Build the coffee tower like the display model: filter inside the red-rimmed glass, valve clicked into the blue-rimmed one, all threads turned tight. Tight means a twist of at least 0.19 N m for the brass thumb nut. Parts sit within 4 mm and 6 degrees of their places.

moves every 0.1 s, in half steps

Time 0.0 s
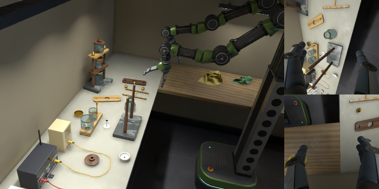C531 R580706731500600500402500519126t500425646i512574647m488574647e644620722 L543702633453588509586548483126t500575645i512426647m488426647e639639614

R506496499 L504498500
R498494498497492506500 L502492502500510504500
R484490498490480515500 L501482508503526510500
R469482496483462528500 L501468512504548518500
R457470493481446541500 L506456517503568524500
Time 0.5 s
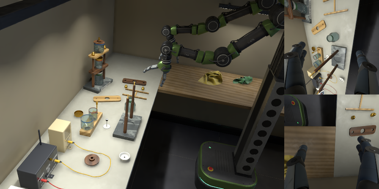C531 R576704730490599493401490505126t500425646i512574647m488574647e646622722 L542698635450584520578554468126t500575645i512426647m488426647e641641614

R457460491479432547500 L516446516499582528500
R463450492482424549500 L528442513495588529500
R477442493487420546500 L539442505489592529500
R491438495493416545500 L548444500485592528500
R508434497499414542500 L559446491479590527500
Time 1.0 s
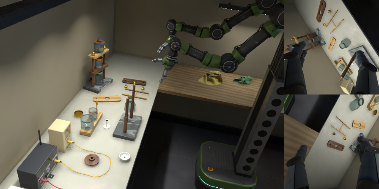C531 R569693728468589469423456454126t500425646i512574647m488574647e657636722 L549686638456576548529562427126t500575645i512426647m488426647e652649610

R524430501505414540500 L568446482473588525500
R543428505512414535500 L575448471467588524500
R558426509520412532500 L582450462462588523500
R570426514527412527500 L585452449458584521500
R581426520533414524500 L587454439452582520500
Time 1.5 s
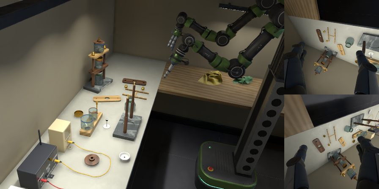C531 R579677730471586459480452414126t500425646i512574647m488574647e671647721 L566675630475584549465539415126t500575645i512426647m488426647e664656607

R594426527539416520500 L588452429446578519500
R605426536544420517500 L589450421442576517500
R614424541550424512500 L588446413439570513500
R618424546556428509500 L584446411437564512500
R616426546557436505500 L573450419443552509500
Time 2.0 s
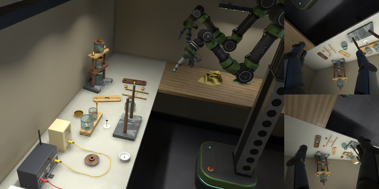C531 R602661739480596478538487408126t500425646i512574647m488574647e686656719 L585664612484597518421498438126t500575645i512426647m488426647e677660605

R610430547555444501500 L557460435454540506500
R594440541548458498500 L535472457470524504500
R572452532538470497500
R547470519524482497500 L505496493
R523486509
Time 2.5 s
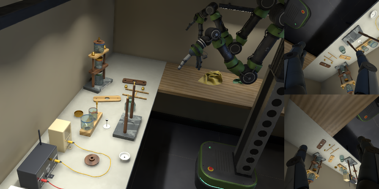C531 R619650747483599503561513422126t500425646i512574647m488574647e696660717 L591660604483598503414487451126t500575645i512426647m488426647e682662604

hold
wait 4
R502498500 L502498500
R502498500
hold
hold
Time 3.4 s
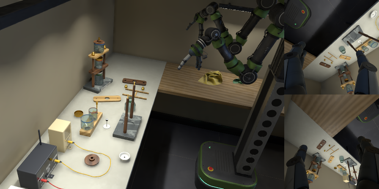C531 R619649747484599503561513422126t500425646i512574647m488574647e697660717 L591660604483599503414487451126t500575645i512426647m488426647e682662604

hold
hold
R504498500 L504498500
R506498499
L504498500
L504498500
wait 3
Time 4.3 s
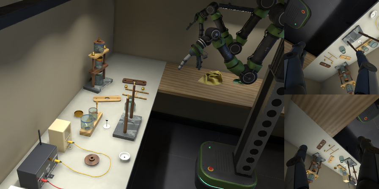C531 R620649747484599503561513422126t500425646i512574647m488574647e697660717 L591660604483599503414487451126t500575645i512426647m488426647e682662604

B502501500
B507504500
B515508500
B523512500
B531516500
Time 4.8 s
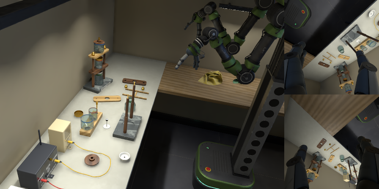C531 R613649746483599503561513422126t500425646i512574647m488574647e691660715 L585659602483598503414487451126t500575645i512426647m488426647e676662602

B537520500
B543523500
B548525500
B552527500
B555529500
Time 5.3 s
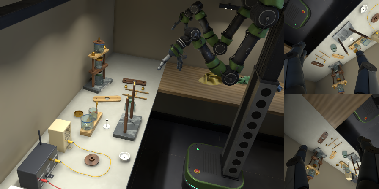C531 R586649737484599503561513422126t500425646i512574647m488574647e666660708 L557660594483599503414487451126t500575645i512426647m488426647e651662595

B557531500
R502498498 B558531500
B558531500
B558531500
B556530500
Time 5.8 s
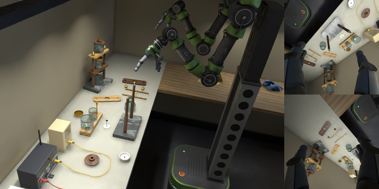C531 R552649727484599503561513422126t500425646i512574647m488574647e633660698 L524660584483599504414487451126t500575645i512426647m488426647e619662585

B552528500
B548525500
B543523500
B538520500
B531517500
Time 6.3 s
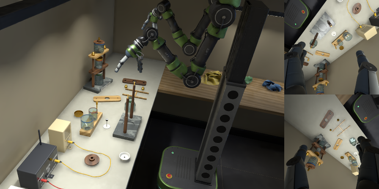C531 R527649719484599503561513422126t500425646i512574647m488574647e607660690 L499660576483599504414487451126t500575645i512426647m488426647e592662577

B524513500
B517509500
B509504500
hold
hold
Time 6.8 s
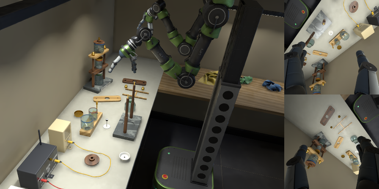C531 R521649717484599503561513422126t500425646i512574647m488574647e598660687 L492660574483599504414487451126t500575645i512426647m488426647e584662574

E499502
E494517
E486539
E481555
E482550
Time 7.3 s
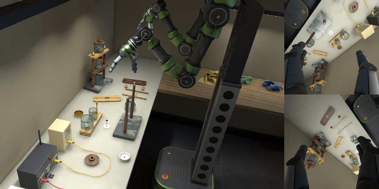C531 R521649718484599503561512422126t500425646i512574647m488574647e598660687 L492660575483599503414487451126t500575645i512426647m488426647e584662574

hold
hold
hold
hold
hold
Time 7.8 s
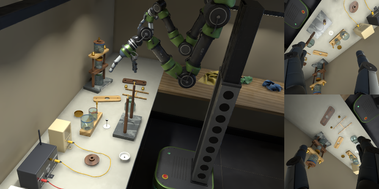C531 R521649718484599503561513422126t500425646i512574647m488574647e598660687 L493659575483599503414487451126t500575645i512426647m488426647e584662574

hold
hold
R515514515495508507500
R531532532489516515500
R552554553480526522500
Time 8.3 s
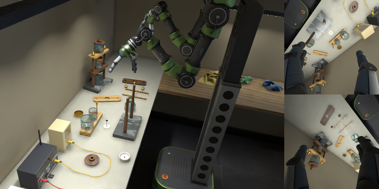C531 R524653721479598500556512418126t500425646i512574647m488574647e602661687 L492660575483599504414487451126t500575645i512426647m488426647e584662574

R560562561475532528500
R557560558477532525500
R544548546480526521500
R526528527488514513500
hold
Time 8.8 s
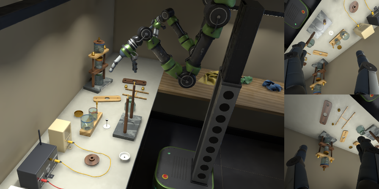C531 R533663731463593491539506408126t500425646i512574647m488574647e619663684 L493659575483599503414487451126t500575645i512426647m488426647e584662574

hold
hold
hold
hold
R504506499e500508500 L504506499e498508500
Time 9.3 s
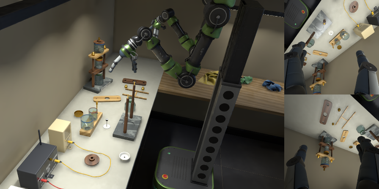C531 R533663731463593491539506408126t500425646i512574647m488574647e620663683 L493660575483599503414487451126t500575645i512426647m488426647e584662574

R502520500e500522500 L502520500e498522500
R502540500e500538500 L502540500e500538500
R502554500e504548497 L502554500e504548499
R502560500e505552497 L502560500e506552499
R502556500e504552497 L502556500e504552499
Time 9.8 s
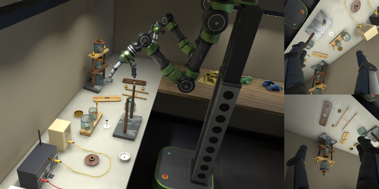C531 R533674731463593491539506408126t500425646i512574647m488574647e620671683 L492670575483599503414487451126t500575645i512426647m488426647e584669574

R502554500e502550500 L504554499e502552500
R504550499e500550500 L504550499e500550500
R504546499e498550500 L502548498e498550500
R502548500e498550500 L502548498e498550500
R502548500e498550500 L502548500e496550501
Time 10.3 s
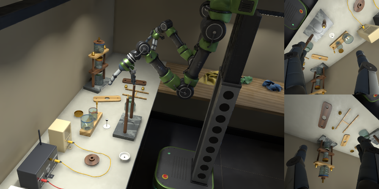C531 R533685731463593491539506408126t500425646i512574647m488574647e621682683 L493681575483599503414487451126t500575645i512426647m488426647e585680574

R502548500e498550500 L502546500e496550501
R502538500e493550504 L502538500e490548502
R502522500e491538506 L502522500e488536500
hold
L502500500
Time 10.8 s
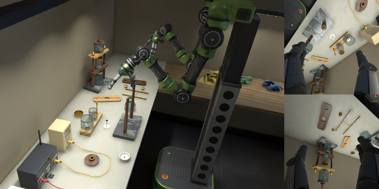C531 R533691731463593491539506408126t500425646i512574647m488574647e620691684 L493687575483599503414487451126t500575645i512426647m488426647e583689574

hold
hold
L483512489502496498500t500498500i500502500m500502500
L465528477501492496500t500490500i500510500m500510500
L442550455501490494500t500488500i500512500m500512500
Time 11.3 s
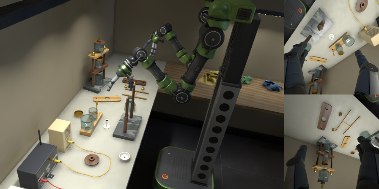C531 R533691731463593491539506408126t500425646i512574647m488574647e620691684 L489690572485599504415489449120t500569646i512432647m488432647e582689574

L436570436499490496500t500489500i500511500m500511500
L448586417497492496500t500489500i500511500m500511500
L470598406496492499500t500489500i500511500m500511500
L498606400496492499500t500489500i500511500m500511500
L519608402498492498500t500496500i500503500m500503500
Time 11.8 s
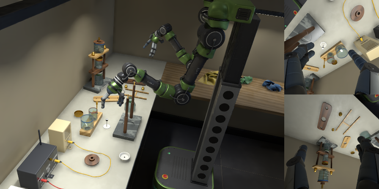C531 R533691731463593491539506408126t500425646i512574647m488574647e620691683 L480708556488599501418490444089t500554646i512448647m488448647e581689571

L536608405499490496500t500482499i500514500m500514500
R502500500 L547608409499490496500t500497500i500502500m500502500
L557608411501490494500t500481498i500515499m500515499
L562606416501488494500t500506500i500497500m500497500
L567604417502486491500t500506500
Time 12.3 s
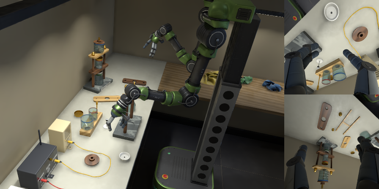C531 R533691731463593491539506408126t500425646i512574647m488574647e620691683 L491734534492600501422495437067t500542646i512457647m488457647e591691569

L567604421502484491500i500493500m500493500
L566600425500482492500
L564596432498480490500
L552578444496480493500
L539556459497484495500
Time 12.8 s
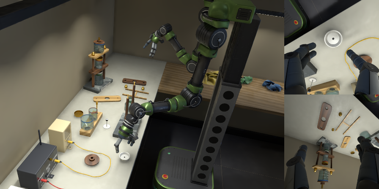C531 R533691731463593491539506408126t500425646i512574647m488574647e620691683 L504753520498600501431500428079t500549646i512452647m488452647e595691569

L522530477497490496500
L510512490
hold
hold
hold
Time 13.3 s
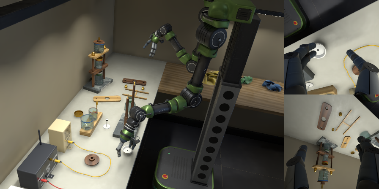C531 R533691731463593491539506408126t500425646i512574647m488574647e620691683 L506757517500600500434500425079t500549646i512452647m488452647e595691568

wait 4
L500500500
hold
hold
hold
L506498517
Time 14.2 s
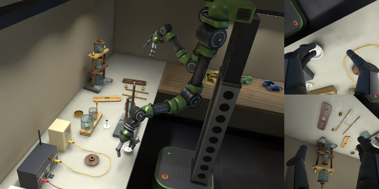C531 R533691731463593491539506408126t500425646i512574647m488574647e620691683 L506757517500600500434500425079t500549646i512452647m488452647e595691568

L510498539
L516498560
L521496571
L520496567
L515498554500498500500
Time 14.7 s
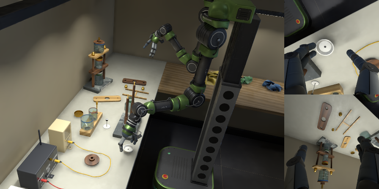C531 R533691731463593491539506408126t500425646i512574647m488574647e620691683 L509757529500600500434500425079t500549646i512452647m488452647e601691572

L508498531
hold
hold
hold
hold
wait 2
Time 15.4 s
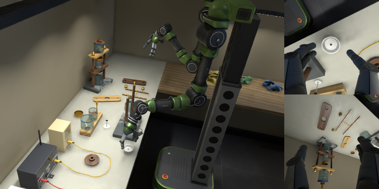C531 R533691731463593491539506408126t500425646i512574647m488574647e620691683 L510757533500600500435500424079t500549646i512452647m488452647e603691572

L502518502500502500500t500499500i500501500m500501500
L503536504t500495500i500504500m500504500
L503546504i500505500m500505500
L502542502t500495500i500505500m500505500
L502534500t500495500i500505500m500505500
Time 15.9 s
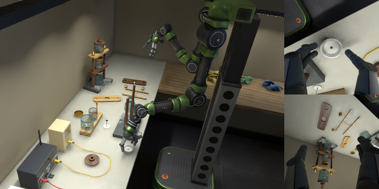C531 R533691731463593491539506408126t500425646i512574647m488574647e620691683 L510765533500600500434500425070t500544646i512457647m488457647e602691572

L504526499t500495500i500505500m500505500
Lt500495500i500505500m500505500
Lt500495500i500505500m500505500
Lt500495500i500505500m500505500
Lt500495500i500505500m500505500
Lt500500499i500505500m500505500
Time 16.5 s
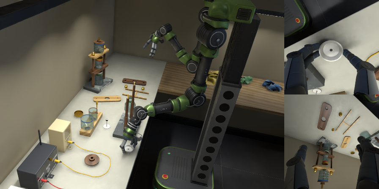C531 R533691731463593491539506408126t500425646i512574647m488574647e620691683 L510767533500600500434500425056t500537646i512463647m488464647e602691572

Lt500497500i500502500m500502500
Lt500493499i500503499m500503499
Lt500489498i500505499m500505499
Li500506499m500506499
Lt500491498i500508499m500508499
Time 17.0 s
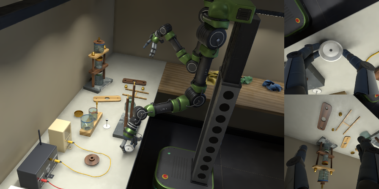C531 R533691731463593491539506408126t500425646i512574647m488574647e620691683 L510767533500600500434500425054t500535645i512464647m488464647e602691572

hold
L502496502
L503480504
L508462509500502502500
L523450534
L544450563499504504500
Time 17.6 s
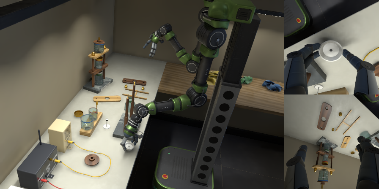C531 R533691731463593491539506408126t500425646i512574647m488574647e620691683 L511763534500600500434500425054t500535645i512464647m488464647e605691573

L558452594499504504500
L564454613501504504500
L563458626503504504500
L560462631503506504500
L552464634
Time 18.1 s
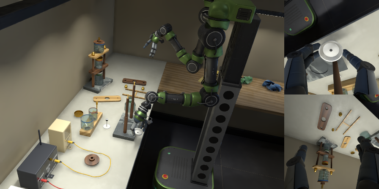C531 R533691731463593491539506408126t500425646i512574647m488574647e620691683 L524752559496600500431497428054t500535645i512464647m488464647e624689572

L544464636502506502500
L535464640
L529464641502506500500
L519464643
L509464645502506500500
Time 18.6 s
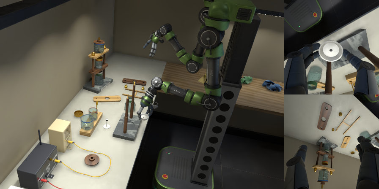C531 R533691731463593491539506408126t500425646i512574647m488574647e619691684 L531745589495600500428496430054t500535645i512464647m488464647e623689562

L498462647502506500500
L487462646502506498500
L475462644502506498500
L462462641501506496500
L444466634499508496500
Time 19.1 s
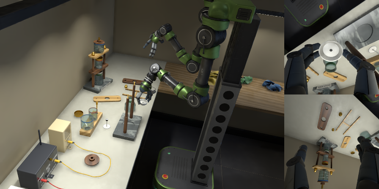C531 R533691731463593491539506408126t500425646i512574647m488574647e620691684 L528737621496600500425497434054t500535645i512464647m488464647e604691571

L427472623499512496500
L410486600499516496500
L401500576501516496500
L412512547501516496500
L431516524502512498500
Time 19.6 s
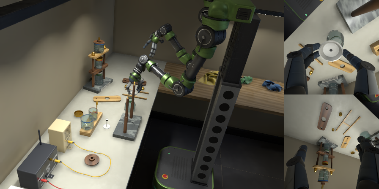C531 R533691732463593491539506408126t500425646i512574647m488574647e620691683 L509735642500600499419499442054t500535645i512464647m488464647e584688591

L461512508502508500500
L484504499502504500500
hold
hold
hold
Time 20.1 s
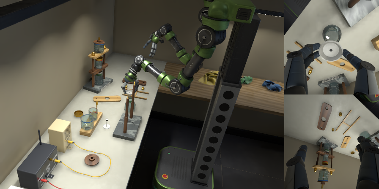C531 R533691731463593491539506408126t500425646i512574647m488574647e620691683 L504736643500600500417500445054t500535645i512464647m488464647e581686593

hold
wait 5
L503500495
L505504493
L506506489
L508506488
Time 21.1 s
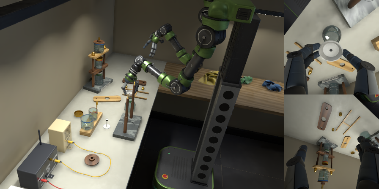C531 R533691732463593491539506408126t500425646i512574647m488574647e620691683 L504737642500600500417500445054t500535645i512464647m488464647e581687593

L508506488
L508506488
L508506488
L508506488502500498500
L508506488
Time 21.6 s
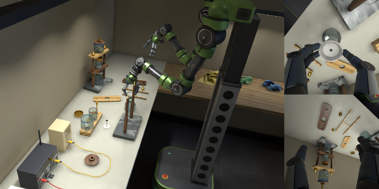C531 R533691732463593491539506408126t500425646i512574647m488574647e620691683 L505738640501600500417501445054t500535645i512464647m488464647e583687591

L508506488
L508508488
L506508491
L505510493
L503512495
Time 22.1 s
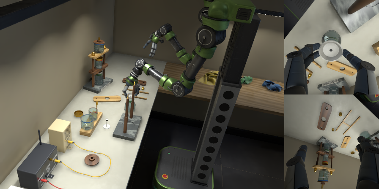C531 R533691731463593491539506408126t500425646i512574647m488574647e620691683 L507740638501600501417502445054t500535645i512464647m488464647e584688589

L504512497
L502512498
L502512498
L502512498
L502512498
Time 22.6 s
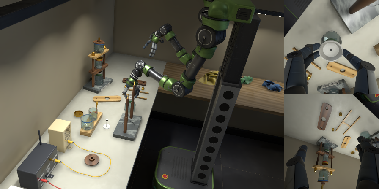C531 R533691732463593491539506408126t500425646i512574647m488574647e620691683 L507743638501600501417502445054t500535645i512464647m488464647e585688589

L502512500
L502510500
L502506500
L502498498
hold
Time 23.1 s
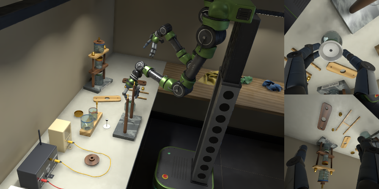C531 R533691731463593491539506408126t500425646i512574647m488574647e620691683 L507745638501600501417501445053t500535645i512464647m488464647e584688589

hold
hold
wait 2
Lt500494500i500506499m500506499
Lt500498500i500502500m500502500
Lt500501500i500499500m500499500
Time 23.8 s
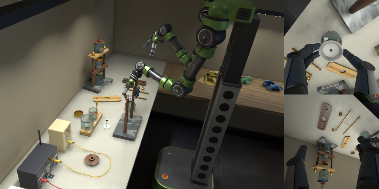C531 R533691732463593491539506408126t500425646i512574647m488574647e620691683 L507745638501600501417501445056t500536645i512463647m488463647e585688589

L500500498t500502500i500498500m500498500
Lt500503500i500496500m500496500
Lt500504500i500495500m500495500
Lt500507500i500494500m500494500
Li500496500m500496500
hold
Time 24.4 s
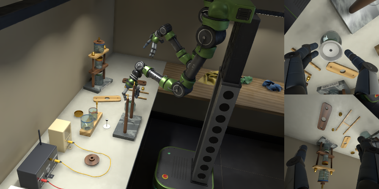C531 R533691732463593491539506408126t500425646i512574647m488574647e620691683 L507745638501600501417502445070t500544645i512457647m488457647e584688589

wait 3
L502494500
L502484500
L502472500502500500500
L504460497507496505500
L509456494513492514500t500504500i500496500m500496500
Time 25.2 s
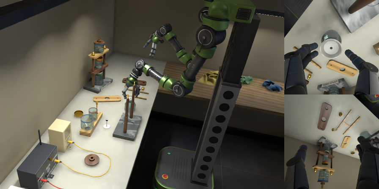C531 R533691732463593491539506408126t500425646i512574647m488574647e620691683 L507741638501600502417502444070t500544645i512457647m488457647e585688589

L518470490526482529500
L528488486539476541500
L530502479549472547500
L528504476552472546500
L520504478545476538500
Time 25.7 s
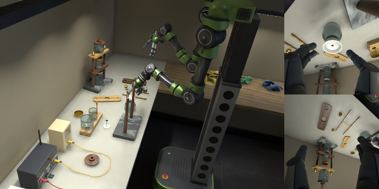C531 R533691731463593491539506408126t500425646i512574647m488574647e620691683 L510738636475594523426497432077t500548645i512453647m488454647e602691573

L515504483536482527500
L506502491522490516500
L503502495
hold
hold
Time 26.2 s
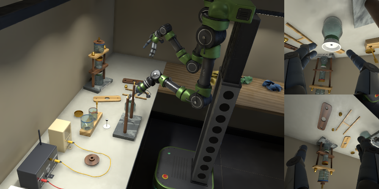C531 R533691731463593491539506408126t500425646i512574647m488574647e619691684 L512738634457582538434500425077t500548645i512453647m488454647e609691566

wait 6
L502500500
hold
hold
L497514505
L492530510t500497500i500503500m500502500
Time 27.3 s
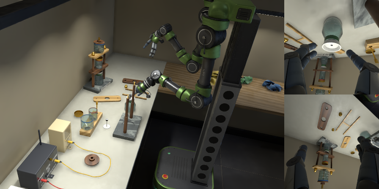C531 R533691731463593491539506408126t500425646i512574647m488574647e620691683 L512739634457582538434500425077t500548645i512453647m488454647e609691566

L485542515t500495500m500503500
L481544516t500496500i500503500
L482540514t500494500i500505500m500505500
L490534510t500494500i500505500m500505500
L497526505i500505500m500505500
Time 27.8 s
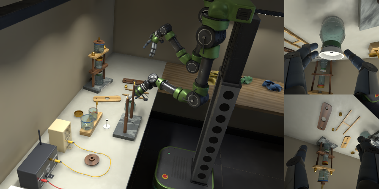C531 R533691731463593491539506408126t500425646i512574647m488574647e620691683 L508747637457582538434500425067t500542645i512458647m488457647e605691570

L500518502t500495500i500505500m500505500
Lt500495500i500505500m500505500
Lt500495500i500505500m500505500
Lt500495500i500505500m500505500
Lt500495500i500505500m500505500
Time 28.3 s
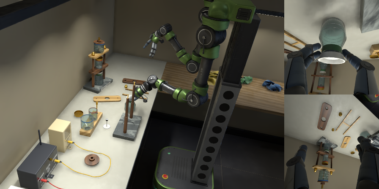C531 R533691731463593491539506408126t500425646i512574647m488574647e620691683 L508750638457582538434500425052t500534645i512465647m488465647e605691570

Lt500501500i500505500m500505500
Lt500502500i500505500m500505500
Li500500499m500505500
Li500499500m500505500
Lt500499500i500501500m500501500
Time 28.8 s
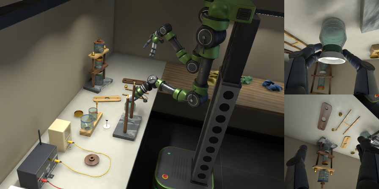C531 R533691731463593491539506408126t500425646i512574647m488574647e620691683 L508750638457582538434500425049t500535645i512468646m488471647e605691570

Lt500492499i500507499m500505499
Lt500486497i500512498m500509497
L502496498t500483496i500513497m500513496
L504482497500502502500
L511464494502506502500t500484496i500513497m500513497
L536454476502508502500
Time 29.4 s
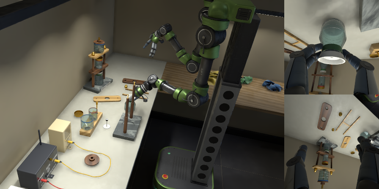C531 R533691731463593491539506408126t500425646i512574647m488574647e620691683 L508748638457582539433500426044t500532645i512470646m488472646e606691569

L566454456500506502500
L589454428498492500500
L594452409496474501500
L581460387494460499500
L562474373494452499500
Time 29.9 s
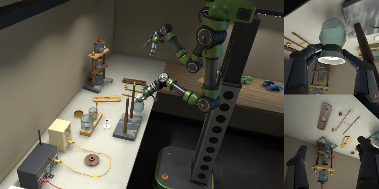C531 R533691731463593491539506408126t500425646i512574647m488574647e620691683 L525738622453582533441499420044t500532645i512470646m488472646e619688554

L535492362496452499500
L509504357500458500500
L485510360502466502500
L469510372502476502500
L465506399502484502500
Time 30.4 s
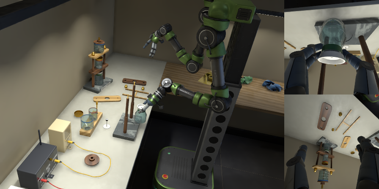C531 R533691731463593491539506408126t500425646i512574647m488574647e619691684 L526739592446582518466499406044t500532645i512470646m488472646e634684552

L469504427502490502500
L481502459
hold
L499498494
hold
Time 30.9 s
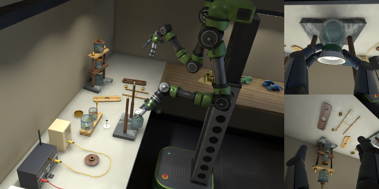C531 R533691731463593491539506408126t500425646i512574647m488574647e620691684 L522739582445582517470500405044t500532645i512470646m488472646e638683559

hold
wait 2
L481500506
L462502512
L440506516
L435508520502500498500
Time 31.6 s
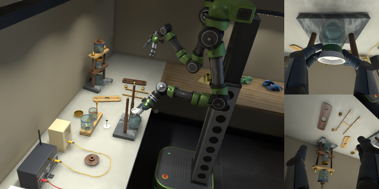C531 R533691731463593491539506408126t500425646i512574647m488574647e620691684 L518740584445582517470500405044t500532645i512470646m488472646e633686561

L442510516
L458512513
L479508506
hold
hold
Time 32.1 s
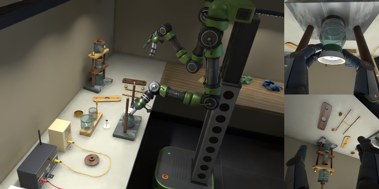C531 R533691731463593491539506408126t500425646i512574647m488574647e620691683 L507742587446582517470501405044t500532645i512470646m488472646e624689565

hold
hold
L502500500
L502504500
L502506498
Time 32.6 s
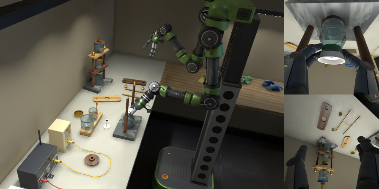C531 R533691731463593491539506408126t500425646i512574647m488574647e620691684 L508743587446582517470501405044t500532645i512470646m488472646e624689565

L502510498
L502510498
L502512498
L502510498
L502506500
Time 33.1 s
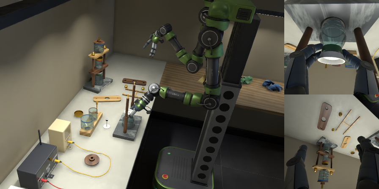C531 R533691731463593491539506408126t500425646i512574647m488574647e620691684 L507745586446582518470501405044t500532645i512470646m488471646e624689565

L502498500
hold
hold
hold
hold
hold
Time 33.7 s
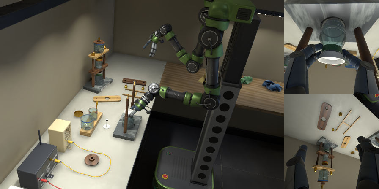C531 R533691731463593491539506408126t500425646i512574647m488574647e620691684 L507745586446582518470501405044t500532645i512470646m488472646e624689565

Lt500488498i500511498m500511498
Lt500495499i500504499m500504499
Lt500501500i500499500m500499500
L504498499t500502500i500498500m500498500
Lt500503500i500497500m500497500
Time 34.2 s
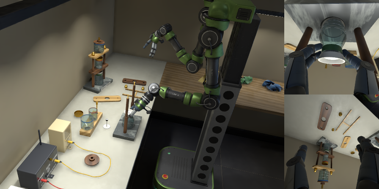C531 R533691731463593491539506408126t500425646i512574647m488574647e620691684 L507745586446582518470501405047t500534645i512469646m488470647e624689565

Lt500504500i500496500m500496500
Lt500507500i500493500m500491500
Lt500505500
Li500495500
Lt500500501
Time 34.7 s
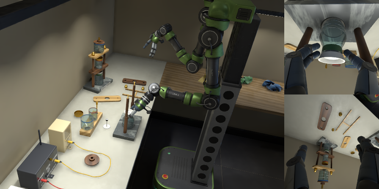C531 R533691731463593491539506408126t500425646i512574647m488574647e620691684 L508745586446582517470501405062t500541645i512461646m488461647e624689565

R502500500t500503500i500497500m500497500
R495518503499504496500t500512500i500489500m500489500
R485542507498508492500i500488500m500488500 L504498497
R470576514497516486500t500511499i500489499m500489499 L507498496
R459602519496522482500t500510499i500490499m500490499 L513498495
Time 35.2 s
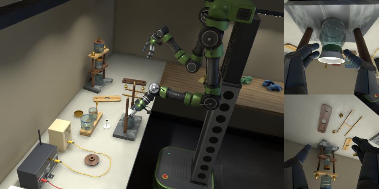C531 R529700733468594492533503406104t500439646i512560647m488560647e618691684 L508745586446582517470501405062t500540646i512461646m488461647e624689565

R451622522498526478500t500509501i500494501m500494501 L527492490
R448628523499526478500t500502500i500498500m500498500 L542484485
R450632523499528478500t500510501i500492501m500492501 L560466482
R450632523502528479500t500524499i500481500m500481500 L571450477
R448632523502530479500t500503500i500498500m500498500 L572438473500496492500
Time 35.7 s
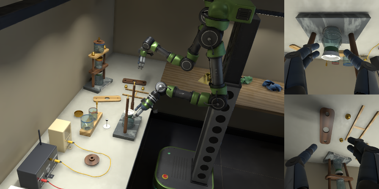C531 R518729738483599496513498401070t500458646i512545647m488545647e608690688 L519739583446583517470501405062t500540646i512461646m488461647e634685561

R448630525502528479500t500492499i500505499m500505499 L560434465502494481500
R448626523502528479500 L531440434501488465500
R451622522504526479500 L502452400500486449500
R461600518505522483500 L484464371496488450500
R472574512503516487500 L481472357495494458500
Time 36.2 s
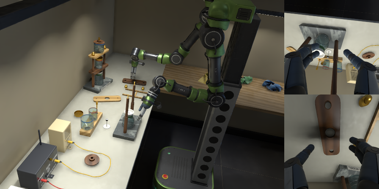C531 R507755744498600499493499400091t500445645i512553646m488553646e588683695 L523728564471595514479508402062t500540646i512461646m488461647e631687570

R487542505 L486476352494500473500
R498516500 L491476349494502481500
L493472348494504491500
L493466348493506497500
L492464355496506503500
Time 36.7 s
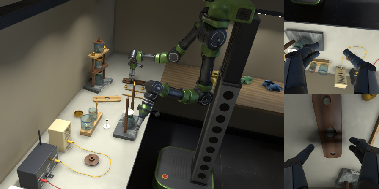C531 R506759744500600500491500400091t500445645i512553646m488553646e582680697 L522722532481597512477507403062t500540646i512461646m488461647e613691577

L492466363501506504500
L497474386504506507500
L500482412504506507500
L504490448504504507500
hold
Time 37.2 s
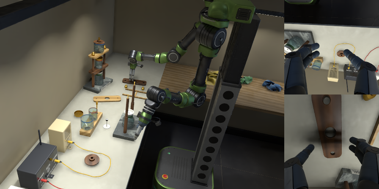C531 R506759744500600500491500400091t500445645i512553646m488553646e582680697 L521718512477596516473509404062t500540646i512461646m488461647e602691571

hold
hold
hold
hold
hold
R502518500t500503500i500497500m500497500
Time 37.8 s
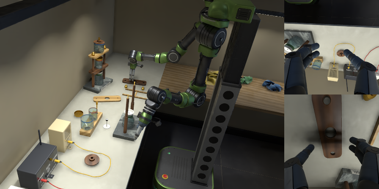C531 R506759744500600500491500400091t500445645i512553646m488553646e582680697 L521718512477596516473509404062t500540646i512461646m488461647e602691571

R504536501t500510501i500492501m500492501
R504548501t500505500i500495500m500495500
R505544503t500508500i500494500m500494500
R502534502t500502500i500498500m500498500
R502524500t500505500i500495500m500495500
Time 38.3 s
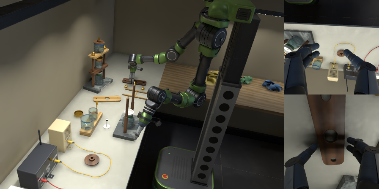C531 R506767744500600500491500400076t500454646i512546647m488546647e579678698 L521718512477596516473509404062t500540646i512461646m488461647e602691571

R502514500t500505500i500495500m500495500
Ri500495500m500495500
Rt500500499i500495500m500495500
Rt500506500
Rt500518498i500487499m500487499
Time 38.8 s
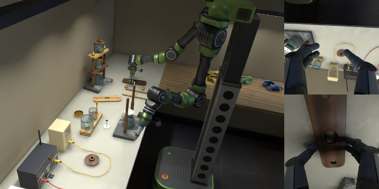C531 R506769744500600500491500400069t500456645i512542647m488543647e578677699 L521718512477596516473509404062t500540646i512461646m488461647e602691571

Rt500528494i500480497m500480497
Rt500528493i500478496m500478496
Rt500529493i500475496m500475496
hold
Rt500527494
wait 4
R502500502
hold
hold
hold
R502480500502498500500
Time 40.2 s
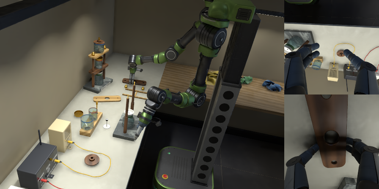C531 R506769744500600499491499400066t500460645i512542647m488543647e578677699 L521718512477596516473509404062t500540646i512461646m488461647e602691571

R503458495502494500500
R503432475502484502500 L502498500
R506416450502470502500
R510408420502456502500
R512408400502448500500
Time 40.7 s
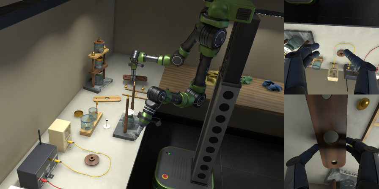C531 R507754735499600501510502401066t500460645i512542647m488543647e589684692 L521717512477596516473509404062t500540646i512461646m488461647e601691571

R515414385500446500500
R516416378500448500500
R517420376500450500500
R519420376500454500500
R520422378498458500500
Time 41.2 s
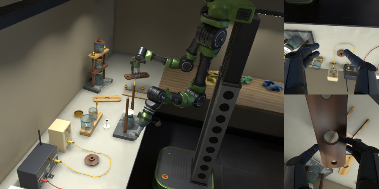C531 R511736709498600502547503412066t500460645i512542647m488543647e604689683 L521718512477596516473509404062t500540646i512461646m488461647e601691571

R520422378498460500500
R520422378498462500500
R519420376498464500500
R521420375496468499500
R522420377496470499500
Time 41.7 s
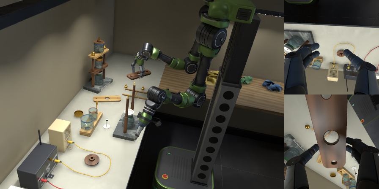C531 R515719682498600501569502427066t500460645i512542647m488543647e610690679 L521718512477596516473509404062t500540646i512461646m488461647e601691571

R520420378496472499500
R520420378498474498500
R520420378498476498500
R519420376498476498500
R519422374496476499500
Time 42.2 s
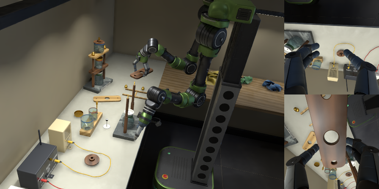C531 R520701655498600499582501442066t500460645i512542647m488543647e606689674 L521718512477596516473509404062t500540646i512461646m488461647e601691571

R519426374495478497500
R520430371497478496500
R520436369499478496500
R519444365500476498500
R519452363500476498500
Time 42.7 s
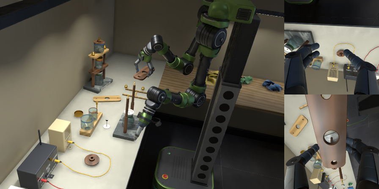C531 R524687626500600499591499458066t500460645i512542647m488543647e596685661 L521718511477596516473509404062t500540646i512461646m488461647e601691571

R518468359500476498500
R516480358500474500500
R514498362500474500500
R513510373500476502500 L502498502
R512516398500480502500
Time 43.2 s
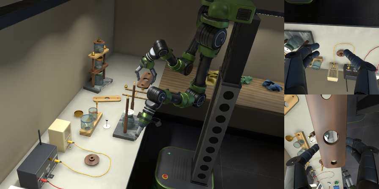C531 R527686595501600500597499475066t500460645i512542647m488543647e592678646 L521718511477596516473509404062t500540646i512461646m488461647e601691571

R507516427500486502500
R506510460
R503504485498496500500
hold
hold
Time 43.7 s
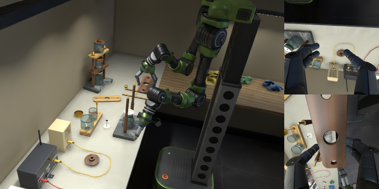C531 R527688588500600500598500480066t500460645i512542647m488543647e592677641 L521718512477596516473509404062t500540646i512461646m488461647e601691571

hold
hold
hold
R485498497
R465498491
R446498485
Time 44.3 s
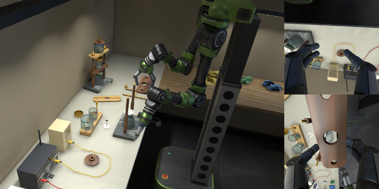C531 R525688587500600500598500480066t500460645i512542647m488543647e590676641 L521718511477596516473509404062t500540646i512461646m488461647e601691571

R437500482500502502500
R433500481498502502500
R433500481
R437498482
R446500487
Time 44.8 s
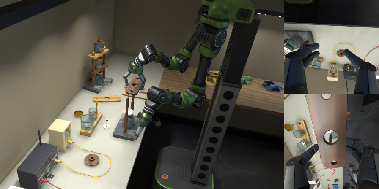C531 R509688583500600500598500479066t500460645i512542647m488543647e582669636 L521718511477596516473509404062t500540646i512461646m488461647e601691571

R465514491
R485530497
R498540500
R502538502
R502524502
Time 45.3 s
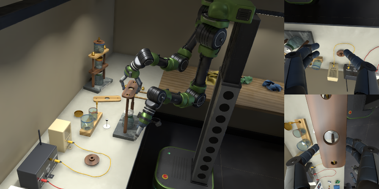C531 R505695581500600499598500479066t500460645i512542647m488543647e580668636 L521718511477596516473509404062t500540646i512461646m488461647e602691571

hold
hold
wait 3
R505496503500502500500
hold
hold
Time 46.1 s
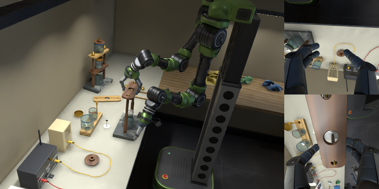C531 R505696582500600499598500479066t500460645i512542647m488543647e581668636 L521718511477596516473509404062t500540646i512461646m488461647e602691571

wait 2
R502502502
R502504502
R502508502
R502508502
R502508502
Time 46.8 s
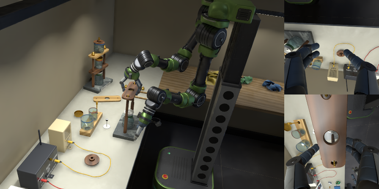C531 R505697581500600499598500479066t500460645i512542647m488543647e581668637 L521718511477596516473509404062t500540646i512461646m488461647e602691571

R502508502
R502508502
R502508502
R502506502
hold
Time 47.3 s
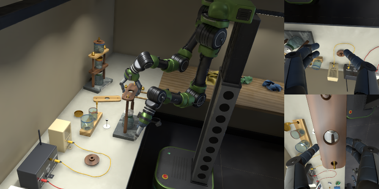C531 R505699582500600499598500479066t500460645i512542647m488543646e581669637 L521718512477596516473509404062t500540646i512461646m488461647e602691571

hold
hold
R502516502
R502534502
R502554502
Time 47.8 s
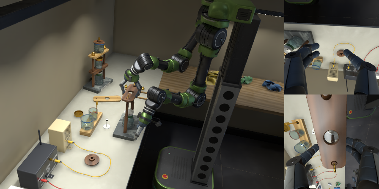C531 R505702581500600499598500479066t500460645i512542647m488543646e582669637 L521718511477596516473509404062t500540646i512461646m488461647e602691571

R502560502
R502564502
R502564502
R502564502
R502564502
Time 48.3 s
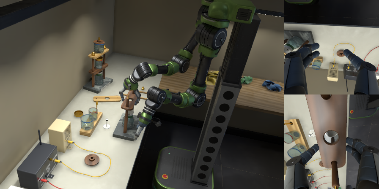C531 R505716581500600500598500479066t500460645i512542647m488543646e583671639 L521718511477596516473509404062t500540646i512461646m488461647e601691571

R502562502
R502560502
R502548502
R502534502
R502520502
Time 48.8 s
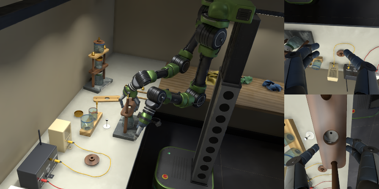C531 R505728581500600500598500479066t500460645i512542647m488543646e584672640 L521718511477596516473509404062t500540646i512461646m488461647e601691571

R502514502
R502508502
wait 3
Rt500521496i500481497m500481497
Rt500507500i500493500m500493500
Rt500499500i500501500m500501500
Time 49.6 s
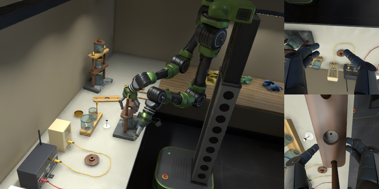C531 R505731581500600500598500479067t500459645i512543647m488543647e584672639 L521718511477596516473509404062t500540646i512461646m488461647e602691571

Rt500498500i500502500m500502500
Rt500497500i500503500m500503500
Rt500497500i500504500m500504500
Rt500492500i500506500m500506500
Rt500494500i500503500m500503500
hold
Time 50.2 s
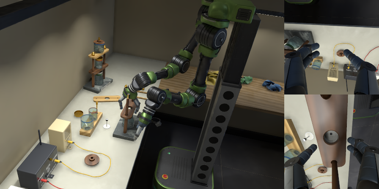C531 R505731581500600500598500479081t500451645i512549647m488549647e584672639 L521718511477596516473509404062t500540646i512461646m488461647e601691571

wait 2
R502496502
R500490502500498500500 L499500504t500504500i500496500m500496500
R500472502 L483504518497506496500t500508500i500492500m500492500
R503448504500502500500 L464508534494514493500m500493500
R508420517503512504500 L436516556490522492500
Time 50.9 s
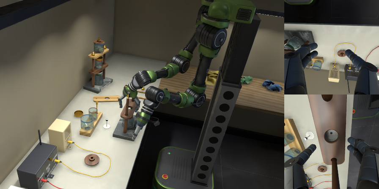C531 R505727581500600500598500479082t500450645i512549647m488549647e584672640 L518718514479597515470508405074t500546646i512455646m488455647e601691571

R514404536507526505500 L415520575488528492500
R524402568510538508500 L402524590486532493500
R530410598509546513500 L397522597487534495500
R536428625507546515500 L398522601489534496500
R537444639505544515500 L399520603489532498500
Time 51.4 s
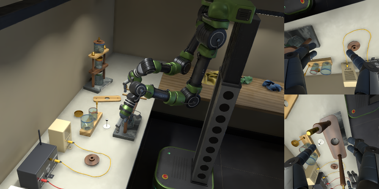C531 R509707597493600505589509455082t500450645i512549647m488549647e588677645 L497724532488599510449502414077t500548646i512453646m488453647e592691569

R536460646503540514500 L401520604489532498500
R535470648501538514500 L403520606491530498500
R531476651499534513500 L406520607491532498500
R531482653499532513500 L406520609493532497500
R530484653497528513500 L408520611493532497500
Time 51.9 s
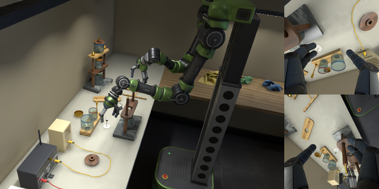C531 R516700629484598507572516432082t500450645i512549647m488549647e599686661 L475729555493600505430498429077t500548646i512453646m488453647e577688571

R530488653494526511500 L411520612495534497500
R528488654492522512500 L413522614495536495500
R527490652492522510500 L416522615495538495500
R527490652492520510500 L421524612495540495500
R529490651490518510500 L430524604497540496500
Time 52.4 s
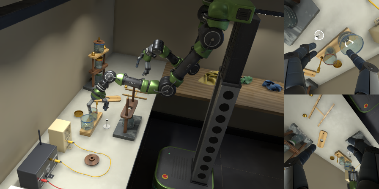C531 R521698662477597504557517420082t500450645i512549647m488549647e612690675 L456734579498600501413499451077t500548646i512453646m488453647e558680577

R529488651490516510500 L444520583497534496500
R531486649487516509500 L460514561500526498500
R531484649487516509500 L479506535500516500500
R531482649487514509500 L493502514
R531482649490512510500
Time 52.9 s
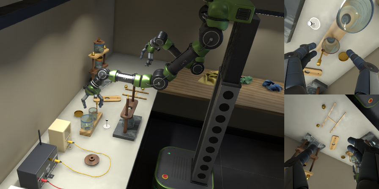C531 R526695695471596497546511412082t500450645i512549647m488549647e623691681 L447738592500600500405500468077t500548646i512453646m488453647e548673582

R530482647490512510500
R529482643490510510500
R526484634491508508500
R521486610493506507500
R515490583
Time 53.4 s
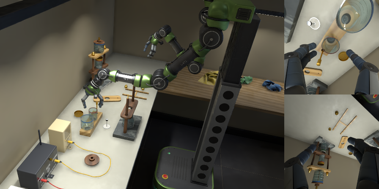C531 R531692723465593492540507409082t500450645i512549647m488549647e621691682 L447738592500600500405500468077t500548646i512453646m488453647e548673582

R510494547
R506496519500502502500
hold
hold
hold
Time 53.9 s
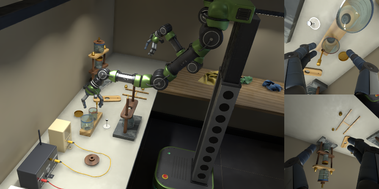C531 R533691731463592491538507408082t500450645i512549647m488549647e620691683 L447738592500600500405500468077t500548646i512453646m488453647e548674582

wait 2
R502500498
hold
R501500496
R502500498
hold
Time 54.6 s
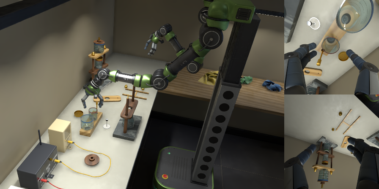C531 R532691731463592491538507408082t500450645i512549647m488549647e620691683 L447738592500600500405500468077t500548646i512453646m488453647e548674582

hold
L504518499t500499500i500502500m500501500
L506536499t500494500i500506500m500505500
L506546499t500496500i500505500
L504542499t500496500i500505500m500505500
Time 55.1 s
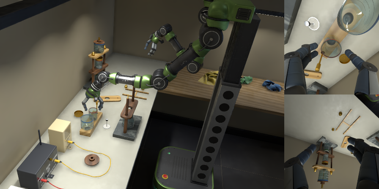C531 R533691731463592491538507408082t500450645i512549647m488549647e620691683 L447744592500600500405500468069t500544646i512457646m488457647e548673582

L504534499t500495500i500505500m500505500
L504526501i500505500m500505500
Lt500495500i500505500m500505500
L502504500t500495500i500505500m500505500
Lt500495500i500505500m500505500
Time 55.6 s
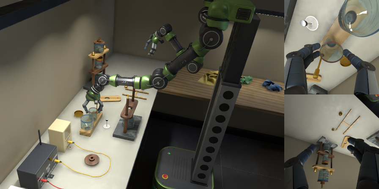C531 R532691731463592491538507408082t500450645i512549647m488549647e620691683 L447748592500600500405500468056t500537646i512464646m488464647e547673582

Lt500495500i500505500m500505500
Lt500495500i500505500m500505500
Lt500499500i500501500m500501500
Lt500493498i500505499m500505499
Lt500486496i500510498m500510498
Lt500482495i500513497m500513497
Lt500484496m500513497
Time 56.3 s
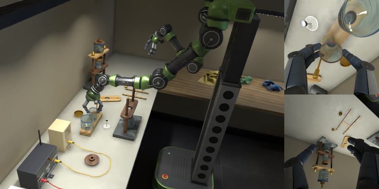C531 R532691731463592491538507408082t500450645i512549647m488549647e620691683 L447748592500600500405500468050t500533645i512467646m488466647e547673582

Lt500484496i500514497m500515497
hold
hold
hold
L504496499
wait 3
L502478500
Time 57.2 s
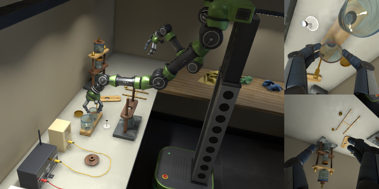C531 R532691731463592491538507408082t500450645i512549647m488549647e620691683 L448748592500600500405500468049t500533645i512467646m488466647e548673582

L502458500
L504440499
L512432500
L537424501498500502500
L567416498499500504500
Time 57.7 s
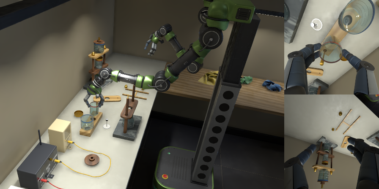C531 R532691731463592491538507408082t500450645i512549647m488549647e620691683 L451735592499600500405499467049t500533645i512467646m488466647e552676582

L597412496499500506500
L615408493
L623410491498502502500
L625410491
L625412491
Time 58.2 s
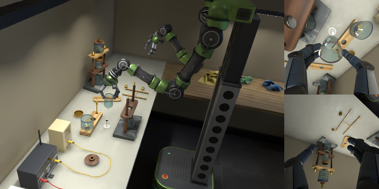C531 R533691731463592491538507408082t500450645i512549647m488549647e620691683 L475715591495600499405495468049t500533645i512467646m488466647e573686579

L625414493
L626428498501500496500
L623444503501498494500
L606466509500500492500
L580484510500500492500
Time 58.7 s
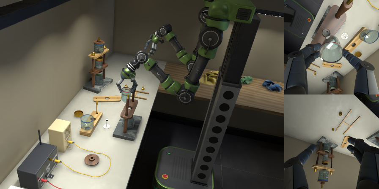C531 R533691731463592491538507408082t500450645i512549647m488549647e620691683 L501702591498600500405498468049t500533645i512467646m488466647e589690576

L546496507
hold
hold
hold
hold
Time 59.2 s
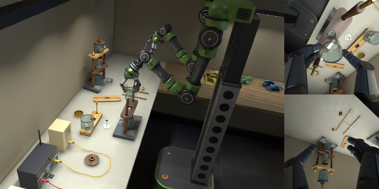C531 R532691731463592491538507408082t500450645i512549647m488549647e620691683 L505702592500600500405500468049t500533645i512467646m488466647e592691576

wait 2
L504500497
L503502493
L504506489
L506506489502500500500
L506506489
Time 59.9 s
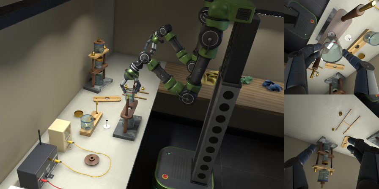C531 R532691731463592491538507408082t500450645i512549647m488549647e620691683 L505703591500600500405500468049t500533645i512467646m488466647e593691575

L506506489
L506506489
L506506489
L506506489
L506506489502500498500
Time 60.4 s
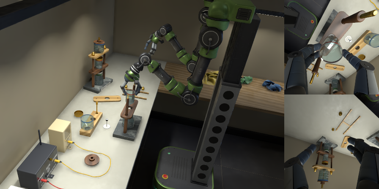C531 R532691731463592491538507408082t500450645i512549647m488549647e620691683 L506705588500600501405500468049t500533645i512467646m488466647e595691574

L504508489
L505510493
L503512495
L504512497
L502512500
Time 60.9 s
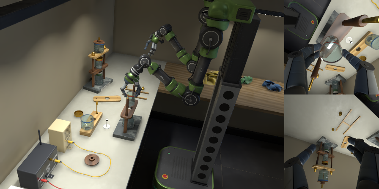C531 R532691731463592491538507408082t500450645i512549647m488549647e620691683 L506707587501600501405502468049t500533645i512467646m488466647e597691574

L502512500t500485497
L502512500
L502512500
L502512500
L502512500
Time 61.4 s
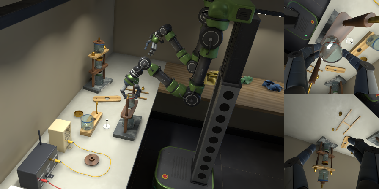C531 R532691731463592491538507408082t500450645i512549647m488549647e620691683 L506711587501600501405502468049t500533645i512467646m488467647e598691573

L502512500
L502512500
L502512500
L502512500
L502512500
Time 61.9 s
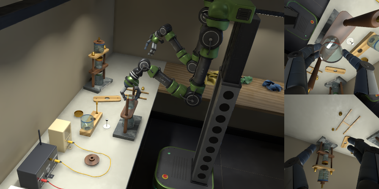C531 R532691731463592491538507408082t500450645i512549647m488549647e620691683 L506714587501600501405502468049t500533645i512467646m488467647e600691573

L502512500
L502508500
hold
L502498500
hold
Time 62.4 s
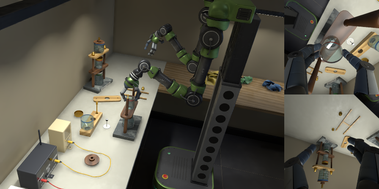C531 R533691731463592491538507408082t500450645i512549647m488549647e620691683 L506715587501600501405502468049t500533645i512467646m488467646e600691573

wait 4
L502500498t500491499i500508499m500508499
Lt500499500i500501500m500501500
Lt500501500i500499500m500499500
Lt500502500i500497500m500497500
Lt500503500i500496500m500496500
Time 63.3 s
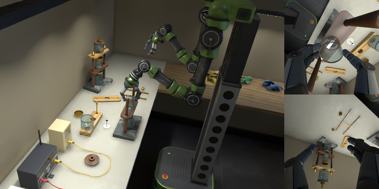C531 R533691731463592491538507408082t500450645i512549647m488549647e620691683 L506715587501600501405502468054t500536645i512465646m488464647e600691573

Lt500507500i500493500m500493500
Lt500508500i500493500
Lt500506500i500495500
hold
L502498500
Lm500499500
L502496500
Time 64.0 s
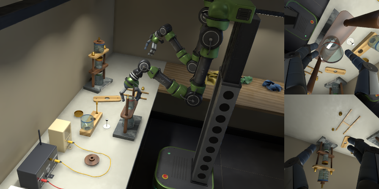C531 R533691731463592491538507408082t500450645i512549647m488549647e620691683 L506715587501600501405502468068t500544645i512458646m488458647e600691573

L502486500498500502500
L502468500
L498448500498496502500t500492500i500508500m500508500
L490432500498486500500t500488500i500512500m500512500
L468436503498468500500t500488500i500512500m500512500
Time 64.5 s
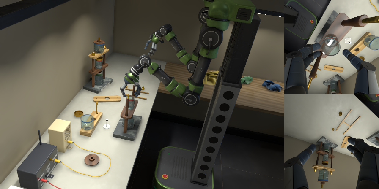C531 R533691731463592491538507408082t500450645i512549647m488549647e620691683 L505706587500600500407500464053t500536645i512465646m488465647e597691574

L431462510496442501500t500496500i500503500m500503500
L401500514494422501500t500495499i500504499m500504499
L384536514493410504500t500498500i500502500m500503500
L386566511491408504500t500496500i500505500m500505500
L397590505489408506500t500497501
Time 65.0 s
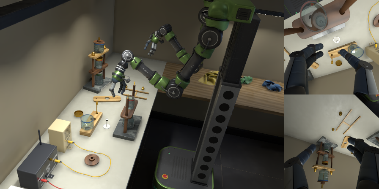C531 R532691731463592491538507408082t500450645i512549647m488549647e620691683 L483710589500600495444496417041t500529645i512471646m488472647e573686582

L412608498491408506500t500497500i500502500
L431622490493408507500t500490498i500507499m500507499
L449628482499410506500t500498500i500501500m500502500
L468628474504414507500t500501500m500500501
L486614470509422506500t500504501m500498500
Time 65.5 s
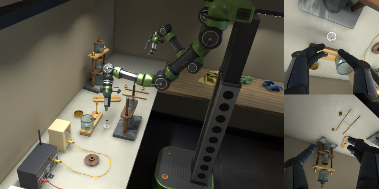C531 R532691731463592491538507408082t500450645i512549647m488549647e620691683 L470737587501600493509493401033t500526645i512475646m488475647e553676586

L498590470511438504500
L506560478511458502500m500499500
L505530487
L505510495504492501500
hold
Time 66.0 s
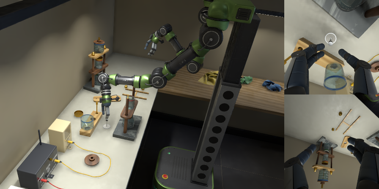C531 R533691731463592491538507408082t500450645i512549647m488549647e620691683 L470748583501600499532499405036t500527645i512474646m488474647e546672584

hold
hold
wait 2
L507514503
L511530506500502502500t500496500i500503501m500505500
L513540505t500495500i500504501
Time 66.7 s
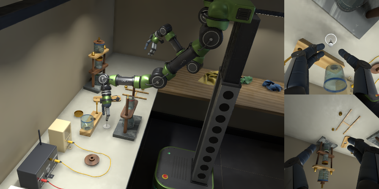C531 R532691731463592491538507408082t500450645i512549647m488549647e620691683 L470750584500600500533500405035t500526645i512474646m488474647e547672584

L509536504i500504500m500506500
L506528501t500495500i500506500m500506500
L502520500t500495500i500506500m500506500
L502512500t500495500m500506500
Lt500495500i500506500m500506500
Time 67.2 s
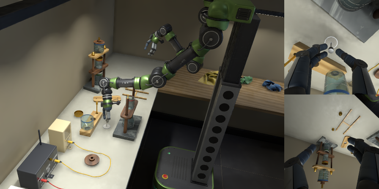C531 R532691731463592491538507408082t500450645i512549647m488549647e620691683 L471756584500600500532500405019t500518645i512482647m488483647e546671584

Lt500495500i500506500m500506500
Lt500495500i500506500m500506500
Lt500495500i500506500m500506500
Lt500495500i500506500m500506500
Lt500501500i500506499m500506499
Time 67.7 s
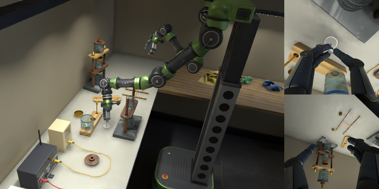C531 R533691731463592491538507408082t500450645i512549647m488549647e620691683 L471756584500600500532500405005t500512646i512489647m488491647e546671584

Lt500498499i500503499m500502499
Lt500494497i500504497m500503498
Lt500490496i500505497m500504498
Li500506497
L502494500i500507497m500505498
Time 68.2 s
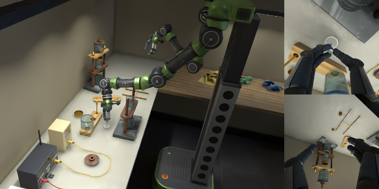C531 R532691731463592491538507408082t500450645i512549647m488549647e620691683 L471757584500600500532500405002t500511645i512490647m488493646e546671584

L502478500500502500500
L502456500500506500500
L505426503500520502500
L509400506499538506500
L519378512500560508500
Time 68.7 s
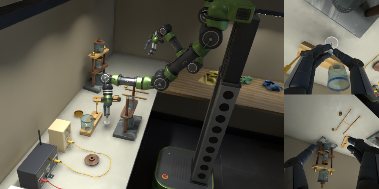C531 R532691731463592491538507408082t500450645i512549647m488549647e620691683 L472746585498600500522501402002t500510645i512490647m488493646e552676583

L528364517498576511500
L535358519498586509500
L541356518498588509500
L546358517495588505500
L552362514495588503500
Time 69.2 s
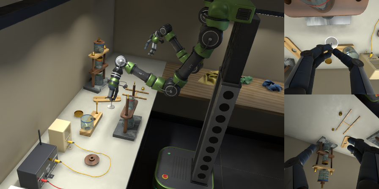C531 R533691731463592491538507408082t500450645i512549647m488549647e620691683 L478716589492600502462499408002t500510645i512490647m488493646e569685582

L564368511494588501500
L574376511494588499500
L591406508493586495500
L601438506492580491500
L593476503494564489500
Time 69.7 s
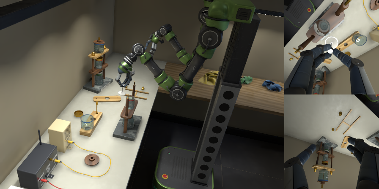C531 R532691731463592491538507408082t500450645i512549647m488549647e620691683 L495692591495600501414496450002t500510645i512490647m488493646e580688579

L572498502496544491500
L541508500498524492500
L518506498
hold
hold
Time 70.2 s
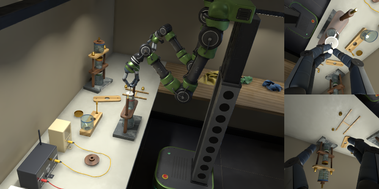C531 R532691731463592491538507408082t500450645i512549647m488549647e620691683 L505692592500600500405500469002t500510645i512490647m488493646e586690577

hold
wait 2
L504498497
L505500493
L506502489
L505504487
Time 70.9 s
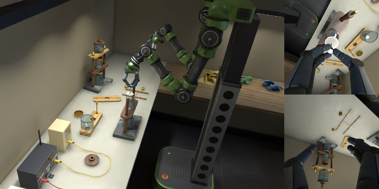C531 R532691731463592491538507408082t500450645i512549647m488549647e620691683 L505692591500600500405500468002t500510645i512490647m488493646e587690577

L508504488
L508504488
L508506488
L505506487
L504508489
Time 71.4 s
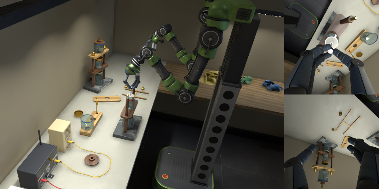C531 R533691731463592491538507408082t500450645i512549647m488549647e620691683 L506694589500600500405500468002t500510645i512490647m488493646e589690576

L505508493
L504512497
L504512497
L502512498
L502512500
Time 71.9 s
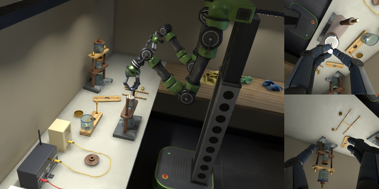C531 R532691731463592491538507408082t500450645i512549647m488549647e620691683 L506696587500600500405500468002t500510645i512490647m488493646e591691575

L502512500
L502512500
L502512500
L502512500
L502514500
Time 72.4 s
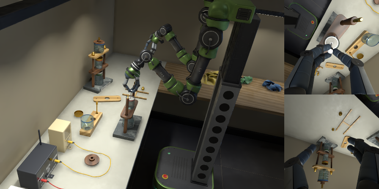C531 R532691731463592491538507408082t500450645i512549647m488549647e620691683 L506699587500600500405500468002t500510645i512490647m488493646e593691575

L502514500
L502514500
L502512500
L504512497
L504512497
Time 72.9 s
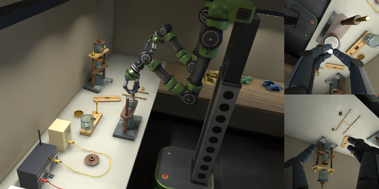C531 R532691731463592491538507408082t500450645i512549647m488549647e620691683 L506703587500600500405500468002t500510645i512490647m488493646e595691574

L502512498
L502512500
L502512500
L502512500
L502512500
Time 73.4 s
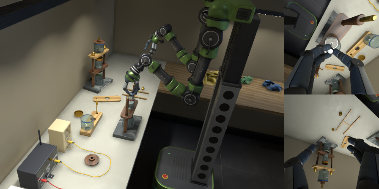C531 R532691731463592491538507408082t500450645i512549647m488549647e620691683 L506705587500600500405500468002t500510645i512490647m488493646e596691574

L502514500
L502514500
L502512500
L502512500
L502512500
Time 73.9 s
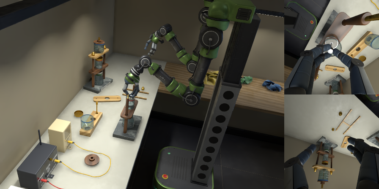C531 R532691731463592491538507408082t500450645i512549647m488549647e620691683 L506709587500600500405500468002t500510645i512490647m488493646e598691574

L502512500
L502512498
L502510498
hold
hold
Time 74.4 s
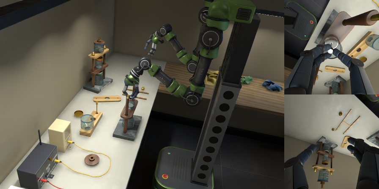C531 R532691731463592491538507408082t500450645i512549647m488549647e620691683 L506711587500600500405500468002t500510645i512490647m488493646e599691573

hold
Lt500495498i500506497m500503498
Lt500498499i500502499m500501499
Lt500501500i500499500m500499500
Lt500502500i500498500m500498500
Lt500502500i500498500m500497500
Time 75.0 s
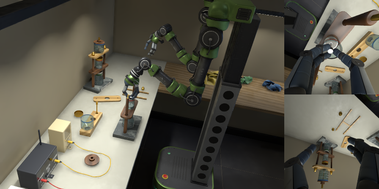C531 R532691731463592491538507408082t500450645i512549647m488549647e620691683 L506711587500600500405500468005t500512645i512488647m488492646e599691573

Lt500502500m500498500
Li500499500
Lm500497500
hold
hold
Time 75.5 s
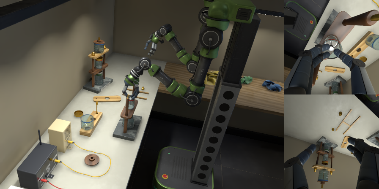C531 R532691731463592491538507408082t500450645i512549647m488549647e620691683 L506711587500600500405500468009t500514645i512487647m488488646e599691573

L502480500
L500458502t500505501i500496500m500494501
L487440507497502505500t500513501i500487500m500486501
L468438515493502507500t500521500i500479500m500479500
L437460529493508514500t500526500i500474500m500474500
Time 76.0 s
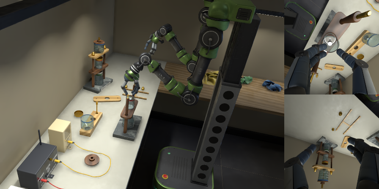C531 R533691731463592491538507408082t500450645i512549647m488549647e620691683 L504703588498600498405497469031t500525646i512476647m488476647e594691575

L409490543491512516500t500524500i500476500m500476500
L401528557491516518500
L410554568493518516500m500491499
L434576577498520511500
L458588584501520504500
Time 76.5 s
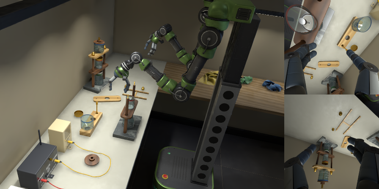C531 R532691731463592491538507408082t500450645i512549647m488549647e620691683 L484708601487599493403486480078t500549646i512453647m488453647e584689580

L480592590505520497500
L495592595507518493500i500499500
L501586592507514486500
L500578588507510482500
L498562570505506483500
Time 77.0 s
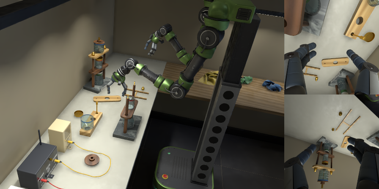C531 R533691731463592491538507408082t500450645i512549647m488549647e620691683 L482728621494600498401494492079t500549646i512452647m488452646e579687585

L496544552503502487500
L497524527503500493500
hold
hold
hold
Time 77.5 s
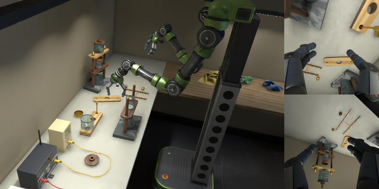C531 R533691731463592491538507408082t500450645i512549647m488549647e620691683 L481734628500600500400500493079t500549646i512452647m488452646e574686588

hold
hold
hold
L500500500
hold
L502500498
L502500498
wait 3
R502494498 L502494500
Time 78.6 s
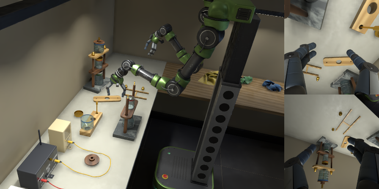C531 R533691731463592491538507408082t500450645i512549647m488549647e620691683 L481734628500600500400500493079t500549646i512452647m488452646e574686588

R502480498e498482500 L502480498e496480501
R502462500e498464500 L502462498e496462501
R502446500e498448502 L502446498e496448501
R504440499e496446503 L502440500e496446501
R504442497e496448503 L504442499e496446501
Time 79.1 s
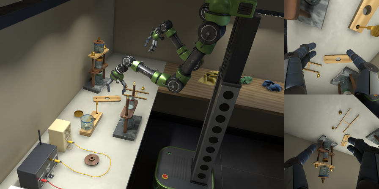C531 R533683731463592491538507408082t500450645i512549647m488549647e620684683 L481726628500600500400500493079t500549646i512452647m488452646e574678588

R502454498e502450500 L502454500e498448500
R502474498e504466497 L502474498e498464500
hold
hold
hold
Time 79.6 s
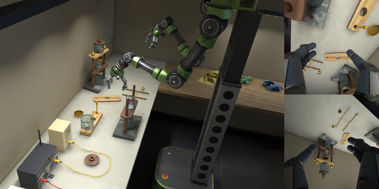C531 R533678731463592491538507408082t500450645i512549647m488549647e621677683 L481721628500600500400500493079t500549646i512452647m488452646e574672588

hold
hold
B505503500
B514507500
L500500498 B525513500
B534518500
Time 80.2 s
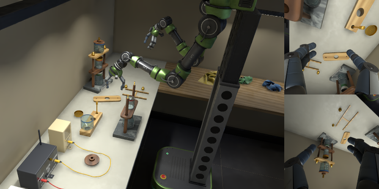C531 R529677730462592491538507408082t500450645i512549647m488549647e615677681 L476720626499600500400499493079t500549646i512452647m488452646e569672586

B543523500
B549526500
B553529500
B555530500
B555529500
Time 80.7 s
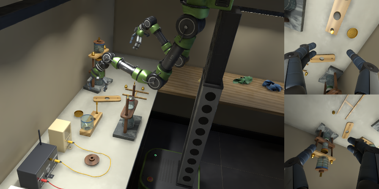C531 R499678721463592491538507408082t500450645i512549647m488549647e587677673 L447721617500600500400500493079t500549646i512452647m488452646e541672578

B552527500
B546525500
B539521500
B531517500
L508494500500500500500 B522511500
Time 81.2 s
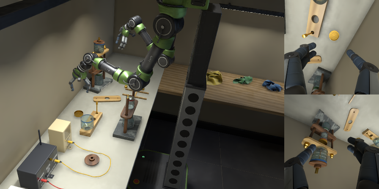C531 R474678713463592492538507408082t500450645i512549647m488549647e562677665 L422721610500600500400500493079t500549646i512452647m488452646e516672570

B511506500
hold
L505496503
hold
hold
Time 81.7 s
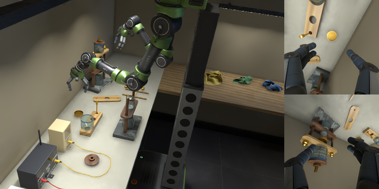C531 R472677712462592491538507408082t500450645i512549647m488549647e560677664 L420720609500600500400500493079t500549646i512452647m488452646e513672569

hold
hold
hold
hold
hold
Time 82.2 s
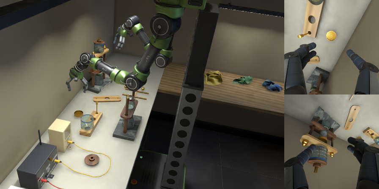C531 R471678712463592491538507408082t500450645i512549647m488549647e559677664 L419721609500600500400500493079t500549646i512452647m488452646e513672569

R504498499 L504524499
L502554500
L502596500
L502620500
L504634499
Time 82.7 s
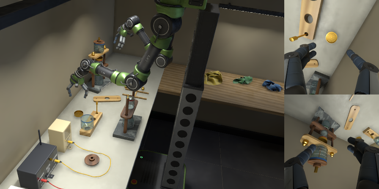C531 R471678712463592491538507408082t500450645i512549647m488549647e559677664 L419734609500600500400500493079t500549646i512452647m488452646e513672569

L504632499
L504610501
L504582501500502502500
L504546499
hold
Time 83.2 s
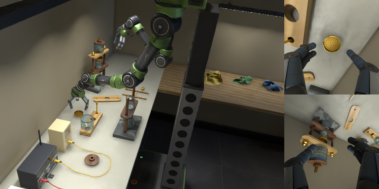C531 R471678712463592491538507408082t500450645i512549647m488549647e559677664 L420757610500600499400500494079t500549646i512452647m488452646e508669572

hold
hold
hold
hold
hold
L500518500502500500500i500501500m500501501
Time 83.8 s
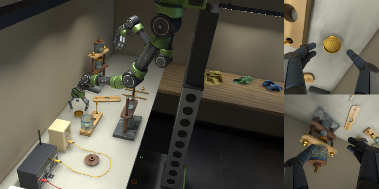C531 R471678712463592491538507408082t500450645i512549647m488549647e559677664 L420758610500600500400500494079t500549646i512452647m488452646e508670572

L500536498t500495500i500504500m500505501
L500548498t500496500m500505500
L500544498i500505500
L500536500t500496500i500505500m500504500
L500524500t500496500i500505500m500505500
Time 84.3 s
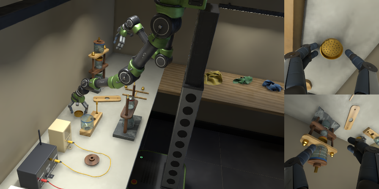C531 R471678712463592491538507408082t500450645i512549647m488549647e559677664 L419767610500600500400500494069t500544646i512458647m488458647e503667575

L502514500t500496500i500505500m500505500
Lt500496500i500505500m500505500
Lt500495500i500505500m500505500
Lt500495500i500505500m500505500
L502498498t500495500i500505500m500505500
Lt500500499i500500499m500505500
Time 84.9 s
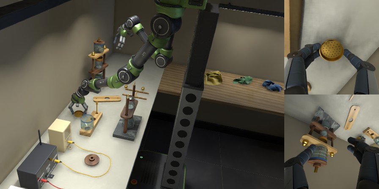C531 R471678712463592491538507408082t500450645i512549647m488549647e559677664 L419768610500600500400500494056t500538646i512464647m488465647e501666576

Lt500496499i500503499m500503499
Lt500490498i500507499m500506499
Lt500485497i500510498m500509498
Li500510498m500510498
Lt500486497i500511498m500511498
L502494500t500487498
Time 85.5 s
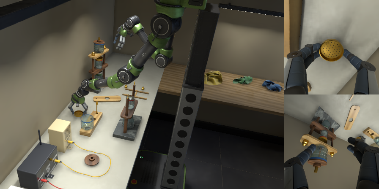C531 R471678712463592491538507408082t500450645i512549647m488549647e559677664 L419768610500600500400500494054t500536645i512465646m488465647e501666576

L502478498
L504456497
L509428494
L519406492500502502500
L536388484499500504500
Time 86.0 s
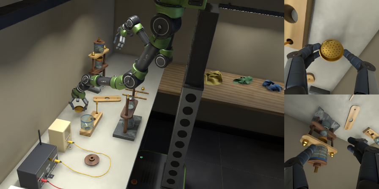C531 R471678712463592491538507408082t500450645i512549647m488549647e559677664 L421755609499600500400499494054t500536645i512465646m488465647e509670571

L556382476
L575386468501496504500
L590394461501492504500
L601404457501490504500
L607410455500488502500
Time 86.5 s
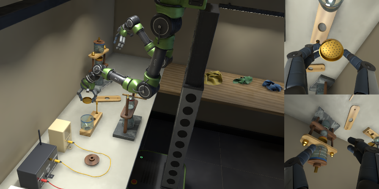C531 R471678712463592491538507408082t500450645i512549647m488549647e559677664 L439732601495600501401495490054t500536645i512465646m488465647e531677560

L612416459500486500500
L615420462502484500500
L617424466502484500500
L620426467502484500500
L623428473500486498500
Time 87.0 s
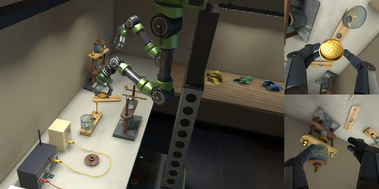C531 R471678712463592491538507408082t500450645i512549647m488549647e559677664 L461716595495600502402495480054t500536645i512465646m488465647e550677547

L624432478499486496500
L628438486499488496500
L631446491499488496500
L630460498499490494500
L623472501499492494500
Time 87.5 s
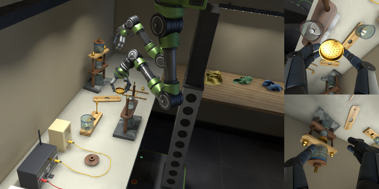C531 R471678712463592491538507408082t500450645i512549647m488549647e559677665 L492703592497600501405497470054t500536645i512465646m488465647e559673531

L600486502499494494500
L574496503499494494500
L544502503
hold
hold
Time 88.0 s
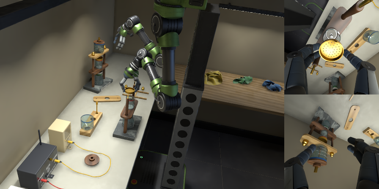C531 R471678712463592491538507408082t500450645i512549647m488549647e559677665 L504702592500600500405500468054t500536645i512465646m488465647e555671523

L502500500
hold
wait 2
L504500497
L505502495
L507506493
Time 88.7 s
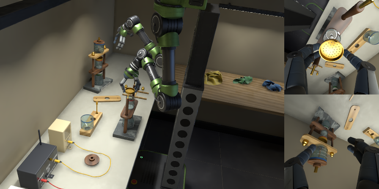C531 R471678712463592491538507408082t500450645i512549647m488549647e559677664 L504702592500600500405500467054t500536645i512465646m488465647e556671523

L506506491
L506508489502500498500
L506506489
L506506489
L506506491
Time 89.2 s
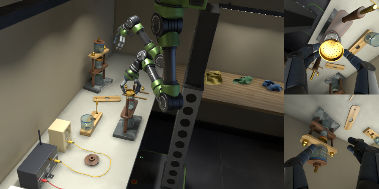C531 R471678712463592491538507408082t500450645i512549647m488549647e559677664 L505704590501600501405501468054t500536645i512465646m488465647e557670520

L506506491
L506508491
L506508489
L504508489
L504508491500500498500
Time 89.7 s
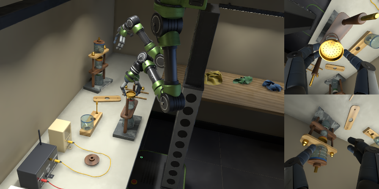C531 R471678712463592491538507408082t500450645i512549647m488549647e559677665 L506706588501600501405501468054t500536645i512465646m488465647e559668517

L503510495
L504512497
L502512500
L502512500
L502510500
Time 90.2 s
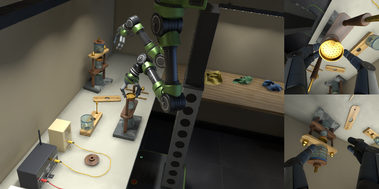C531 R471678712463592491538507408082t500450645i512549647m488549647e559677664 L506709587502600501405502467054t500536645i512465646m488465647e560668517

L502512500
L502512500
L502510500
L502498500
hold
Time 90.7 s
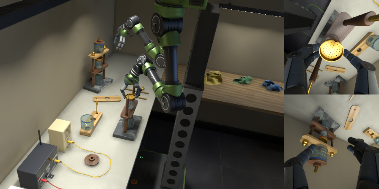C531 R471678712463592491538507408082t500450645i512549647m488549647e559677664 L506710587502600501405502467054t500536645i512465646m488466646e560668517

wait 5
L502500500t500494499i500505499m500505499
Lt500501500i500499500m500499500
Lt500502500i500498500m500498500
Lt500503500i500497500m500497500
Lt500503500i500496500m500496500
Lt500507500i500493500m500493500
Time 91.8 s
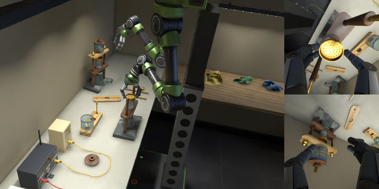C531 R471678712463592491538507408082t500450645i512549647m488549647e559677665 L506710587502600501405502467061t500540645i512461646m488462647e560668517

Lt500505500
hold
hold
Rt500502500m500499500
R500506488t500510500i500491500m500491500 Lm500499500
R495516468502498498500t500513500i500488500m500488500 L502498498
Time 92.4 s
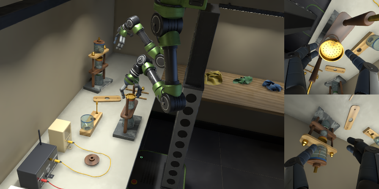C531 R471678711463592491538507408073t500455645i512545647m488545647e559677664 L506710587502600501405502467071t500544645i512456646m488457646e560668517

R489530439503496493500t500513500i500488500m500488500 L502486498500500502500
R484542411504496491500t500512500i500488500m500488500 L502468498
R478552392504496489500t500511500i500488500m500488500 L488456492498498498500
R476560382504494489500t500503500i500497500m500498500 L468452482494492493500
R475562381503494487500t500512497i500491498m500491498 L439460462494484489500
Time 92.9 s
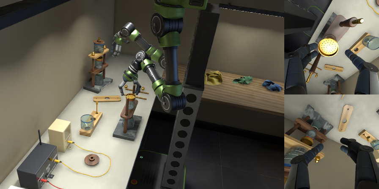C531 R467689691470595493542507409044t500470645i512531647m488531647e564678662 L503703585504600499406503465071t500544645i512456646m488456646e561669520

R475564379503494487500t500502500i500498500m500498500 L414472440494478491500
R475562379503494487500t500511497i500490498m500490498 L401486418496472493500
R473562379504494489500t500498502i500499501m500498501 L398494403497466496500
R473562379504494489500t500506499i500494499m500494499 L406500391500462500500
R473562377503494487500t500495502i500502501m500502501 L415502383500460502500
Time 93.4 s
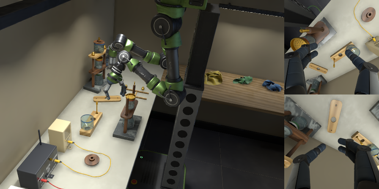C531 R461703664479598496546506412029t500477644i512524646m488523646e562678662 L482700566509600500417508444071t500544645i512456646m488456646e565674541

R475562377503492487500 L427506376503458505500
R475560377503492487500 L434508371506454507500
R477562378501494487500 L446508366506452509500
R477562378501494487500 L455508362506452511500
R475562379501494487500 L463506361509454512500
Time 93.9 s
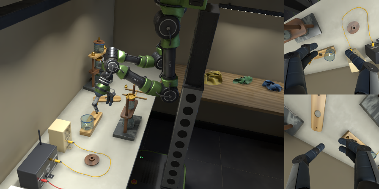C531 R456716640489599498550504414036t500473646i512526647m488526647e550677657 L470701541504600507438508422071t500544645i512456646m488456646e559676555

R475560379501494487500 L469506359509456514500
R476558382501494487500 L471504359510458516500
R477556388502494489500 L473506359510460518500
R481548406502494491500 L476506362510466520500
R487536427501496494500 L479506370508472521500
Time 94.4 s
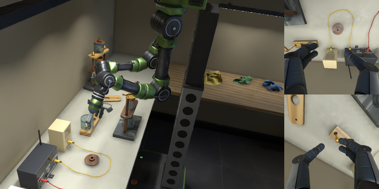C531 R450729614498600500555501416036t500473646i512526647m488526647e535672645 L463703510489598515464510407071t500544645i512456646m488456646e546677556

R493522455499498496500 L483504389504478520500
L487504417501486516500
L493502448500492510500
L498500478499496506500
L501498494
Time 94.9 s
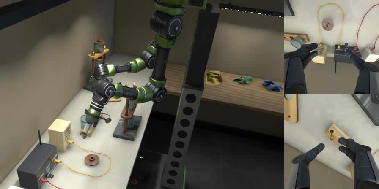C531 R449732608500600500555500417036t500473646i512526647m488526647e532670641 L460704492477596516473509404071t500544645i512456646m488456646e540677552

hold
hold
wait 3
R503498504 L503498505
hold
hold
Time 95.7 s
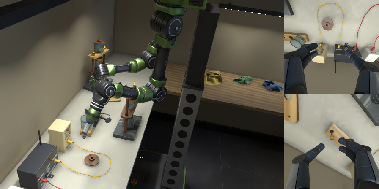C531 R449732609500600500555500417036t500473646i512526647m488526647e532670641 L460704492477596515473509404071t500544645i512456646m488456646e540678553

hold
R502502502
R507518505
R510536508500498498500t500504500i500496500m500496500
R510546508t500505500i500495500m500495500
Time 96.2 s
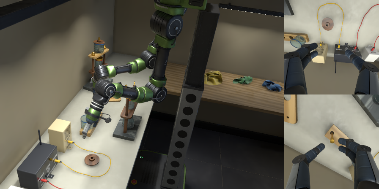C531 R450734609500600500556500417035t500473646i512525647m488525647e532670642 L460704492477596515473509404071t500544645i512456646m488456646e540678553

R506544507t500505500i500495500m500495500
R503534504t500505500i500495500m500495500
R502526502t500505500i500495500m500495500
Rt500505500i500495500m500495500
R502506502t500505500i500495500m500495500
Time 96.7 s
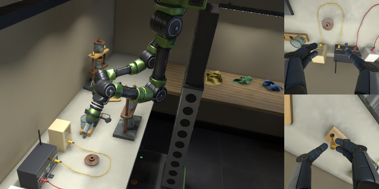C531 R450742610501600500556500417018t500482646i512517647m488517647e531670641 L460704492477596515473509404071t500544645i512456646m488456646e540678553

Rt500505500i500495500m500495500
Rt500505500i500495500m500495500
Rt500505500i500495500m500495500
Rt500505500i500495500m500495500
Rt500505500i500495500m500495500
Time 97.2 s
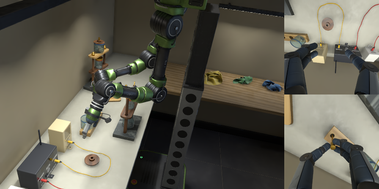C531 R450742610501600500556500417004t500489646i512510647m488510647e531670641 L460704492477596515473509404071t500544645i512456646m488456646e540678553

Rt500501500i500495500m500495500
Ri500499500m500494500
Rt500504499i500498499m500497499
Rt500509497i500496498m500497498
hold
Rt500506497
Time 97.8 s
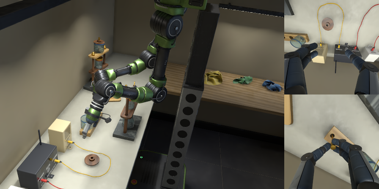C531 R450742610501600500556500417001t500491646i512509647m488510647e531670641 L460704492477596515473509404071t500544645i512456646m488456646e540678553

Rm500495498
hold
R502494502
R502478502
R502460502
R502444500
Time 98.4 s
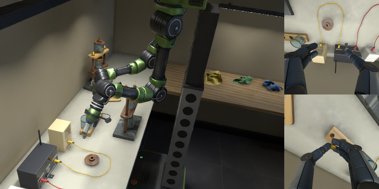C531 R451739610501600500556500417001t500491645i512509647m488509647e532670642 L460704492477596515473509404071t500544645i512456646m488456646e540678553

R501436496500494500500
R498424478498474500500i500495498
R495414454496454499500t500506498m500494498
R488410423496436499500t500507497
R483412397496430501500
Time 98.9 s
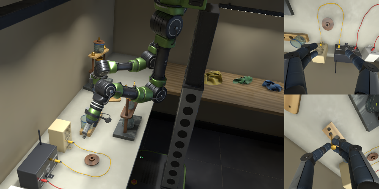C531 R449723603501600498573498432001t500491645i512509647m488509647e533670641 L460704493477596515473509404071t500544645i512456646m488456646e540678553

R475418379496424503500 L502498502
R471430371498422502500
R471450369500418502500
R472472375503420504500
R479492398503434504500
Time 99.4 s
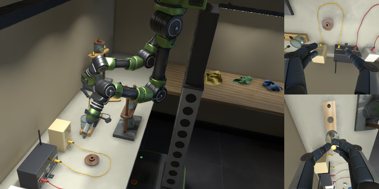C531 R443710575501600500599499485001t500491645i512509647m488509647e525663629 L460704492477596515473509404071t500544645i512456646m488456646e540678553

R487506425500452502500
R495508458498474500500
R501506484498488500500
hold
hold
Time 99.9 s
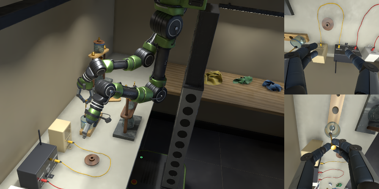C531 R441711565500600500600500507001t500491645i512509647m488509647e522660625 L460704493477596515473509404071t500544645i512456646m488456646e540678553

hold
R502498502
hold
hold
R502512510502500491500
R502528518505500485500
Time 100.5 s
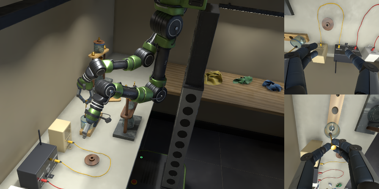C531 R441712565503600501600497507001t500491645i512509647m488509647e522660625 L460704492477596515473509404071t500544645i512456646m488456646e540678553

R502550518503500485500
R500564512
R501572506
R502572502
R504564501500500500500
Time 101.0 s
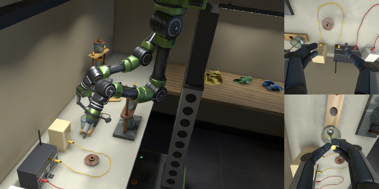C531 R441727567508600502599492507001t500491645i512509647m488509647e519658624 L460704493477596515473509404071t500544645i512456646m488456646e540678553

R504554501
R502538502
R502526502
R502516502494502501500
R503510505486502501500
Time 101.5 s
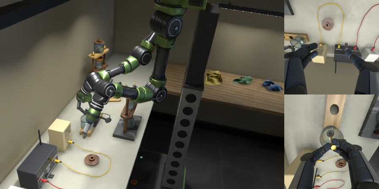C531 R441734567508600501599492507001t500491645i512509647m488509647e518656623 L460704492477596515473509404071t500544645i512456646m488456646e540678553

R504504507473502499500
R504500509463502497500
R502502510456504497500
R502502508454504497500
R502502508453504498500
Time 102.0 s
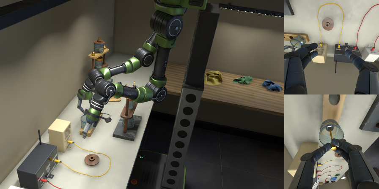C531 R441735568510596473599492507001t500491645i512508646m488510648e522663632 L460704493477596515473509404071t500544645i512456646m488456646e540678553

R504502507453504498500
R504502507453504498500
R503502505453504498500
R503502504454504497500
R502502502459504498500
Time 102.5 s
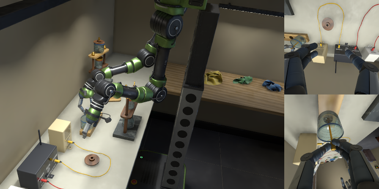C531 R442735569511581442599491507003t500491645i512509646m488512649e527668642 L460704493477596515473509404071t500544645i512456646m488456646e540678553

R502502502471502500500
hold
R502500502494500499500
hold
hold
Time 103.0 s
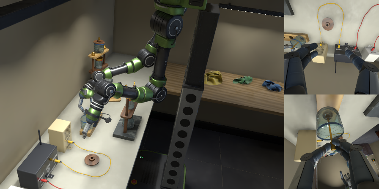C531 R441735569511575435599491507003t500491645i512509646m488513649e527669644 L460704492477596515473509404071t500544645i512456646m488456646e540678553

R502502500t500510496i500492497m500487494
R504504499t500520490i500483493m500478489
R504510499t500531480i500474486m500469482
R504516501t500533477i500472484m500467480
R502522502i500471484
R502526502t500529480m500465479
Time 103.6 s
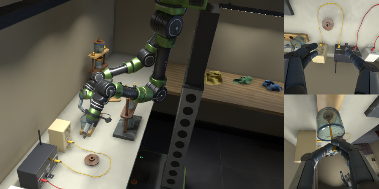C531 R441736569511575434599491507000t500495642i512507646m488513649e526668644 L460704493477596515473509404071t500544645i512456646m488456646e540677553

R504530501t500528482
R506534501t500529480i500473485m500467481
hold
R508522500
R510512500
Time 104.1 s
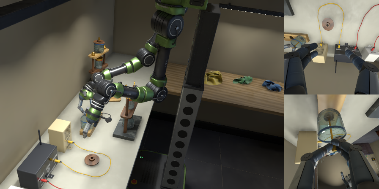C531 R441738569511574434599491507000t500495642i512507645m488513649e525667643 L460704493477596515473509404071t500544645i512456646m488456646e540677553

R510500500
R508498498
hold
hold
hold
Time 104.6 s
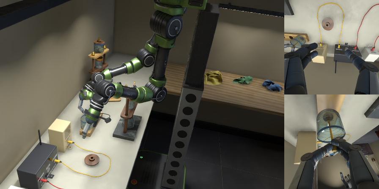C531 R441738569511575435599491507000t500495642i512507646m488514649e526668643 L460704492477596515473509404071t500544645i512456646m488456646e540678553

hold
Rt500523486i500480489m500474486
Rt500508496i500493497m500490497
Rt500499500i500501500m500501500
Rt500498500i500502500m500501500
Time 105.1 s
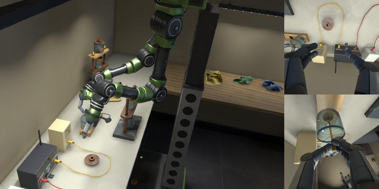C531 R441738568511575435599491507002t500493643i512508646m488516650e526668643 L460704492477596515473509404071t500544645i512456646m488456646e540678553

Rt500497500i500504500m500502499
Rt500496500i500505500m500503499
Rt500487502i500513501m500508498
R502498502t500486502i500514501m500507498
Rt500490502i500508501m500503498
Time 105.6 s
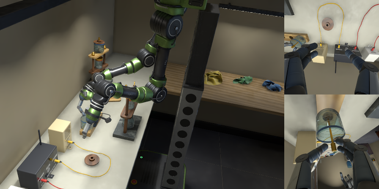C531 R442738568511575435599491507024t500480645i512520646m488523647e527668643 L460704492477596515473509404071t500544645i512456646m488456646e540678553

Rt500496501m500499499
hold
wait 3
R502478502
R503458504502502500500t500495500i500504500m500504500
R505442513505506497500t500487500i500513500m500513500
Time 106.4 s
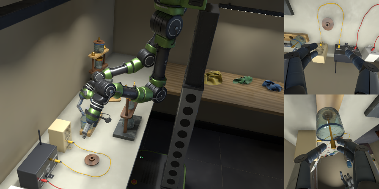C531 R442735569511575435599491507027t500477645i512522647m488522647e528669644 L460704492477596515473509404071t500544645i512456646m488456646e540678553

R510444531511514492500t500479500i500520500m500520500
R518468566519526484500t500475500i500526500m500526500
R525500601528536476500t500478500i500523500m500522500
R527526623532542475500
R529538629532544475500i500507499
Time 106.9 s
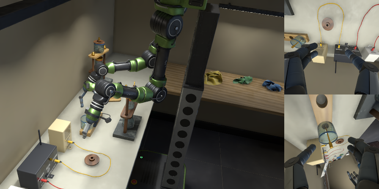C531 R445730584509583445597480485087t500447646i512552647m488551647e535672649 L460704492477596515473509404071t500544645i512456646m488456646e540678553

R529544629530544479500
R531548628530544479500
R531548628531546481500
R531548628529546484500
R531548628530546486500
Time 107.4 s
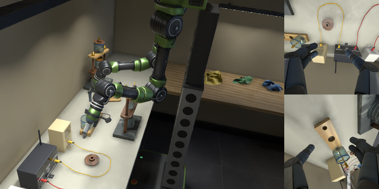C531 R450739609506592460584474452091t500445646i512554646m488553647e543675654 L460704493477596515473509404071t500544645i512456646m488456646e540678553

R531546628530546488500
R531546630531548490500
R529544631531550492500
R531544630529552494500
R531542628529552494500m500501500
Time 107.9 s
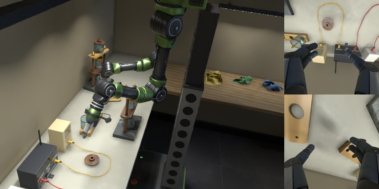C531 R456751641502598481554483418091t500445645i512554646m488553647e547676658 L460704493477596515473509404071t500544645i512456646m488456646e540678553

R529538623528550496500
R527536613526546499500
R523528593523538501500
R516522568516528501500
R510512541510516500500
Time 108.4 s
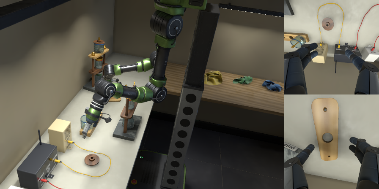C531 R461758665500600499525499403092t500445645i512554646m488554647e548676660 L460704493477596515473509404071t500544645i512456646m488456646e540678553

hold
hold
hold
hold
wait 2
R502518500t500503500i500497500m500499500
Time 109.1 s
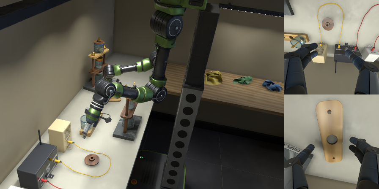C531 R462759667500600501522501402092t500445645i512554646m488554647e547676660 L460704493477596515473509404071t500544645i512456646m488456646e540678553

R502536498498500500500t500510500i500492500m500493500
R502548498t500505500i500494500m500496500
R502544498t500505500i500494500m500496500
R502536500t500505500i500495500m500496500
R502524500498500502500i500495500
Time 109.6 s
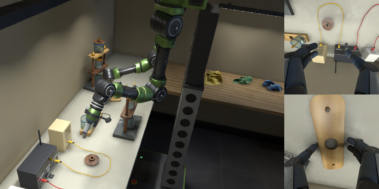C531 R462767666500600500522500402077t500453646i512546646m488549647e543675659 L460704493477596515473509404071t500544645i512456646m488456646e540678553

R502512502t500505500i500495500m500496500
Rt500499500i500495500m500496500
Rt500499500i500499500m500496500
R502500502m500495500
Rm500495500
Rm500495500
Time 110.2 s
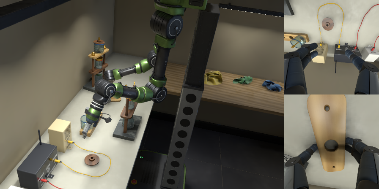C531 R462769666500600499522499402071t500455646i512543646m488542647e543675659 L460704493477596515473509404071t500544645i512456646m488456646e540678553

Rt500508499i500494500m500495499
Rt500520497i500485498m500487498
Rt500529494i500478497m500480497
Rt500528494m500479496
Rt500529494i500476496m500476496
R502496500
R502480500
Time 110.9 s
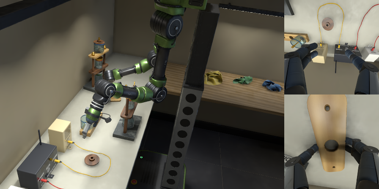C531 R462769666500600499522499402066t500458645i512541646m488541647e543675659 L460704493477596515473509404071t500544645i512456646m488456646e540678553

R501458496500496500500
R499432478500486500500
R497412458500476500500
R495396434500468500500
R491388418500462500500
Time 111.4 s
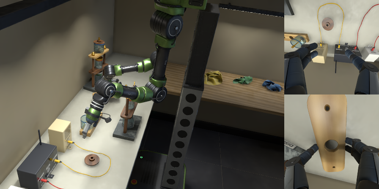C531 R461755660500600500533500406066t500458645i512541646m488541647e549676659 L460704493477596515473509404071t500544645i512456646m488456646e540678553

R491386408500460500500
R490388404500458500500
R490390404500460500500
R490390402500458500500
R490390402498460498500
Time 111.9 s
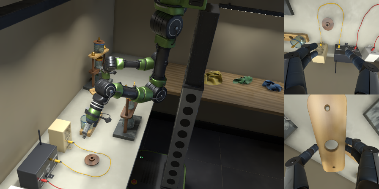C531 R459730639499600500560501420066t500458645i512541646m488541647e550677657 L460704493477596515473509404071t500544645i512456646m488456646e540678553

R490388402498458498500
R490388404498460498500
R490388404500458500500
R491388406500460500500
R493386406500458500500
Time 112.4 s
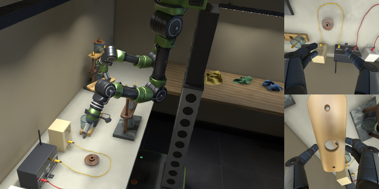C531 R456706617500600500582500443066t500458645i512541646m488541647e542674650 L460704492477596515473509404071t500544645i512456646m488456646e540678553

R493384406498460500500
R491386408498458500500
R492390412498460500500
R493396418500464498500
R495414434500470500500
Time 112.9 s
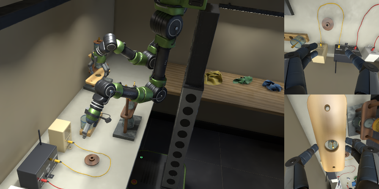C531 R454682597500600500596500470066t500458645i512541646m488541647e531669638 L460704492477596515473509404071t500544645i512456646m488456646e540678553

R496436452500478500500
R499464474
hold
hold
R503498504498500500500
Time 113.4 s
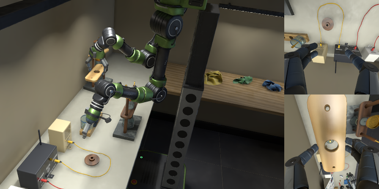C531 R453674590500600500598500480066t500458645i512541646m488541647e527665632 L460704493477596515473509404071t500544645i512456646m488456646e540678553

hold
hold
hold
B494499500
R504498501 B484497500
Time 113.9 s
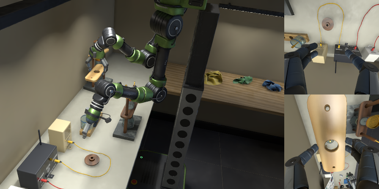C531 R453674590500600499598500480066t500458645i512541646m488541647e528665633 L460704492477596515473509404071t500544645i512456646m488456646e541678553

B471494500
B460491500
B450489499
B442488499
B437487499
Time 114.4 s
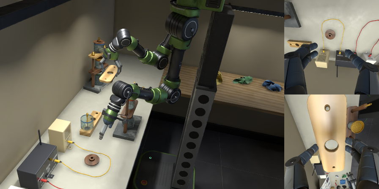C531 R477673591500600499598500480066t500458645i512541646m488541647e550666633 L483704493477596515473509404071t500544645i512456646m488456646e564678553

B435486500
B435486500
B437486500
B441487499
B447489499
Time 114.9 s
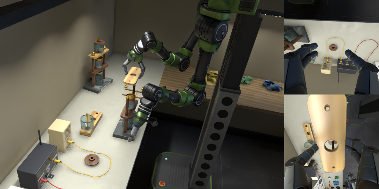C531 R511674591500600499598500480066t500458645i512541646m488541647e584665634 L517704494477596515473509404071t500544645i512456646m488456646e597678554

B455491500
B465493500
B476495500
B488497500
hold
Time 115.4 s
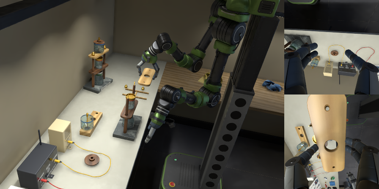C531 R529673591499600499598500480066t500458645i512541646m488541647e601665634 L534703494477596515473509404071t500544645i512456646m488456646e614678554

hold
hold
hold
hold
hold
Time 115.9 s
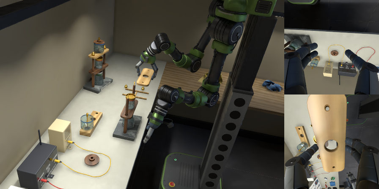C531 R527674592500600499598500480066t500458645i512541646m488541647e601665634 L533704494477596515473509404071t500544645i512456646m488456646e614678554

hold
L500498502
hold
hold
R502498502
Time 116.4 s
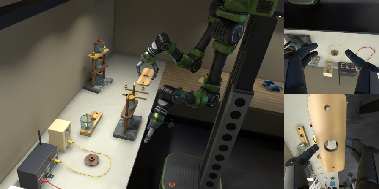C531 R527674592500600499598500480066t500458645i512541646m488541647e601665634 L533704494477596515473509404071t500544645i512456646m488456646e614678554

hold
R504504501e500506500 L504504501e500506500
R504518501e498520500 L502520502e498522498
R502538502e500538500 L502538502e500538500
R502554502e500550502 L500552502e500548500
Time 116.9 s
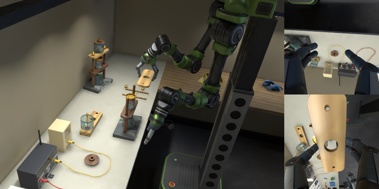C531 R527677592500600499598500480066t500458645i512541646m488541647e601668634 L533707494477596515473509404071t500544645i512456646m488456646e614680554

R500558502e502552502 L502558502e500552502
R503552504e500552500 L502554502e500552500
R503538504e495548497 L504540501e498550498
hold
L502504502
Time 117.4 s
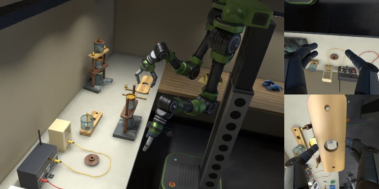C531 R527688592500600499598500480066t500458645i512541646m488541647e601679634 L533718494477596515473509404071t500544645i512456646m488456646e614691554

hold
hold
R504500501
hold
R500500500
R483500497
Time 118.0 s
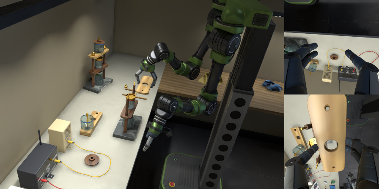C531 R527688592500600499598500480066t500458645i512541646m488541647e601679634 L533718494477596515473509404071t500544645i512456646m488456646e614691554

R463500491
R444500487
R436502485500498500500
R432502486
R436502485
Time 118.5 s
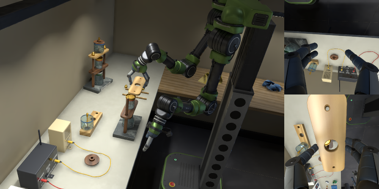C531 R514688588501600500598499480066t500458645i512541646m488541647e594674631 L533718494477596515473509404071t500544645i512456646m488456646e614691554

R446504487500498502500
R460506492
R477506497
R492502500
hold
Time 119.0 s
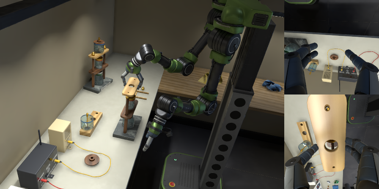C531 R507690587500600500598500481066t500458645i512541646m488541647e588670629 L533718494477596515473509404071t500544645i512456646m488456646e614691554

hold
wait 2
R502500502
R502506502
R502510502
R505512503
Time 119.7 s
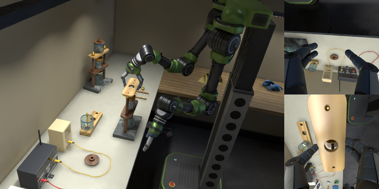C531 R507691586500600500598500481066t500458645i512541646m488541647e589670629 L533718494477596515473509404071t500544645i512456646m488456646e614691554

R504512501
R504514501
R502512502
R502512502
R502514502
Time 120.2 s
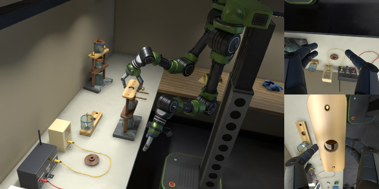C531 R507694587500600500598500481066t500458645i512541646m488541647e590671629 L533718494477596515473509404071t500544645i512456646m488456646e614691554

R502512502
R502512502
R502512502
R502512502
R502512502
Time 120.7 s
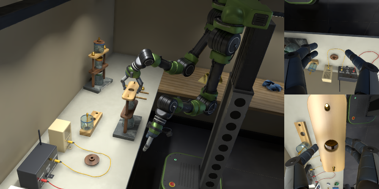C531 R507697587500600500598500481066t500458645i512541646m488541647e590672630 L533718494477596515473509404071t500544645i512456646m488456646e614691554

R504508501
R502498502
hold
R502498502
hold
hold
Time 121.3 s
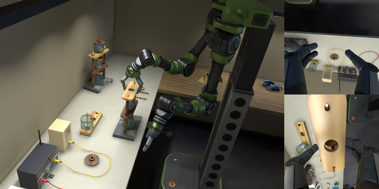C531 R507697587500600500598500481066t500458645i512541646m488541647e590672630 L533718494477596515473509404071t500544645i512456646m488456646e614691554

hold
Rt500523497i500480497m500481497
Rt500509499i500492499m500492499
Rt500499500i500501500m500501500
Rt500498500i500502500m500502500
Rt500497500i500503500m500503500
Rt500497500i500504500m500504500
Rt500494500i500506500m500506500
hold
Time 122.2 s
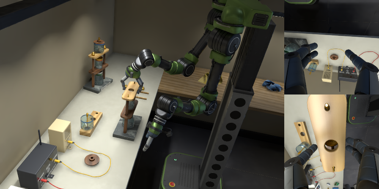C531 R507697587500600500598500481076t500453645i512546646m488546647e591672630 L533718494477596515473509404071t500544645i512456646m488456646e614691554

Rt500497501
hold
hold
R504498501502500500500
R504494501
R504480501
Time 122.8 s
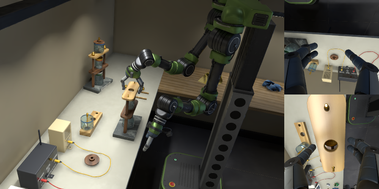C531 R507697587500600501598500481082t500450646i512549646m488549647e590672630 L533718494477596515473509404071t500544645i512456646m488456646e614691554

R503462504500502500500t500503500i500496500m500496500
R506442517504504497500t500511500i500488500m500488500
R508434539507508492500t500512500i500487500m500488500
R516452576510510490500t500512500i500488500m500488500
R525482611510510490500t500511500i500494500m500490500
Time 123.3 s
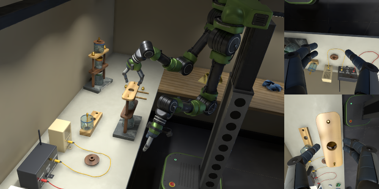C531 R509686595504600505597497477056t500462646i512536646m488536647e587670629 L533718494477596515473509404071t500544645i512456646m488456646e614691554

R530514635511510492500t500506499i500495500m500495500
R533532640509508494500t500502500i500498500
R533544636507508494500t500505499i500496500m500496499
R532552634505508495500t500515496i500489498m500488497
R531560630502510498500t500503500i500498500m500498500
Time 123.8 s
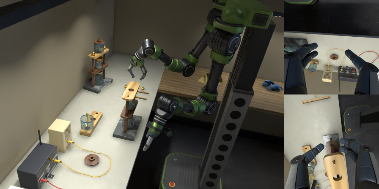C531 R515695625509599509595494470035t500475644i512528646m488526645e595679643 L533718494477596515473509404071t500544645i512456646m488456646e614691554

R531564630500510498500t500497501i500500501
R531570628500510498500i500503501
R531572626498510498500
R528576623498512500500
R528578623496514501500
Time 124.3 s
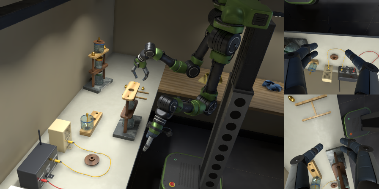C531 R521711652511599507592492462043t500469645i512530647m488529646e608686656 L533718494477596515473509404071t500544645i512456646m488456646e614691554

R525582619496514501500
R525584619494516501500
R523586618494518501500
R521586618495520503500
R520590616496520503500
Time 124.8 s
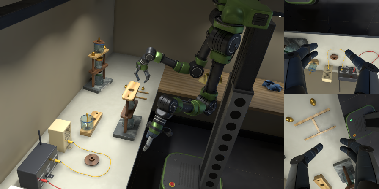C531 R525729678511599500586491451044t500469645i512530647m488529646e618689664 L533718494477596515473509404071t500544645i512456646m488456646e614691554

R518590615497520505500
R518590615499520506500
R516588615502520508500
R516582613502518512500
R514576607505516513500
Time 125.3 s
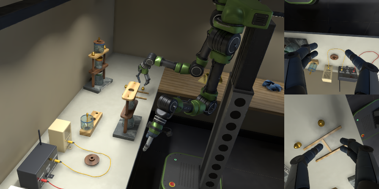C531 R528747701507600498579493439044t500469645i512530647m488529646e621690667 L533718494477596515473509404071t500544645i512456646m488456646e614691554

R510560588504514511500
R508544566504510509500
R504524538504506507500
R504510518
hold
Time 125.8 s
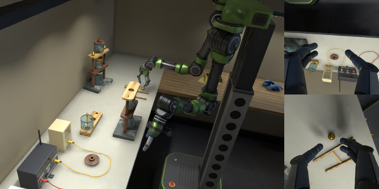C531 R529757714500600500575500434044t500469645i512530647m488529646e621690670 L533718494477596515473509404071t500544645i512456646m488456646e614691554

hold
hold
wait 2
R506514507
R509528512t500503500i500497500m500498500
R511542512500498500500
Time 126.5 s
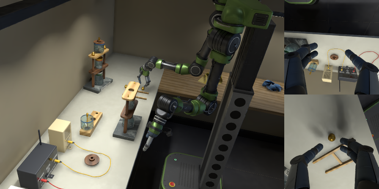C531 R530759715500600500575500434043t500469645i512529647m488529646e621690670 L533718494477596515473509404071t500544645i512456646m488456646e614691554

R508546509i500497500m500497500
R505542503t500502500
R502534502t500506498i500495499m500495499
R502524500t500505500i500495500m500496500
R502516500m500496500
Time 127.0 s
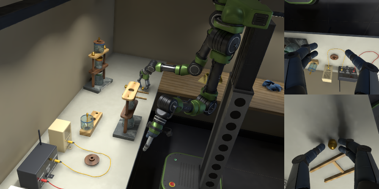C531 R531768716500600500576500435032t500475644i512524646m488524646e620689671 L533718494477596515473509404071t500544645i512456646m488456646e614691554

R502508500t500503501i500496501m500497501
Rt500504500i500496500m500496500
Rt500504500i500495500m500496500
Rt500504500i500495500m500495500
Rt500504500i500495500m500495500
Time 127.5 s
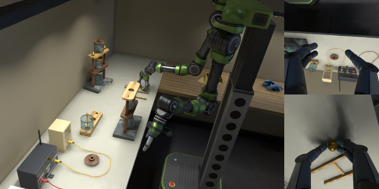C531 R531769716500600500576500435021t500480645i512518647m488519646e620689671 L533718494477596515473509404071t500544645i512456646m488456646e614691554

Rt500504500i500495500m500495500
Rt500501500i500499500m500499500
Rt500505498i500496498m500496498
Rt500510496i500493497m500493497
Rt500513495i500490496m500490496
hold
R502496500
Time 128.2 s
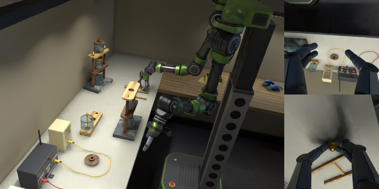C531 R531769716500600500576500435016t500483645i512515646m488517646e620689671 L533718494477596515473509404071t500544645i512456646m488456646e614691554

R502480498
R503458493500498500500
R506434472498494502500
R513420446498488502500
R519414416498484502500
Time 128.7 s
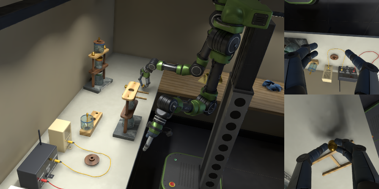C531 R531759712499600500578500437016t500483645i512515646m488517646e624690668 L533718494477596515473509404071t500544645i512456646m488456646e614691554

R523412395498480502500
R524414382498480500500
R526418378498478500500
R523420375498478500500
R521422375496478503500
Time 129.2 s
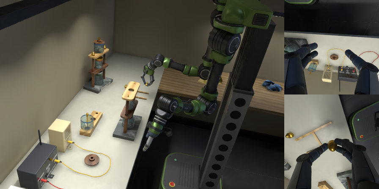C531 R536741687498600499586501450016t500483645i512515646m488517646e637691663 L533718494477596515473509404071t500544645i512456646m488456646e614691554

R518422374496476503500
R516424374496476503500
R514424372498474500500
R510426371498474500500
R503426371498472502500
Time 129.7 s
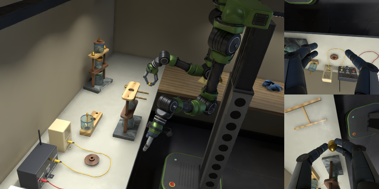C531 R540724660497600498594503466016t500483645i512515646m488517646e641691663 L533718494477596515473509404071t500544645i512456646m488456646e614691554

R499426369496470503500
R495426370498470502500
R491426369498468500500
R485428368498468500500
R478430368498466500500
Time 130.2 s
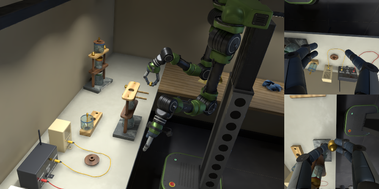C531 R538708631496600497599504489016t500483645i512515646m488517646e630691660 L533718494477596515473509404071t500544645i512456646m488456646e614691554

R472434369500466502500
R467436370500466502500
R461438371500466502500
R453442373500466500500
R445448375502466500500
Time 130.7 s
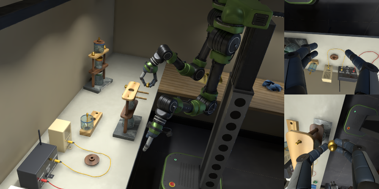C531 R530695602496600497599505515016t500483645i512515646m488517646e612686646 L533718494477596515473509404071t500544645i512456646m488456646e614691554

R437454376502468498500
R431460377502470498500
R424466381502472498500
R419476388502476498500
R420484400502482498500
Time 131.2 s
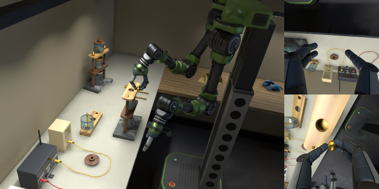C531 R515687575499600499593501537016t500483645i512515646m488517646e592672628 L533718494477596515473509404071t500544645i512456646m488456646e614691554

R431492423502488498500
R446496446
R470498472500496500500
hold
R500498500
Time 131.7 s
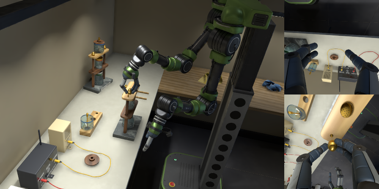C531 R504686563501600501590499543016t500483645i512515646m488517646e583661620 L533718494477596515473509404071t500544645i512456646m488456646e614691554

hold
hold
hold
hold
R501500504
R500502508
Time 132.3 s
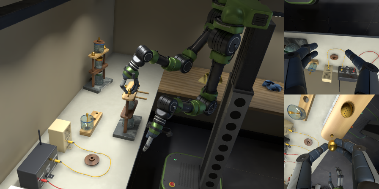C531 R504687563500600500591500543016t500483645i512515646m488517646e583662620 L533718494477596515473509404071t500544645i512456646m488456646e614691554

R498502511
R499502513
R497502513
R497504513
R499504513498500502500
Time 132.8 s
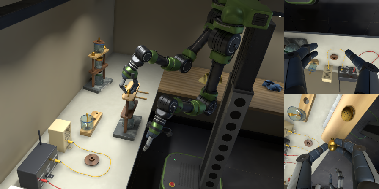C531 R502688565500600500591500542016t500483645i512515646m488517646e583662622 L533718494477596515473509404071t500544645i512456646m488456646e614691554

R500506510
R500506508
R501508506
R503510504
R502512502
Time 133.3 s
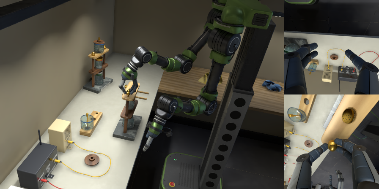C531 R502690566500600500591501542016t500483645i512515646m488517646e584664623 L533718494477596515473509404071t500544645i512456646m488456646e614691554

R502512502
R502510502
R502498502
hold
hold
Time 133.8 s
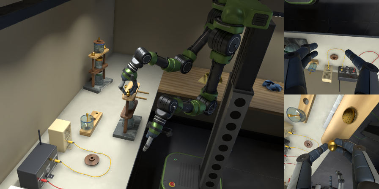C531 R502691566500600500591500542015t500484645i512516646m488517646e584664623 L533718494477596515473509404071t500544645i512456646m488456646e614691554

hold
hold
hold
hold
R502500502
R502504502
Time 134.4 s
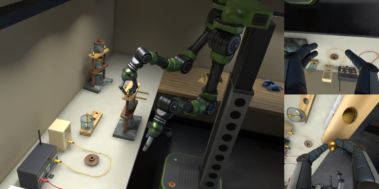C531 R502691566500600500591501542015t500484645i512516646m488517646e584664623 L533718494477596515473509404071t500544645i512456646m488456646e614691554

R502510502
R502512502
R502512502
R502510502
R502506502
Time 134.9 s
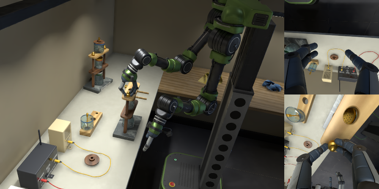C531 R502693566500600500591501542015t500484645i512516646m488517646e584664623 L533718494477596515473509404071t500544645i512456646m488456646e614691554

R502498502t500510496i500489496m500490497
hold
hold
hold
hold
hold
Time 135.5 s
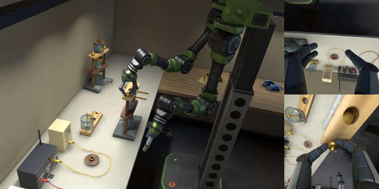C531 R502693567500600500591500542015t500484645i512516646m488517646e584664623 L533718494477596515473509404071t500544645i512456646m488456646e614691554

R504498499
R504498499500508500500t500508497i500492497m500492497
R504498501500546500500t500503499i500497499m500497499
R504498501500590500500t500501500i500499500m500499500
R504498501500622500500
R504500501500634502500i500499500m500499500
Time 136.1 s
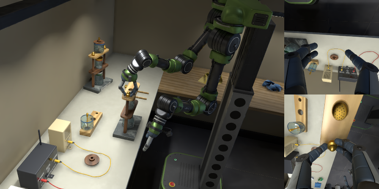C531 R502693567501600500600499502018t500482645i512516646m488517646e584662620 L533718494477596515473509404071t500544645i512456646m488456646e614691554

R504500501500636502500
R504498501502636502500
R504498501502636502500t500503499
R502498502502630502500t500500499i500502500m500503500
R503498504502596502500i500503500
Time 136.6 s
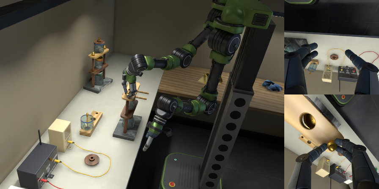C531 R502693567500600500555500416019t500481645i512516647m488517646e577646609 L533718494477596515473509404071t500544645i512456646m488456646e614691554

R503498504502546500500m500502500
R505498503500474500500t500501499
R504498501500416498500
R505498503500378500500
R503496504500366500500
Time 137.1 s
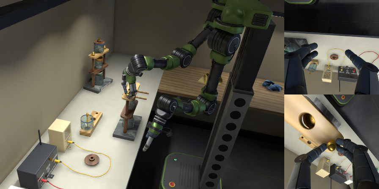C531 R502693566501600500570500428022t500480644i512519647m488519646e579650611 L533718494477596515473509404071t500544645i512456646m488456646e614691554

R502498502500362502500
R502498500500362502500
R502500500498366502500t500502500
R502498502498376500500t500498501i500498500m500498500
R501500504498412502500t500501500i500497499
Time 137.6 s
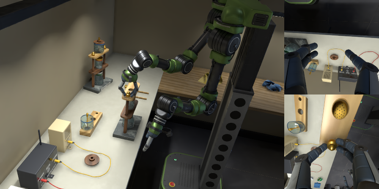C531 R503693566500600500598500521021t500480645i512519647m488519646e585663621 L533718494477596515473509404071t500544645i512456646m488456646e614691554

R501502504498458502500t500506498i500493498m500494498
R503504504500526500500t500511496i500490497m500491497
R502502502500584498500t500508498i500492498m500493498
R502500502500620500500t500505499i500494499m500495499
R502500502500634502500t500507498i500494498m500495499
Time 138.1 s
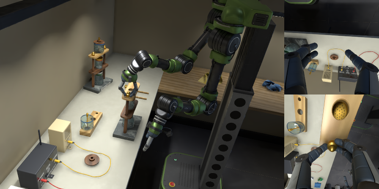C531 R502694567501600500600500502016t500483644i512516646m488516646e584662620 L533718494477596515473509404071t500544645i512456646m488456646e614691554

R503500504502636502500t500508497i500493497m500494498
R503500504502638502500t500510496i500492497m500493497
R505500503502638500500m500493498
R505498503502630502500t500507497i500494498m500495498
R505498503502594502500t500502500i500498500m500499500
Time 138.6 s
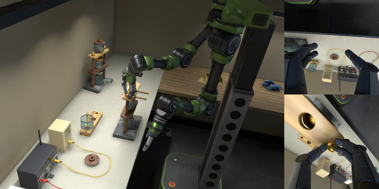C531 R502694567500600499555500416016t500482644i512515646m488515645e577646609 L533718494477596515473509404071t500544645i512456646m488456646e614691554

R505498503502546502500t500499500i500501500m500501500
R502498502500476500500t500499500i500502500m500502500
R502498502500416498500
R502500502500378500500
R503498504500366502500
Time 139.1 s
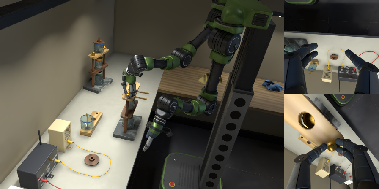C531 R502694566501600500570499428020t500480644i512518646m488517646e579650611 L533718494477596515473509404071t500544645i512456646m488456646e614691554

R503498504500364502500
R502498502500364502500
R502498502500366500500t500502500
R502498502498374502500t500498501i500501501m500502501
R500498502498410502500t500502500i500498500m500499500
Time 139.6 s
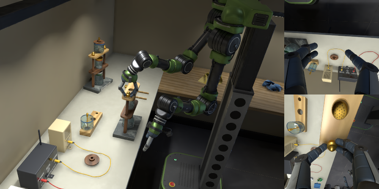C531 R502694566500600500598500521021t500480645i512518646m488517646e585663621 L533718494477596515473509404071t500544645i512456646m488456646e614691554

R502498502498458502500t500507498i500494498m500495499
R502498502500528500500t500511496i500490497m500491497
R503498504500584500500
R503498504500620500500t500509497m500491498
R503498504500632500500m500492498
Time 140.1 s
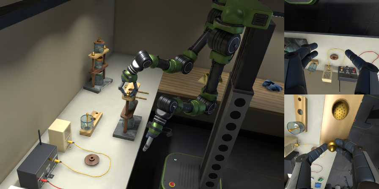C531 R502694566500600500600500502016t500483644i512516646m488515645e585662620 L533718494477596515473509404071t500544645i512456646m488456646e614691554

R503496504500636502500
R505498503502636502500
R505498503502636502500
R505496503502628500500
R505496503502590500500
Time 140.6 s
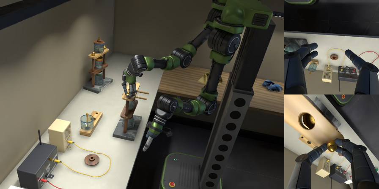C531 R502694567500600500554500416016t500483644i512516646m488515646e577646609 L533718494477596515473509404071t500544645i512456646m488456646e614691554

R505496503502546500500
hold
hold
hold
R504496501500504500500t500507497i500494498m500495498
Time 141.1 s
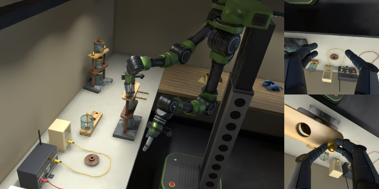C531 R502694567500600501536501407016t500483644i512516646m488515646e574640607 L533718494477596515473509404071t500544645i512456646m488456646e614691554

R504498501500498500500t500503499i500498499m500498499
R504498501498458500500t500499500i500501500m500501500
R502498502498412500500t500498500i500502500m500502500
R502498502498378500500t500499500
R502498502500366502500
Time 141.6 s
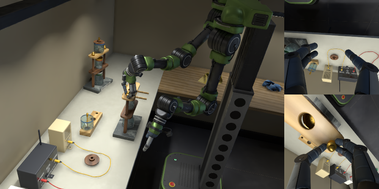C531 R503694566500600500570500428020t500480644i512518646m488516646e579650611 L533718494477596515473509404071t500544645i512456646m488456646e614691554

R502498502500362502500
R502498502500362502500
R500498502500366500500t500501500
R502498502498376502500t500498501i500501501m500501501
R500498502498412502500t500503500i500497500m500498500
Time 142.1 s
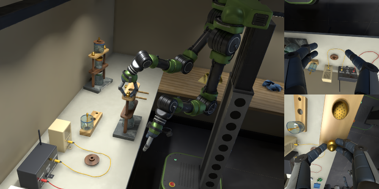C531 R503694566500600500599499513021t500480645i512518646m488517646e585663621 L533718494477596515473509404071t500544645i512456646m488456646e614691554

R502498502498458502500t500508498i500493498m500494498
R501498504500528500500t500512496i500490497m500490497
R503498504500584500500
R503498504500620500500t500510496i500490497m500491497
R503498504500632500500
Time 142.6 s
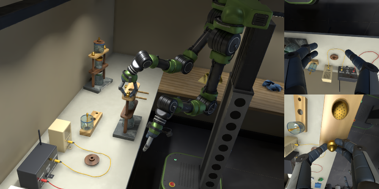C531 R502694566500600500600500502015t500483644i512516646m488514646e585662620 L533718494477596515473509404071t500544645i512456646m488456646e614691554

R503496504500636502500i500491497
R503496504502636502500m500493498
R505496503502636502500
R505496503502628502500t500507498i500494498m500495498
R505496503502592502500t500502499i500498499m500498499
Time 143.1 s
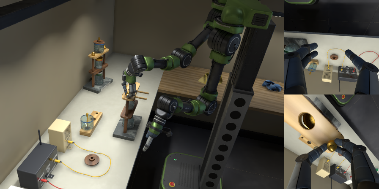C531 R502694567500600500554500416015t500482644i512516646m488514646e577646609 L533718494477596515473509404071t500544645i512456646m488456646e614691554

R505496503500544500500t500499500i500501500m500501500
R505496503500474500500t500498500i500502500m500502500
R502498502498416500500
R502498502500378500500
R502498502500364500500
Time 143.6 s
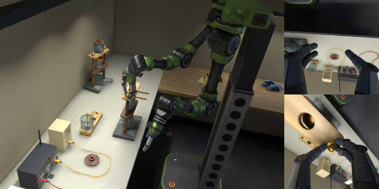C531 R503694566500600500569500428020t500479645i512518646m488516646e579650611 L533718494477596515473509404071t500544645i512456646m488456646e614691554

R502498502500362500500
R500498502498362502500t500501499
R500498502498366502500
R502498502498376502500t500498501m500501501
R503498504498412502500t500502500i500497499m500498499
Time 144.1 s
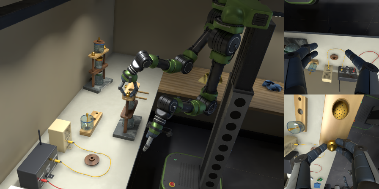C531 R502694566500600500599500513020t500480644i512518646m488516646e585663621 L533718494477596515473509404071t500544645i512456646m488456646e614691554

R502498502498458502500t500507498i500493498m500494498
R501498504500526500500t500511496i500490497m500491497
R503498504500584500500
R503498504500620500500t500509497i500491497m500492497
R503498504500634500500t500507498i500493498m500494498
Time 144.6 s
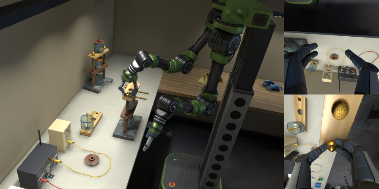C531 R503694566500600500600500502016t500482644i512516646m488514645e585662620 L533718494477596515473509404071t500544645i512456646m488456646e614691554

R503496504502636500500t500505499i500495499m500495499
R503496504502636502500t500507498i500494498
R503498504502636502500t500506499i500495499
R503498504502628502500t500504499i500497499m500497499
R505496503502592502500t500501500i500499500m500499500
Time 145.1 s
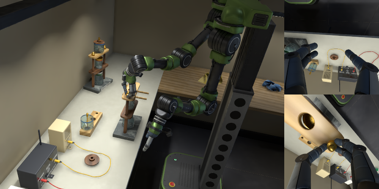C531 R502694567500600500554500416016t500482644i512516646m488514646e577645609 L533718494477596515473509404071t500544645i512456646m488456646e614691554

R505496503500544502500t500499500i500501500m500501500
R503498504500472500500t500499500i500501500m500502500
R502498502498414498500
R502498502500378500500
R502498502500366502500
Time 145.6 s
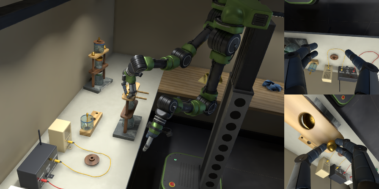C531 R502694567501600500570499428020t500480645i512517646m488516646e579650611 L533718494477596515473509404071t500544645i512456646m488456646e614691554

R502498502500362502500
R502498502500362500500
R500498502498366500500t500500499
R502498502498376502500t500499500
R500498502498412502500t500503499i500497499m500497499
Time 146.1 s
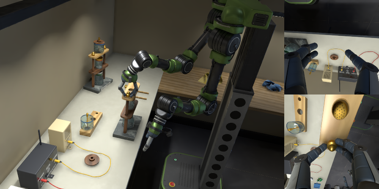C531 R503694566500600500598500522020t500480644i512518646m488516646e585663621 L533718494477596515473509404071t500544645i512456646m488456646e614691554

R502498502498458502500t500508498i500492498m500493498
R500498502500526500500t500511497i500490497m500491497
R503498504500584500500t500508497i500491497m500493497
R501498504500620500500t500508497m500493497
R503498504500634502500t500509497i500491497m500492498
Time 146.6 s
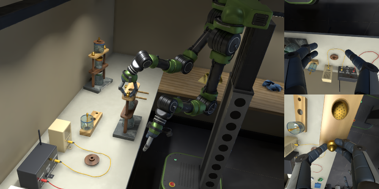C531 R503694566500600500600500502016t500482644i512516646m488514645e584662620 L533718494477596515473509404071t500544645i512456646m488456646e614691554

R503496504500636502500m500493498
R503496504500636502500
R503498504500636502500
R505496503502628502500
R505496503502590502500
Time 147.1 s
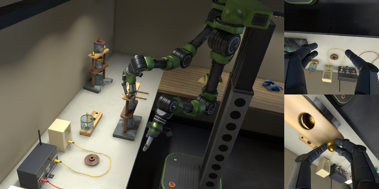C531 R502694567500600500554500416015t500482644i512515646m488514646e577646609 L533718494477596515473509404071t500544645i512456646m488456646e614691554

hold
R505496503500514500500
hold
hold
R503496504500502500500t500508498i500494498m500495498
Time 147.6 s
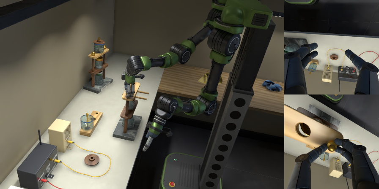C531 R502694567499600501535501406015t500482644i512515646m488514646e574640607 L533718494477596515473509404071t500544645i512456646m488456646e614691554

R503498504500496500500t500503499i500498499m500498499
R503498504500458500500t500499500i500501500m500501500
R503498504498412498500t500498500i500501500m500501500
R503498504498378500500m500501500
R503498504500366500500
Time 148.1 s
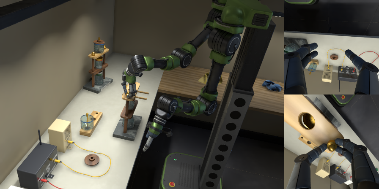C531 R502694567501600500570499428020t500480644i512517646m488515646e579650611 L533718494477596515473509404071t500544645i512456646m488456646e614691554

R502498502500362502500
R502498502500362502500
R502498502498364502500
R502498502498374502500t500498501m500501500
R500498502498412502500t500503499i500497499m500497499
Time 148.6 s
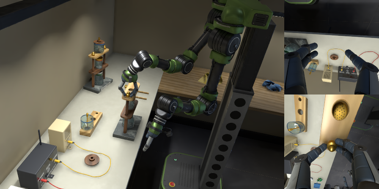C531 R503694567500600500598500522020t500479644i512517646m488516646e585664622 L533718494477596515473509404071t500544645i512456646m488456646e614691554

R500498502498458500500t500508498i500493498m500493498
R500498502500528500500t500511496i500491497m500491497
R503498504500584500500i500491497m500491497
R503498504500622500500t500509497i500491497m500490497
R503498504500634500500t500505499i500495499m500494499
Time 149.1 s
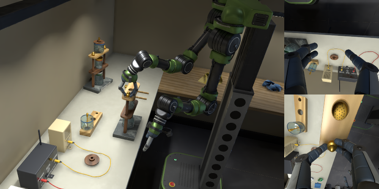C531 R502694567500600500600500502016t500482644i512515646m488515646e585662620 L533718494477596515473509404071t500544645i512456646m488456646e614691554

R503498504500636502500
R503498504502636502500m500494498
R503498504502634502500
R503498504502628502500t500504499i500496499m500495499
R503496504502592502500t500502500i500499500m500499500
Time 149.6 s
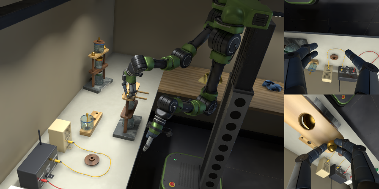C531 R503694567500600500554500416016t500481644i512515646m488515646e577646609 L533718494477596515473509404071t500544645i512456646m488456646e614691554

R503496504500544500500t500499500i500501500m500501500
R503498504500472500500t500498500i500502500m500502500
R502498502498414500500
R502500502498378500500
R502498502500366500500t500501500
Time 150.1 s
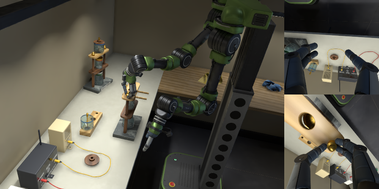C531 R503694567500600500570500429021t500479645i512517647m488517647e579650611 L533718494477596515473509404071t500544645i512456646m488456646e614691554

R500498502500364502500t500502500
R500498502500362502500
R502498502498366502500
R502498502498374502500t500499501m500499500
R502498502498412502500t500504499i500496499m500495499
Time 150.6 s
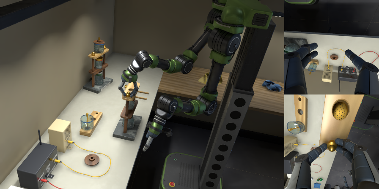C531 R503694566500600500599500513020t500480645i512518646m488517647e585664622 L533718494477596515473509404071t500544645i512456646m488456646e614691554

R502498502498458502500t500509497i500492497m500492497
R500498502500528500500t500510496i500492497m500492497
R501498504500584498500t500508497
R503496504500620500500t500506498i500494498
R503496504500632502500
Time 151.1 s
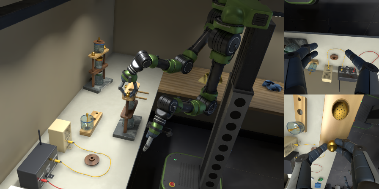C531 R502694567501600500599500512016t500482644i512516646m488515646e584662620 L533718494477596515473509404071t500544645i512456646m488456646e614691554

R503496504502636502500
R503496504502636502500t500508497i500493498m500493498
R503496504500636502500t500507498i500494499m500494498
R503496504500628502500t500505499i500496499m500495499
R503496504500592502500t500502500i500499500m500498500
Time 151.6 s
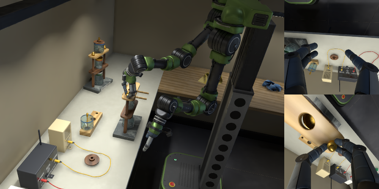C531 R502694567500600500554500416016t500482645i512516646m488515646e577646609 L533718494477596515473509404071t500544645i512456646m488456646e614691554

R503496504502544500500t500499500i500501500m500501500
R503498504500472500500t500498500i500502500m500502500
R502498502500416500500i500501499
R502498502500378500500
R502496502500366500500t500501499
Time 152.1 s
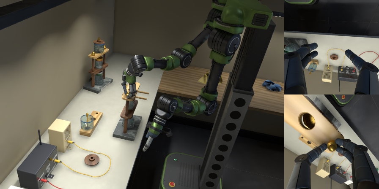C531 R502694567500600500570500428021t500480645i512518646m488517646e579650611 L533718494477596515473509404071t500544645i512456646m488456646e614691554

R502498502500362500500
R502498502498362502500
R502500502498364502500t500501500
R502498502498376502500t500497501i500499501
R500498502498412502500t500502500i500499500m500497499
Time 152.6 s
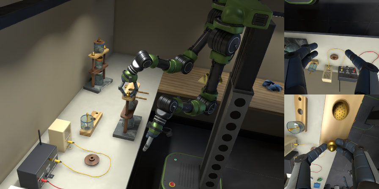C531 R502694567500600500598500522020t500480644i512518646m488517647e585664622 L533718494477596515473509404071t500544645i512456646m488456646e614691554

R502498502498458502500t500507498i500495499m500493498
R503498504500526500500t500511496i500492497m500490497
R503498504500584500500i500492497
R503498504500622500500t500508497i500494498
R503498504500634500500t500506498i500496499m500494498
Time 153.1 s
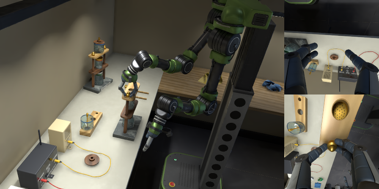C531 R502694567500600500600500502016t500482644i512516645m488515646e585662620 L533718494477596515473509404071t500544645i512456646m488456646e614691554

R503496504500636502500
R503496504502636502500t500507498i500495499m500493498
R503496504502636502500t500506498i500496499m500494498
R503496504502628500500
R503496505502590502500
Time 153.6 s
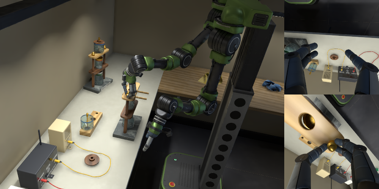C531 R502694567500600500554500416016t500482644i512516646m488515646e577646609 L533718494477596515473509404071t500544645i512456646m488456646e614691554

hold
hold
Rt500507498i500495498
Rt500506499
Rt500505499i500496499m500495498
R504496501498502500500t500501500i500499500m500498500
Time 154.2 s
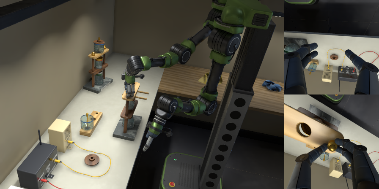C531 R502694567500600501536501407016t500482644i512516646m488515646e574640608 L533718494477596515473509404071t500544645i512456646m488456646e614691554

R504498501498498500500t500499500i500501500m500501500
R502498502498460500500t500498500
R502498502500412500500
R502498502500378500500
R502498502500364500500
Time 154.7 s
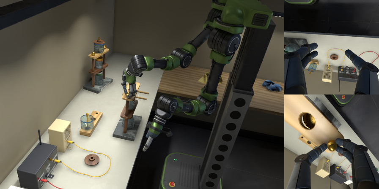C531 R502694567500600500570500428020t500480645i512518646m488517646e579650611 L533718494477596515473509404071t500544645i512456646m488456646e614691554

R502498502500362500500
R502498502500362502500t500501499
R502498502498366502500
R502498502498376502500t500498501i500501500
R501498504498412502500t500502500i500498499m500497499
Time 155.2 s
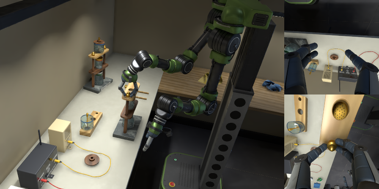C531 R502694566500600500598500522020t500480644i512518646m488517646e585664622 L533718494477596515473509404071t500544645i512456646m488456646e614691554

R502498502498458502500t500507498i500494498m500493498
R503498504500528500500t500512496i500491497m500491497
R503498504500584500500t500510497m500491497
R503498504500620500500t500506498i500495499m500494498
R503498504500632500500i500496499
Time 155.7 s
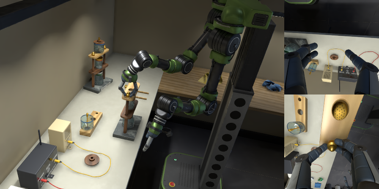C531 R502694567500600500599500512016t500482644i512516645m488515646e585662620 L533718494477596515473509404071t500544645i512456646m488456646e614691554

R503498504500636502500
R503498504502636502500t500507498i500495499m500493498
R503498504502636502500t500506498i500496499m500494498
R503498504502628500500t500504499i500497499m500496499
R503496504502592502500t500501500i500499500m500499500
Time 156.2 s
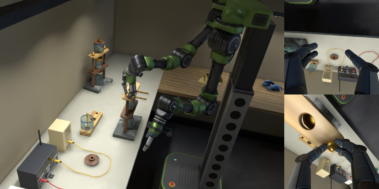C531 R502694567500600500562500421016t500482644i512516646m488515646e577646609 L533718494477596515473509404071t500544645i512456646m488456646e614691554

R503496504500544502500t500499500i500501500m500501500
R503498504500474500500t500499500i500501500m500501500
R502498502498416498500
R502500502500378500500
R503498504500364502500
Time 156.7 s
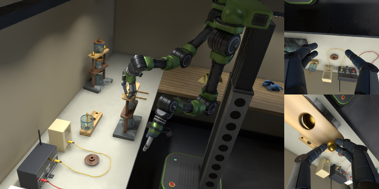C531 R502694567501600500570499428020t500480644i512517646m488516646e579650611 L533718494477596515473509404071t500544645i512456646m488456646e614691554

R502498502500362502500
R502498502498362500500
R502498502498366500500
R502498502498374502500t500498501i500502501
R500498502498410502500t500503500i500498500m500497499
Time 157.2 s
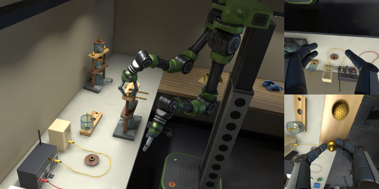C531 R503694567500600500598500522020t500480645i512518646m488516646e585664622 L533718494477596515473509404071t500544645i512456646m488456646e614691554

R500498502498458502500t500508498i500494499m500493498
R501498504500528500500t500512496i500491497m500491497
R503498504500584500500t500508497i500493497
R503498504500620500500t500506498i500495498m500493498
R503496504500634502500t500505498i500497499m500494498
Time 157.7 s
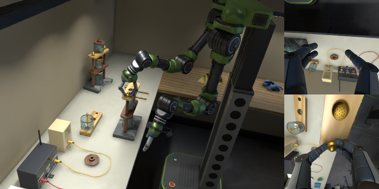C531 R502694567500600500600500502016t500482644i512516646m488515646e584662620 L533718494477596515473509404071t500544645i512456646m488456646e614691554

R503496504502636502500
R503496504502636502500
R503496504502636502500
R503496504500628502500t500504498i500498499m500496498
R503496504500592502500t500501500i500499500m500499500
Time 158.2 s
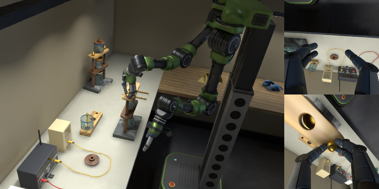C531 R503694567500600500554500416017t500482644i512516646m488515646e577646609 L533718494477596515473509404071t500544645i512456646m488456646e614691554

R503496504500544500500t500499500i500501500m500501500
R503496504500474500500t500498500i500501500m500501500
R502498502500414500500t500499500
R502498502500376500500
R502498502500364500500t500501500
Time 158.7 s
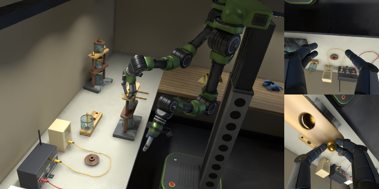C531 R502694567500600500570500429020t500480644i512517646m488516646e579650611 L533718494477596515473509404071t500544645i512456646m488456646e614691554

R503498504500364502500
R502498502498364502500t500502500
R502498502498366502500
R502498500498374502500t500498501i500501501m500501501
R500498502500410502500t500503499i500498499m500497499
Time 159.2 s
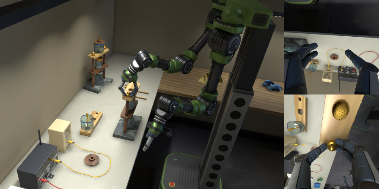C531 R503694566500600500598500522020t500480645i512518646m488517646e585664622 L533718494477596515473509404071t500544645i512456646m488456646e614691554

R502498502500458502500t500508497i500494498m500493498
R501498504500528500500t500511496i500490497m500491497
R503498504500584500500t500507497i500493498m500493497
R503498504500620500500t500508497i500493498m500492497
R503498504500634500500t500506498i500496499m500494498
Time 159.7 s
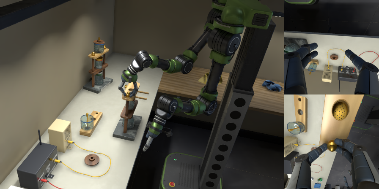C531 R502694567500600500600500502016t500482644i512515646m488515646e585662620 L533718494477596515473509404071t500544645i512456646m488456646e614691554

R503496504500636502500t500507498i500495499
R503496504500636502500t500508498m500493498
R503496504502636502500t500506498m500494498
R503496504502628502500
R503496504502590502500t500506498
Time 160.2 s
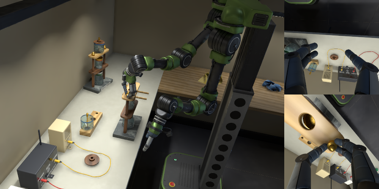C531 R503694567500600500554500416016t500482644i512516646m488515646e577646609 L533718494477596515473509404071t500544645i512456646m488456646e614691554

hold
R503496504500514500500i500495498
hold
hold
R503498504500502500500t500505499i500496499m500495499
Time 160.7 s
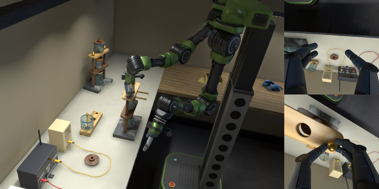C531 R503694567500600501536501407016t500482644i512516646m488515646e574640608 L533718494477596515473509404071t500544645i512456646m488456646e614691554

R503498504500498500500t500502500i500499500m500498500
R502498502498458500500t500499500i500501500m500501500
R502498502498412500500t500498500i500501500m500501500
R502498502498378500500
R503498504500366502500
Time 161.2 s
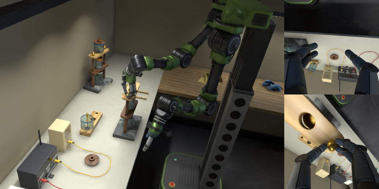C531 R502694567501600500570499429020t500480645i512518646m488517646e579650611 L533718494477596515473509404071t500544645i512456646m488456646e614691554

R502498502500364502500
R502498502500362502500
R502498502500366502500t500502500
R502498502498374502500t500502501i500499500
R500498502498412502500t500501500i500498499m500498499
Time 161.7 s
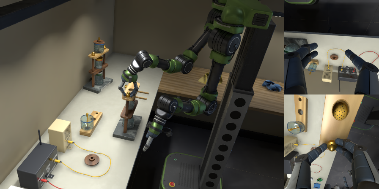C531 R502694567500600500598500522020t500481645i512518646m488517647e585664622 L533718494477596515473509404071t500544645i512456646m488456646e614691554

R502498502498458500500t500505498i500494498m500494498
R502498502500528500500t500510496i500490497m500490497
R503498504500584500500t500510496
R503498504500620500500t500508497i500493498m500492498
R503498504500632502500t500507498i500495499m500493498
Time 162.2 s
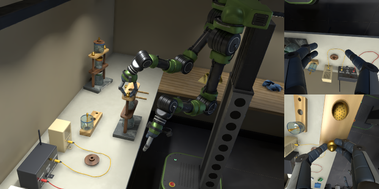C531 R502694567500600500600500502016t500482644i512515646m488515646e585662620 L533718494477596515473509404071t500544645i512456646m488456646e614691554

R503498504500636502500t500508497i500494498
R503498504502636502500t500510497i500493498m500491497
R502498502502636502500t500508497i500494498m500493497
R503496504502628502500t500506498i500495499m500494498
R503496504502594502500t500502499i500498499m500498499
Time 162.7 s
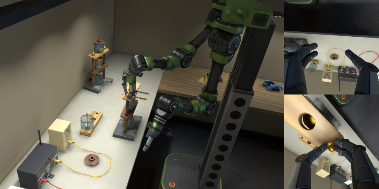C531 R503694567500600500554500416016t500482644i512515646m488515646e577646609 L533718494477596515473509404071t500544645i512456646m488456646e614691554

R503496504500544500500t500499500i500501500m500501500
R502498502500474500500t500498500i500502500m500502500
R500498502498414500500
R502498502500378500500
R503498504500364500500
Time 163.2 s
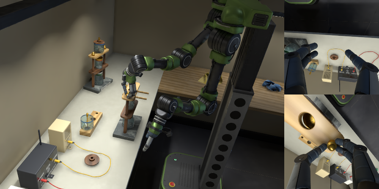C531 R502694567500600500570500429021t500480644i512518646m488517646e579650611 L533718494477596515473509404071t500544645i512456646m488456646e614691554

R503498504500362502500t500501500
R502498502500362502500
R502498502498366502500t500502500i500501500m500501500
R502498500498376500500t500498501
R500498502498412500500t500503499i500497499m500497499
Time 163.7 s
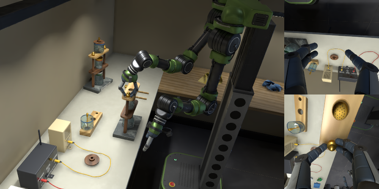C531 R503694567500600500598500522021t500480645i512518646m488518646e585664622 L533718494477596515473509404071t500544645i512456646m488456646e614691554

R502498502498458502500t500508498i500492498m500493498
R503498504500528500500t500511496i500490497m500490497
R503498504500584500500
R503498504500620500500t500510496i500491497m500491497
R502498502500632502500
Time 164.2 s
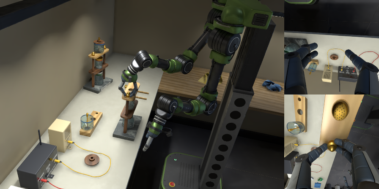C531 R502694567500600499600500502016t500482644i512515646m488515646e585662620 L533718494477596515473509404071t500544645i512456646m488456646e614691554

R502498502502636502500
R503496504502636502500
R502496502502636502500
R503496504502630502500t500507498i500494498m500493498
R503496504502594502500t500502499i500498499m500498499
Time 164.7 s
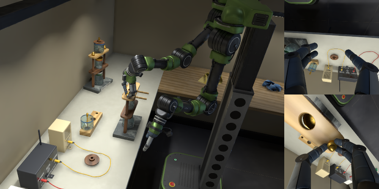C531 R503694567500600500555500416016t500482644i512515646m488515646e577646609 L533718494477596515473509404071t500544645i512456646m488456646e614691554

R503496504502546500500t500499500i500501500m500501500
R502496502500474500500t500499500i500501500m500502500
R502498502500416498500m500501500
R503498504500378500500
R503498504500364500500
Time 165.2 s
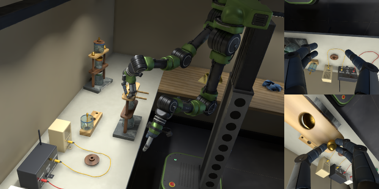C531 R502694567500600500570500428020t500480644i512517646m488517646e579650611 L533718494477596515473509404071t500544645i512456646m488456646e614691554

R503498504500362500500
R502498502500362500500
R502498502498366502500
R502498502498376502500t500498501i500501501m500501501
R500498502498412502500t500503499i500497499m500498499
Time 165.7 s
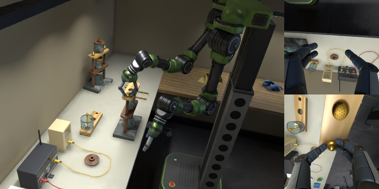C531 R503694567500600500598500522020t500480645i512517646m488517646e585664622 L533718494477596515473509404071t500544645i512456646m488456646e614691554

R500498502498458502500t500508498i500493498m500494498
R502498502500526500500t500512496i500490497m500491497
R503498504500584500500m500491497
R503498504500620500500i500491497m500491497
R503498504500634500500
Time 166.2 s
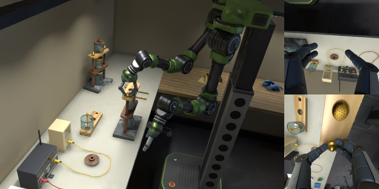C531 R502694567500600500600500502016t500483644i512515646m488515646e585662620 L533718494477596515473509404071t500544645i512456646m488456646e614691554

R502498502500636502500
R502498502502636502500
R502498502502636502500
R503496504502630502500
R503496504502592502500
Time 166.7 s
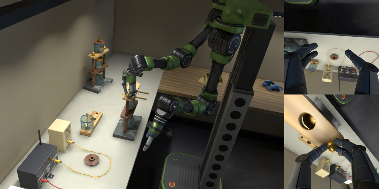C531 R503694567500600500555500416016t500482644i512515646m488515646e577646610 L533718494477596515473509404071t500544645i512456646m488456646e614691554

hold
hold
hold
hold
R501496504500504498500t500507498i500494498m500494498
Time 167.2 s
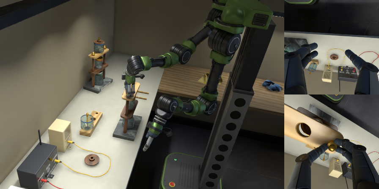C531 R503694567499600501537501407016t500483644i512515646m488515646e575641608 L533718494477596515473509404071t500544645i512456646m488456646e614691554

R501498504500498500500t500502499i500498499m500498499
R501498504500460500500t500499500i500501500m500501500
R500498502498412500500t500498500i500501500m500501500
R500498502500378500500t500499500
R503498504500364500500
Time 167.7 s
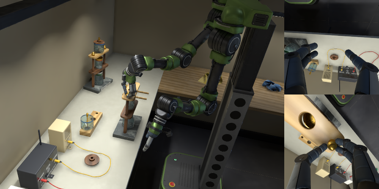C531 R502694567500600500570500429020t500481644i512518646m488516646e579650611 L533718494477596515473509404071t500544645i512456646m488456646e614691554

R503498504500362502500
R503498504500362502500
R502500502500366502500t500501500
R502500502498376500500t500501501i500499500m500502501
R500498502498412500500i500498499m500499500
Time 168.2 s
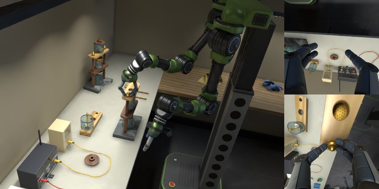C531 R502694567500600501599500513020t500481644i512518646m488517646e585664622 L533718494477596515473509404071t500544645i512456646m488456646e614691554

R502498502498458500500t500505498i500494498m500495498
R502498502498526500500t500508496i500492497m500492497
R504498501500584500500t500506497i500494498m500493498
R502498502500620500500t500504499i500496499
R502498502500634500500t500505499
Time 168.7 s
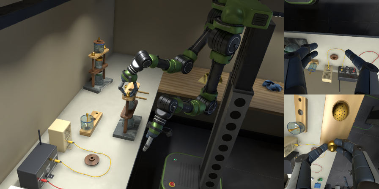C531 R502694567500600500599500512016t500483644i512515645m488517646e584662620 L533718494477596515473509404071t500544645i512456646m488456646e614691554

R502498502500636502500t500506498i500495499m500493498
R502498502500638502500t500508497i500494498m500492497
R502498502502636502500i500493498
R502496502502630502500t500506498i500495498m500494498
R501496504502594502500t500502500i500498500m500498500
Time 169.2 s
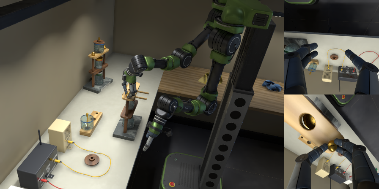C531 R503694567500600500555500417016t500483644i512515646m488516646e577646610 L533718494477596515473509404071t500544645i512456646m488456646e614691554

R501496504502546500500t500499500i500501500m500501500
R500496502500474500500t500499500i500501500m500502500
R500498502500416500500m500501500
R500500502500378500500
R503498504500366500500
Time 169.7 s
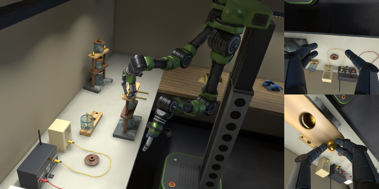C531 R502694567500600500570500429020t500481644i512517646m488518646e579650611 L533718494477596515473509404071t500544645i512456646m488456646e614691554

R503498504500364500500
R503498504500364502500
R502498502500366502500i500498499
R502498502498374502500t500501501i500501500m500499500
R500498502498410502500t500502500i500498500m500498500
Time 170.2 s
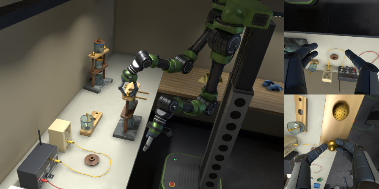C531 R502694567500600500598500522020t500481644i512517646m488518646e585664622 L533718494477596515473509404071t500544645i512456646m488456646e614691554

R500498502498458500500t500506498i500495499m500494498
R502498502500528500500t500510496i500491497m500491497
R503498504500584500500
R503498504500620500500t500507498i500493498
R503498504500634502500t500506498i500495499m500493498
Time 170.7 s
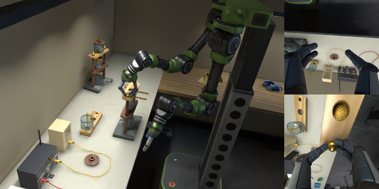C531 R502694567500600500600500503016t500483644i512515645m488517646e584662620 L533718494477596515473509404071t500544645i512456646m488456646e614691554

R502498502500636502500t500507498i500494499
R502498502502636502500t500509497i500493498m500492497
R502498502502636502500m500491497
R503496504502630502500t500507498i500494498m500493498
R503496504502596502500t500502499i500498499m500498499
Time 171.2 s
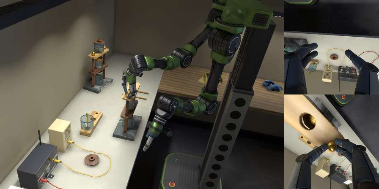C531 R503694567500600500555500417016t500483644i512515646m488516646e577646610 L533718494477596515473509404071t500544645i512456646m488456646e614691554

R501496504502546500500t500499500i500501500m500501500
R500498502500474500500t500498500i500502500m500502500
R501498504500416498500t500499500
R503498504500378500500
R503498504500366500500
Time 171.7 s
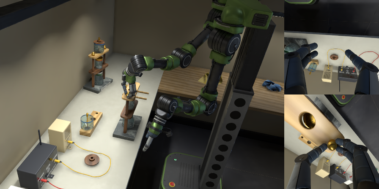C531 R502694567500600500563500422021t500481644i512518646m488518646e579650611 L533718494477596515473509404071t500544645i512456646m488456646e614691554

R503498504500364502500i500498500
R502498502500364502500t500502500
R502498502498366502500
R502498502498374500500t500501501m500502501
R500498502498410502500t500501500i500497499m500498500
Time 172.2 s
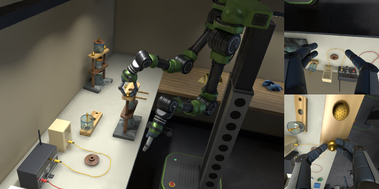C531 R502694567500600500598500522020t500481645i512517647m488519646e585664622 L533718494477596515473509404071t500544645i512456646m488456646e614691554

R502498502498458502500t500506498i500493498m500494499
R502498502500528500500t500511496i500490497m500490497
R505498503500584500500i500491497
R502498502500620500500t500511496i500491497m500491497
R502498502500634502500t500510496i500493497
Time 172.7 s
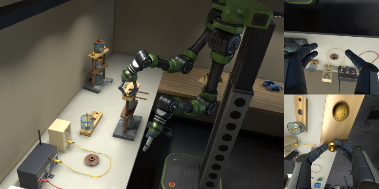C531 R502694567500600500600500503015t500483644i512513646m488517646e585663620 L533718494477596515473509404071t500544645i512456646m488456646e614691554

R502498502500636502500t500509497i500495498
R502496500502638502500t500508498i500496499
R502496500502638502500t500507498
R500496498502632502500i500498500m500489497
R498494498502592502500t500506498i500502501m500491498
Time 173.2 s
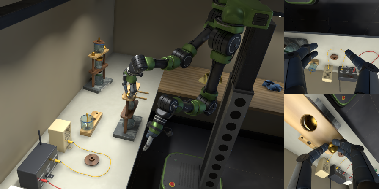C531 R503694568500600500555500417013t500484644i512509645m488519647e577646610 L533717494477596515473509404071t500544645i512456646m488456646e614691554

R496494501502550502500t500504499i500504502m500492498
Rt500502499i500507502m500493498
Rt500501500i500508502m500494498
Rt500501500m500495498
Rt500500501
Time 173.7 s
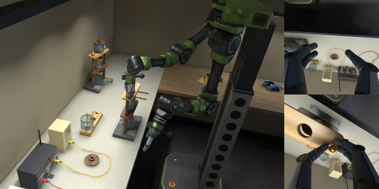C531 R503694567500600501537501407017t500483645i512515646m488519647e574640608 L533718494477596515473509404071t500544645i512456646m488456646e614691554

R502498502500500500500t500501500i500498500m500494498
hold
Rt500502499m500496499
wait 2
Rt500501500i500499500m500498500
Rt500501500i500500499m500499500
Rt500499500i500502500m500501500
Rt500497500i500503500m500503500
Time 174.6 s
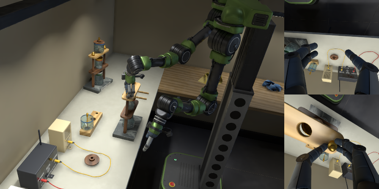C531 R503694567500600501537501407019t500482645i512516647m488519647e574640608 L533718494477596515473509404071t500544645i512456646m488456646e614691554

Rt500496500i500504500m500504500
Rt500494500i500508500m500506500
Ri500506500m500504500
Rm500502500
hold
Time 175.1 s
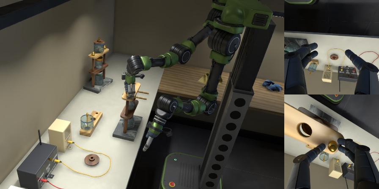C531 R503694567500600501537501407032t500475645i512524647m488524647e574641608 L533718494477596515473509404071t500544645i512456646m488456646e614691554

hold
R500498502
R494498499498500502500
R492496500496502503500
R494498499498506502500
R498498500498488500500t500501500i500498500m500499500
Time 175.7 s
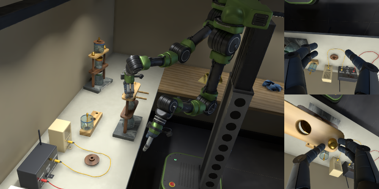C531 R501694567499600500535500406032t500475645i512524647m488524647e574639607 L533718494477596515473509404071t500544645i512456646m488456646e614691554

R502498500500446500500t500504499i500496499m500496499
R504498501500408500500t500501500i500499500m500499500
R505498503500386500500t500504499i500497499m500497499
R503498504500380500500t500506499i500495499m500495499
R501498504500378500500t500508497i500493498m500494498
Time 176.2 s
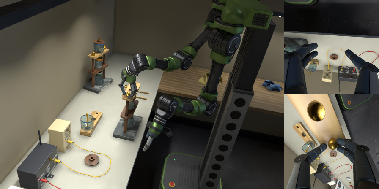C531 R501694566501600499588499453023t500480644i512521646m488520646e580653613 L533718494477596515473509404071t500544645i512456646m488456646e614691554

R500498502500380502500t500506498m500495499
R500498502498384502500t500497501i500499500m500502501
R500498502498402502500t500497502i500501500
R499498504498436500500i500498500m500501501
R501500504500468500500t500504499i500495498m500496499
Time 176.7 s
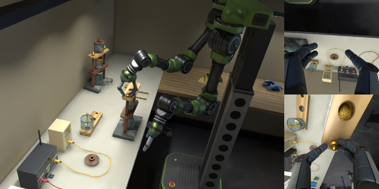C531 R501694566500600500597500522024t500481645i512522647m488521647e584663621 L533718494477596515473509404071t500544645i512456646m488456646e614691554

Rt500507498i500492498m500493498
Rt500506498
Rt500504499
Ri500493498
hold
hold
R500498502
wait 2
R503498504t500504498i500492498m500493498
R505498503500508500500t500506497i500490497m500491497
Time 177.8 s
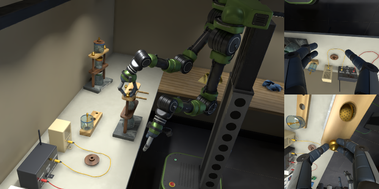C531 R501694566500600500597500525017t500486643i512520646m488519646e584663622 L533718494477596515473509404071t500544645i512456646m488456646e614691554

R505498505500546500500
R505498505500590498500t500508497i500490497m500491497
R503498504500622500500t500506498i500493498m500493498
R502498502500634500500t500505499i500496499m500494499
R504498501500636502500t500507498i500496499m500493498
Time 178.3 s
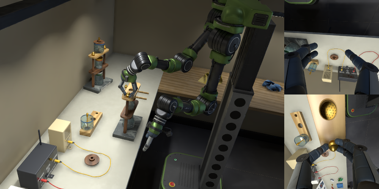C531 R502694567501600499593499464015t500485643i512516645m488519646e582657616 L533718494477596515473509404071t500544645i512456646m488456646e614691554

R504496499500636502500t500508497i500496499m500490497
R501496496502634502500m500488496
R502496498502628500500m500490497
R502496500502592500500t500509496i500494498m500492497
R505496503502550500500t500510496m500498499
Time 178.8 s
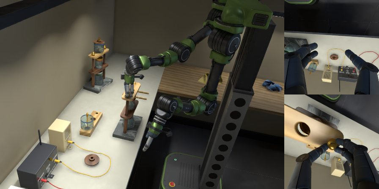C531 R501694567499600499525500403014t500484644i512518646m488512644e572636607 L533718494477596515473509404071t500544645i512456646m488456646e614691554

Ri500491497m500501500
hold
hold
R511496502500504500500t500508497i500492497
R513496501500500500500t500503499i500497499
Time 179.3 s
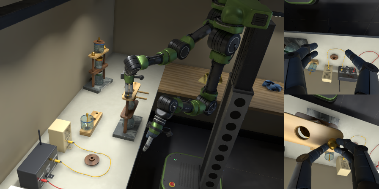C531 R501694567499600500518500402014t500485644i512519646m488513644e571633606 L533718494477596515473509404071t500544645i512456646m488456646e614691554

R510496500500470498500t500499500i500501500
R510498500500432498500t500499500i500501500m500501500
R508498500500406498500
R509498502500396500500
R505498503500394500500
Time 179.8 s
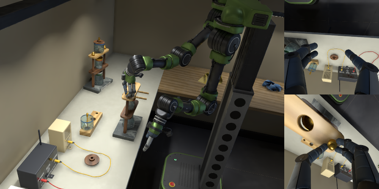C531 R502694566500600499553500415018t500482644i512520646m488515645e577647610 L533718494477596515473509404071t500544645i512456646m488456646e614691554

R505500503500394500500
R502500502500396500500
R502500502500404500500t500498501i500496500m500504502
R503498504500430502500t500497501
R503498504498462502500i500495500
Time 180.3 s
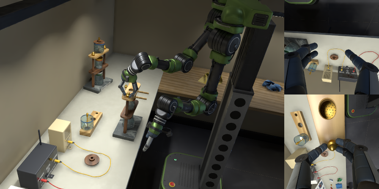C531 R502694566500600500598500479021t500480645i512518647m488518646e583660617 L533718494477596515473509404071t500544645i512456646m488456646e614691554

R502498502498486500500t500499500i500499500m500501500
Rt500512496i500492497m500491497
Rt500524489i500483492m500481492
Rt500530483i500476488m500475489
Rt500523489i500481492m500481493
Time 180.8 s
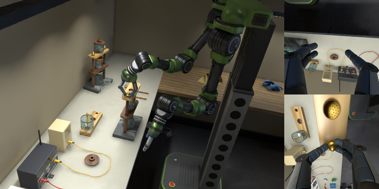C531 R502694567500600499599500485014t500484643i512515645m488515645e584660618 L533718494477596515473509404071t500544645i512456646m488456646e614691554

Rt500518492i500484493m500485494
R504496501i500484494
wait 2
R504496501
R506496501
hold
Rt500520491i500483493m500484493
Rt500523489i500481491m500482492
Rt500525487i500479490m500479491
Rt500527485i500478489m500478490
R504496501500506500500
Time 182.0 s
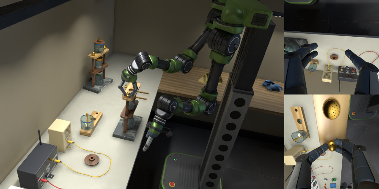C531 R502694566500600499599500485014t500484643i512514645m488515645e584661618 L533718494477596515473509404071t500544645i512456646m488456646e614691554

R504494501500518500500t500527486
R504494501500530502500
R504494501500536502500
R504494501500538502500
R504496499500538500500
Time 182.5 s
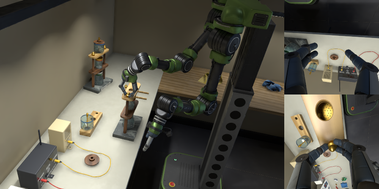C531 R502694567500600499593500464013t500484643i512513645m488515645e583659616 L533718494477596515473509404071t500544645i512456646m488456646e614691554

R504494499500534500500i500480491
R504494499500526500500
R504494499500518500500
R502498502500494500500
hold
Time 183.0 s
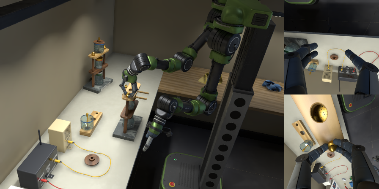C531 R502694567500600500589499454013t500484643i512512645m488516645e582656614 L533718494477596515473509404071t500544645i512456646m488456646e614691554

hold
hold
hold
R502498502500508500500
R502498502500516502500
R502498502500522502500
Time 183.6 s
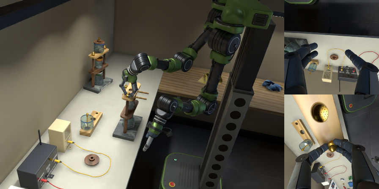C531 R502694567500600499588499453013t500484643i512512645m488516645e582656615 L533718494477596515473509404071t500544645i512456646m488456646e614691554

R502498502500524502500i500482491m500476489
R502498500500524500500
R502498502500494500500
hold
hold
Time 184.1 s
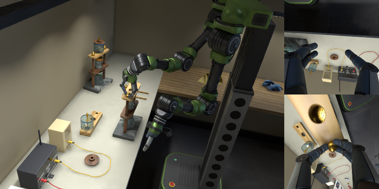C531 R503694567500600500586500449013t500484643i512512645m488516645e582656614 L533718494477596515473509404071t500544645i512456646m488456646e614691554

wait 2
Rt500516493i500489496m500485494
Rt500503499i500498499m500497499
Rt500499500i500501500m500501500
Rt500498500i500502500m500502500
Rt500497500i500503500m500503500
Rt500497500i500503500m500503500
Rt500497500i500503500m500503500
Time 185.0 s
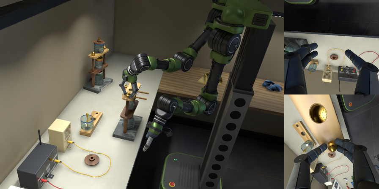C531 R502694567500600500586500450022t500479644i512517646m488521646e582656614 L533718494477596515473509404071t500544645i512456646m488456646e614691554

Rt500500499
Rt500501500m500501500
Rt500499501i500504500m500501500
Rt500497502i500505501m500502501
R502496502t500496502i500505501
R502486502t500497501
R502464502i500502500m500501500
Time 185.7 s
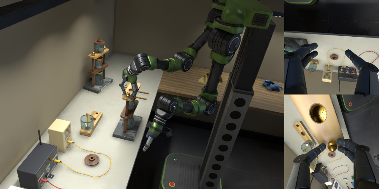C531 R502693567500600500586500450030t500476645i512522646m488523647e582656614 L533718494477596515473509404071t500544645i512456646m488456646e614691554

R505444505500502502500t500499500 L502498510t500493500i500507500m500507500
R510434516500504502500i500501500 L505500532498504498500t500487500i500512500m500512500
R520444539503510504500 L507500562497506496500i500512500m500512500
R534468577504518507500 L510502596496510493500t500497500i500502500m500502500
R547490609506522511500 L511502622494514491500t500499500i500501500m500501500
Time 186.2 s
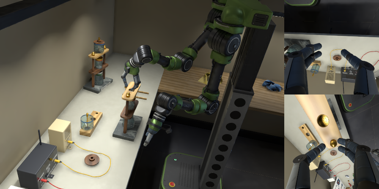C531 R505682573497600501584503445031t500475645i512523646m488524647e583658616 L534718502479597515470508405049t500533645i512467646m488467647e618691557

R558508631504524511500 L513502638494518489500t500498500i500501500m500502500
R559514637504526511500 L514502644494520491500t500492499i500506499m500507499
R560518639502526510500 L514504646494520491500t500499500i500501500m500502500
R559520637502524510500 L514506646494520491500t500498500i500502500m500502500
R558520639502524510500 L514506644494520491500t500502501i500501501
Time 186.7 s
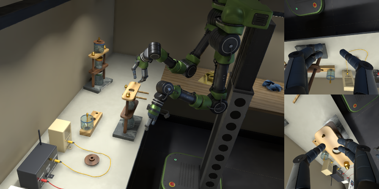C531 R516685602489599504571510431031t500475645i512523646m488524647e595675632 L536719533489599511458505410044t500530645i512469646m488470646e631690558

R558520639502524510500 L514506644496522493500
R556520641500524510500 L514506646496522493500
R558518641500522510500 L514506646496522493500
R558518641498522511500 L512506647497522495500
R558516639498522511500 L512506647499522494500
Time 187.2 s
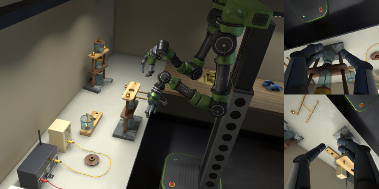C531 R528689632482598505557515419031t500475645i512523646m488524647e611686649 L539721565496600508444504417044t500531645i512470647m488470646e630690550

R556516640498522511500 L512508647499522496500
R555514638498522511500 L512508647499522496500
R557512637496522509500 L510508647499522496500
R559512637496522509500 L510508647499520496500
R560510639496522509500 L512508647499520496500
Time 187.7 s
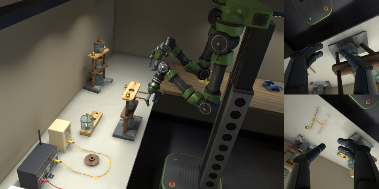C531 R540692663475597505542516411031t500475645i512523646m488524647e630691661 L541723597499600506431504428044t500531645i512470647m488470646e617691553

R561508636496522509500 L512508647498520498500
R561504636496524509500 L514508646498520498500
R563504634496524509500 L514506644498518498500
R563502634496524509500 L514506644500518498500
R565500634496522509500 L516508644500518500500
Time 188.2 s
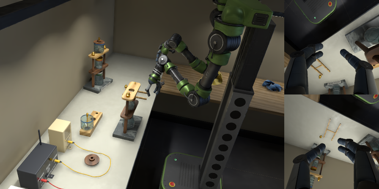C531 R553694693470595506525514404031t500475645i512523646m488524647e645691662 L544725629501600503421503438044t500531645i512470647m488470646e605690569

R567496633496522509500 L516508644500518500500
R566496631495524507500 L517508641498518500500
R568494631497524507500 L517506641498520500500
R568492631497524507500 L517508641498520500500
R570490630497524505500 L517508641500520500500
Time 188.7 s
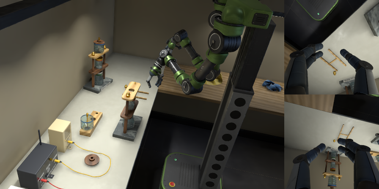C531 R567693723465593507507510401031t500475645i512523646m488524647e645691657 L547727660501600500413501450044t500531645i512470647m488470646e598682592

R570490628495526505500 L517508639500522502500
R571490622495524505500 L516506634500524502500
R563490607497522505500 L514506618500522502500
R551492585498518502500 L513504591502518502500
R534494556500514500500 L508502560502512502500
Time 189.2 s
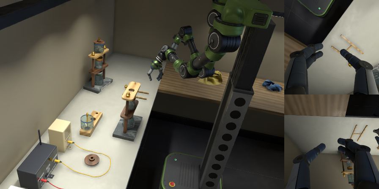C531 R581692749463592510490506401031t500475645i512523646m488524647e636691665 L550729689501600499406500465044t500531645i512470647m488470646e595668614

R518494527 L506500529
R508496507
hold
R502498498500500500500
hold
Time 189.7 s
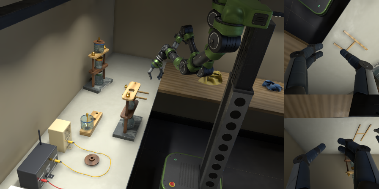C531 R583691753464592511486506401031t500475645i512523646m488524647e635691667 L550729693500600500405500467044t500531645i512470647m488470646e594665617

hold
hold
hold
R501498494 L499498494
R499498494
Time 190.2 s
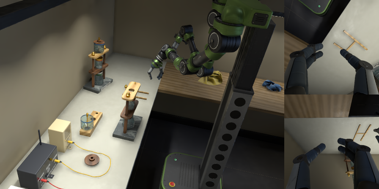C531 R583691753463592511486506401031t500475645i512523646m488524647e635691668 L550729693500600500405500467044t500531645i512470647m488470646e594665617

hold
L501498496
hold
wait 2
B503499500
B511497500
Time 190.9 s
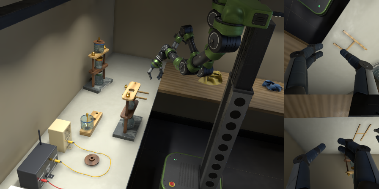C531 R582691753463592511486506401031t500475645i512523646m488524647e634691668 L550729692500600500405500467044t500531645i512470647m488470646e594665617

B521495500
B532492500
B541490500
B549488500
R496502499 B554487500
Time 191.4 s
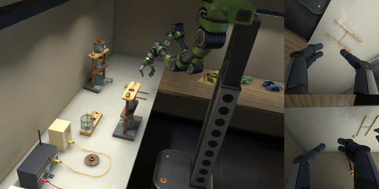C531 R563691762463592511486506401031t500475645i512523646m488524647e618691675 L531729701500600500405500467044t500531645i512470647m488470646e578665624

B557486500
B557486501
B556486501
B553487500
B547489500
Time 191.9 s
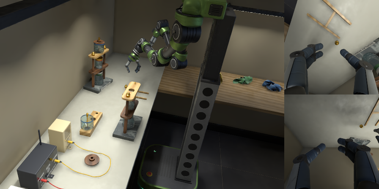C531 R536692774464593510487506401031t500475645i512523646m488524647e591691688 L503729714500600500406500467044t500531645i512470647m488470646e550665637

B539491500
B530492500
L507496494 B521495500
B510498500
hold
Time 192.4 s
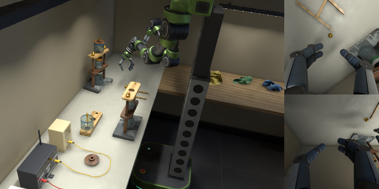C531 R525692780464593510487506401031t500475645i512523646m488524647e577691694 L492729719500600500406500467044t500531645i512470647m488470646e537666643

hold
R504500497 L503498495 B500500500
R498512500e497512505 L498510498e497506505
R494528501e497528505 L496528501e497522505
R496544499e498544502 L498546500e498540502
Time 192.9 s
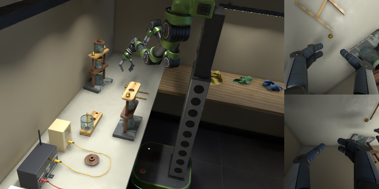C531 R525695779464593511487506401031t500475645i512523646m488524647e577693694 L493732719500600500406500467044t500531645i512470647m488470646e537667643

R502556498e501550496 L502558498e500548502
R505556495e503552495 L503558495e500550502
R505556495e501552496 L503556495e498548502
R504550497e500552500 L504550497e498548502
R502552498e498550502 L502550498e498548502
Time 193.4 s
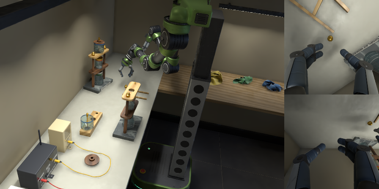C531 R525707779463592511487506401031t500475645i512523646m488524647e578704693 L493745719500600500406500467044t500531645i512470647m488470646e537678643

R500550498e498550502 L500548498e498548502
R502548498e498550502 L500548498e498548502
R502546498e498550502 L502548498e498548502
R504542497e497550505 L502542498e500548502
R502530498e494546509 L504530497e500546500
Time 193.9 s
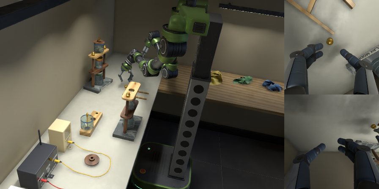C531 R525718779463592511487506401031t500475645i512523646m488524647e578715693 L493756719500600500406500467044t500531645i512470647m488470646e537689643

Re494530509 L502514498
hold
R502498498
hold
hold
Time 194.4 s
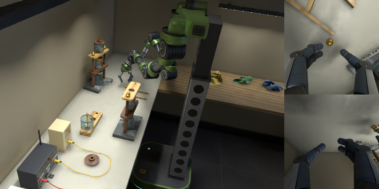C531 R525719779463592511487506401031t500475645i512523646m488524647e577719694 L493757719500600500405500467044t500531645i512470647m488470646e537693643

hold
L507514494
L512528491t500497500i500503500m500503500
L514544489t500496499i500503499
L511546492t500497500i500503500
L505542495t500498500
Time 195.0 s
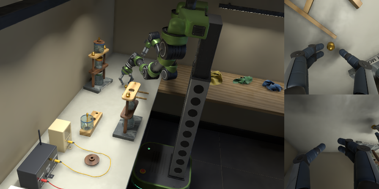C531 R525719779463592511487506401031t500475645i512523646m488524647e577719694 L494762718500600500406500467039t500529645i512472646m488472646e538694642

L504534497t500495499i500505499m500504499
L502524498t500496500i500505500m500504500
L502518498t500496500i500505500m500504500
Lt500497501i500504501m500504501
Lt500496500i500504500m500504500
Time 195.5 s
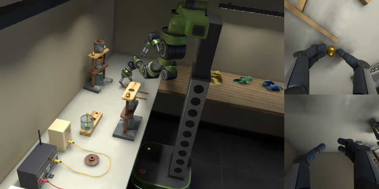C531 R525719779463592511487506401031t500475645i512523646m488524647e577719694 L495769718500600500406500467028t500523645i512478647m488477646e538693644

Lt500496500i500505500m500504500
Lt500495500i500505500m500505500
Lt500496500i500505500m500505500
Lt500496500i500505500m500505500
Lt500501500i500501500m500505500
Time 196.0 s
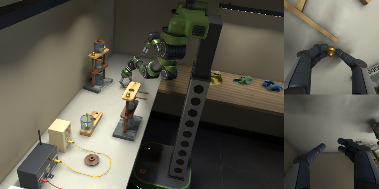C531 R525719779463592511487506401031t500475645i512523646m488524647e577719694 L495769718500600500406500467018t500518646i512483647m488483647e538693644

Lt500497499i500503499m500502499
Lt500492497i500506498m500505498
Lt500487495i500508497m500506497
Lt500490497i500507498m500505498
L502496498i500507497m500506498
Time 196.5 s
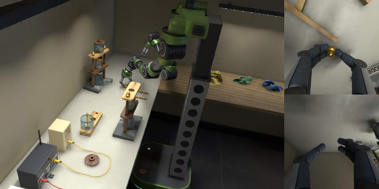C531 R525719779463592511487506401031t500475645i512523646m488524647e577719694 L495769718500600500406500467015t500517645i512484647m488483646e538693644

L502482498i500508497m500507498
L502464498
L502440498
L502420498t500491496m500508497
L502404500t500489496i500509497m500509497
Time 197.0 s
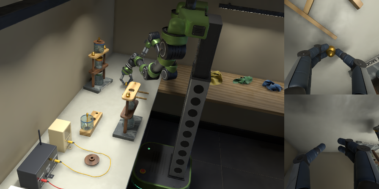C531 R525719779463592511487506401031t500475645i512523646m488524647e577719694 L495760718500600500406500467015t500517645i512484647m488484646e538695642

L502398498t500488495i500510496
L502412498m500510496
L502432498
L502460498t500489496
hold
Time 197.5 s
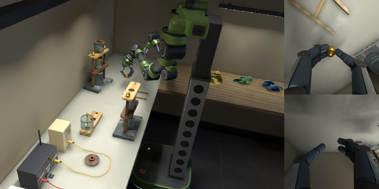C531 R525719779463592511487506401031t500475645i512523646m488524647e577719694 L495743718500600500406500467015t500516645i512485646m488484646e538695641

hold
hold
L502498498
R502492498 L502492498
R502484498e498484502 L502482498e498484502
R502470498e500470500 L502470498e498470502
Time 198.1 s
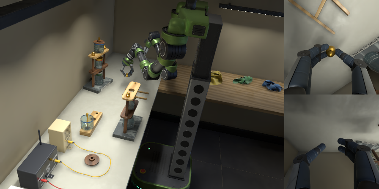C531 R525717779463592511487506401031t500475645i512523646m488524647e577718695 L495741718500600500405500467015t500516645i512485646m488484646e538694642

R502458498e502456498 L502458498e500454500
R502448498e500450502 L502450498e498448502
R502438498e495448507 L502438498e498446502
R502438498e495448507 L502438498e498446502
R502438498e497448507 L502438498e498446502
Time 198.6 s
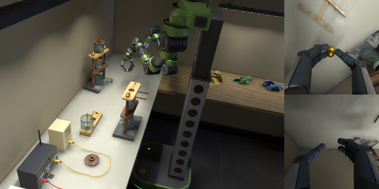C531 R525706779463592511487506401031t500475645i512523646m488524647e577708695 L495729718500600500405500467015t500516645i512485646m488484646e538684642

R502444498e498448502 L502444498e498446502
R502444498e498448502 L502444498e498446502
R502450498e500448500 L502448498e500448502
R502448498e500448500 L502448498e500448502
R502446498e500448500 L502446498e498448502
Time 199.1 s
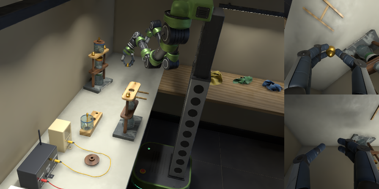C531 R525694779463592511487506401031t500475645i512523646m488524647e577697695 L495718718500600500406500467015t500516645i512485646m488484646e538672642

R502446498e500448500 L502448498e500448502
R504446497e500448500 L502446498e498448502
R503450495e500450500 L502450498e500448500
R501450496e500450500 L502448498e498448502
R502448498e498450502 L502448498e500448502
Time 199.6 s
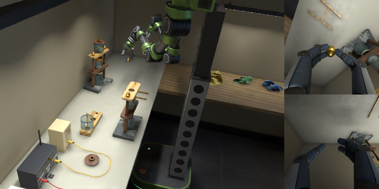C531 R525683779463592511487506401031t500475645i512523646m488524647e577685695 L495707718500600500406500467015t500516645i512485646m488484646e538661642

R502448498e498450502 L502448498e500448502
R502450498e500450502 L502450498e500450500
R502450498e500450500 L502450498e500450500
R502450498e500450500 L502450498e500448500
R502448498e500448500 L502448498e500448500
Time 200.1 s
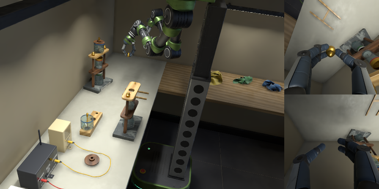C531 R525672779463592511487506401031t500475645i512523646m488524647e577674695 L495696718500600500405500467015t500516645i512485646m488484646e538650642

R504448497e500448500 L502448498e500448500
R504454497e502450498 L502452498e500448500
R502464498e503454493 L501462496e500452500
R501476496e503468495 L503476495e500468500
hold
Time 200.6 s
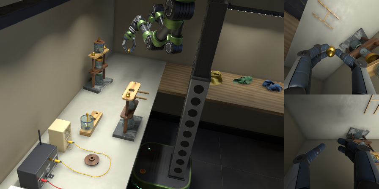C531 R525664779464593510487506401031t500475645i512523646m488524647e577664694 L495688718500600500406500467015t500516645i512485646m488484646e538640641

hold
hold
hold
B498503500
L502496498 B494509500
R503496495 B488517500
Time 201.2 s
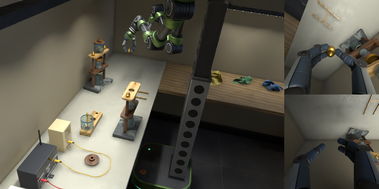C531 R526665778464593510487506401031t500475645i512523646m488524647e578664693 L495688716500600499406500467015t500516645i512485646m488484646e539640640

B483525500
B478533500
B473539501
B469545501
B466549501
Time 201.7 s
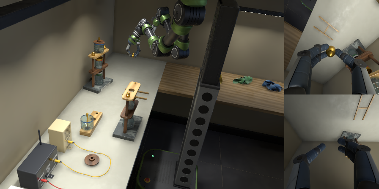C531 R535664755463592510487506401031t500475645i512523646m488524647e586664672 L505688693500600500406500467015t500516645i512485646m488484646e548640620

B463553500
B461556500
B460558500
B459559500
B459559501
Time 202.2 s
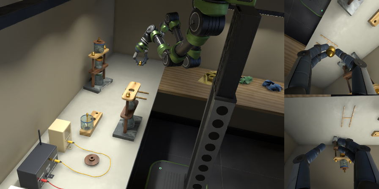C531 R550664721463592510487506401031t500475645i512523646m488524647e601664640 L519688660500600500406500467015t500516645i512485646m488484646e562640587

B460558501
B463555500
B465551500
B468546500
B471541501
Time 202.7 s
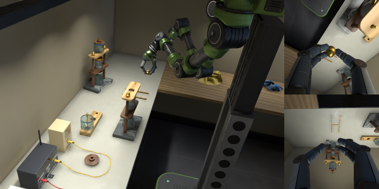C531 R562664691463592511487506401031t500475645i512523646m488524647e614664609 L532688629500600500406500467015t500516645i512485646m488484646e575639556

B476535500
B480529500
B485521500
B491513501
hold
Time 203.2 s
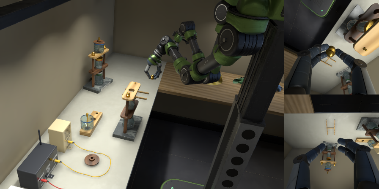C531 R568663677463592511487506401031t500475645i512523646m488524647e620664594 L538687615500600500406500467015t500516645i512485646m488484646e582639541

hold
hold
hold
hold
hold
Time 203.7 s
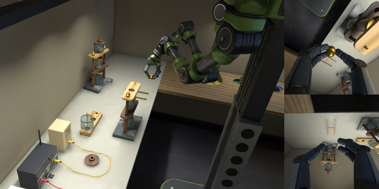C531 R568664679463593510487506401031t500475645i512523646m488524647e620664593 L537688617500600500406500467015t500516645i512485646m488484646e582640540

hold
hold
hold
hold
L480496494500488500500
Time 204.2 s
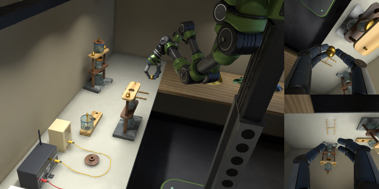C531 R568664678463593510487506401031t500475645i512523646m488524647e620664593 L538688616500600500406500467015t500516645i512485646m488484646e582640540

L456494484500472500500
L424490477500452500500
L401490473500440500500
R501498496 L388492470500434500500
L389494467500436502500
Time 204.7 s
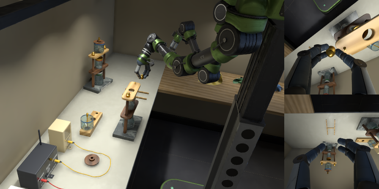C531 R568664678463592510487506401031t500475645i512523646m488524647e620664593 L519687612501600500425500433015t500516645i512485646m488484646e572631545

L410496469500448502500
L436496474500462502500
L466496482500478500500
hold
L499496496
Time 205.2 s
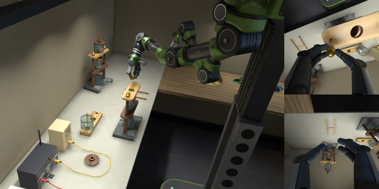C531 R568664678463592510487506401031t500475645i512523646m488524647e621664593 L507687608500600500442500418015t500516645i512485646m488484646e562622548

hold
hold
hold
hold
hold
hold
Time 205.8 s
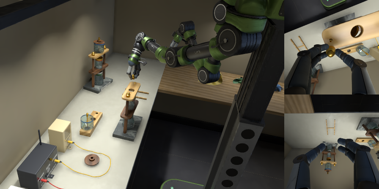C531 R568664678463592510487506401031t500475645i512523646m488524647e620664593 L507687608500600500442500418015t500516645i512485646m488484646e562621548

hold
hold
hold
L503498495
hold
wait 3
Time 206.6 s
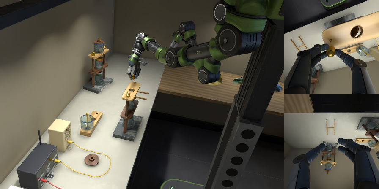C531 R568664678463592510487506401031t500475645i512523646m488524647e620664593 L508687608500600500442500418015t500516645i512485646m488484646e562622548

L507498494
L511500494t500490497i500511496m500511496
L514502491
L514502491
L513502491
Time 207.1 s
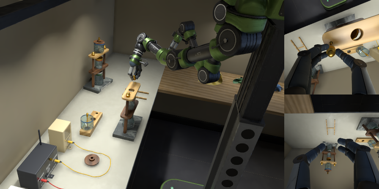C531 R568664678463592510487506401031t500475645i512523646m488524647e620664593 L510687607500600500442500418015t500517645i512485646m488484646e563624547

L512502489
L512502489
L513504491
L511506494
L507510494
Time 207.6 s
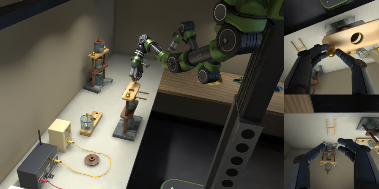C531 R568664678463592510487506401031t500475645i512523646m488524647e620664593 L512689606500600500442500418015t500517645i512485646m488484646e565627545

L503510495
L501510496
L502510498
L502510498
L504512497
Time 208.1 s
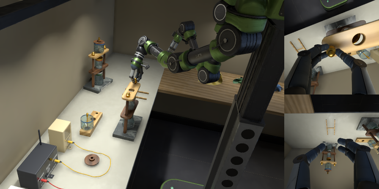C531 R568664678463592510487506401031t500475645i512523646m488524647e620664593 L512691606500600500442500418015t500517645i512485646m488485646e565627545

L503514495
L503512495
L503512495
hold
L503496495
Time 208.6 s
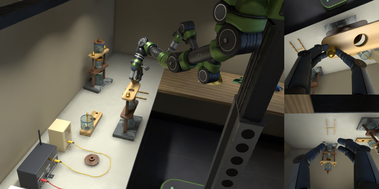C531 R568664678463592510487506401031t500475645i512523646m488524647e621664593 L512693606500600500442500418015t500517645i512486646m488485646e565627546

L503496495500500500500t500488496i500508497m500509497
hold
hold
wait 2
L501498496
L499498496500506500500t500491497i500507498m500508497
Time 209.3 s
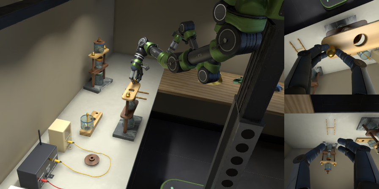C531 R568664678463592510487506401031t500475645i512523646m488524647e620664593 L512693606500600500442500418015t500517645i512486646m488484646e565627545

L499498496500538500500t500497499i500502499m500503499
L500498498500574502500t500501500i500499500m500499500
L500498498502602502500i500500499
L502498498502610502500i500501500
L502498498500614500500m500501500
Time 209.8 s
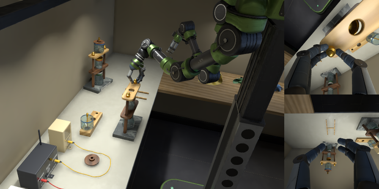C531 R568664678463592510487506401031t500475645i512523646m488524647e620664593 L511693606500600501409501458018t500519646i512483646m488483646e570638537

L502498498500614502500i500502500
L502498498500614502500t500498500
L502500498502612502500
L502498498500612500500t500497499
L502498498500608500500t500501499i500498499m500498499
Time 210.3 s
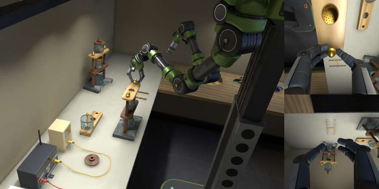C531 R568664678463592510487506401031t500475645i512523646m488524647e620664593 L511693606501600500409500542018t500519646i512484647m488483646e573647526

L502498498502578502500i500497499m500497499
L502498498502536502500t500501499
L502498498500472500500i500498500m500498500
L504500497500418498500m500500501
L504500497500382500500
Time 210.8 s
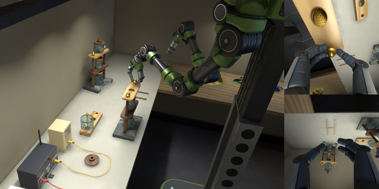C531 R568664678463592510487506401031t500475645i512523646m488524647e620664593 L511693606501600500420500561022t500521645i512482646m488480646e573648525

L501498496500370502500
L499496496498368502500t500500501
L499496496500368502500
L500496498500366502500
L501498496498368502500i500499501m500499500
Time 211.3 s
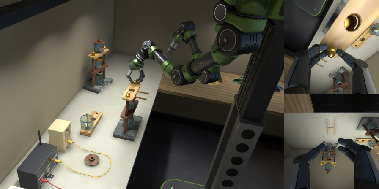C531 R568664678463592510487506401031t500475645i512523646m488524647e620664593 L511693606500600501409501459022t500521646i512482646m488481647e570638537

L502496498498370500500
L503496495498380500500t500497500i500502501m500502500
L503498495500414500500t500496498i500502499m500503499
L503502493500460500500t500497500i500502500m500503500
L501502496500526500500t500495498i500503499m500503499
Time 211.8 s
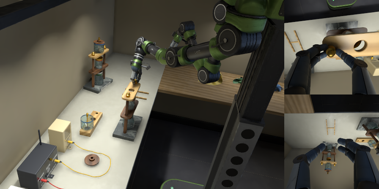C531 R568664678463592510487506401031t500475645i512523646m488524647e620664593 L511694606499600500463500407019t500518645i512482646m488482646e562621549

L501500496500582500500t500491497i500507498m500506498
L502500498500616500500t500488495i500510497m500509497
L502498498500628500500t500489496m500507498
L502498498500632502500
L502498498500634502500t500490497i500508498
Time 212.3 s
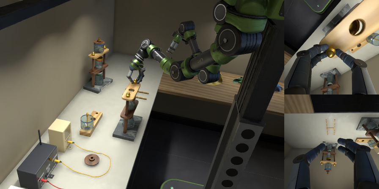C531 R568664678463592510487506401031t500475645i512523646m488524647e620664593 L511694606501600500409501459015t500517645i512484646m488484646e570637538

L504498497502632502500t500491497i500507498
L504498497502632502500m500505498
L504498497502632502500t500492497i500506498m500504499
L504498497502626502500t500494498i500504499m500503499
L502498498502590502500t500498500i500501500m500501500
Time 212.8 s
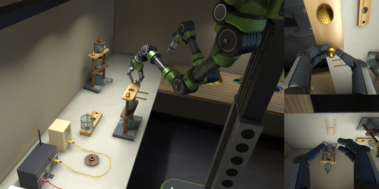C531 R568664678463592510487506401031t500475645i512523646m488524647e620664593 L511694607501600500415501553016t500518645i512484646m488484646e573648525

L502498498502544502500t500501500i500499500m500499500
L501498496502476500500t500502500i500498500m500498500
L501498496500420500500i500498500m500498500
L501498496500382500500m500498500
L502498498500370502500m500499500
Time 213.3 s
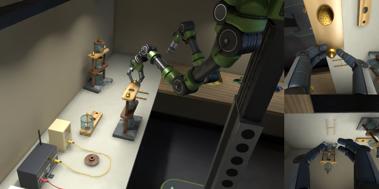C531 R568664678463592510487506401031t500475645i512523646m488524647e620664593 L511694606501600500407501537021t500521645i512482647m488482646e573647527

L502498498500368502500
L502498498500368502500
L502496498500368502500
L502496498498368502500
L502496498498370500500
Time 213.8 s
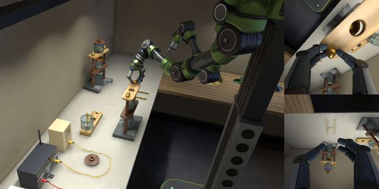C531 R568664678463592510487506401031t500475645i512523646m488524647e620664593 L512694606500600501413501450021t500520645i512482647m488482646e568634540

L501496496498380500500t500498500i500501500m500502500
L501496494500414500500t500496499i500504499
L501496494500460500500t500498500i500501500
L503498495500526500500t500497499i500503499
L502498498500580500500t500493497i500506498m500506498
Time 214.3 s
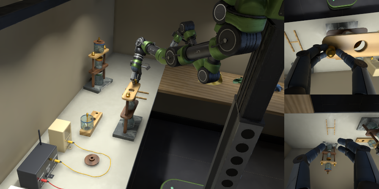C531 R568664678463592510487506401031t500475645i512523646m488524647e621664593 L511694606500600500459500409019t500519645i512482647m488483646e562622548

L504498497500616500500t500489496i500510497m500509497
L501498496500628500500t500491496i500508497m500507497
L501496496500632502500t500490496i500508497
L502496498500632502500m500507497
L504496497502632502500
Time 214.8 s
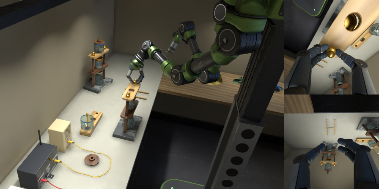C531 R568664678463592510487506401031t500475645i512523646m488524647e620664593 L511694606501600500405501469016t500517644i512484646m488484646e571641535

L504496497502632502500m500507498
L504496497502632500500
L504496497502624502500
L502496498502586502500
L502496498504544501500
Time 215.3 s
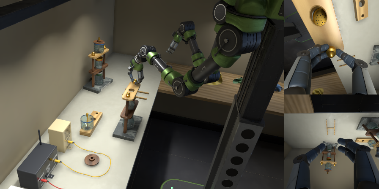C531 R568664678463592510487506401031t500475645i512523646m488524647e620664593 L511694607500600499424500565015t500518644i512485646m488485646e573648524

L502496498502514500500
hold
hold
L501496496502502500500t500492497i500505498m500505498
L501496496502498500500t500497499i500502499m500502499
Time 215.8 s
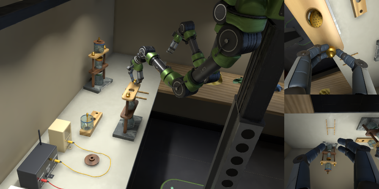C531 R568664678463592510487506401031t500475645i512523646m488524647e620664593 L511694607500600500428500569016t500518644i512485646m488485646e573649523

L501496496500460500500t500501500i500499500m500499500
L503496495500416500500t500502500i500499500m500499500
L501498496500382500500i500499500
L501498496500370500500
L502498498500368500500t500499500
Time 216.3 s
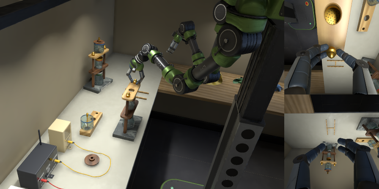C531 R568664678463592510487506401031t500475645i512523646m488524647e620664593 L511694606501600501402501518020t500520644i512484646m488483646e573645529

L502496498498368502500
L502498498498368502500
L501498496498368502500
L501498496500370500500
L501496496500380500500t500498501i500500501m500499501
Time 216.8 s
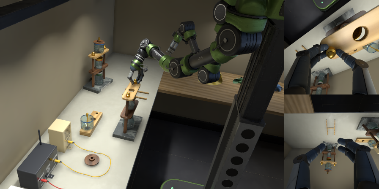C531 R568664678463592510487506401031t500475645i512523646m488524647e620664593 L512694606500600501432500427020t500520645i512483646m488482646e566630543

L501494496498414500500t500498500i500502500m500502500
L501494494498460500500t500493497i500505498m500506498
L501496496500526500500i500506498
L502498498502580500500t500495498
L502496498502616500500
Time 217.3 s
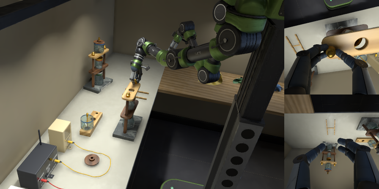C531 R568664678463593510487506401031t500475645i512523646m488524647e621664593 L511694606500600500453500412017t500517644i512483646m488483646e564626546

L502496498500628500500t500495499i500506498
L502496498500632502500t500494498
L502498498500632502500t500493498i500507498m500506499
L502498498502632502500t500491497m500507498
L502498498502630502500t500490497i500508498
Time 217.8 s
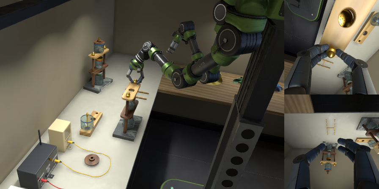C531 R568664678463592510487506401031t500475645i512523646m488524647e620664593 L511694606501600500400501498016t500518644i512485646m488484646e572643532

L502496498502630502500i500507497
L504496497502624502500t500492497i500506498m500506498
L502496498502590502500t500497499i500502499m500502499
L502496498502544500500t500501500i500499500m500499500
L504498497502474500500t500502500i500497500m500498500
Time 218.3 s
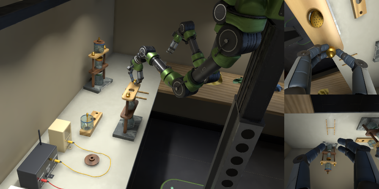C531 R568664678463592510487506401031t500475645i512523646m488524647e620664593 L511694607500600500427500569017t500518645i512485646m488483646e573649523

L503498495500418498500
L504500497500382500500i500499500
L502498498500370500500
L502498498500368502500t500499499
L502496498500368502500
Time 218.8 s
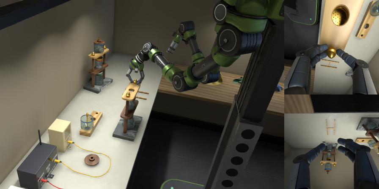C531 R568664678463592510487506401031t500475645i512523646m488524647e620664593 L511694606501600500400501498020t500520645i512483646m488482646e572643531

L502498498500368502500
L501498496500368500500t500499500
L501496496500370500500
L501496496498380500500t500503501i500499500m500499500
L501496496498414500500t500499500i500502499m500503499
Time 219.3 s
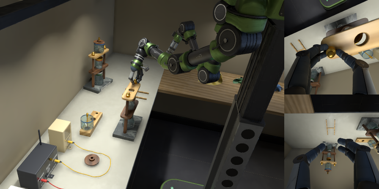C531 R568664678463592510487506401031t500475645i512523646m488524647e620664593 L512694606500600501446501416020t500520644i512483646m488482646e564626546

L501496494498460500500t500493498i500506498m500507498
L503498495500526500500t500489496i500509497m500509497
L501498496500580500500t500493498i500507498m500507498
L501498496500616500500t500495499m500505499
L501496496500628500500
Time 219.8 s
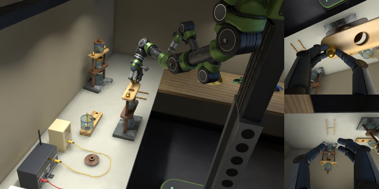C531 R568664678463592510487506401031t500475645i512523646m488524647e621664593 L511694606500600500431500427016t500518644i512484646m488484646e566630543

L501496496500632502500t500493498i500507498m500506498
L502498498500632502500t500492497i500508497m500508497
L502498498502632502500
L502498498502632500500t500490496i500509497m500508497
L502498498502632500500i500508498
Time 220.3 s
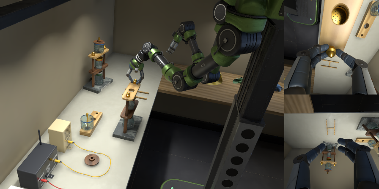C531 R568664678463592510487506401031t500475645i512523646m488524647e620664593 L511694606501600500402501518016t500518644i512485645m488485646e573645529

L502496498502624502500
L502496498502586502500
L502496498502544502500
hold
L501496496502504500500
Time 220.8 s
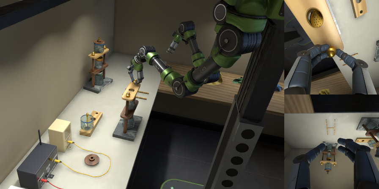C531 R568664678463592510487506401031t500475645i512523646m488524647e620664593 L511694607500600500427500569015t500518644i512485646m488485646e573648523

hold
hold
L501498496502502500500t500493498i500506498m500506499
L501498496500498500500t500498499i500502499m500502499
L501498496500460500500t500501500i500499500m500499500
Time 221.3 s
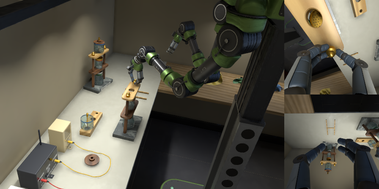C531 R568664678463592510487506401031t500475645i512523646m488524647e620664593 L511694607500600500428500570016t500518644i512485646m488485646e573649523

L501498496500416500500t500501500i500498500m500499500
L501498496500382500500
L502498498500370500500i500499500
L502498498500366502500
L502496498500366502500
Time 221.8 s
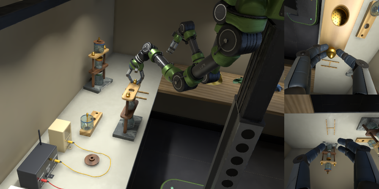C531 R568664678463592510487506401031t500475645i512523646m488524647e620664593 L511694606501600500400501498020t500520644i512483646m488482646e572643531

L502496498500368502500m500501499
L502496498498368500500
L501498496498370500500
L501496496498380500500t500498501m500499500
L501496494498414500500t500499500i500501500m500501500
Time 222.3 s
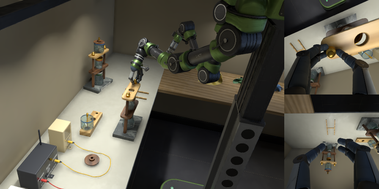C531 R568664678463592510487506401031t500475645i512523646m488524647e620664593 L512694606500600500447500415019t500520645i512483646m488482646e564625546

L501496494500460500500t500495498i500505499m500505499
L501498496500526500500t500492497i500508498m500507498
L502498498502582500500t500491497i500509497m500508498
L502496498500616500500t500492497
L501496496500628502500t500490497i500509497m500507498
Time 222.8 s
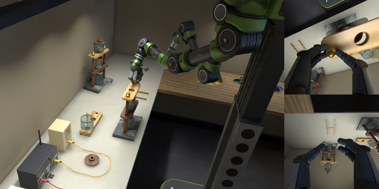C531 R568664678463592510487506401031t500475645i512523646m488524647e621664593 L511694606500600500438501421016t500518644i512484646m488485645e566630543

L501498496500630502500t500492497i500508497m500506498
L502498498500632502500t500491497i500509497m500507498
L502498498500632502500m500508498
L502496498502632502500
L504496497502630500500
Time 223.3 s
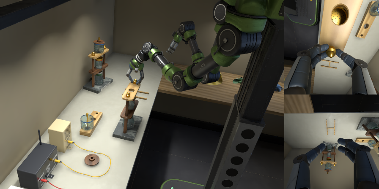C531 R568664678463592510487506401031t500475645i512523646m488524647e620664593 L511694606500600499400500508015t500517644i512485646m488485646e573645529

L502496498502624500500t500493498i500507498m500505498
L502498498502590502500t500497499i500502499m500502499
L502498498504544501500t500500499i500499500m500499500
L502498498502474500500t500501500i500497500m500498500
L501498496502418498500t500501500i500498500
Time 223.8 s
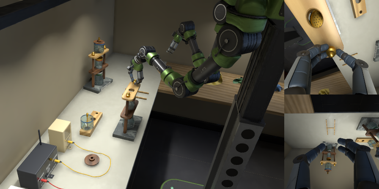C531 R568664678463592510487506401031t500475645i512523646m488524647e620664593 L511694606500600500424500566018t500519644i512484646m488483646e573649523

L502498498500382498500
L502498498500370500500
L502498498500368502500
L502498498500368502500
L501498496498368502500
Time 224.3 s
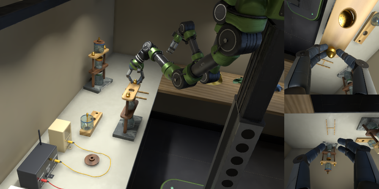C531 R568664678463592510487506401031t500475645i512523646m488524647e620664593 L511694606501600501402501478021t500520645i512482646m488482646e571641534

L501496496498368502500
L501496496498370500500t500498500
L501496496498380500500t500498501i500501500m500499500
L501496496498414500500t500498499i500503499m500503499
L503496495500460500500t500493498i500507498m500507498
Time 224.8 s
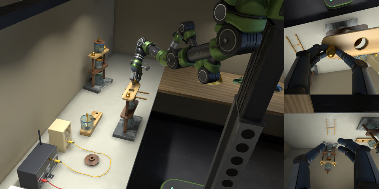C531 R568664678463592510487506401031t500475645i512523646m488524647e620664593 L511694606500600500458500409019t500519645i512483646m488482646e562621548

L503496495502526500500t500491496i500508497m500509497
L501496496502580500500t500494498i500506498m500506498
L501496496500616500500t500494498i500506498m500505499
L502496498500628502500
L502496498500632502500t500493497i500507498m500506498
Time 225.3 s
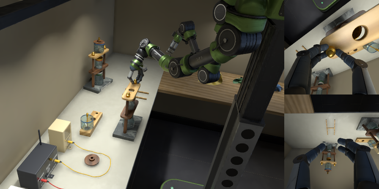C531 R568664678463592510487506401031t500475645i512523646m488524647e621664593 L511694606501600500425501434016t500517644i512484646m488484646e568634541

L502498498500632502500t500491497i500508498m500508498
L502498498500632502500t500490496i500509497m500508497
L504496497502632502500
L504496497502632502500i500508497
L502496498502624502500
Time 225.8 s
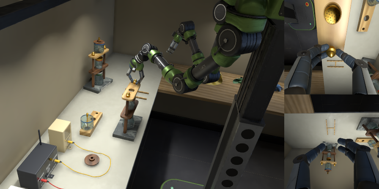C531 R568664678463592510487506401031t500475645i512523646m488524647e620664593 L511694607501600500404501527016t500518644i512485646m488485646e573647527

L502496498502586502500
L502496498502544502500
L502496498502514500500
hold
hold
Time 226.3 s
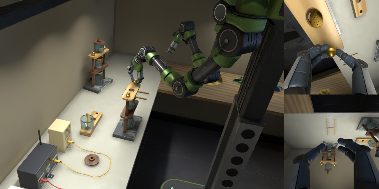C531 R568664678463592510487506401031t500475645i512523646m488524647e620664593 L511694607500600500428500569015t500518644i512485646m488485646e573649523

L501496496502504500500t500492497i500505498m500505498
L501496496500498500500t500497499i500502499m500502499
L501496496500460500500t500501500i500499500m500499500
L503496495500416500500t500502500i500499500m500499500
L501498496500382500500i500499500m500499500
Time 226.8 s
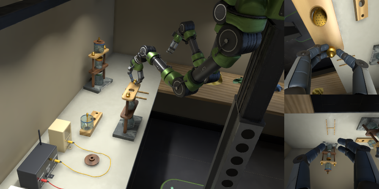C531 R568664678463592510487506401031t500475645i512523646m488524647e620664593 L511694606501600500416501553019t500520644i512484646m488483646e573648525

L501498496500370500500
L502498498500368502500
L502498498500368502500
L502498498498368502500t500499500
L501496496498368500500
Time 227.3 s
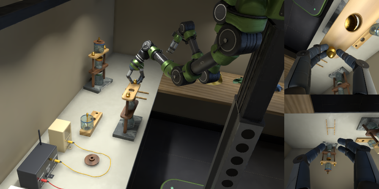C531 R568664678463592510487506401031t500475645i512523646m488524647e620664593 L512694606500600501409501459020t500520644i512484646m488482646e570638537

L502496498498370500500t500498500
L501496496500380500500t500499501m500499500
L501496494498414500500i500501500m500502500
L501496494498460500500t500495498i500505498m500505498
L501496496500526500500t500492497i500508498m500508498
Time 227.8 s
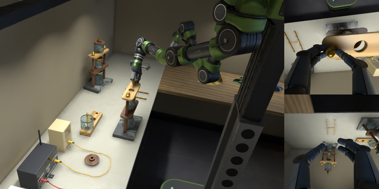C531 R568664678463592510487506401031t500475645i512523646m488524647e620664593 L511694606500600500463500407018t500518645i512483646m488482646e561620549

L502498498502580500500t500491496i500509497m500509497
L502498498502616500500t500494498i500507498m500507498
L501496496500628502500t500496499i500505499m500504499
L501496496500632502500
L502498498500632502500t500494498i500506498m500505498
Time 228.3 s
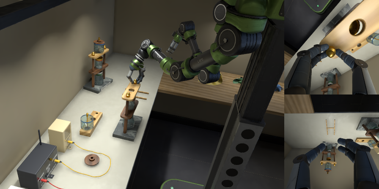C531 R568664678463592510487506401031t500475645i512523646m488524647e620664593 L511694606501600500413501450016t500518644i512484646m488484646e570638537

L502498498500632502500t500493497i500507497m500506498
L502498498502632502500t500491497i500508497m500507498
L502498498502630500500i500507497
L502496498502624500500t500492497i500506498m500506498
L502496498502590502500t500497499i500502499m500502499
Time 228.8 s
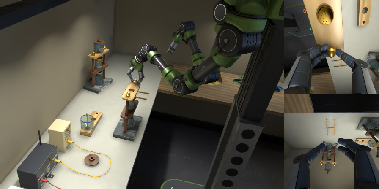C531 R568664678463592510487506401031t500475645i512523646m488524647e620664593 L511694606501600499416501554016t500518644i512486646m488485646e573648525

L502496498504544501500t500501500i500499500m500499500
L502498498502474500500t500502500i500498500m500498500
L503498495502418498500t500501500
L504498497500382500500
L502498498500370500500
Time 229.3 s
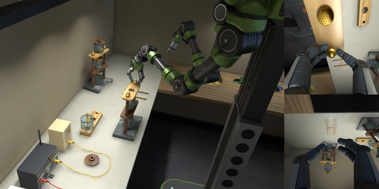C531 R568664678463592510487506401031t500475645i512523646m488524647e620664593 L511694606501600500407501537020t500521645i512484646m488482646e573647526

L502498498500368502500
L502498498500368502500
L502498498498368502500
L502496498498368500500
L501496496500370500500
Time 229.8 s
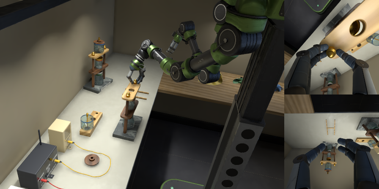C531 R568664678463592510487506401031t500475645i512523646m488524647e620664593 L512694606500600501419500442020t500520645i512483646m488482646e568634540

L501496496500378500500t500498501i500500501m500499501
L501496494498414500500t500499500i500501500m500501500
L501496494498460500500t500494498i500505498m500505498
L501498496500526500500t500491496i500508497m500508497
L502496498502580500500t500491496i500508497m500509497
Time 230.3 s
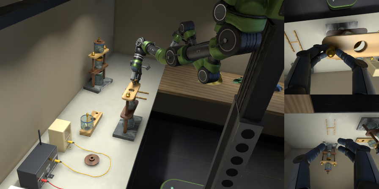C531 R568664678463592510487506401031t500475645i512523646m488524647e621664593 L511694606500600500459500409017t500517644i512484646m488483646e562622548

L502496498502616500500t500494498i500507498m500506498
L502496498500630502500t500495499i500505499m500504499
L502496498500632502500t500496499
L502496498500632502500t500494498i500505498m500505498
L502496498500632502500t500492497i500506497m500506498
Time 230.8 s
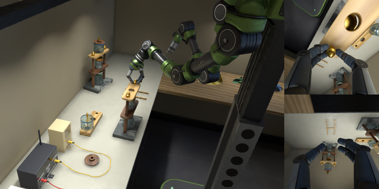C531 R568664678463592510487506401031t500475645i512523646m488524647e620664593 L511694606501600500405501469016t500518644i512485646m488484646e571640535

L502498498502632502500t500491496i500507497m500507497
L502496498502630502500m500507498
L504496499502624502500t500490497i500507498m500508498
L502496500502586502500t500490497
L502496498504546499500
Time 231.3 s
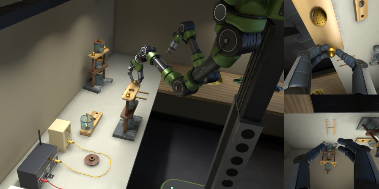C531 R568664678463592510487506401031t500475645i512523646m488524647e620664593 L511694606500600499424500565015t500518644i512486646m488485646e573648524

L502496498
L502496498502502500500t500494498i500504499m500505498
Lt500493498i500505499m500506498
Lt500494498i500504499m500505498
Lt500496499i500503499m500504499
L504498497500504500500t500499500i500501500m500501500
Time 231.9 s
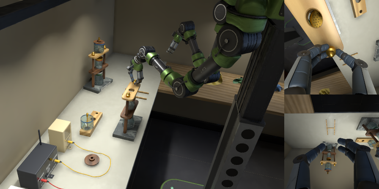C531 R568664678463592510487506401031t500475645i512523646m488524647e620664593 L511694607500600500428500569016t500518644i512485646m488484646e573649523

L504498497500498500500t500501500i500499500m500499500
L503498495500460500500t500502500i500498500m500498500
L503498495500416498500
L501498496500384500500
L502498498500370500500
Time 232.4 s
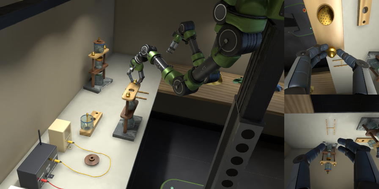C531 R568664678463592510487506401031t500475645i512523646m488524647e620664593 L511694606501600500407501537021t500521645i512483646m488482647e573647526

L502498498500368502500t500499499
L502496498500366502500
L499496496498368502500
L501496496498368500500
L502496498498370500500t500499500
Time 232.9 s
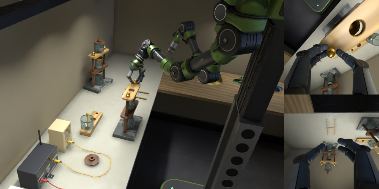C531 R568664678463592510487506401031t500475645i512523646m488524647e620664593 L511694606500600501419501441020t500520644i512483646m488481647e568634540

L503496495498380500500t500499501m500502500
L501496496498414502500t500498501
L501496494500460500500t500501501i500501500
L501498496500526500500t500496498i500505498m500505498
L501498496502582500500t500492497i500509497m500509497
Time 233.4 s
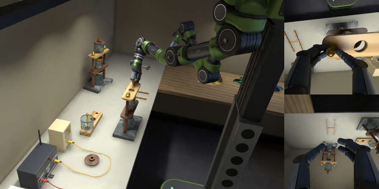C531 R568664678463592510487506401031t500475645i512523646m488524647e621664593 L511694606500600500459500409019t500519645i512483646m488483647e562622548

L503498495500616500500t500494498i500507498m500507498
L503498495500628500500t500494498i500507498
L501498496500630502500t500493498i500507498m500506498
L501498496500632502500t500492497i500508497m500507497
L501498496500632502500t500491497
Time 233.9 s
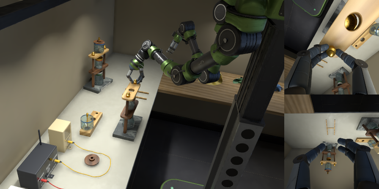C531 R568664678463592510487506401031t500475645i512523646m488524647e620664593 L511694606501600500402501478016t500518644i512485646m488485646e571641535

L502498498500632502500t500490496i500509497m500508497
L502498498502632500500
L502496498502626500500t500492497i500507498m500506498
L501496496504590501500t500497499i500502499m500502499
L501496496504544501500t500501500i500499500m500499500
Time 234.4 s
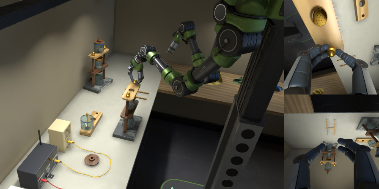C531 R568664678463592510487506401031t500475645i512523646m488524647e620664593 L511694607500600499424501565016t500518644i512485646m488485646e573648524

L501498496502474500500t500501500i500498500m500498500
L501498496500418500500
L502498498500382500500
L502498498500370502500
L502498498500368502500
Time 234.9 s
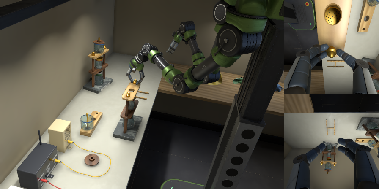C531 R568664678463592510487506401031t500475645i512523646m488524647e620664593 L511694606501600500402501518020t500520644i512483646m488483646e573645529

L502498498500368502500
L500496498500368502500
L502496498500368502500
L502496498498370500500
L501496496498380500500t500499501m500499500
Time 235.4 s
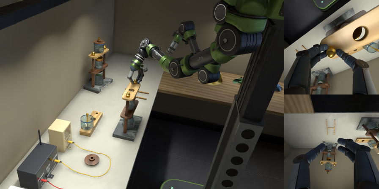C531 R568664678463592510487506401031t500475645i512523646m488524647e620664593 L512694606500600501425500434020t500520644i512483646m488482646e566630543

L501496494498414500500i500501500m500501500
L503496493500460500500t500495499i500505499m500505499
L501498496500526500500t500491496i500508497m500508497
L502498498502580500500t500490496i500509497m500509497
L502498498500616500500t500496498i500505498m500505498
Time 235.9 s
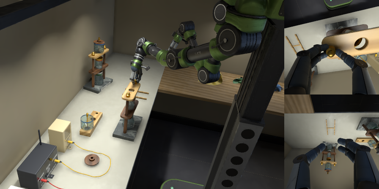C531 R568664678463592510487506401031t500475645i512523646m488524647e621664593 L511694606500600500446500416016t500517644i512485646m488484645e564626546

L502496498500628500500m500504499
L500496498500632502500i500504499
L502498498500632502500t500494498i500505499m500505499
L502498498502632502500t500492497i500506498m500506498
L502496498502630502500t500495499i500504499m500504499
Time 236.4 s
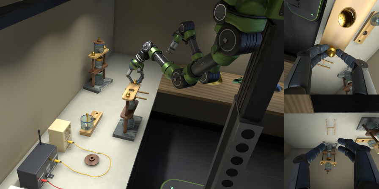C531 R568664678463592510487506401031t500475645i512523646m488524647e620664593 L511694606501600500400501498016t500518644i512485646m488485646e572643532

L502496498502630500500t500494499i500505499m500504499
L502496498502624502500t500492498i500506498m500505498
L502496498502586502500t500490497i500507498m500506498
L502498498502544502500t500490496i500507497m500507497
Li500508497m500508497
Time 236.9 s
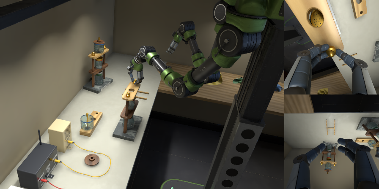C531 R568664678463592510487506401031t500475645i512523646m488524647e620664593 L511694607500600500427500568016t500518645i512485646m488484646e573649523

Lt500495499i500505499m500505499
Lt500495499
Lt500496499i500504499m500504499
L502498498500504500500t500498499i500501499m500501499
L502498498500498500500t500500499i500499499m500499499
L503498495500462500500t500502500i500498500m500498500
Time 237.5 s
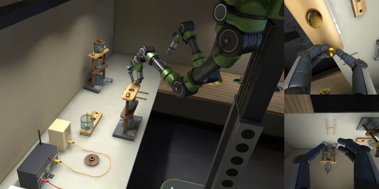C531 R568664678463592510487506401031t500475645i512523646m488524647e620664593 L511694607500600501428500569018t500519645i512484646m488483646e573649523

L503498495500416500500t500501500i500499500
L503498495500382500500
L502498498500370500500
L502498498500368500500t500499499
L500496498498368502500
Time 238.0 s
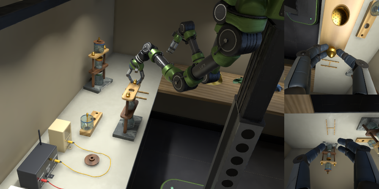C531 R568664678463592510487506401031t500475645i512523646m488524647e620664593 L512694606501600501400501498020t500520645i512484646m488482646e572643531

L500496498498368502500
L501496496498368502500
L503496495500370500500t500499500
L503496495500380500500t500499501m500501500
L501496496498414500500t500500501i500502500m500502500
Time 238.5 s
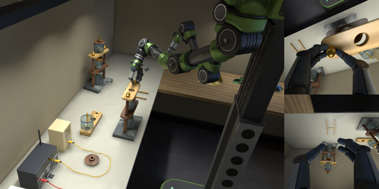C531 R568664678463592510487506401031t500475645i512523646m488524647e620664593 L512694606500600501446501416020t500519644i512483646m488482646e564626546

L501496496498460500500t500495498i500505498m500506498
L501498496500526500500t500491496i500509497m500509497
L501498496502580500500t500493497i500507497m500508497
L501498496502616500500t500495498i500507498m500506498
L501496496500628500500t500495499m500505499
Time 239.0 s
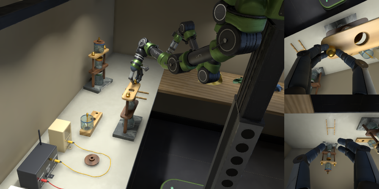C531 R568664678463592510487506401031t500475645i512523646m488524647e621664593 L511694606500600501431501427016t500518644i512485646m488484646e566630543

L501496496500632502500t500494498
L502498498500632502500t500493498i500507498m500507498
L502498498500632502500t500491497i500508497m500508497
L502498498502632502500
L502498498502630502500t500490497i500508497m500508497
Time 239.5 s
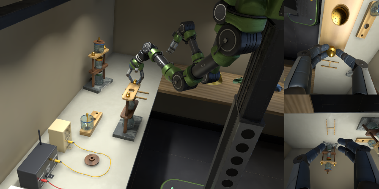C531 R568664678463592510487506401031t500475645i512523646m488524647e620664593 L511694606501600499402501518016t500518644i512486646m488485646e573645529

L502496498502624502500t500492498i500506498m500506498
L502496498502590502500t500497499i500502499m500502499
L502496498502544500500t500501500i500499500m500499500
L502498498502474500500t500501500i500498500m500498500
L502498498502418500500
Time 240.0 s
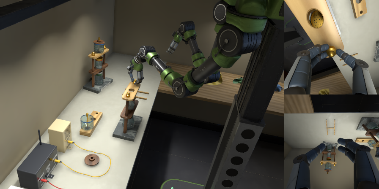C531 R568664678463592510487506401031t500475645i512523646m488524647e620664593 L511694606500600500424500565019t500520645i512485646m488483646e573648523

L502498498502382500500
L502498498500370500500
L502498498500368502500
L502498498498368502500t500499499
L501498496500368502500
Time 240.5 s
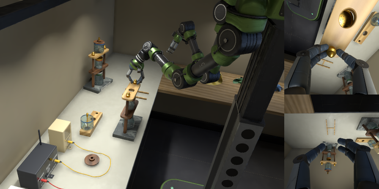C531 R568664678463592510487506401031t500475645i512523646m488524647e620664593 L512694606500600501403501478020t500520644i512484646m488482646e571641534

L501496496500368500500
L501496496500370500500
L501496496498380500500t500499502i500498501m500499501
L501496496498414500500
L501496496498460500500t500498501m500499500
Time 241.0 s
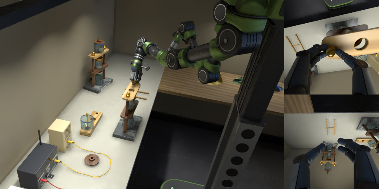C531 R568664678463592510487506401031t500475645i512523646m488524647e620664593 L512694606500600500453500412020t500520645i512483646m488481647e562622548

L501498496500526500500t500499499i500503499m500504499
L502498498500582500500t500496498i500506498m500506498
L503498495502616500500t500498499i500505499m500504499
L501496496500628500500t500496499i500506499m500504499
L501496496500630502500t500494498m500505499
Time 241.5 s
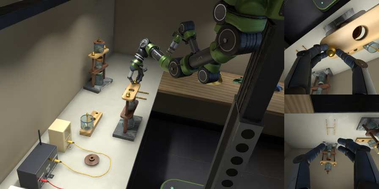C531 R568664678463592510487506401031t500475645i512523646m488524647e621664593 L511694606501600501419501442017t500518645i512484646m488484646e568634540

L502498498500632502500t500493497i500506498m500506498
L502498498502632502500t500492497i500507498m500507498
L502498498502632502500
L501496496502632502500t500491497i500507498m500507498
L502496498502624502500
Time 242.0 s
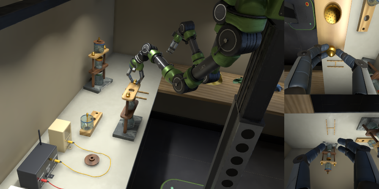C531 R568664678463592510487506401031t500475645i512523646m488524647e620664593 L511694607501600500407501537016t500518645i512485646m488485646e573647527

L502496498502588502500t500492498i500506498m500505498
Lt500493498i500505498
Lt500494498m500504498
Lt500495499i500504499m500503499
Lt500496499i500503499
Lt500497499i500502499m500502499
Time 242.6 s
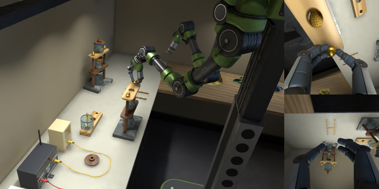C531 R568664678463592510487506401031t500475645i512523646m488524647e620664593 L511694607500600500428500569017t500519645i512485647m488485646e573649523

L500498498500504500500t500499500i500501500m500501500
L500498498500498500500t500501500i500499500m500499500
L499498496500462500500t500502500i500498500m500498500
L501498496500416500500t500502500
L501498496500382500500
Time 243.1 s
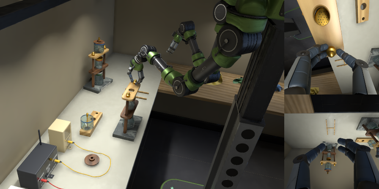C531 R568664678463592510487506401031t500475645i512523646m488524647e620664593 L511694606501600500411501546021t500521645i512483647m488482647e573648525

L500498498500370500500
L502498498500368502500t500499500
L502496498500368502500
L502496498498368502500
L502496498498368502500i500498500m500499500
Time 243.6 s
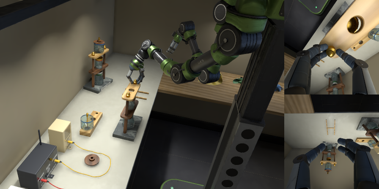C531 R568664678463592510487506401031t500475645i512523646m488524647e620664593 L511694606500600501413501450021t500520645i512482647m488482647e570638537

L502498498498370500500
L501496496500380500500i500501500m500500501
L501496494500414500500t500497499i500504499m500503499
L503496493500460500500t500492497i500508498m500507498
L503498495500526500500t500488495i500510496m500510496
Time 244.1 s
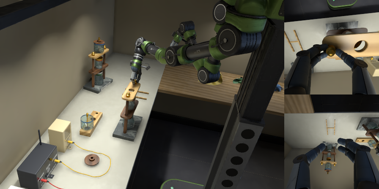C531 R568664678463593510487506401031t500475645i512523646m488524647e620664593 L511694606500600500462500407017t500517644i512483646m488484646e561620549

L502498498500580500500t500493498i500507498m500506498
L502498498500616500500i500507498
L502496498500628502500t500493498i500507498
L501496496500632502500t500491497i500509497m500505498
L502498498500632502500t500490497m500507498
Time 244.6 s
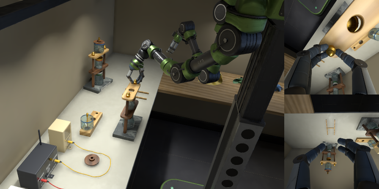C531 R568664678463592510487506401031t500475645i512523646m488524647e620664593 L511694607501600500405501469016t500517644i512484646m488485646e570637538

L502498498500632502500i500510497
L501498496502630502500
L501496496502630500500t500491497i500509497m500506498
L502496498502624500500t500494498i500506498m500504499
L500496498502590502500t500498499i500502499m500501499
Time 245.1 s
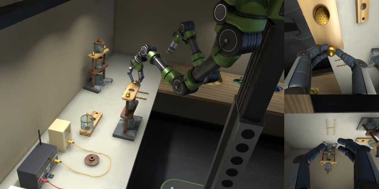C531 R568664678463592510487506401031t500475645i512523646m488524647e621664593 L511694607500600499420501560016t500517645i512484647m488485646e573647525

L499498496502544502500t500501500i500499500m500499500
L501498496502474500500t500502500i500498500m500498500
L501498496502418498500t500502500i500498500
L502498498502382500500
L500498498500370500500
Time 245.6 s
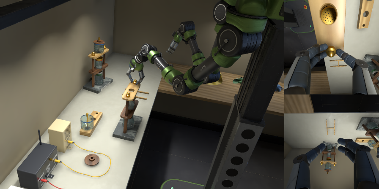C531 R568664678463592510487506401031t500475645i512523646m488524647e620664593 L511694606501600500404501528021t500520645i512481647m488482646e573647527

L502498498500368502500
L502498498500366502500t500499500
L502498498498366502500
L501496496498368500500i500499500m500499500
L501496496498372500500t500501500
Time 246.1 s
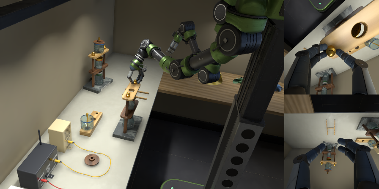C531 R568664678463592510487506401031t500475645i512523646m488524647e620664593 L511694606500600500425500434021t500519645i512481647m488482646e568634541

L503496495500380500500t500499501i500502500m500501501
L503496495500414500500t500497499i500504499m500503499
L503496493500460500500t500491497i500508498m500507498
L501498496500526500500t500488495i500510496m500510496
L502496498500582500500t500491497i500508497m500507498
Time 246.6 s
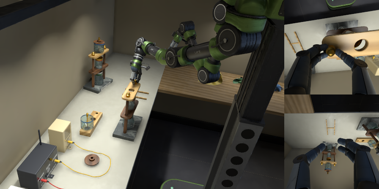C531 R568664678463593510487506401031t500475645i512523646m488524647e621664593 L511694606500600500459500409016t500517644i512483646m488484646e562622548

L502496498500616500500i500509497
L502496498500628502500t500493498i500508498m500504499
L502496498500630502500t500491497m500505498
L502496498500632502500t500490497i500509497m500507498
L502498498500632502500
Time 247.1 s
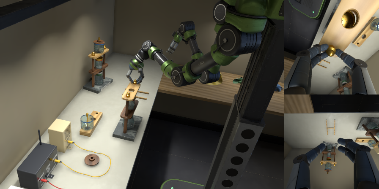C531 R568664678463592510487506401031t500475645i512523646m488524647e620664593 L511694607501600500403501478015t500517645i512483646m488485646e571640535

L501498496502632502500t500491497m500506498
L501496496502632502500t500492497i500507497m500504498
L501496496502626502500t500494498i500506498m500503499
L501496496502588502500i500505498m500502499
Lm500504499
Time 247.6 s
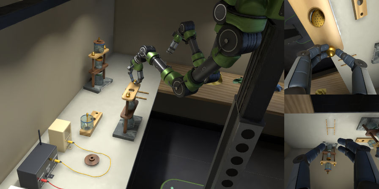C531 R568664678463592510487506401031t500475645i512523646m488524647e620664593 L511694607500600500423500564016t500517645i512485646m488484646e573648524

L502498500502514500500i500504499
Lm500505498
L502498498
Lt500495498i500503499m500504499
L501498496502504500500t500498500i500501500m500501500
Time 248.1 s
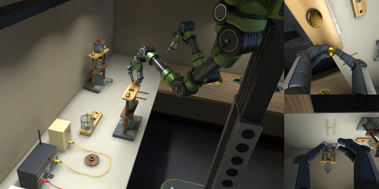C531 R568664678463592510487506401031t500475645i512523646m488524647e620664593 L511694607500600500427500569016t500518645i512484646m488484646e572648523

L502498498500500500500t500501500i500499500m500499500
L501498496500470500500t500502500i500498500m500498500
L501498496500434500500t500502500m500498500
L501498496500408500500
L502498498500398500500
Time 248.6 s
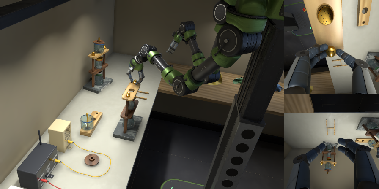C531 R568664678463592510487506401031t500475645i512523646m488524647e620664593 L511694606501600500407501537021t500520645i512482646m488481646e573647526

L502498498500396502500
L502498498500396502500
L502498498500398502500
L502496498500406500500t500497500i500503500m500504500
L501496496498432500500t500496500i500504500
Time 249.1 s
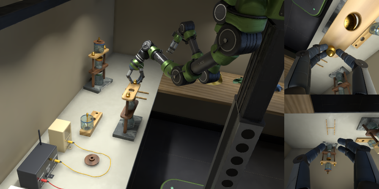C531 R568664678463592510487506401031t500475645i512523646m488524647e620664593 L511694606500600501407500463019t500519645i512483646m488482647e571640536

L501498496498462500500t500496500i500501500m500505500
L502498498t500499500m500501500
L502498498500496500500t500489495i500509497m500510496
Lt500477488i500519492m500520491
Lt500476488i500520492m500521491
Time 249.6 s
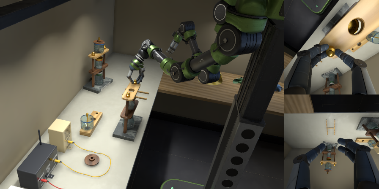C531 R568664678463592510487506401031t500475645i512523646m488524647e620664593 L511694606500600500412500453014t500516644i512485646m488484646e569636539

Lt500479490i500517493m500519492
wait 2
L502496498500512500500
L500496500500524500500
L502496500500534502500
L502496498502538502500t500479490i500518493m500520492
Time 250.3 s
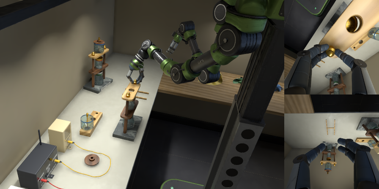C531 R568664678463592510487506401031t500475645i512523646m488524647e620664593 L511694606500600500407500464014t500515644i512485646m488484646e570638537

L502496498502538502500t500476487i500520491m500522490
L502496500500536500500t500473485i500522490m500524489
L502496500500530500500t500472484i500524489m500525488
L502496500500522500500
L504498497500498500500
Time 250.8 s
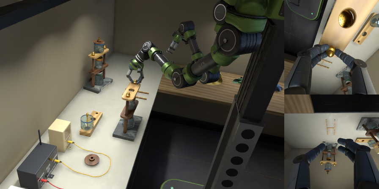C531 R568664678463592510487506401031t500475645i512523646m488524647e620664593 L511694606500600500401500487013t500515644i512486646m488484646e572642533

hold
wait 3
Lt500477489i500518492m500521491
Lt500491496i500507497m500508497
Lt500501500i500499500m500499500
L502498498t500502500i500498500m500498500
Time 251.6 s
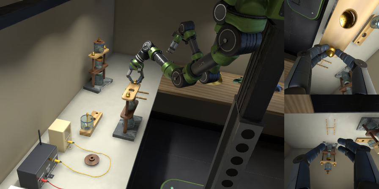C531 R568664678463592510487506401031t500475645i512523646m488524647e620664593 L511694606500600500402500483016t500517644i512485646m488483646e571641534

Lt500502500i500497500m500497500
Lt500503500i500496500m500496500
Lt500506500i500493500m500494500
Lt500507501i500492500
Lt500504501i500495500
Li500498501
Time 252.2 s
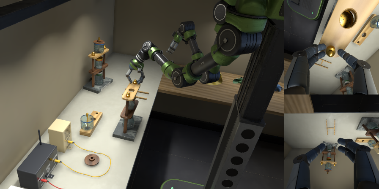C531 R568664678463592510487506401031t500475645i512523646m488524647e620664593 L511694606500600500401500483031t500525645i512476646m488476646e571641534

hold
hold
L502494498
L502478498
L502458498
L497438495502500500500
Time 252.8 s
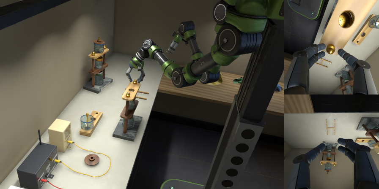C531 R568664678463592510487506401031t500475645i512523646m488524647e620664593 L511690606500600500401500483032t500525645i512476647m488476646e571641534

L490428490504500499500t500504500i500497500m500497500
L459442470507498496500t500512500i500488500m500488500
L424470448513496493500t500520500i500480500m500480500
L397502425514492491500t500525500i500475500m500475500
L384524413513488493500t500524500i500475499m500476500
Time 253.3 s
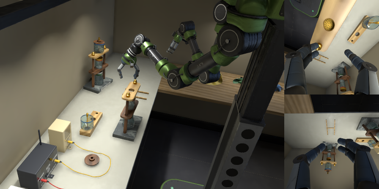C531 R568664678463592510487506401031t500475645i512523646m488524647e620664593 L498682597504600508402506480075t500547646i512455647m488455647e566641530

L389540406511484494500i500483499
L397550403507482494500
L410558396505480495500
L420564390503476495500i500499500
L437570382499474494500m500499500
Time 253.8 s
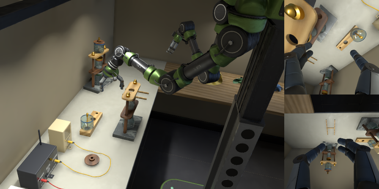C531 R568664678463592510487506401031t500475645i512523646m488524647e620664593 L476694575507599513407511466099t500559646i512442646m488443647e556642520

L451572377497472495500
L468574374495474495500
L484576371493476497500
L500578369491478498500
L508576370492480500500
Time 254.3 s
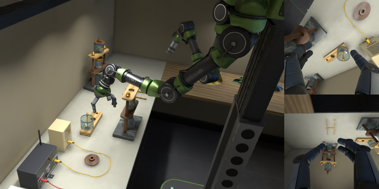C531 R568664678463592510487506401031t500475645i512523646m488524647e620664593 L471712548509599510415513449099t500559646i512442647m488442647e555647509

L513578371490486502500
L515582374491490504500
L511584382489496508500
L506584391488500511500
L501572412490502512500
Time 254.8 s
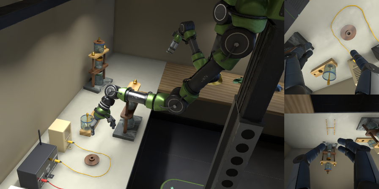C531 R568664678463592510487506401031t500475645i512523646m488524647e620664593 L473730522504600503418505444099t500559646i512442647m488442647e562654498

L499556437492504512500
L499532464
L501514484497502505500
hold
hold
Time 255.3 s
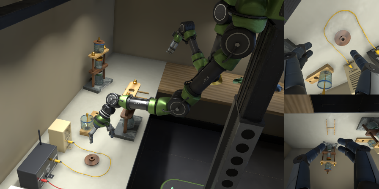C531 R568664678463592510487506401031t500475645i512523646m488524647e620664593 L472736515500600500417500445099t500559646i512442647m488442647e565655495

hold
hold
hold
L500498500
hold
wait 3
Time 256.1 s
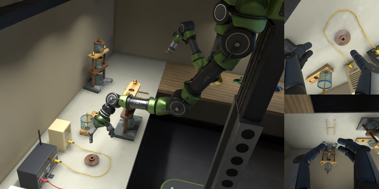C531 R568664678463592510487506401031t500475645i512523646m488524647e620664593 L472736516500600500417500445099t500559646i512442647m488442647e564655495

B504495500
B512486500
B521476500
B529467499
B536459499
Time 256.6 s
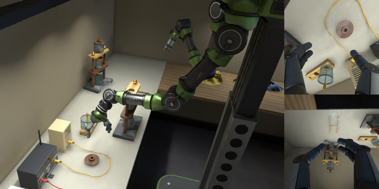C531 R561663689463592511487507401031t500475645i512523646m488524647e615664603 L465735527499600501417500445099t500559646i512442647m488442647e558655505

B540453499
B542451499
B541452499
B539455500
B534460500
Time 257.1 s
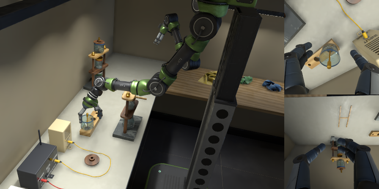C531 R545664720464593510487506401031t500475645i512523646m488524647e599664632 L448736558500600500416500445099t500559646i512442647m488442647e542655534

B528468499
B520477499
B511487500
hold
hold
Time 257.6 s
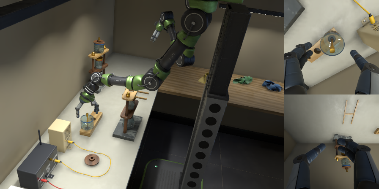C531 R539664729464593510487506401031t500475645i512523646m488524647e592664644 L443736567500600500416500445099t500559646i512442647m488442647e536655546

hold
hold
hold
hold
hold
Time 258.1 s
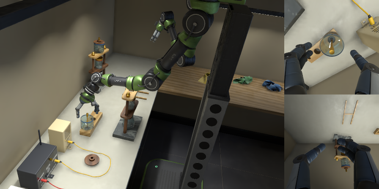C531 R539664729464593510487506401031t500475645i512523646m488524647e592664644 L443736567500600500416500445099t500559646i512442647m488442647e535655546

hold
hold
hold
hold
hold
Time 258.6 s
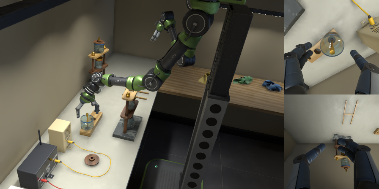C531 R540664728463592511487506401031t500475645i512523646m488524647e592664644 L443735567499600500416500445099t500559646i512442647m488442647e536655546

L500520500t500498500i500502500m500501500
L500538498t500492501i500506501m500506501
L502552498500498500500t500495500i500505500m500504500
L501550496t500496500i500505500m500504500
L502538498t500497499i500504499m500503499
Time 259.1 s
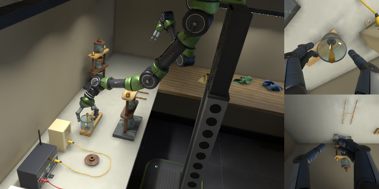C531 R540664729463592511487506401031t500475645i512523646m488524647e592664644 L443744567500600500417500444088t500553646i512448647m488447647e532653547

L502528498500500500500t500496500i500505500m500504500
Lt500496500i500505500m500504500
Lt500495500i500506500m500505500
L502500498t500495500i500505500
Lt500495500i500505500m500505500
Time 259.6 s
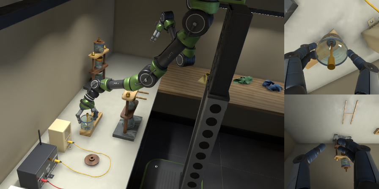C531 R540664729463592511487506401031t500475645i512523646m488524647e592664644 L443747567500600500417500445075t500547646i512455646m488453647e529652548

Lt500501500i500505500m500505500
Li500501500m500505500
Lt500494500i500504500m500504500
Lt500484499i500509500m500508500
Lt500476497i500515499m500514499
Li500516499m500515499
Lt500478497i500518498m500517498
L502496500
L502480500
L502460500
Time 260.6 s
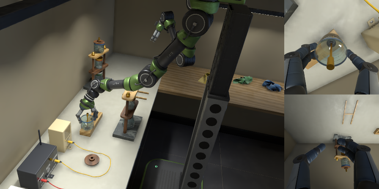C531 R540664729463592511487506401031t500475645i512523646m488524647e592664644 L443747567500600500417500444071t500544645i512456647m488455647e530652548

L502442500
L506434499500504500500
L513416501500510502500
L522400508499516506500
L541384518498524509500
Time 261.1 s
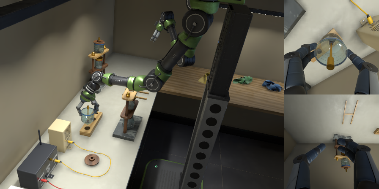C531 R540664729463592511487506401031t500475645i512523646m488524647e592664644 L444734567499600500415499447071t500544645i512456647m488455647e539657545

L558378525496532509500
L576378531496538509500
L585382535496540509500
L591386536495542507500
L593388536495542507500
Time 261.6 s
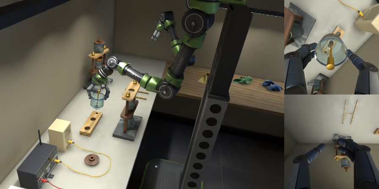C531 R540664729463592511487506401031t500475645i512523646m488524647e592664644 L460705574491600498404491474071t500544645i512456647m488455647e557662539

L593390534495540505500
L593390536494538501500
L593390536496536499500
L595392535497534496500
L601398534498530492500
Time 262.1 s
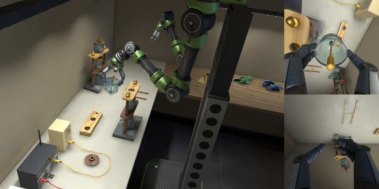C531 R540664729463592511487506401031t500475645i512523646m488524647e592664644 L478684581488599497401488500071t500544645i512456647m488455647e567664536

L607408535500528490500
L614430536501522485500
L613452534503518485500
L596476527503510485500
L572490520503506487500
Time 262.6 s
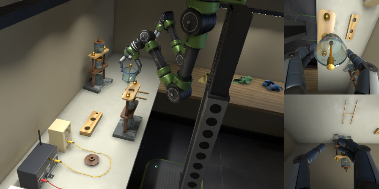C531 R540664729463592511487506401031t500475645i512523646m488524647e592664644 L504668590496600499402497519071t500544645i512456647m488455647e569664535

L541498512
L519500504
hold
hold
hold
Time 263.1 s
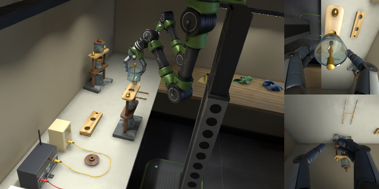C531 R540664729464593511487506401031t500475645i512523646m488524647e592664644 L509668592500600500402500520071t500544645i512456647m488455647e570664535

hold
hold
L502500498
L501502494
L498502490
L497502486
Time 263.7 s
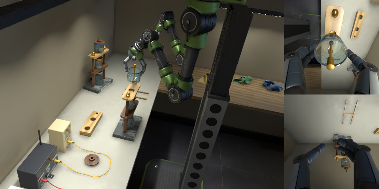C531 R540664729463592511487506401031t500475645i512523646m488524647e592664644 L508668591500600500402500520071t500544645i512456647m488455647e570664534

L497504486
L499504486
L499504486
L499504486
L497504486
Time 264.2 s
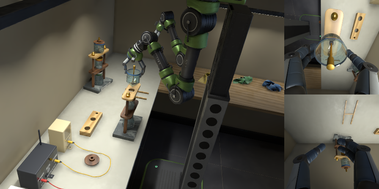C531 R540664729463592511487506401031t500475645i512523646m488524647e592664644 L507670588500600500402500520071t500544645i512456647m488455647e572664532

L498504488
L498504488
L500504488
L500506490
L500508492
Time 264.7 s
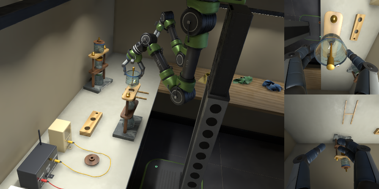C531 R540664729463592511487506401031t500475645i512523646m488524647e592664644 L507672586500600500402500520071t500544645i512456647m488455647e573664531

L501510496
L502512498
L502512498
L502512498
L502510498
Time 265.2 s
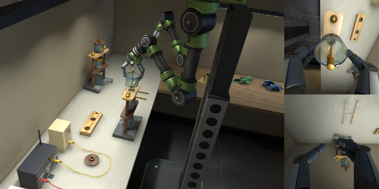C531 R540664729463592511487506401031t500475645i512523646m488524647e592664644 L506675586500600500402500520071t500544645i512456647m488455647e575664529

L502510498
L504510497
L504510497
L502510500
L502510500
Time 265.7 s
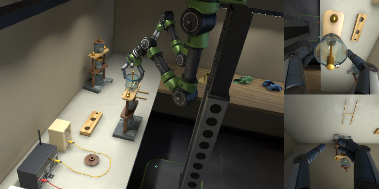C531 R540664729463592511487506401031t500475645i512523646m488524647e592664644 L507677586500600500402500520071t500544645i512456647m488455647e576664528

L502512500
L504512497
L502512498
L502510498
L502508498
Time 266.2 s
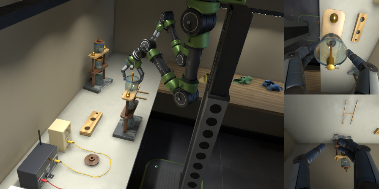C531 R540664729463592511487506401031t500475645i512523646m488524647e592664644 L507680586500600500402500520071t500544645i512456646m488455647e577664527

hold
L502498498
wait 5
L502500500t500486499i500512499m500511499
Lt500497500i500503500m500503500
Lt500501500i500499500m500499500
Lt500502500i500498500m500498500
Lt500503500i500497500m500497500
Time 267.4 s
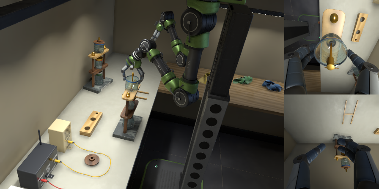C531 R540664729463592511487506401031t500475645i512523646m488524647e592664644 L507680586500600500402500520075t500546645i512454646m488453647e577664527

Lt500506500i500495500m500495500
Lt500509500i500492500m500492500
Lt500506500i500494500m500495500
hold
hold
hold
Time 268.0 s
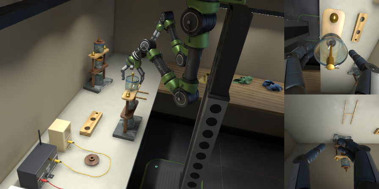C531 R540664729463592511487506401031t500475645i512523646m488524647e592664644 L506680586500600500402500520090t500554645i512447647m488447647e577664527

L504496497
L504490497
L502472498
L502452498
L502432498
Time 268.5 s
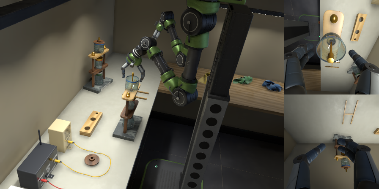C531 R540664729463592511487506401031t500475645i512523646m488524647e592664644 L507675586500600500402500520090t500554645i512447647m488447647e575664528

L501424496500500498500
L501420494500498498500
L496438480500494498500t500494500i500506500m500506500
L484482450500486498500t500488500i500512500m500512500
L471530420498480498500t500488500i500512500m500512500
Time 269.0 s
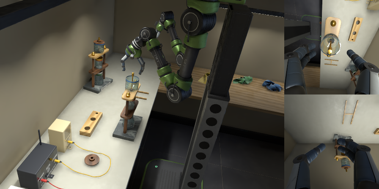C531 R540664729463592510487506401031t500475645i512523646m488524647e592664644 L505664581501600500401501515076t500547645i512454646m488454647e569664535

L462566398498476498500t500488500i500512500m500512500
L459584390498474498500t500499500i500501500m500501500
L456592389496474501500t500493500i500505500m500505500
L453596393494474501500t500495500i500505500m500505500
L453600400493474504500t500495500i500505500m500505500
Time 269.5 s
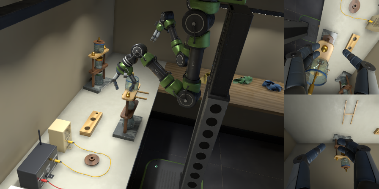C531 R540664728463592511487506401031t500475645i512523646m488524647e592664644 L495682558503600498400503496056t500537645i512463647m488463647e581663527

L451604404493474504500i500502500m500502500
L450606408493472506500t500490498i500507499m500507499
L449608411493472506500t500499500i500501500m500501500
L447610413493470506500i500501500m500501500
L446612415493470506500
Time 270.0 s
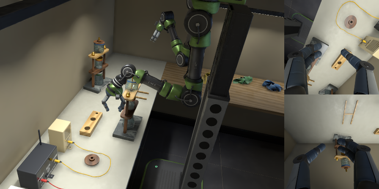C531 R540664729463592511487506401031t500475645i512523646m488524647e592664644 L485703540502600494403500477049t500533645i512467646m488466646e584663529

L445614420495466505500
L443616422495464507500
L441616424497462507500
L442616426499462506500
L442618428501460506500
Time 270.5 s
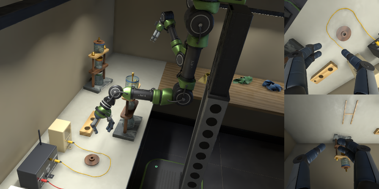C531 R540664729463592511487506401031t500475645i512523646m488524647e592664644 L471731522501600493414497449051t500535645i512466646m488466646e573664531

L445616430505458505500
L445614434507458505500
L451602441509462502500
L460582453509470502500
L473558467506480501500
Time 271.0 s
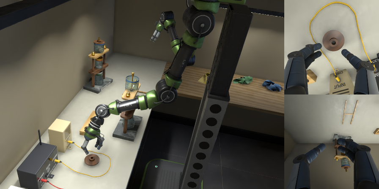C531 R540664728463592511487506401031t500475645i512523646m488524647e592664644 L460754509501600499432500427051t500535645i512466646m488466646e551661529

L486530482504490501500
hold
L502500498
hold
hold
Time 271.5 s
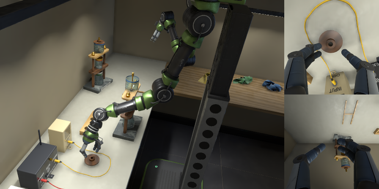C531 R540664729463592511487506401031t500475645i512523646m488524647e592664644 L459757507500600500434500425051t500535645i512466646m488466646e546660528

hold
hold
hold
L506516499
L510532498t500496500i500504500m500504500
L510542498t500495500i500505500m500505500
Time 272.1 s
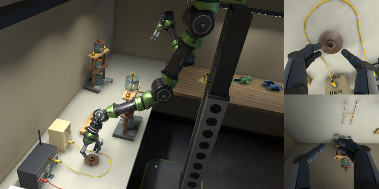C531 R540664728463592511487506401031t500475645i512523646m488524647e592664644 L459758507500600500434500425051t500535645i512466646m488466646e545660528

L508540498t500495500
L504532499t500495500i500505500m500505500
L504524499t500495500i500505500m500505500
L502512500t500495500i500505500m500505500
Lt500495500i500505500m500505500
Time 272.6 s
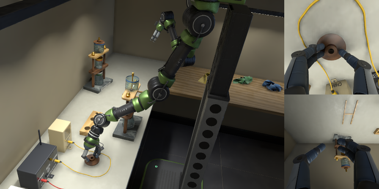C531 R540664728463592511487506401031t500475645i512523646m488524647e592664644 L460766507500600500434500425035t500526645i512474646m488474647e541658528

Lt500495500i500505500m500505500
Lt500495500i500505500m500505500
Lt500495500i500504500m500505500
Lt500500499i500499500m500505500
Lt500499500i500501500m500501500
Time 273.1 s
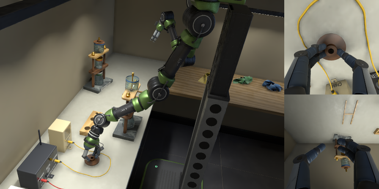C531 R540664728463592511487506401031t500475645i512523646m488524647e592664644 L460766507500600500434500425026t500522646i512478647m488480647e540658528

Lt500493497i500506498m500504498
Lt500486495i500510497m500508497
hold
Lt500489497
L502496500t500489497i500510497m500509497
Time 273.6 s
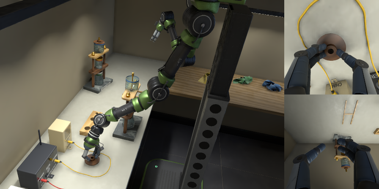C531 R540664728463592511487506401031t500475645i512523646m488524647e592664644 L460766507500600500434500425023t500520645i512479646m488480646e540658528

L502478500
L502454502498502500500
L502420510498510500500t500488496
L503396522498520498500i500511497m500510497
L505376542499530496500t500487496
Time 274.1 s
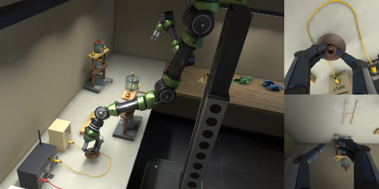C531 R540664728463592511487506401031t500475645i512523646m488524647e592664644 L460752509501600499429500430023t500520645i512479646m488481646e550661529

L507370562501538494500t500486495i500513496m500512496
L510370580503542493500t500485495
L514376589502546491500
L518380594504546491500
L520384598505546493500
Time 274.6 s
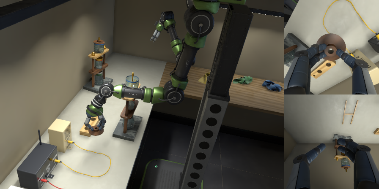C531 R540664729464592511487506401031t500475645i512523646m488524647e592664644 L463725527506600499410504456022t500519645i512479646m488481646e561663532

L523384599507544494500
L527384599507542494500
L530384596507540494500
L532384595507538494500
L536384593507536496500
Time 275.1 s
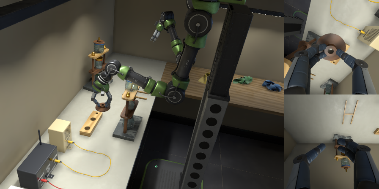C531 R540664729463592511487506401031t500475645i512523646m488524647e592664644 L468702546508600500402508483022t500519645i512479646m488481646e564663533

L541382590507534496500
L548380584506530499500
L554380581506528499500
L561382577506524501500
L569384576504522501500
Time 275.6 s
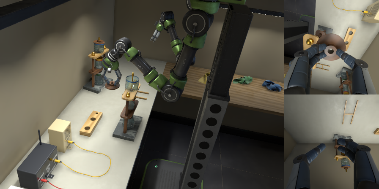C531 R540664729463592511487506401031t500475645i512523646m488524647e592664644 L480674567509600503401508508022t500519645i512479646m488481646e561663536

L581392573503518504500
L591400573501516504500
L605420574499512506500
L618442576499508506500
L622472575499504506500
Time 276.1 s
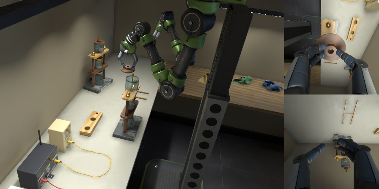C531 R540664729464593511487506401031t500475645i512523646m488524647e592664644 L501655583504600501402503518022t500519645i512479646m488481646e560663541

L619496569499502506500
L596512558497502507500
L570516543
L538512525
hold
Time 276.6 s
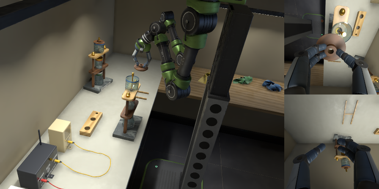C531 R540664729463592511487506401031t500475645i512523646m488524647e592664644 L518657594500600500402500520022t500519645i512479646m488481646e567663540

hold
hold
hold
L504498497
hold
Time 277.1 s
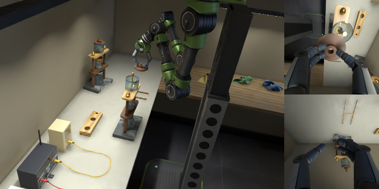C531 R540664729463592511487506401031t500475645i512523646m488524647e592664644 L518657594500600500402500520022t500519645i512479646m488481646e567663540

hold
hold
L487500488
L471502477
L456504466
L451506461498500500500
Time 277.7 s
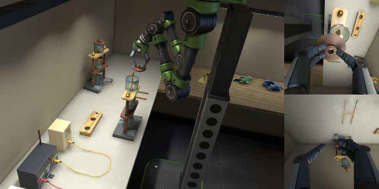C531 R540664729463592510487506401031t500475645i512523646m488524647e592664644 L514658591500600500402500519022t500519645i512479646m488481646e567663539

L456510464
L468512472
L482508483
hold
hold
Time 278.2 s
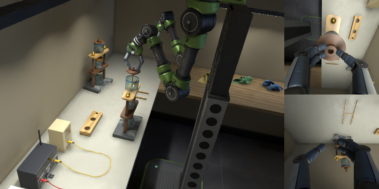C531 R540664729463592511487506401031t500475645i512523646m488524647e592664644 L507660586500600499402501520022t500519645i512479646m488481646e567663538

hold
L502502498
L502506498
L504510497
L504512499
L504512499
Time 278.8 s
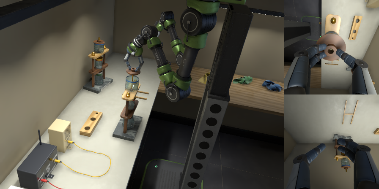C531 R540664729463592511487506401031t500475645i512523646m488524647e592664644 L507661586500600499402500520022t500519645i512479646m488481646e568664537

L504512499
L502512498
L502512500
L502512500
L502512500
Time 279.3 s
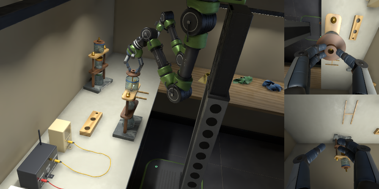C531 R540664729463592511487506401031t500475645i512523646m488524647e592664644 L507664586500600499402500520022t500519645i512479646m488481646e569664535

L502512500
L502512500
L502512500
L504512499
L504512499
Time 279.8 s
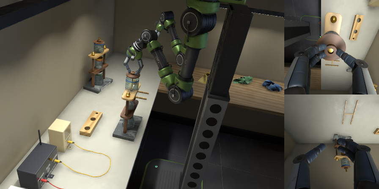C531 R540664729463592511487506401031t500475645i512523646m488524647e592664644 L507667587500600499402500520022t500519645i512479646m488481646e571664534

L502512500
L502512500
L502512500t500487495i500514495
L502512498
L502512498
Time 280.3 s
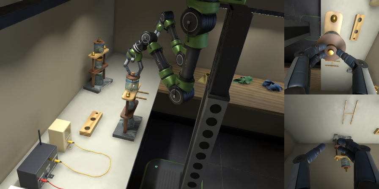C531 R540664729463592511487506401031t500475645i512523646m488524647e592664644 L507670587500600499402500520022t500520645i512479646m488481646e572664532

L502512498
L502512498
L502512498
L502512498
L502510498
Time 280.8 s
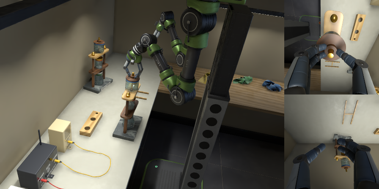C531 R540664729463592511487506401031t500475645i512523646m488524647e592664644 L507673587500600499402500520022t500520645i512480646m488481646e573664531

L502498498
hold
hold
hold
hold
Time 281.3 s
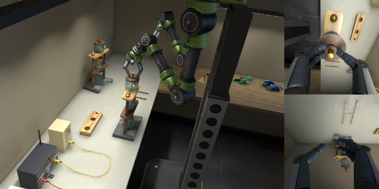C531 R540664729463593511487506401031t500475645i512523646m488524647e592664644 L507673587500600499402500520022t500520645i512480646m488481646e573664531

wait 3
Lt500490497i500509497m500508497
Lt500497499i500503499m500502499
Lt500501500i500499500m500499500
L504500497t500502500i500498500m500498500
Lt500503500i500497500m500497500
Lt500504500i500496500m500495500
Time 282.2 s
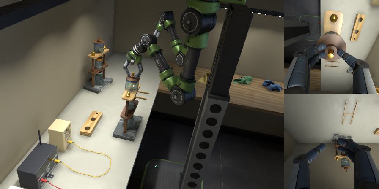C531 R540664729463592511487506401031t500475645i512523646m488524647e592664644 L507673587500600499402500520027t500523645i512477646m488479646e573664531

Lt500509500i500493500m500492500
Lt500509500
Lt500509500
Lt500503500
Lt500499500
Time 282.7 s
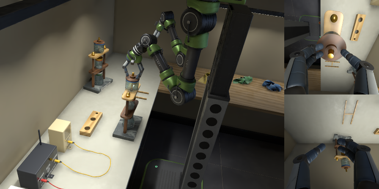C531 R540664729463592511487506401031t500475645i512523646m488524647e592664644 L507673587500600499402500520045t500533645i512471646m488471646e573664531

L504498499
L504494499500500498500
L504482499t500496500i500504500m500503500
L502468500t500499500i500500501m500499500
L502450498i500499500
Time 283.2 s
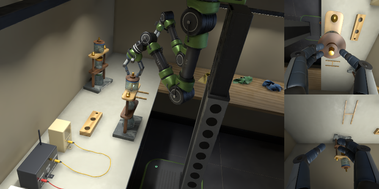C531 R540664729463592511487506401031t500475645i512523646m488524647e592664644 L507670587501600499402501519040t500529645i512472647m488472646e572664532

L499436494500498500500t500506500i500494500m500494500
L491430486500494500500t500514501i500486500m500486501
L477438470500490500500t500518500i500482500m500482500
L453466442500482500500
L430492417500474500500m500492500
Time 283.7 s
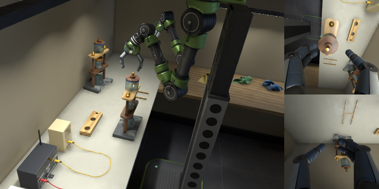C531 R540664729463592510487506401031t500475645i512523646m488524647e592664644 L503658583501600499401501514073t500546645i512455647m488455647e564663539

L416510401500470500500
L413516397498470502500
L418514401498472502500t500501500
L424510410498474502500
L440504429498478500500
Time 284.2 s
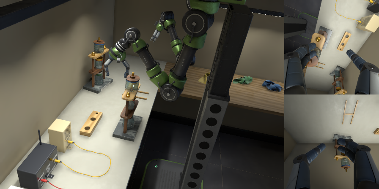C531 R540664729463592511487506401031t500475645i512523646m488524647e592664644 L485661562501600500400501492079t500549645i512453647m488452647e560663537

L456500448498484500500
L477498470498490502500
hold
hold
L504500497500500500500
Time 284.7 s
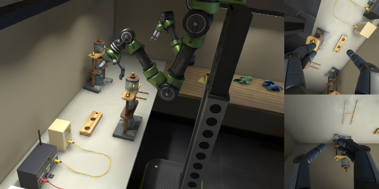C531 R540664729463592511487506401031t500475645i512523646m488524647e592664644 L479661555501600499401501484079t500549645i512453647m488452647e557662537

hold
L502500498
hold
hold
hold
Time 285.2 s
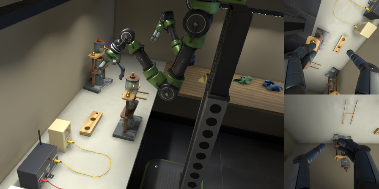C531 R540664729463592511487506401031t500475645i512523646m488524647e592664644 L479661555501600499401501485079t500549645i512453647m488452647e557662537

hold
hold
hold
hold
hold
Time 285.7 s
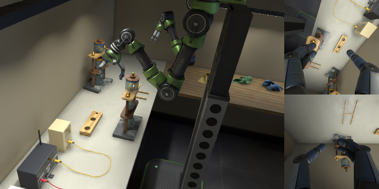C531 R540664729463592511487506401031t500475645i512523646m488524647e592664644 L479661555501600499401501485079t500549645i512453647m488452647e557662537

done
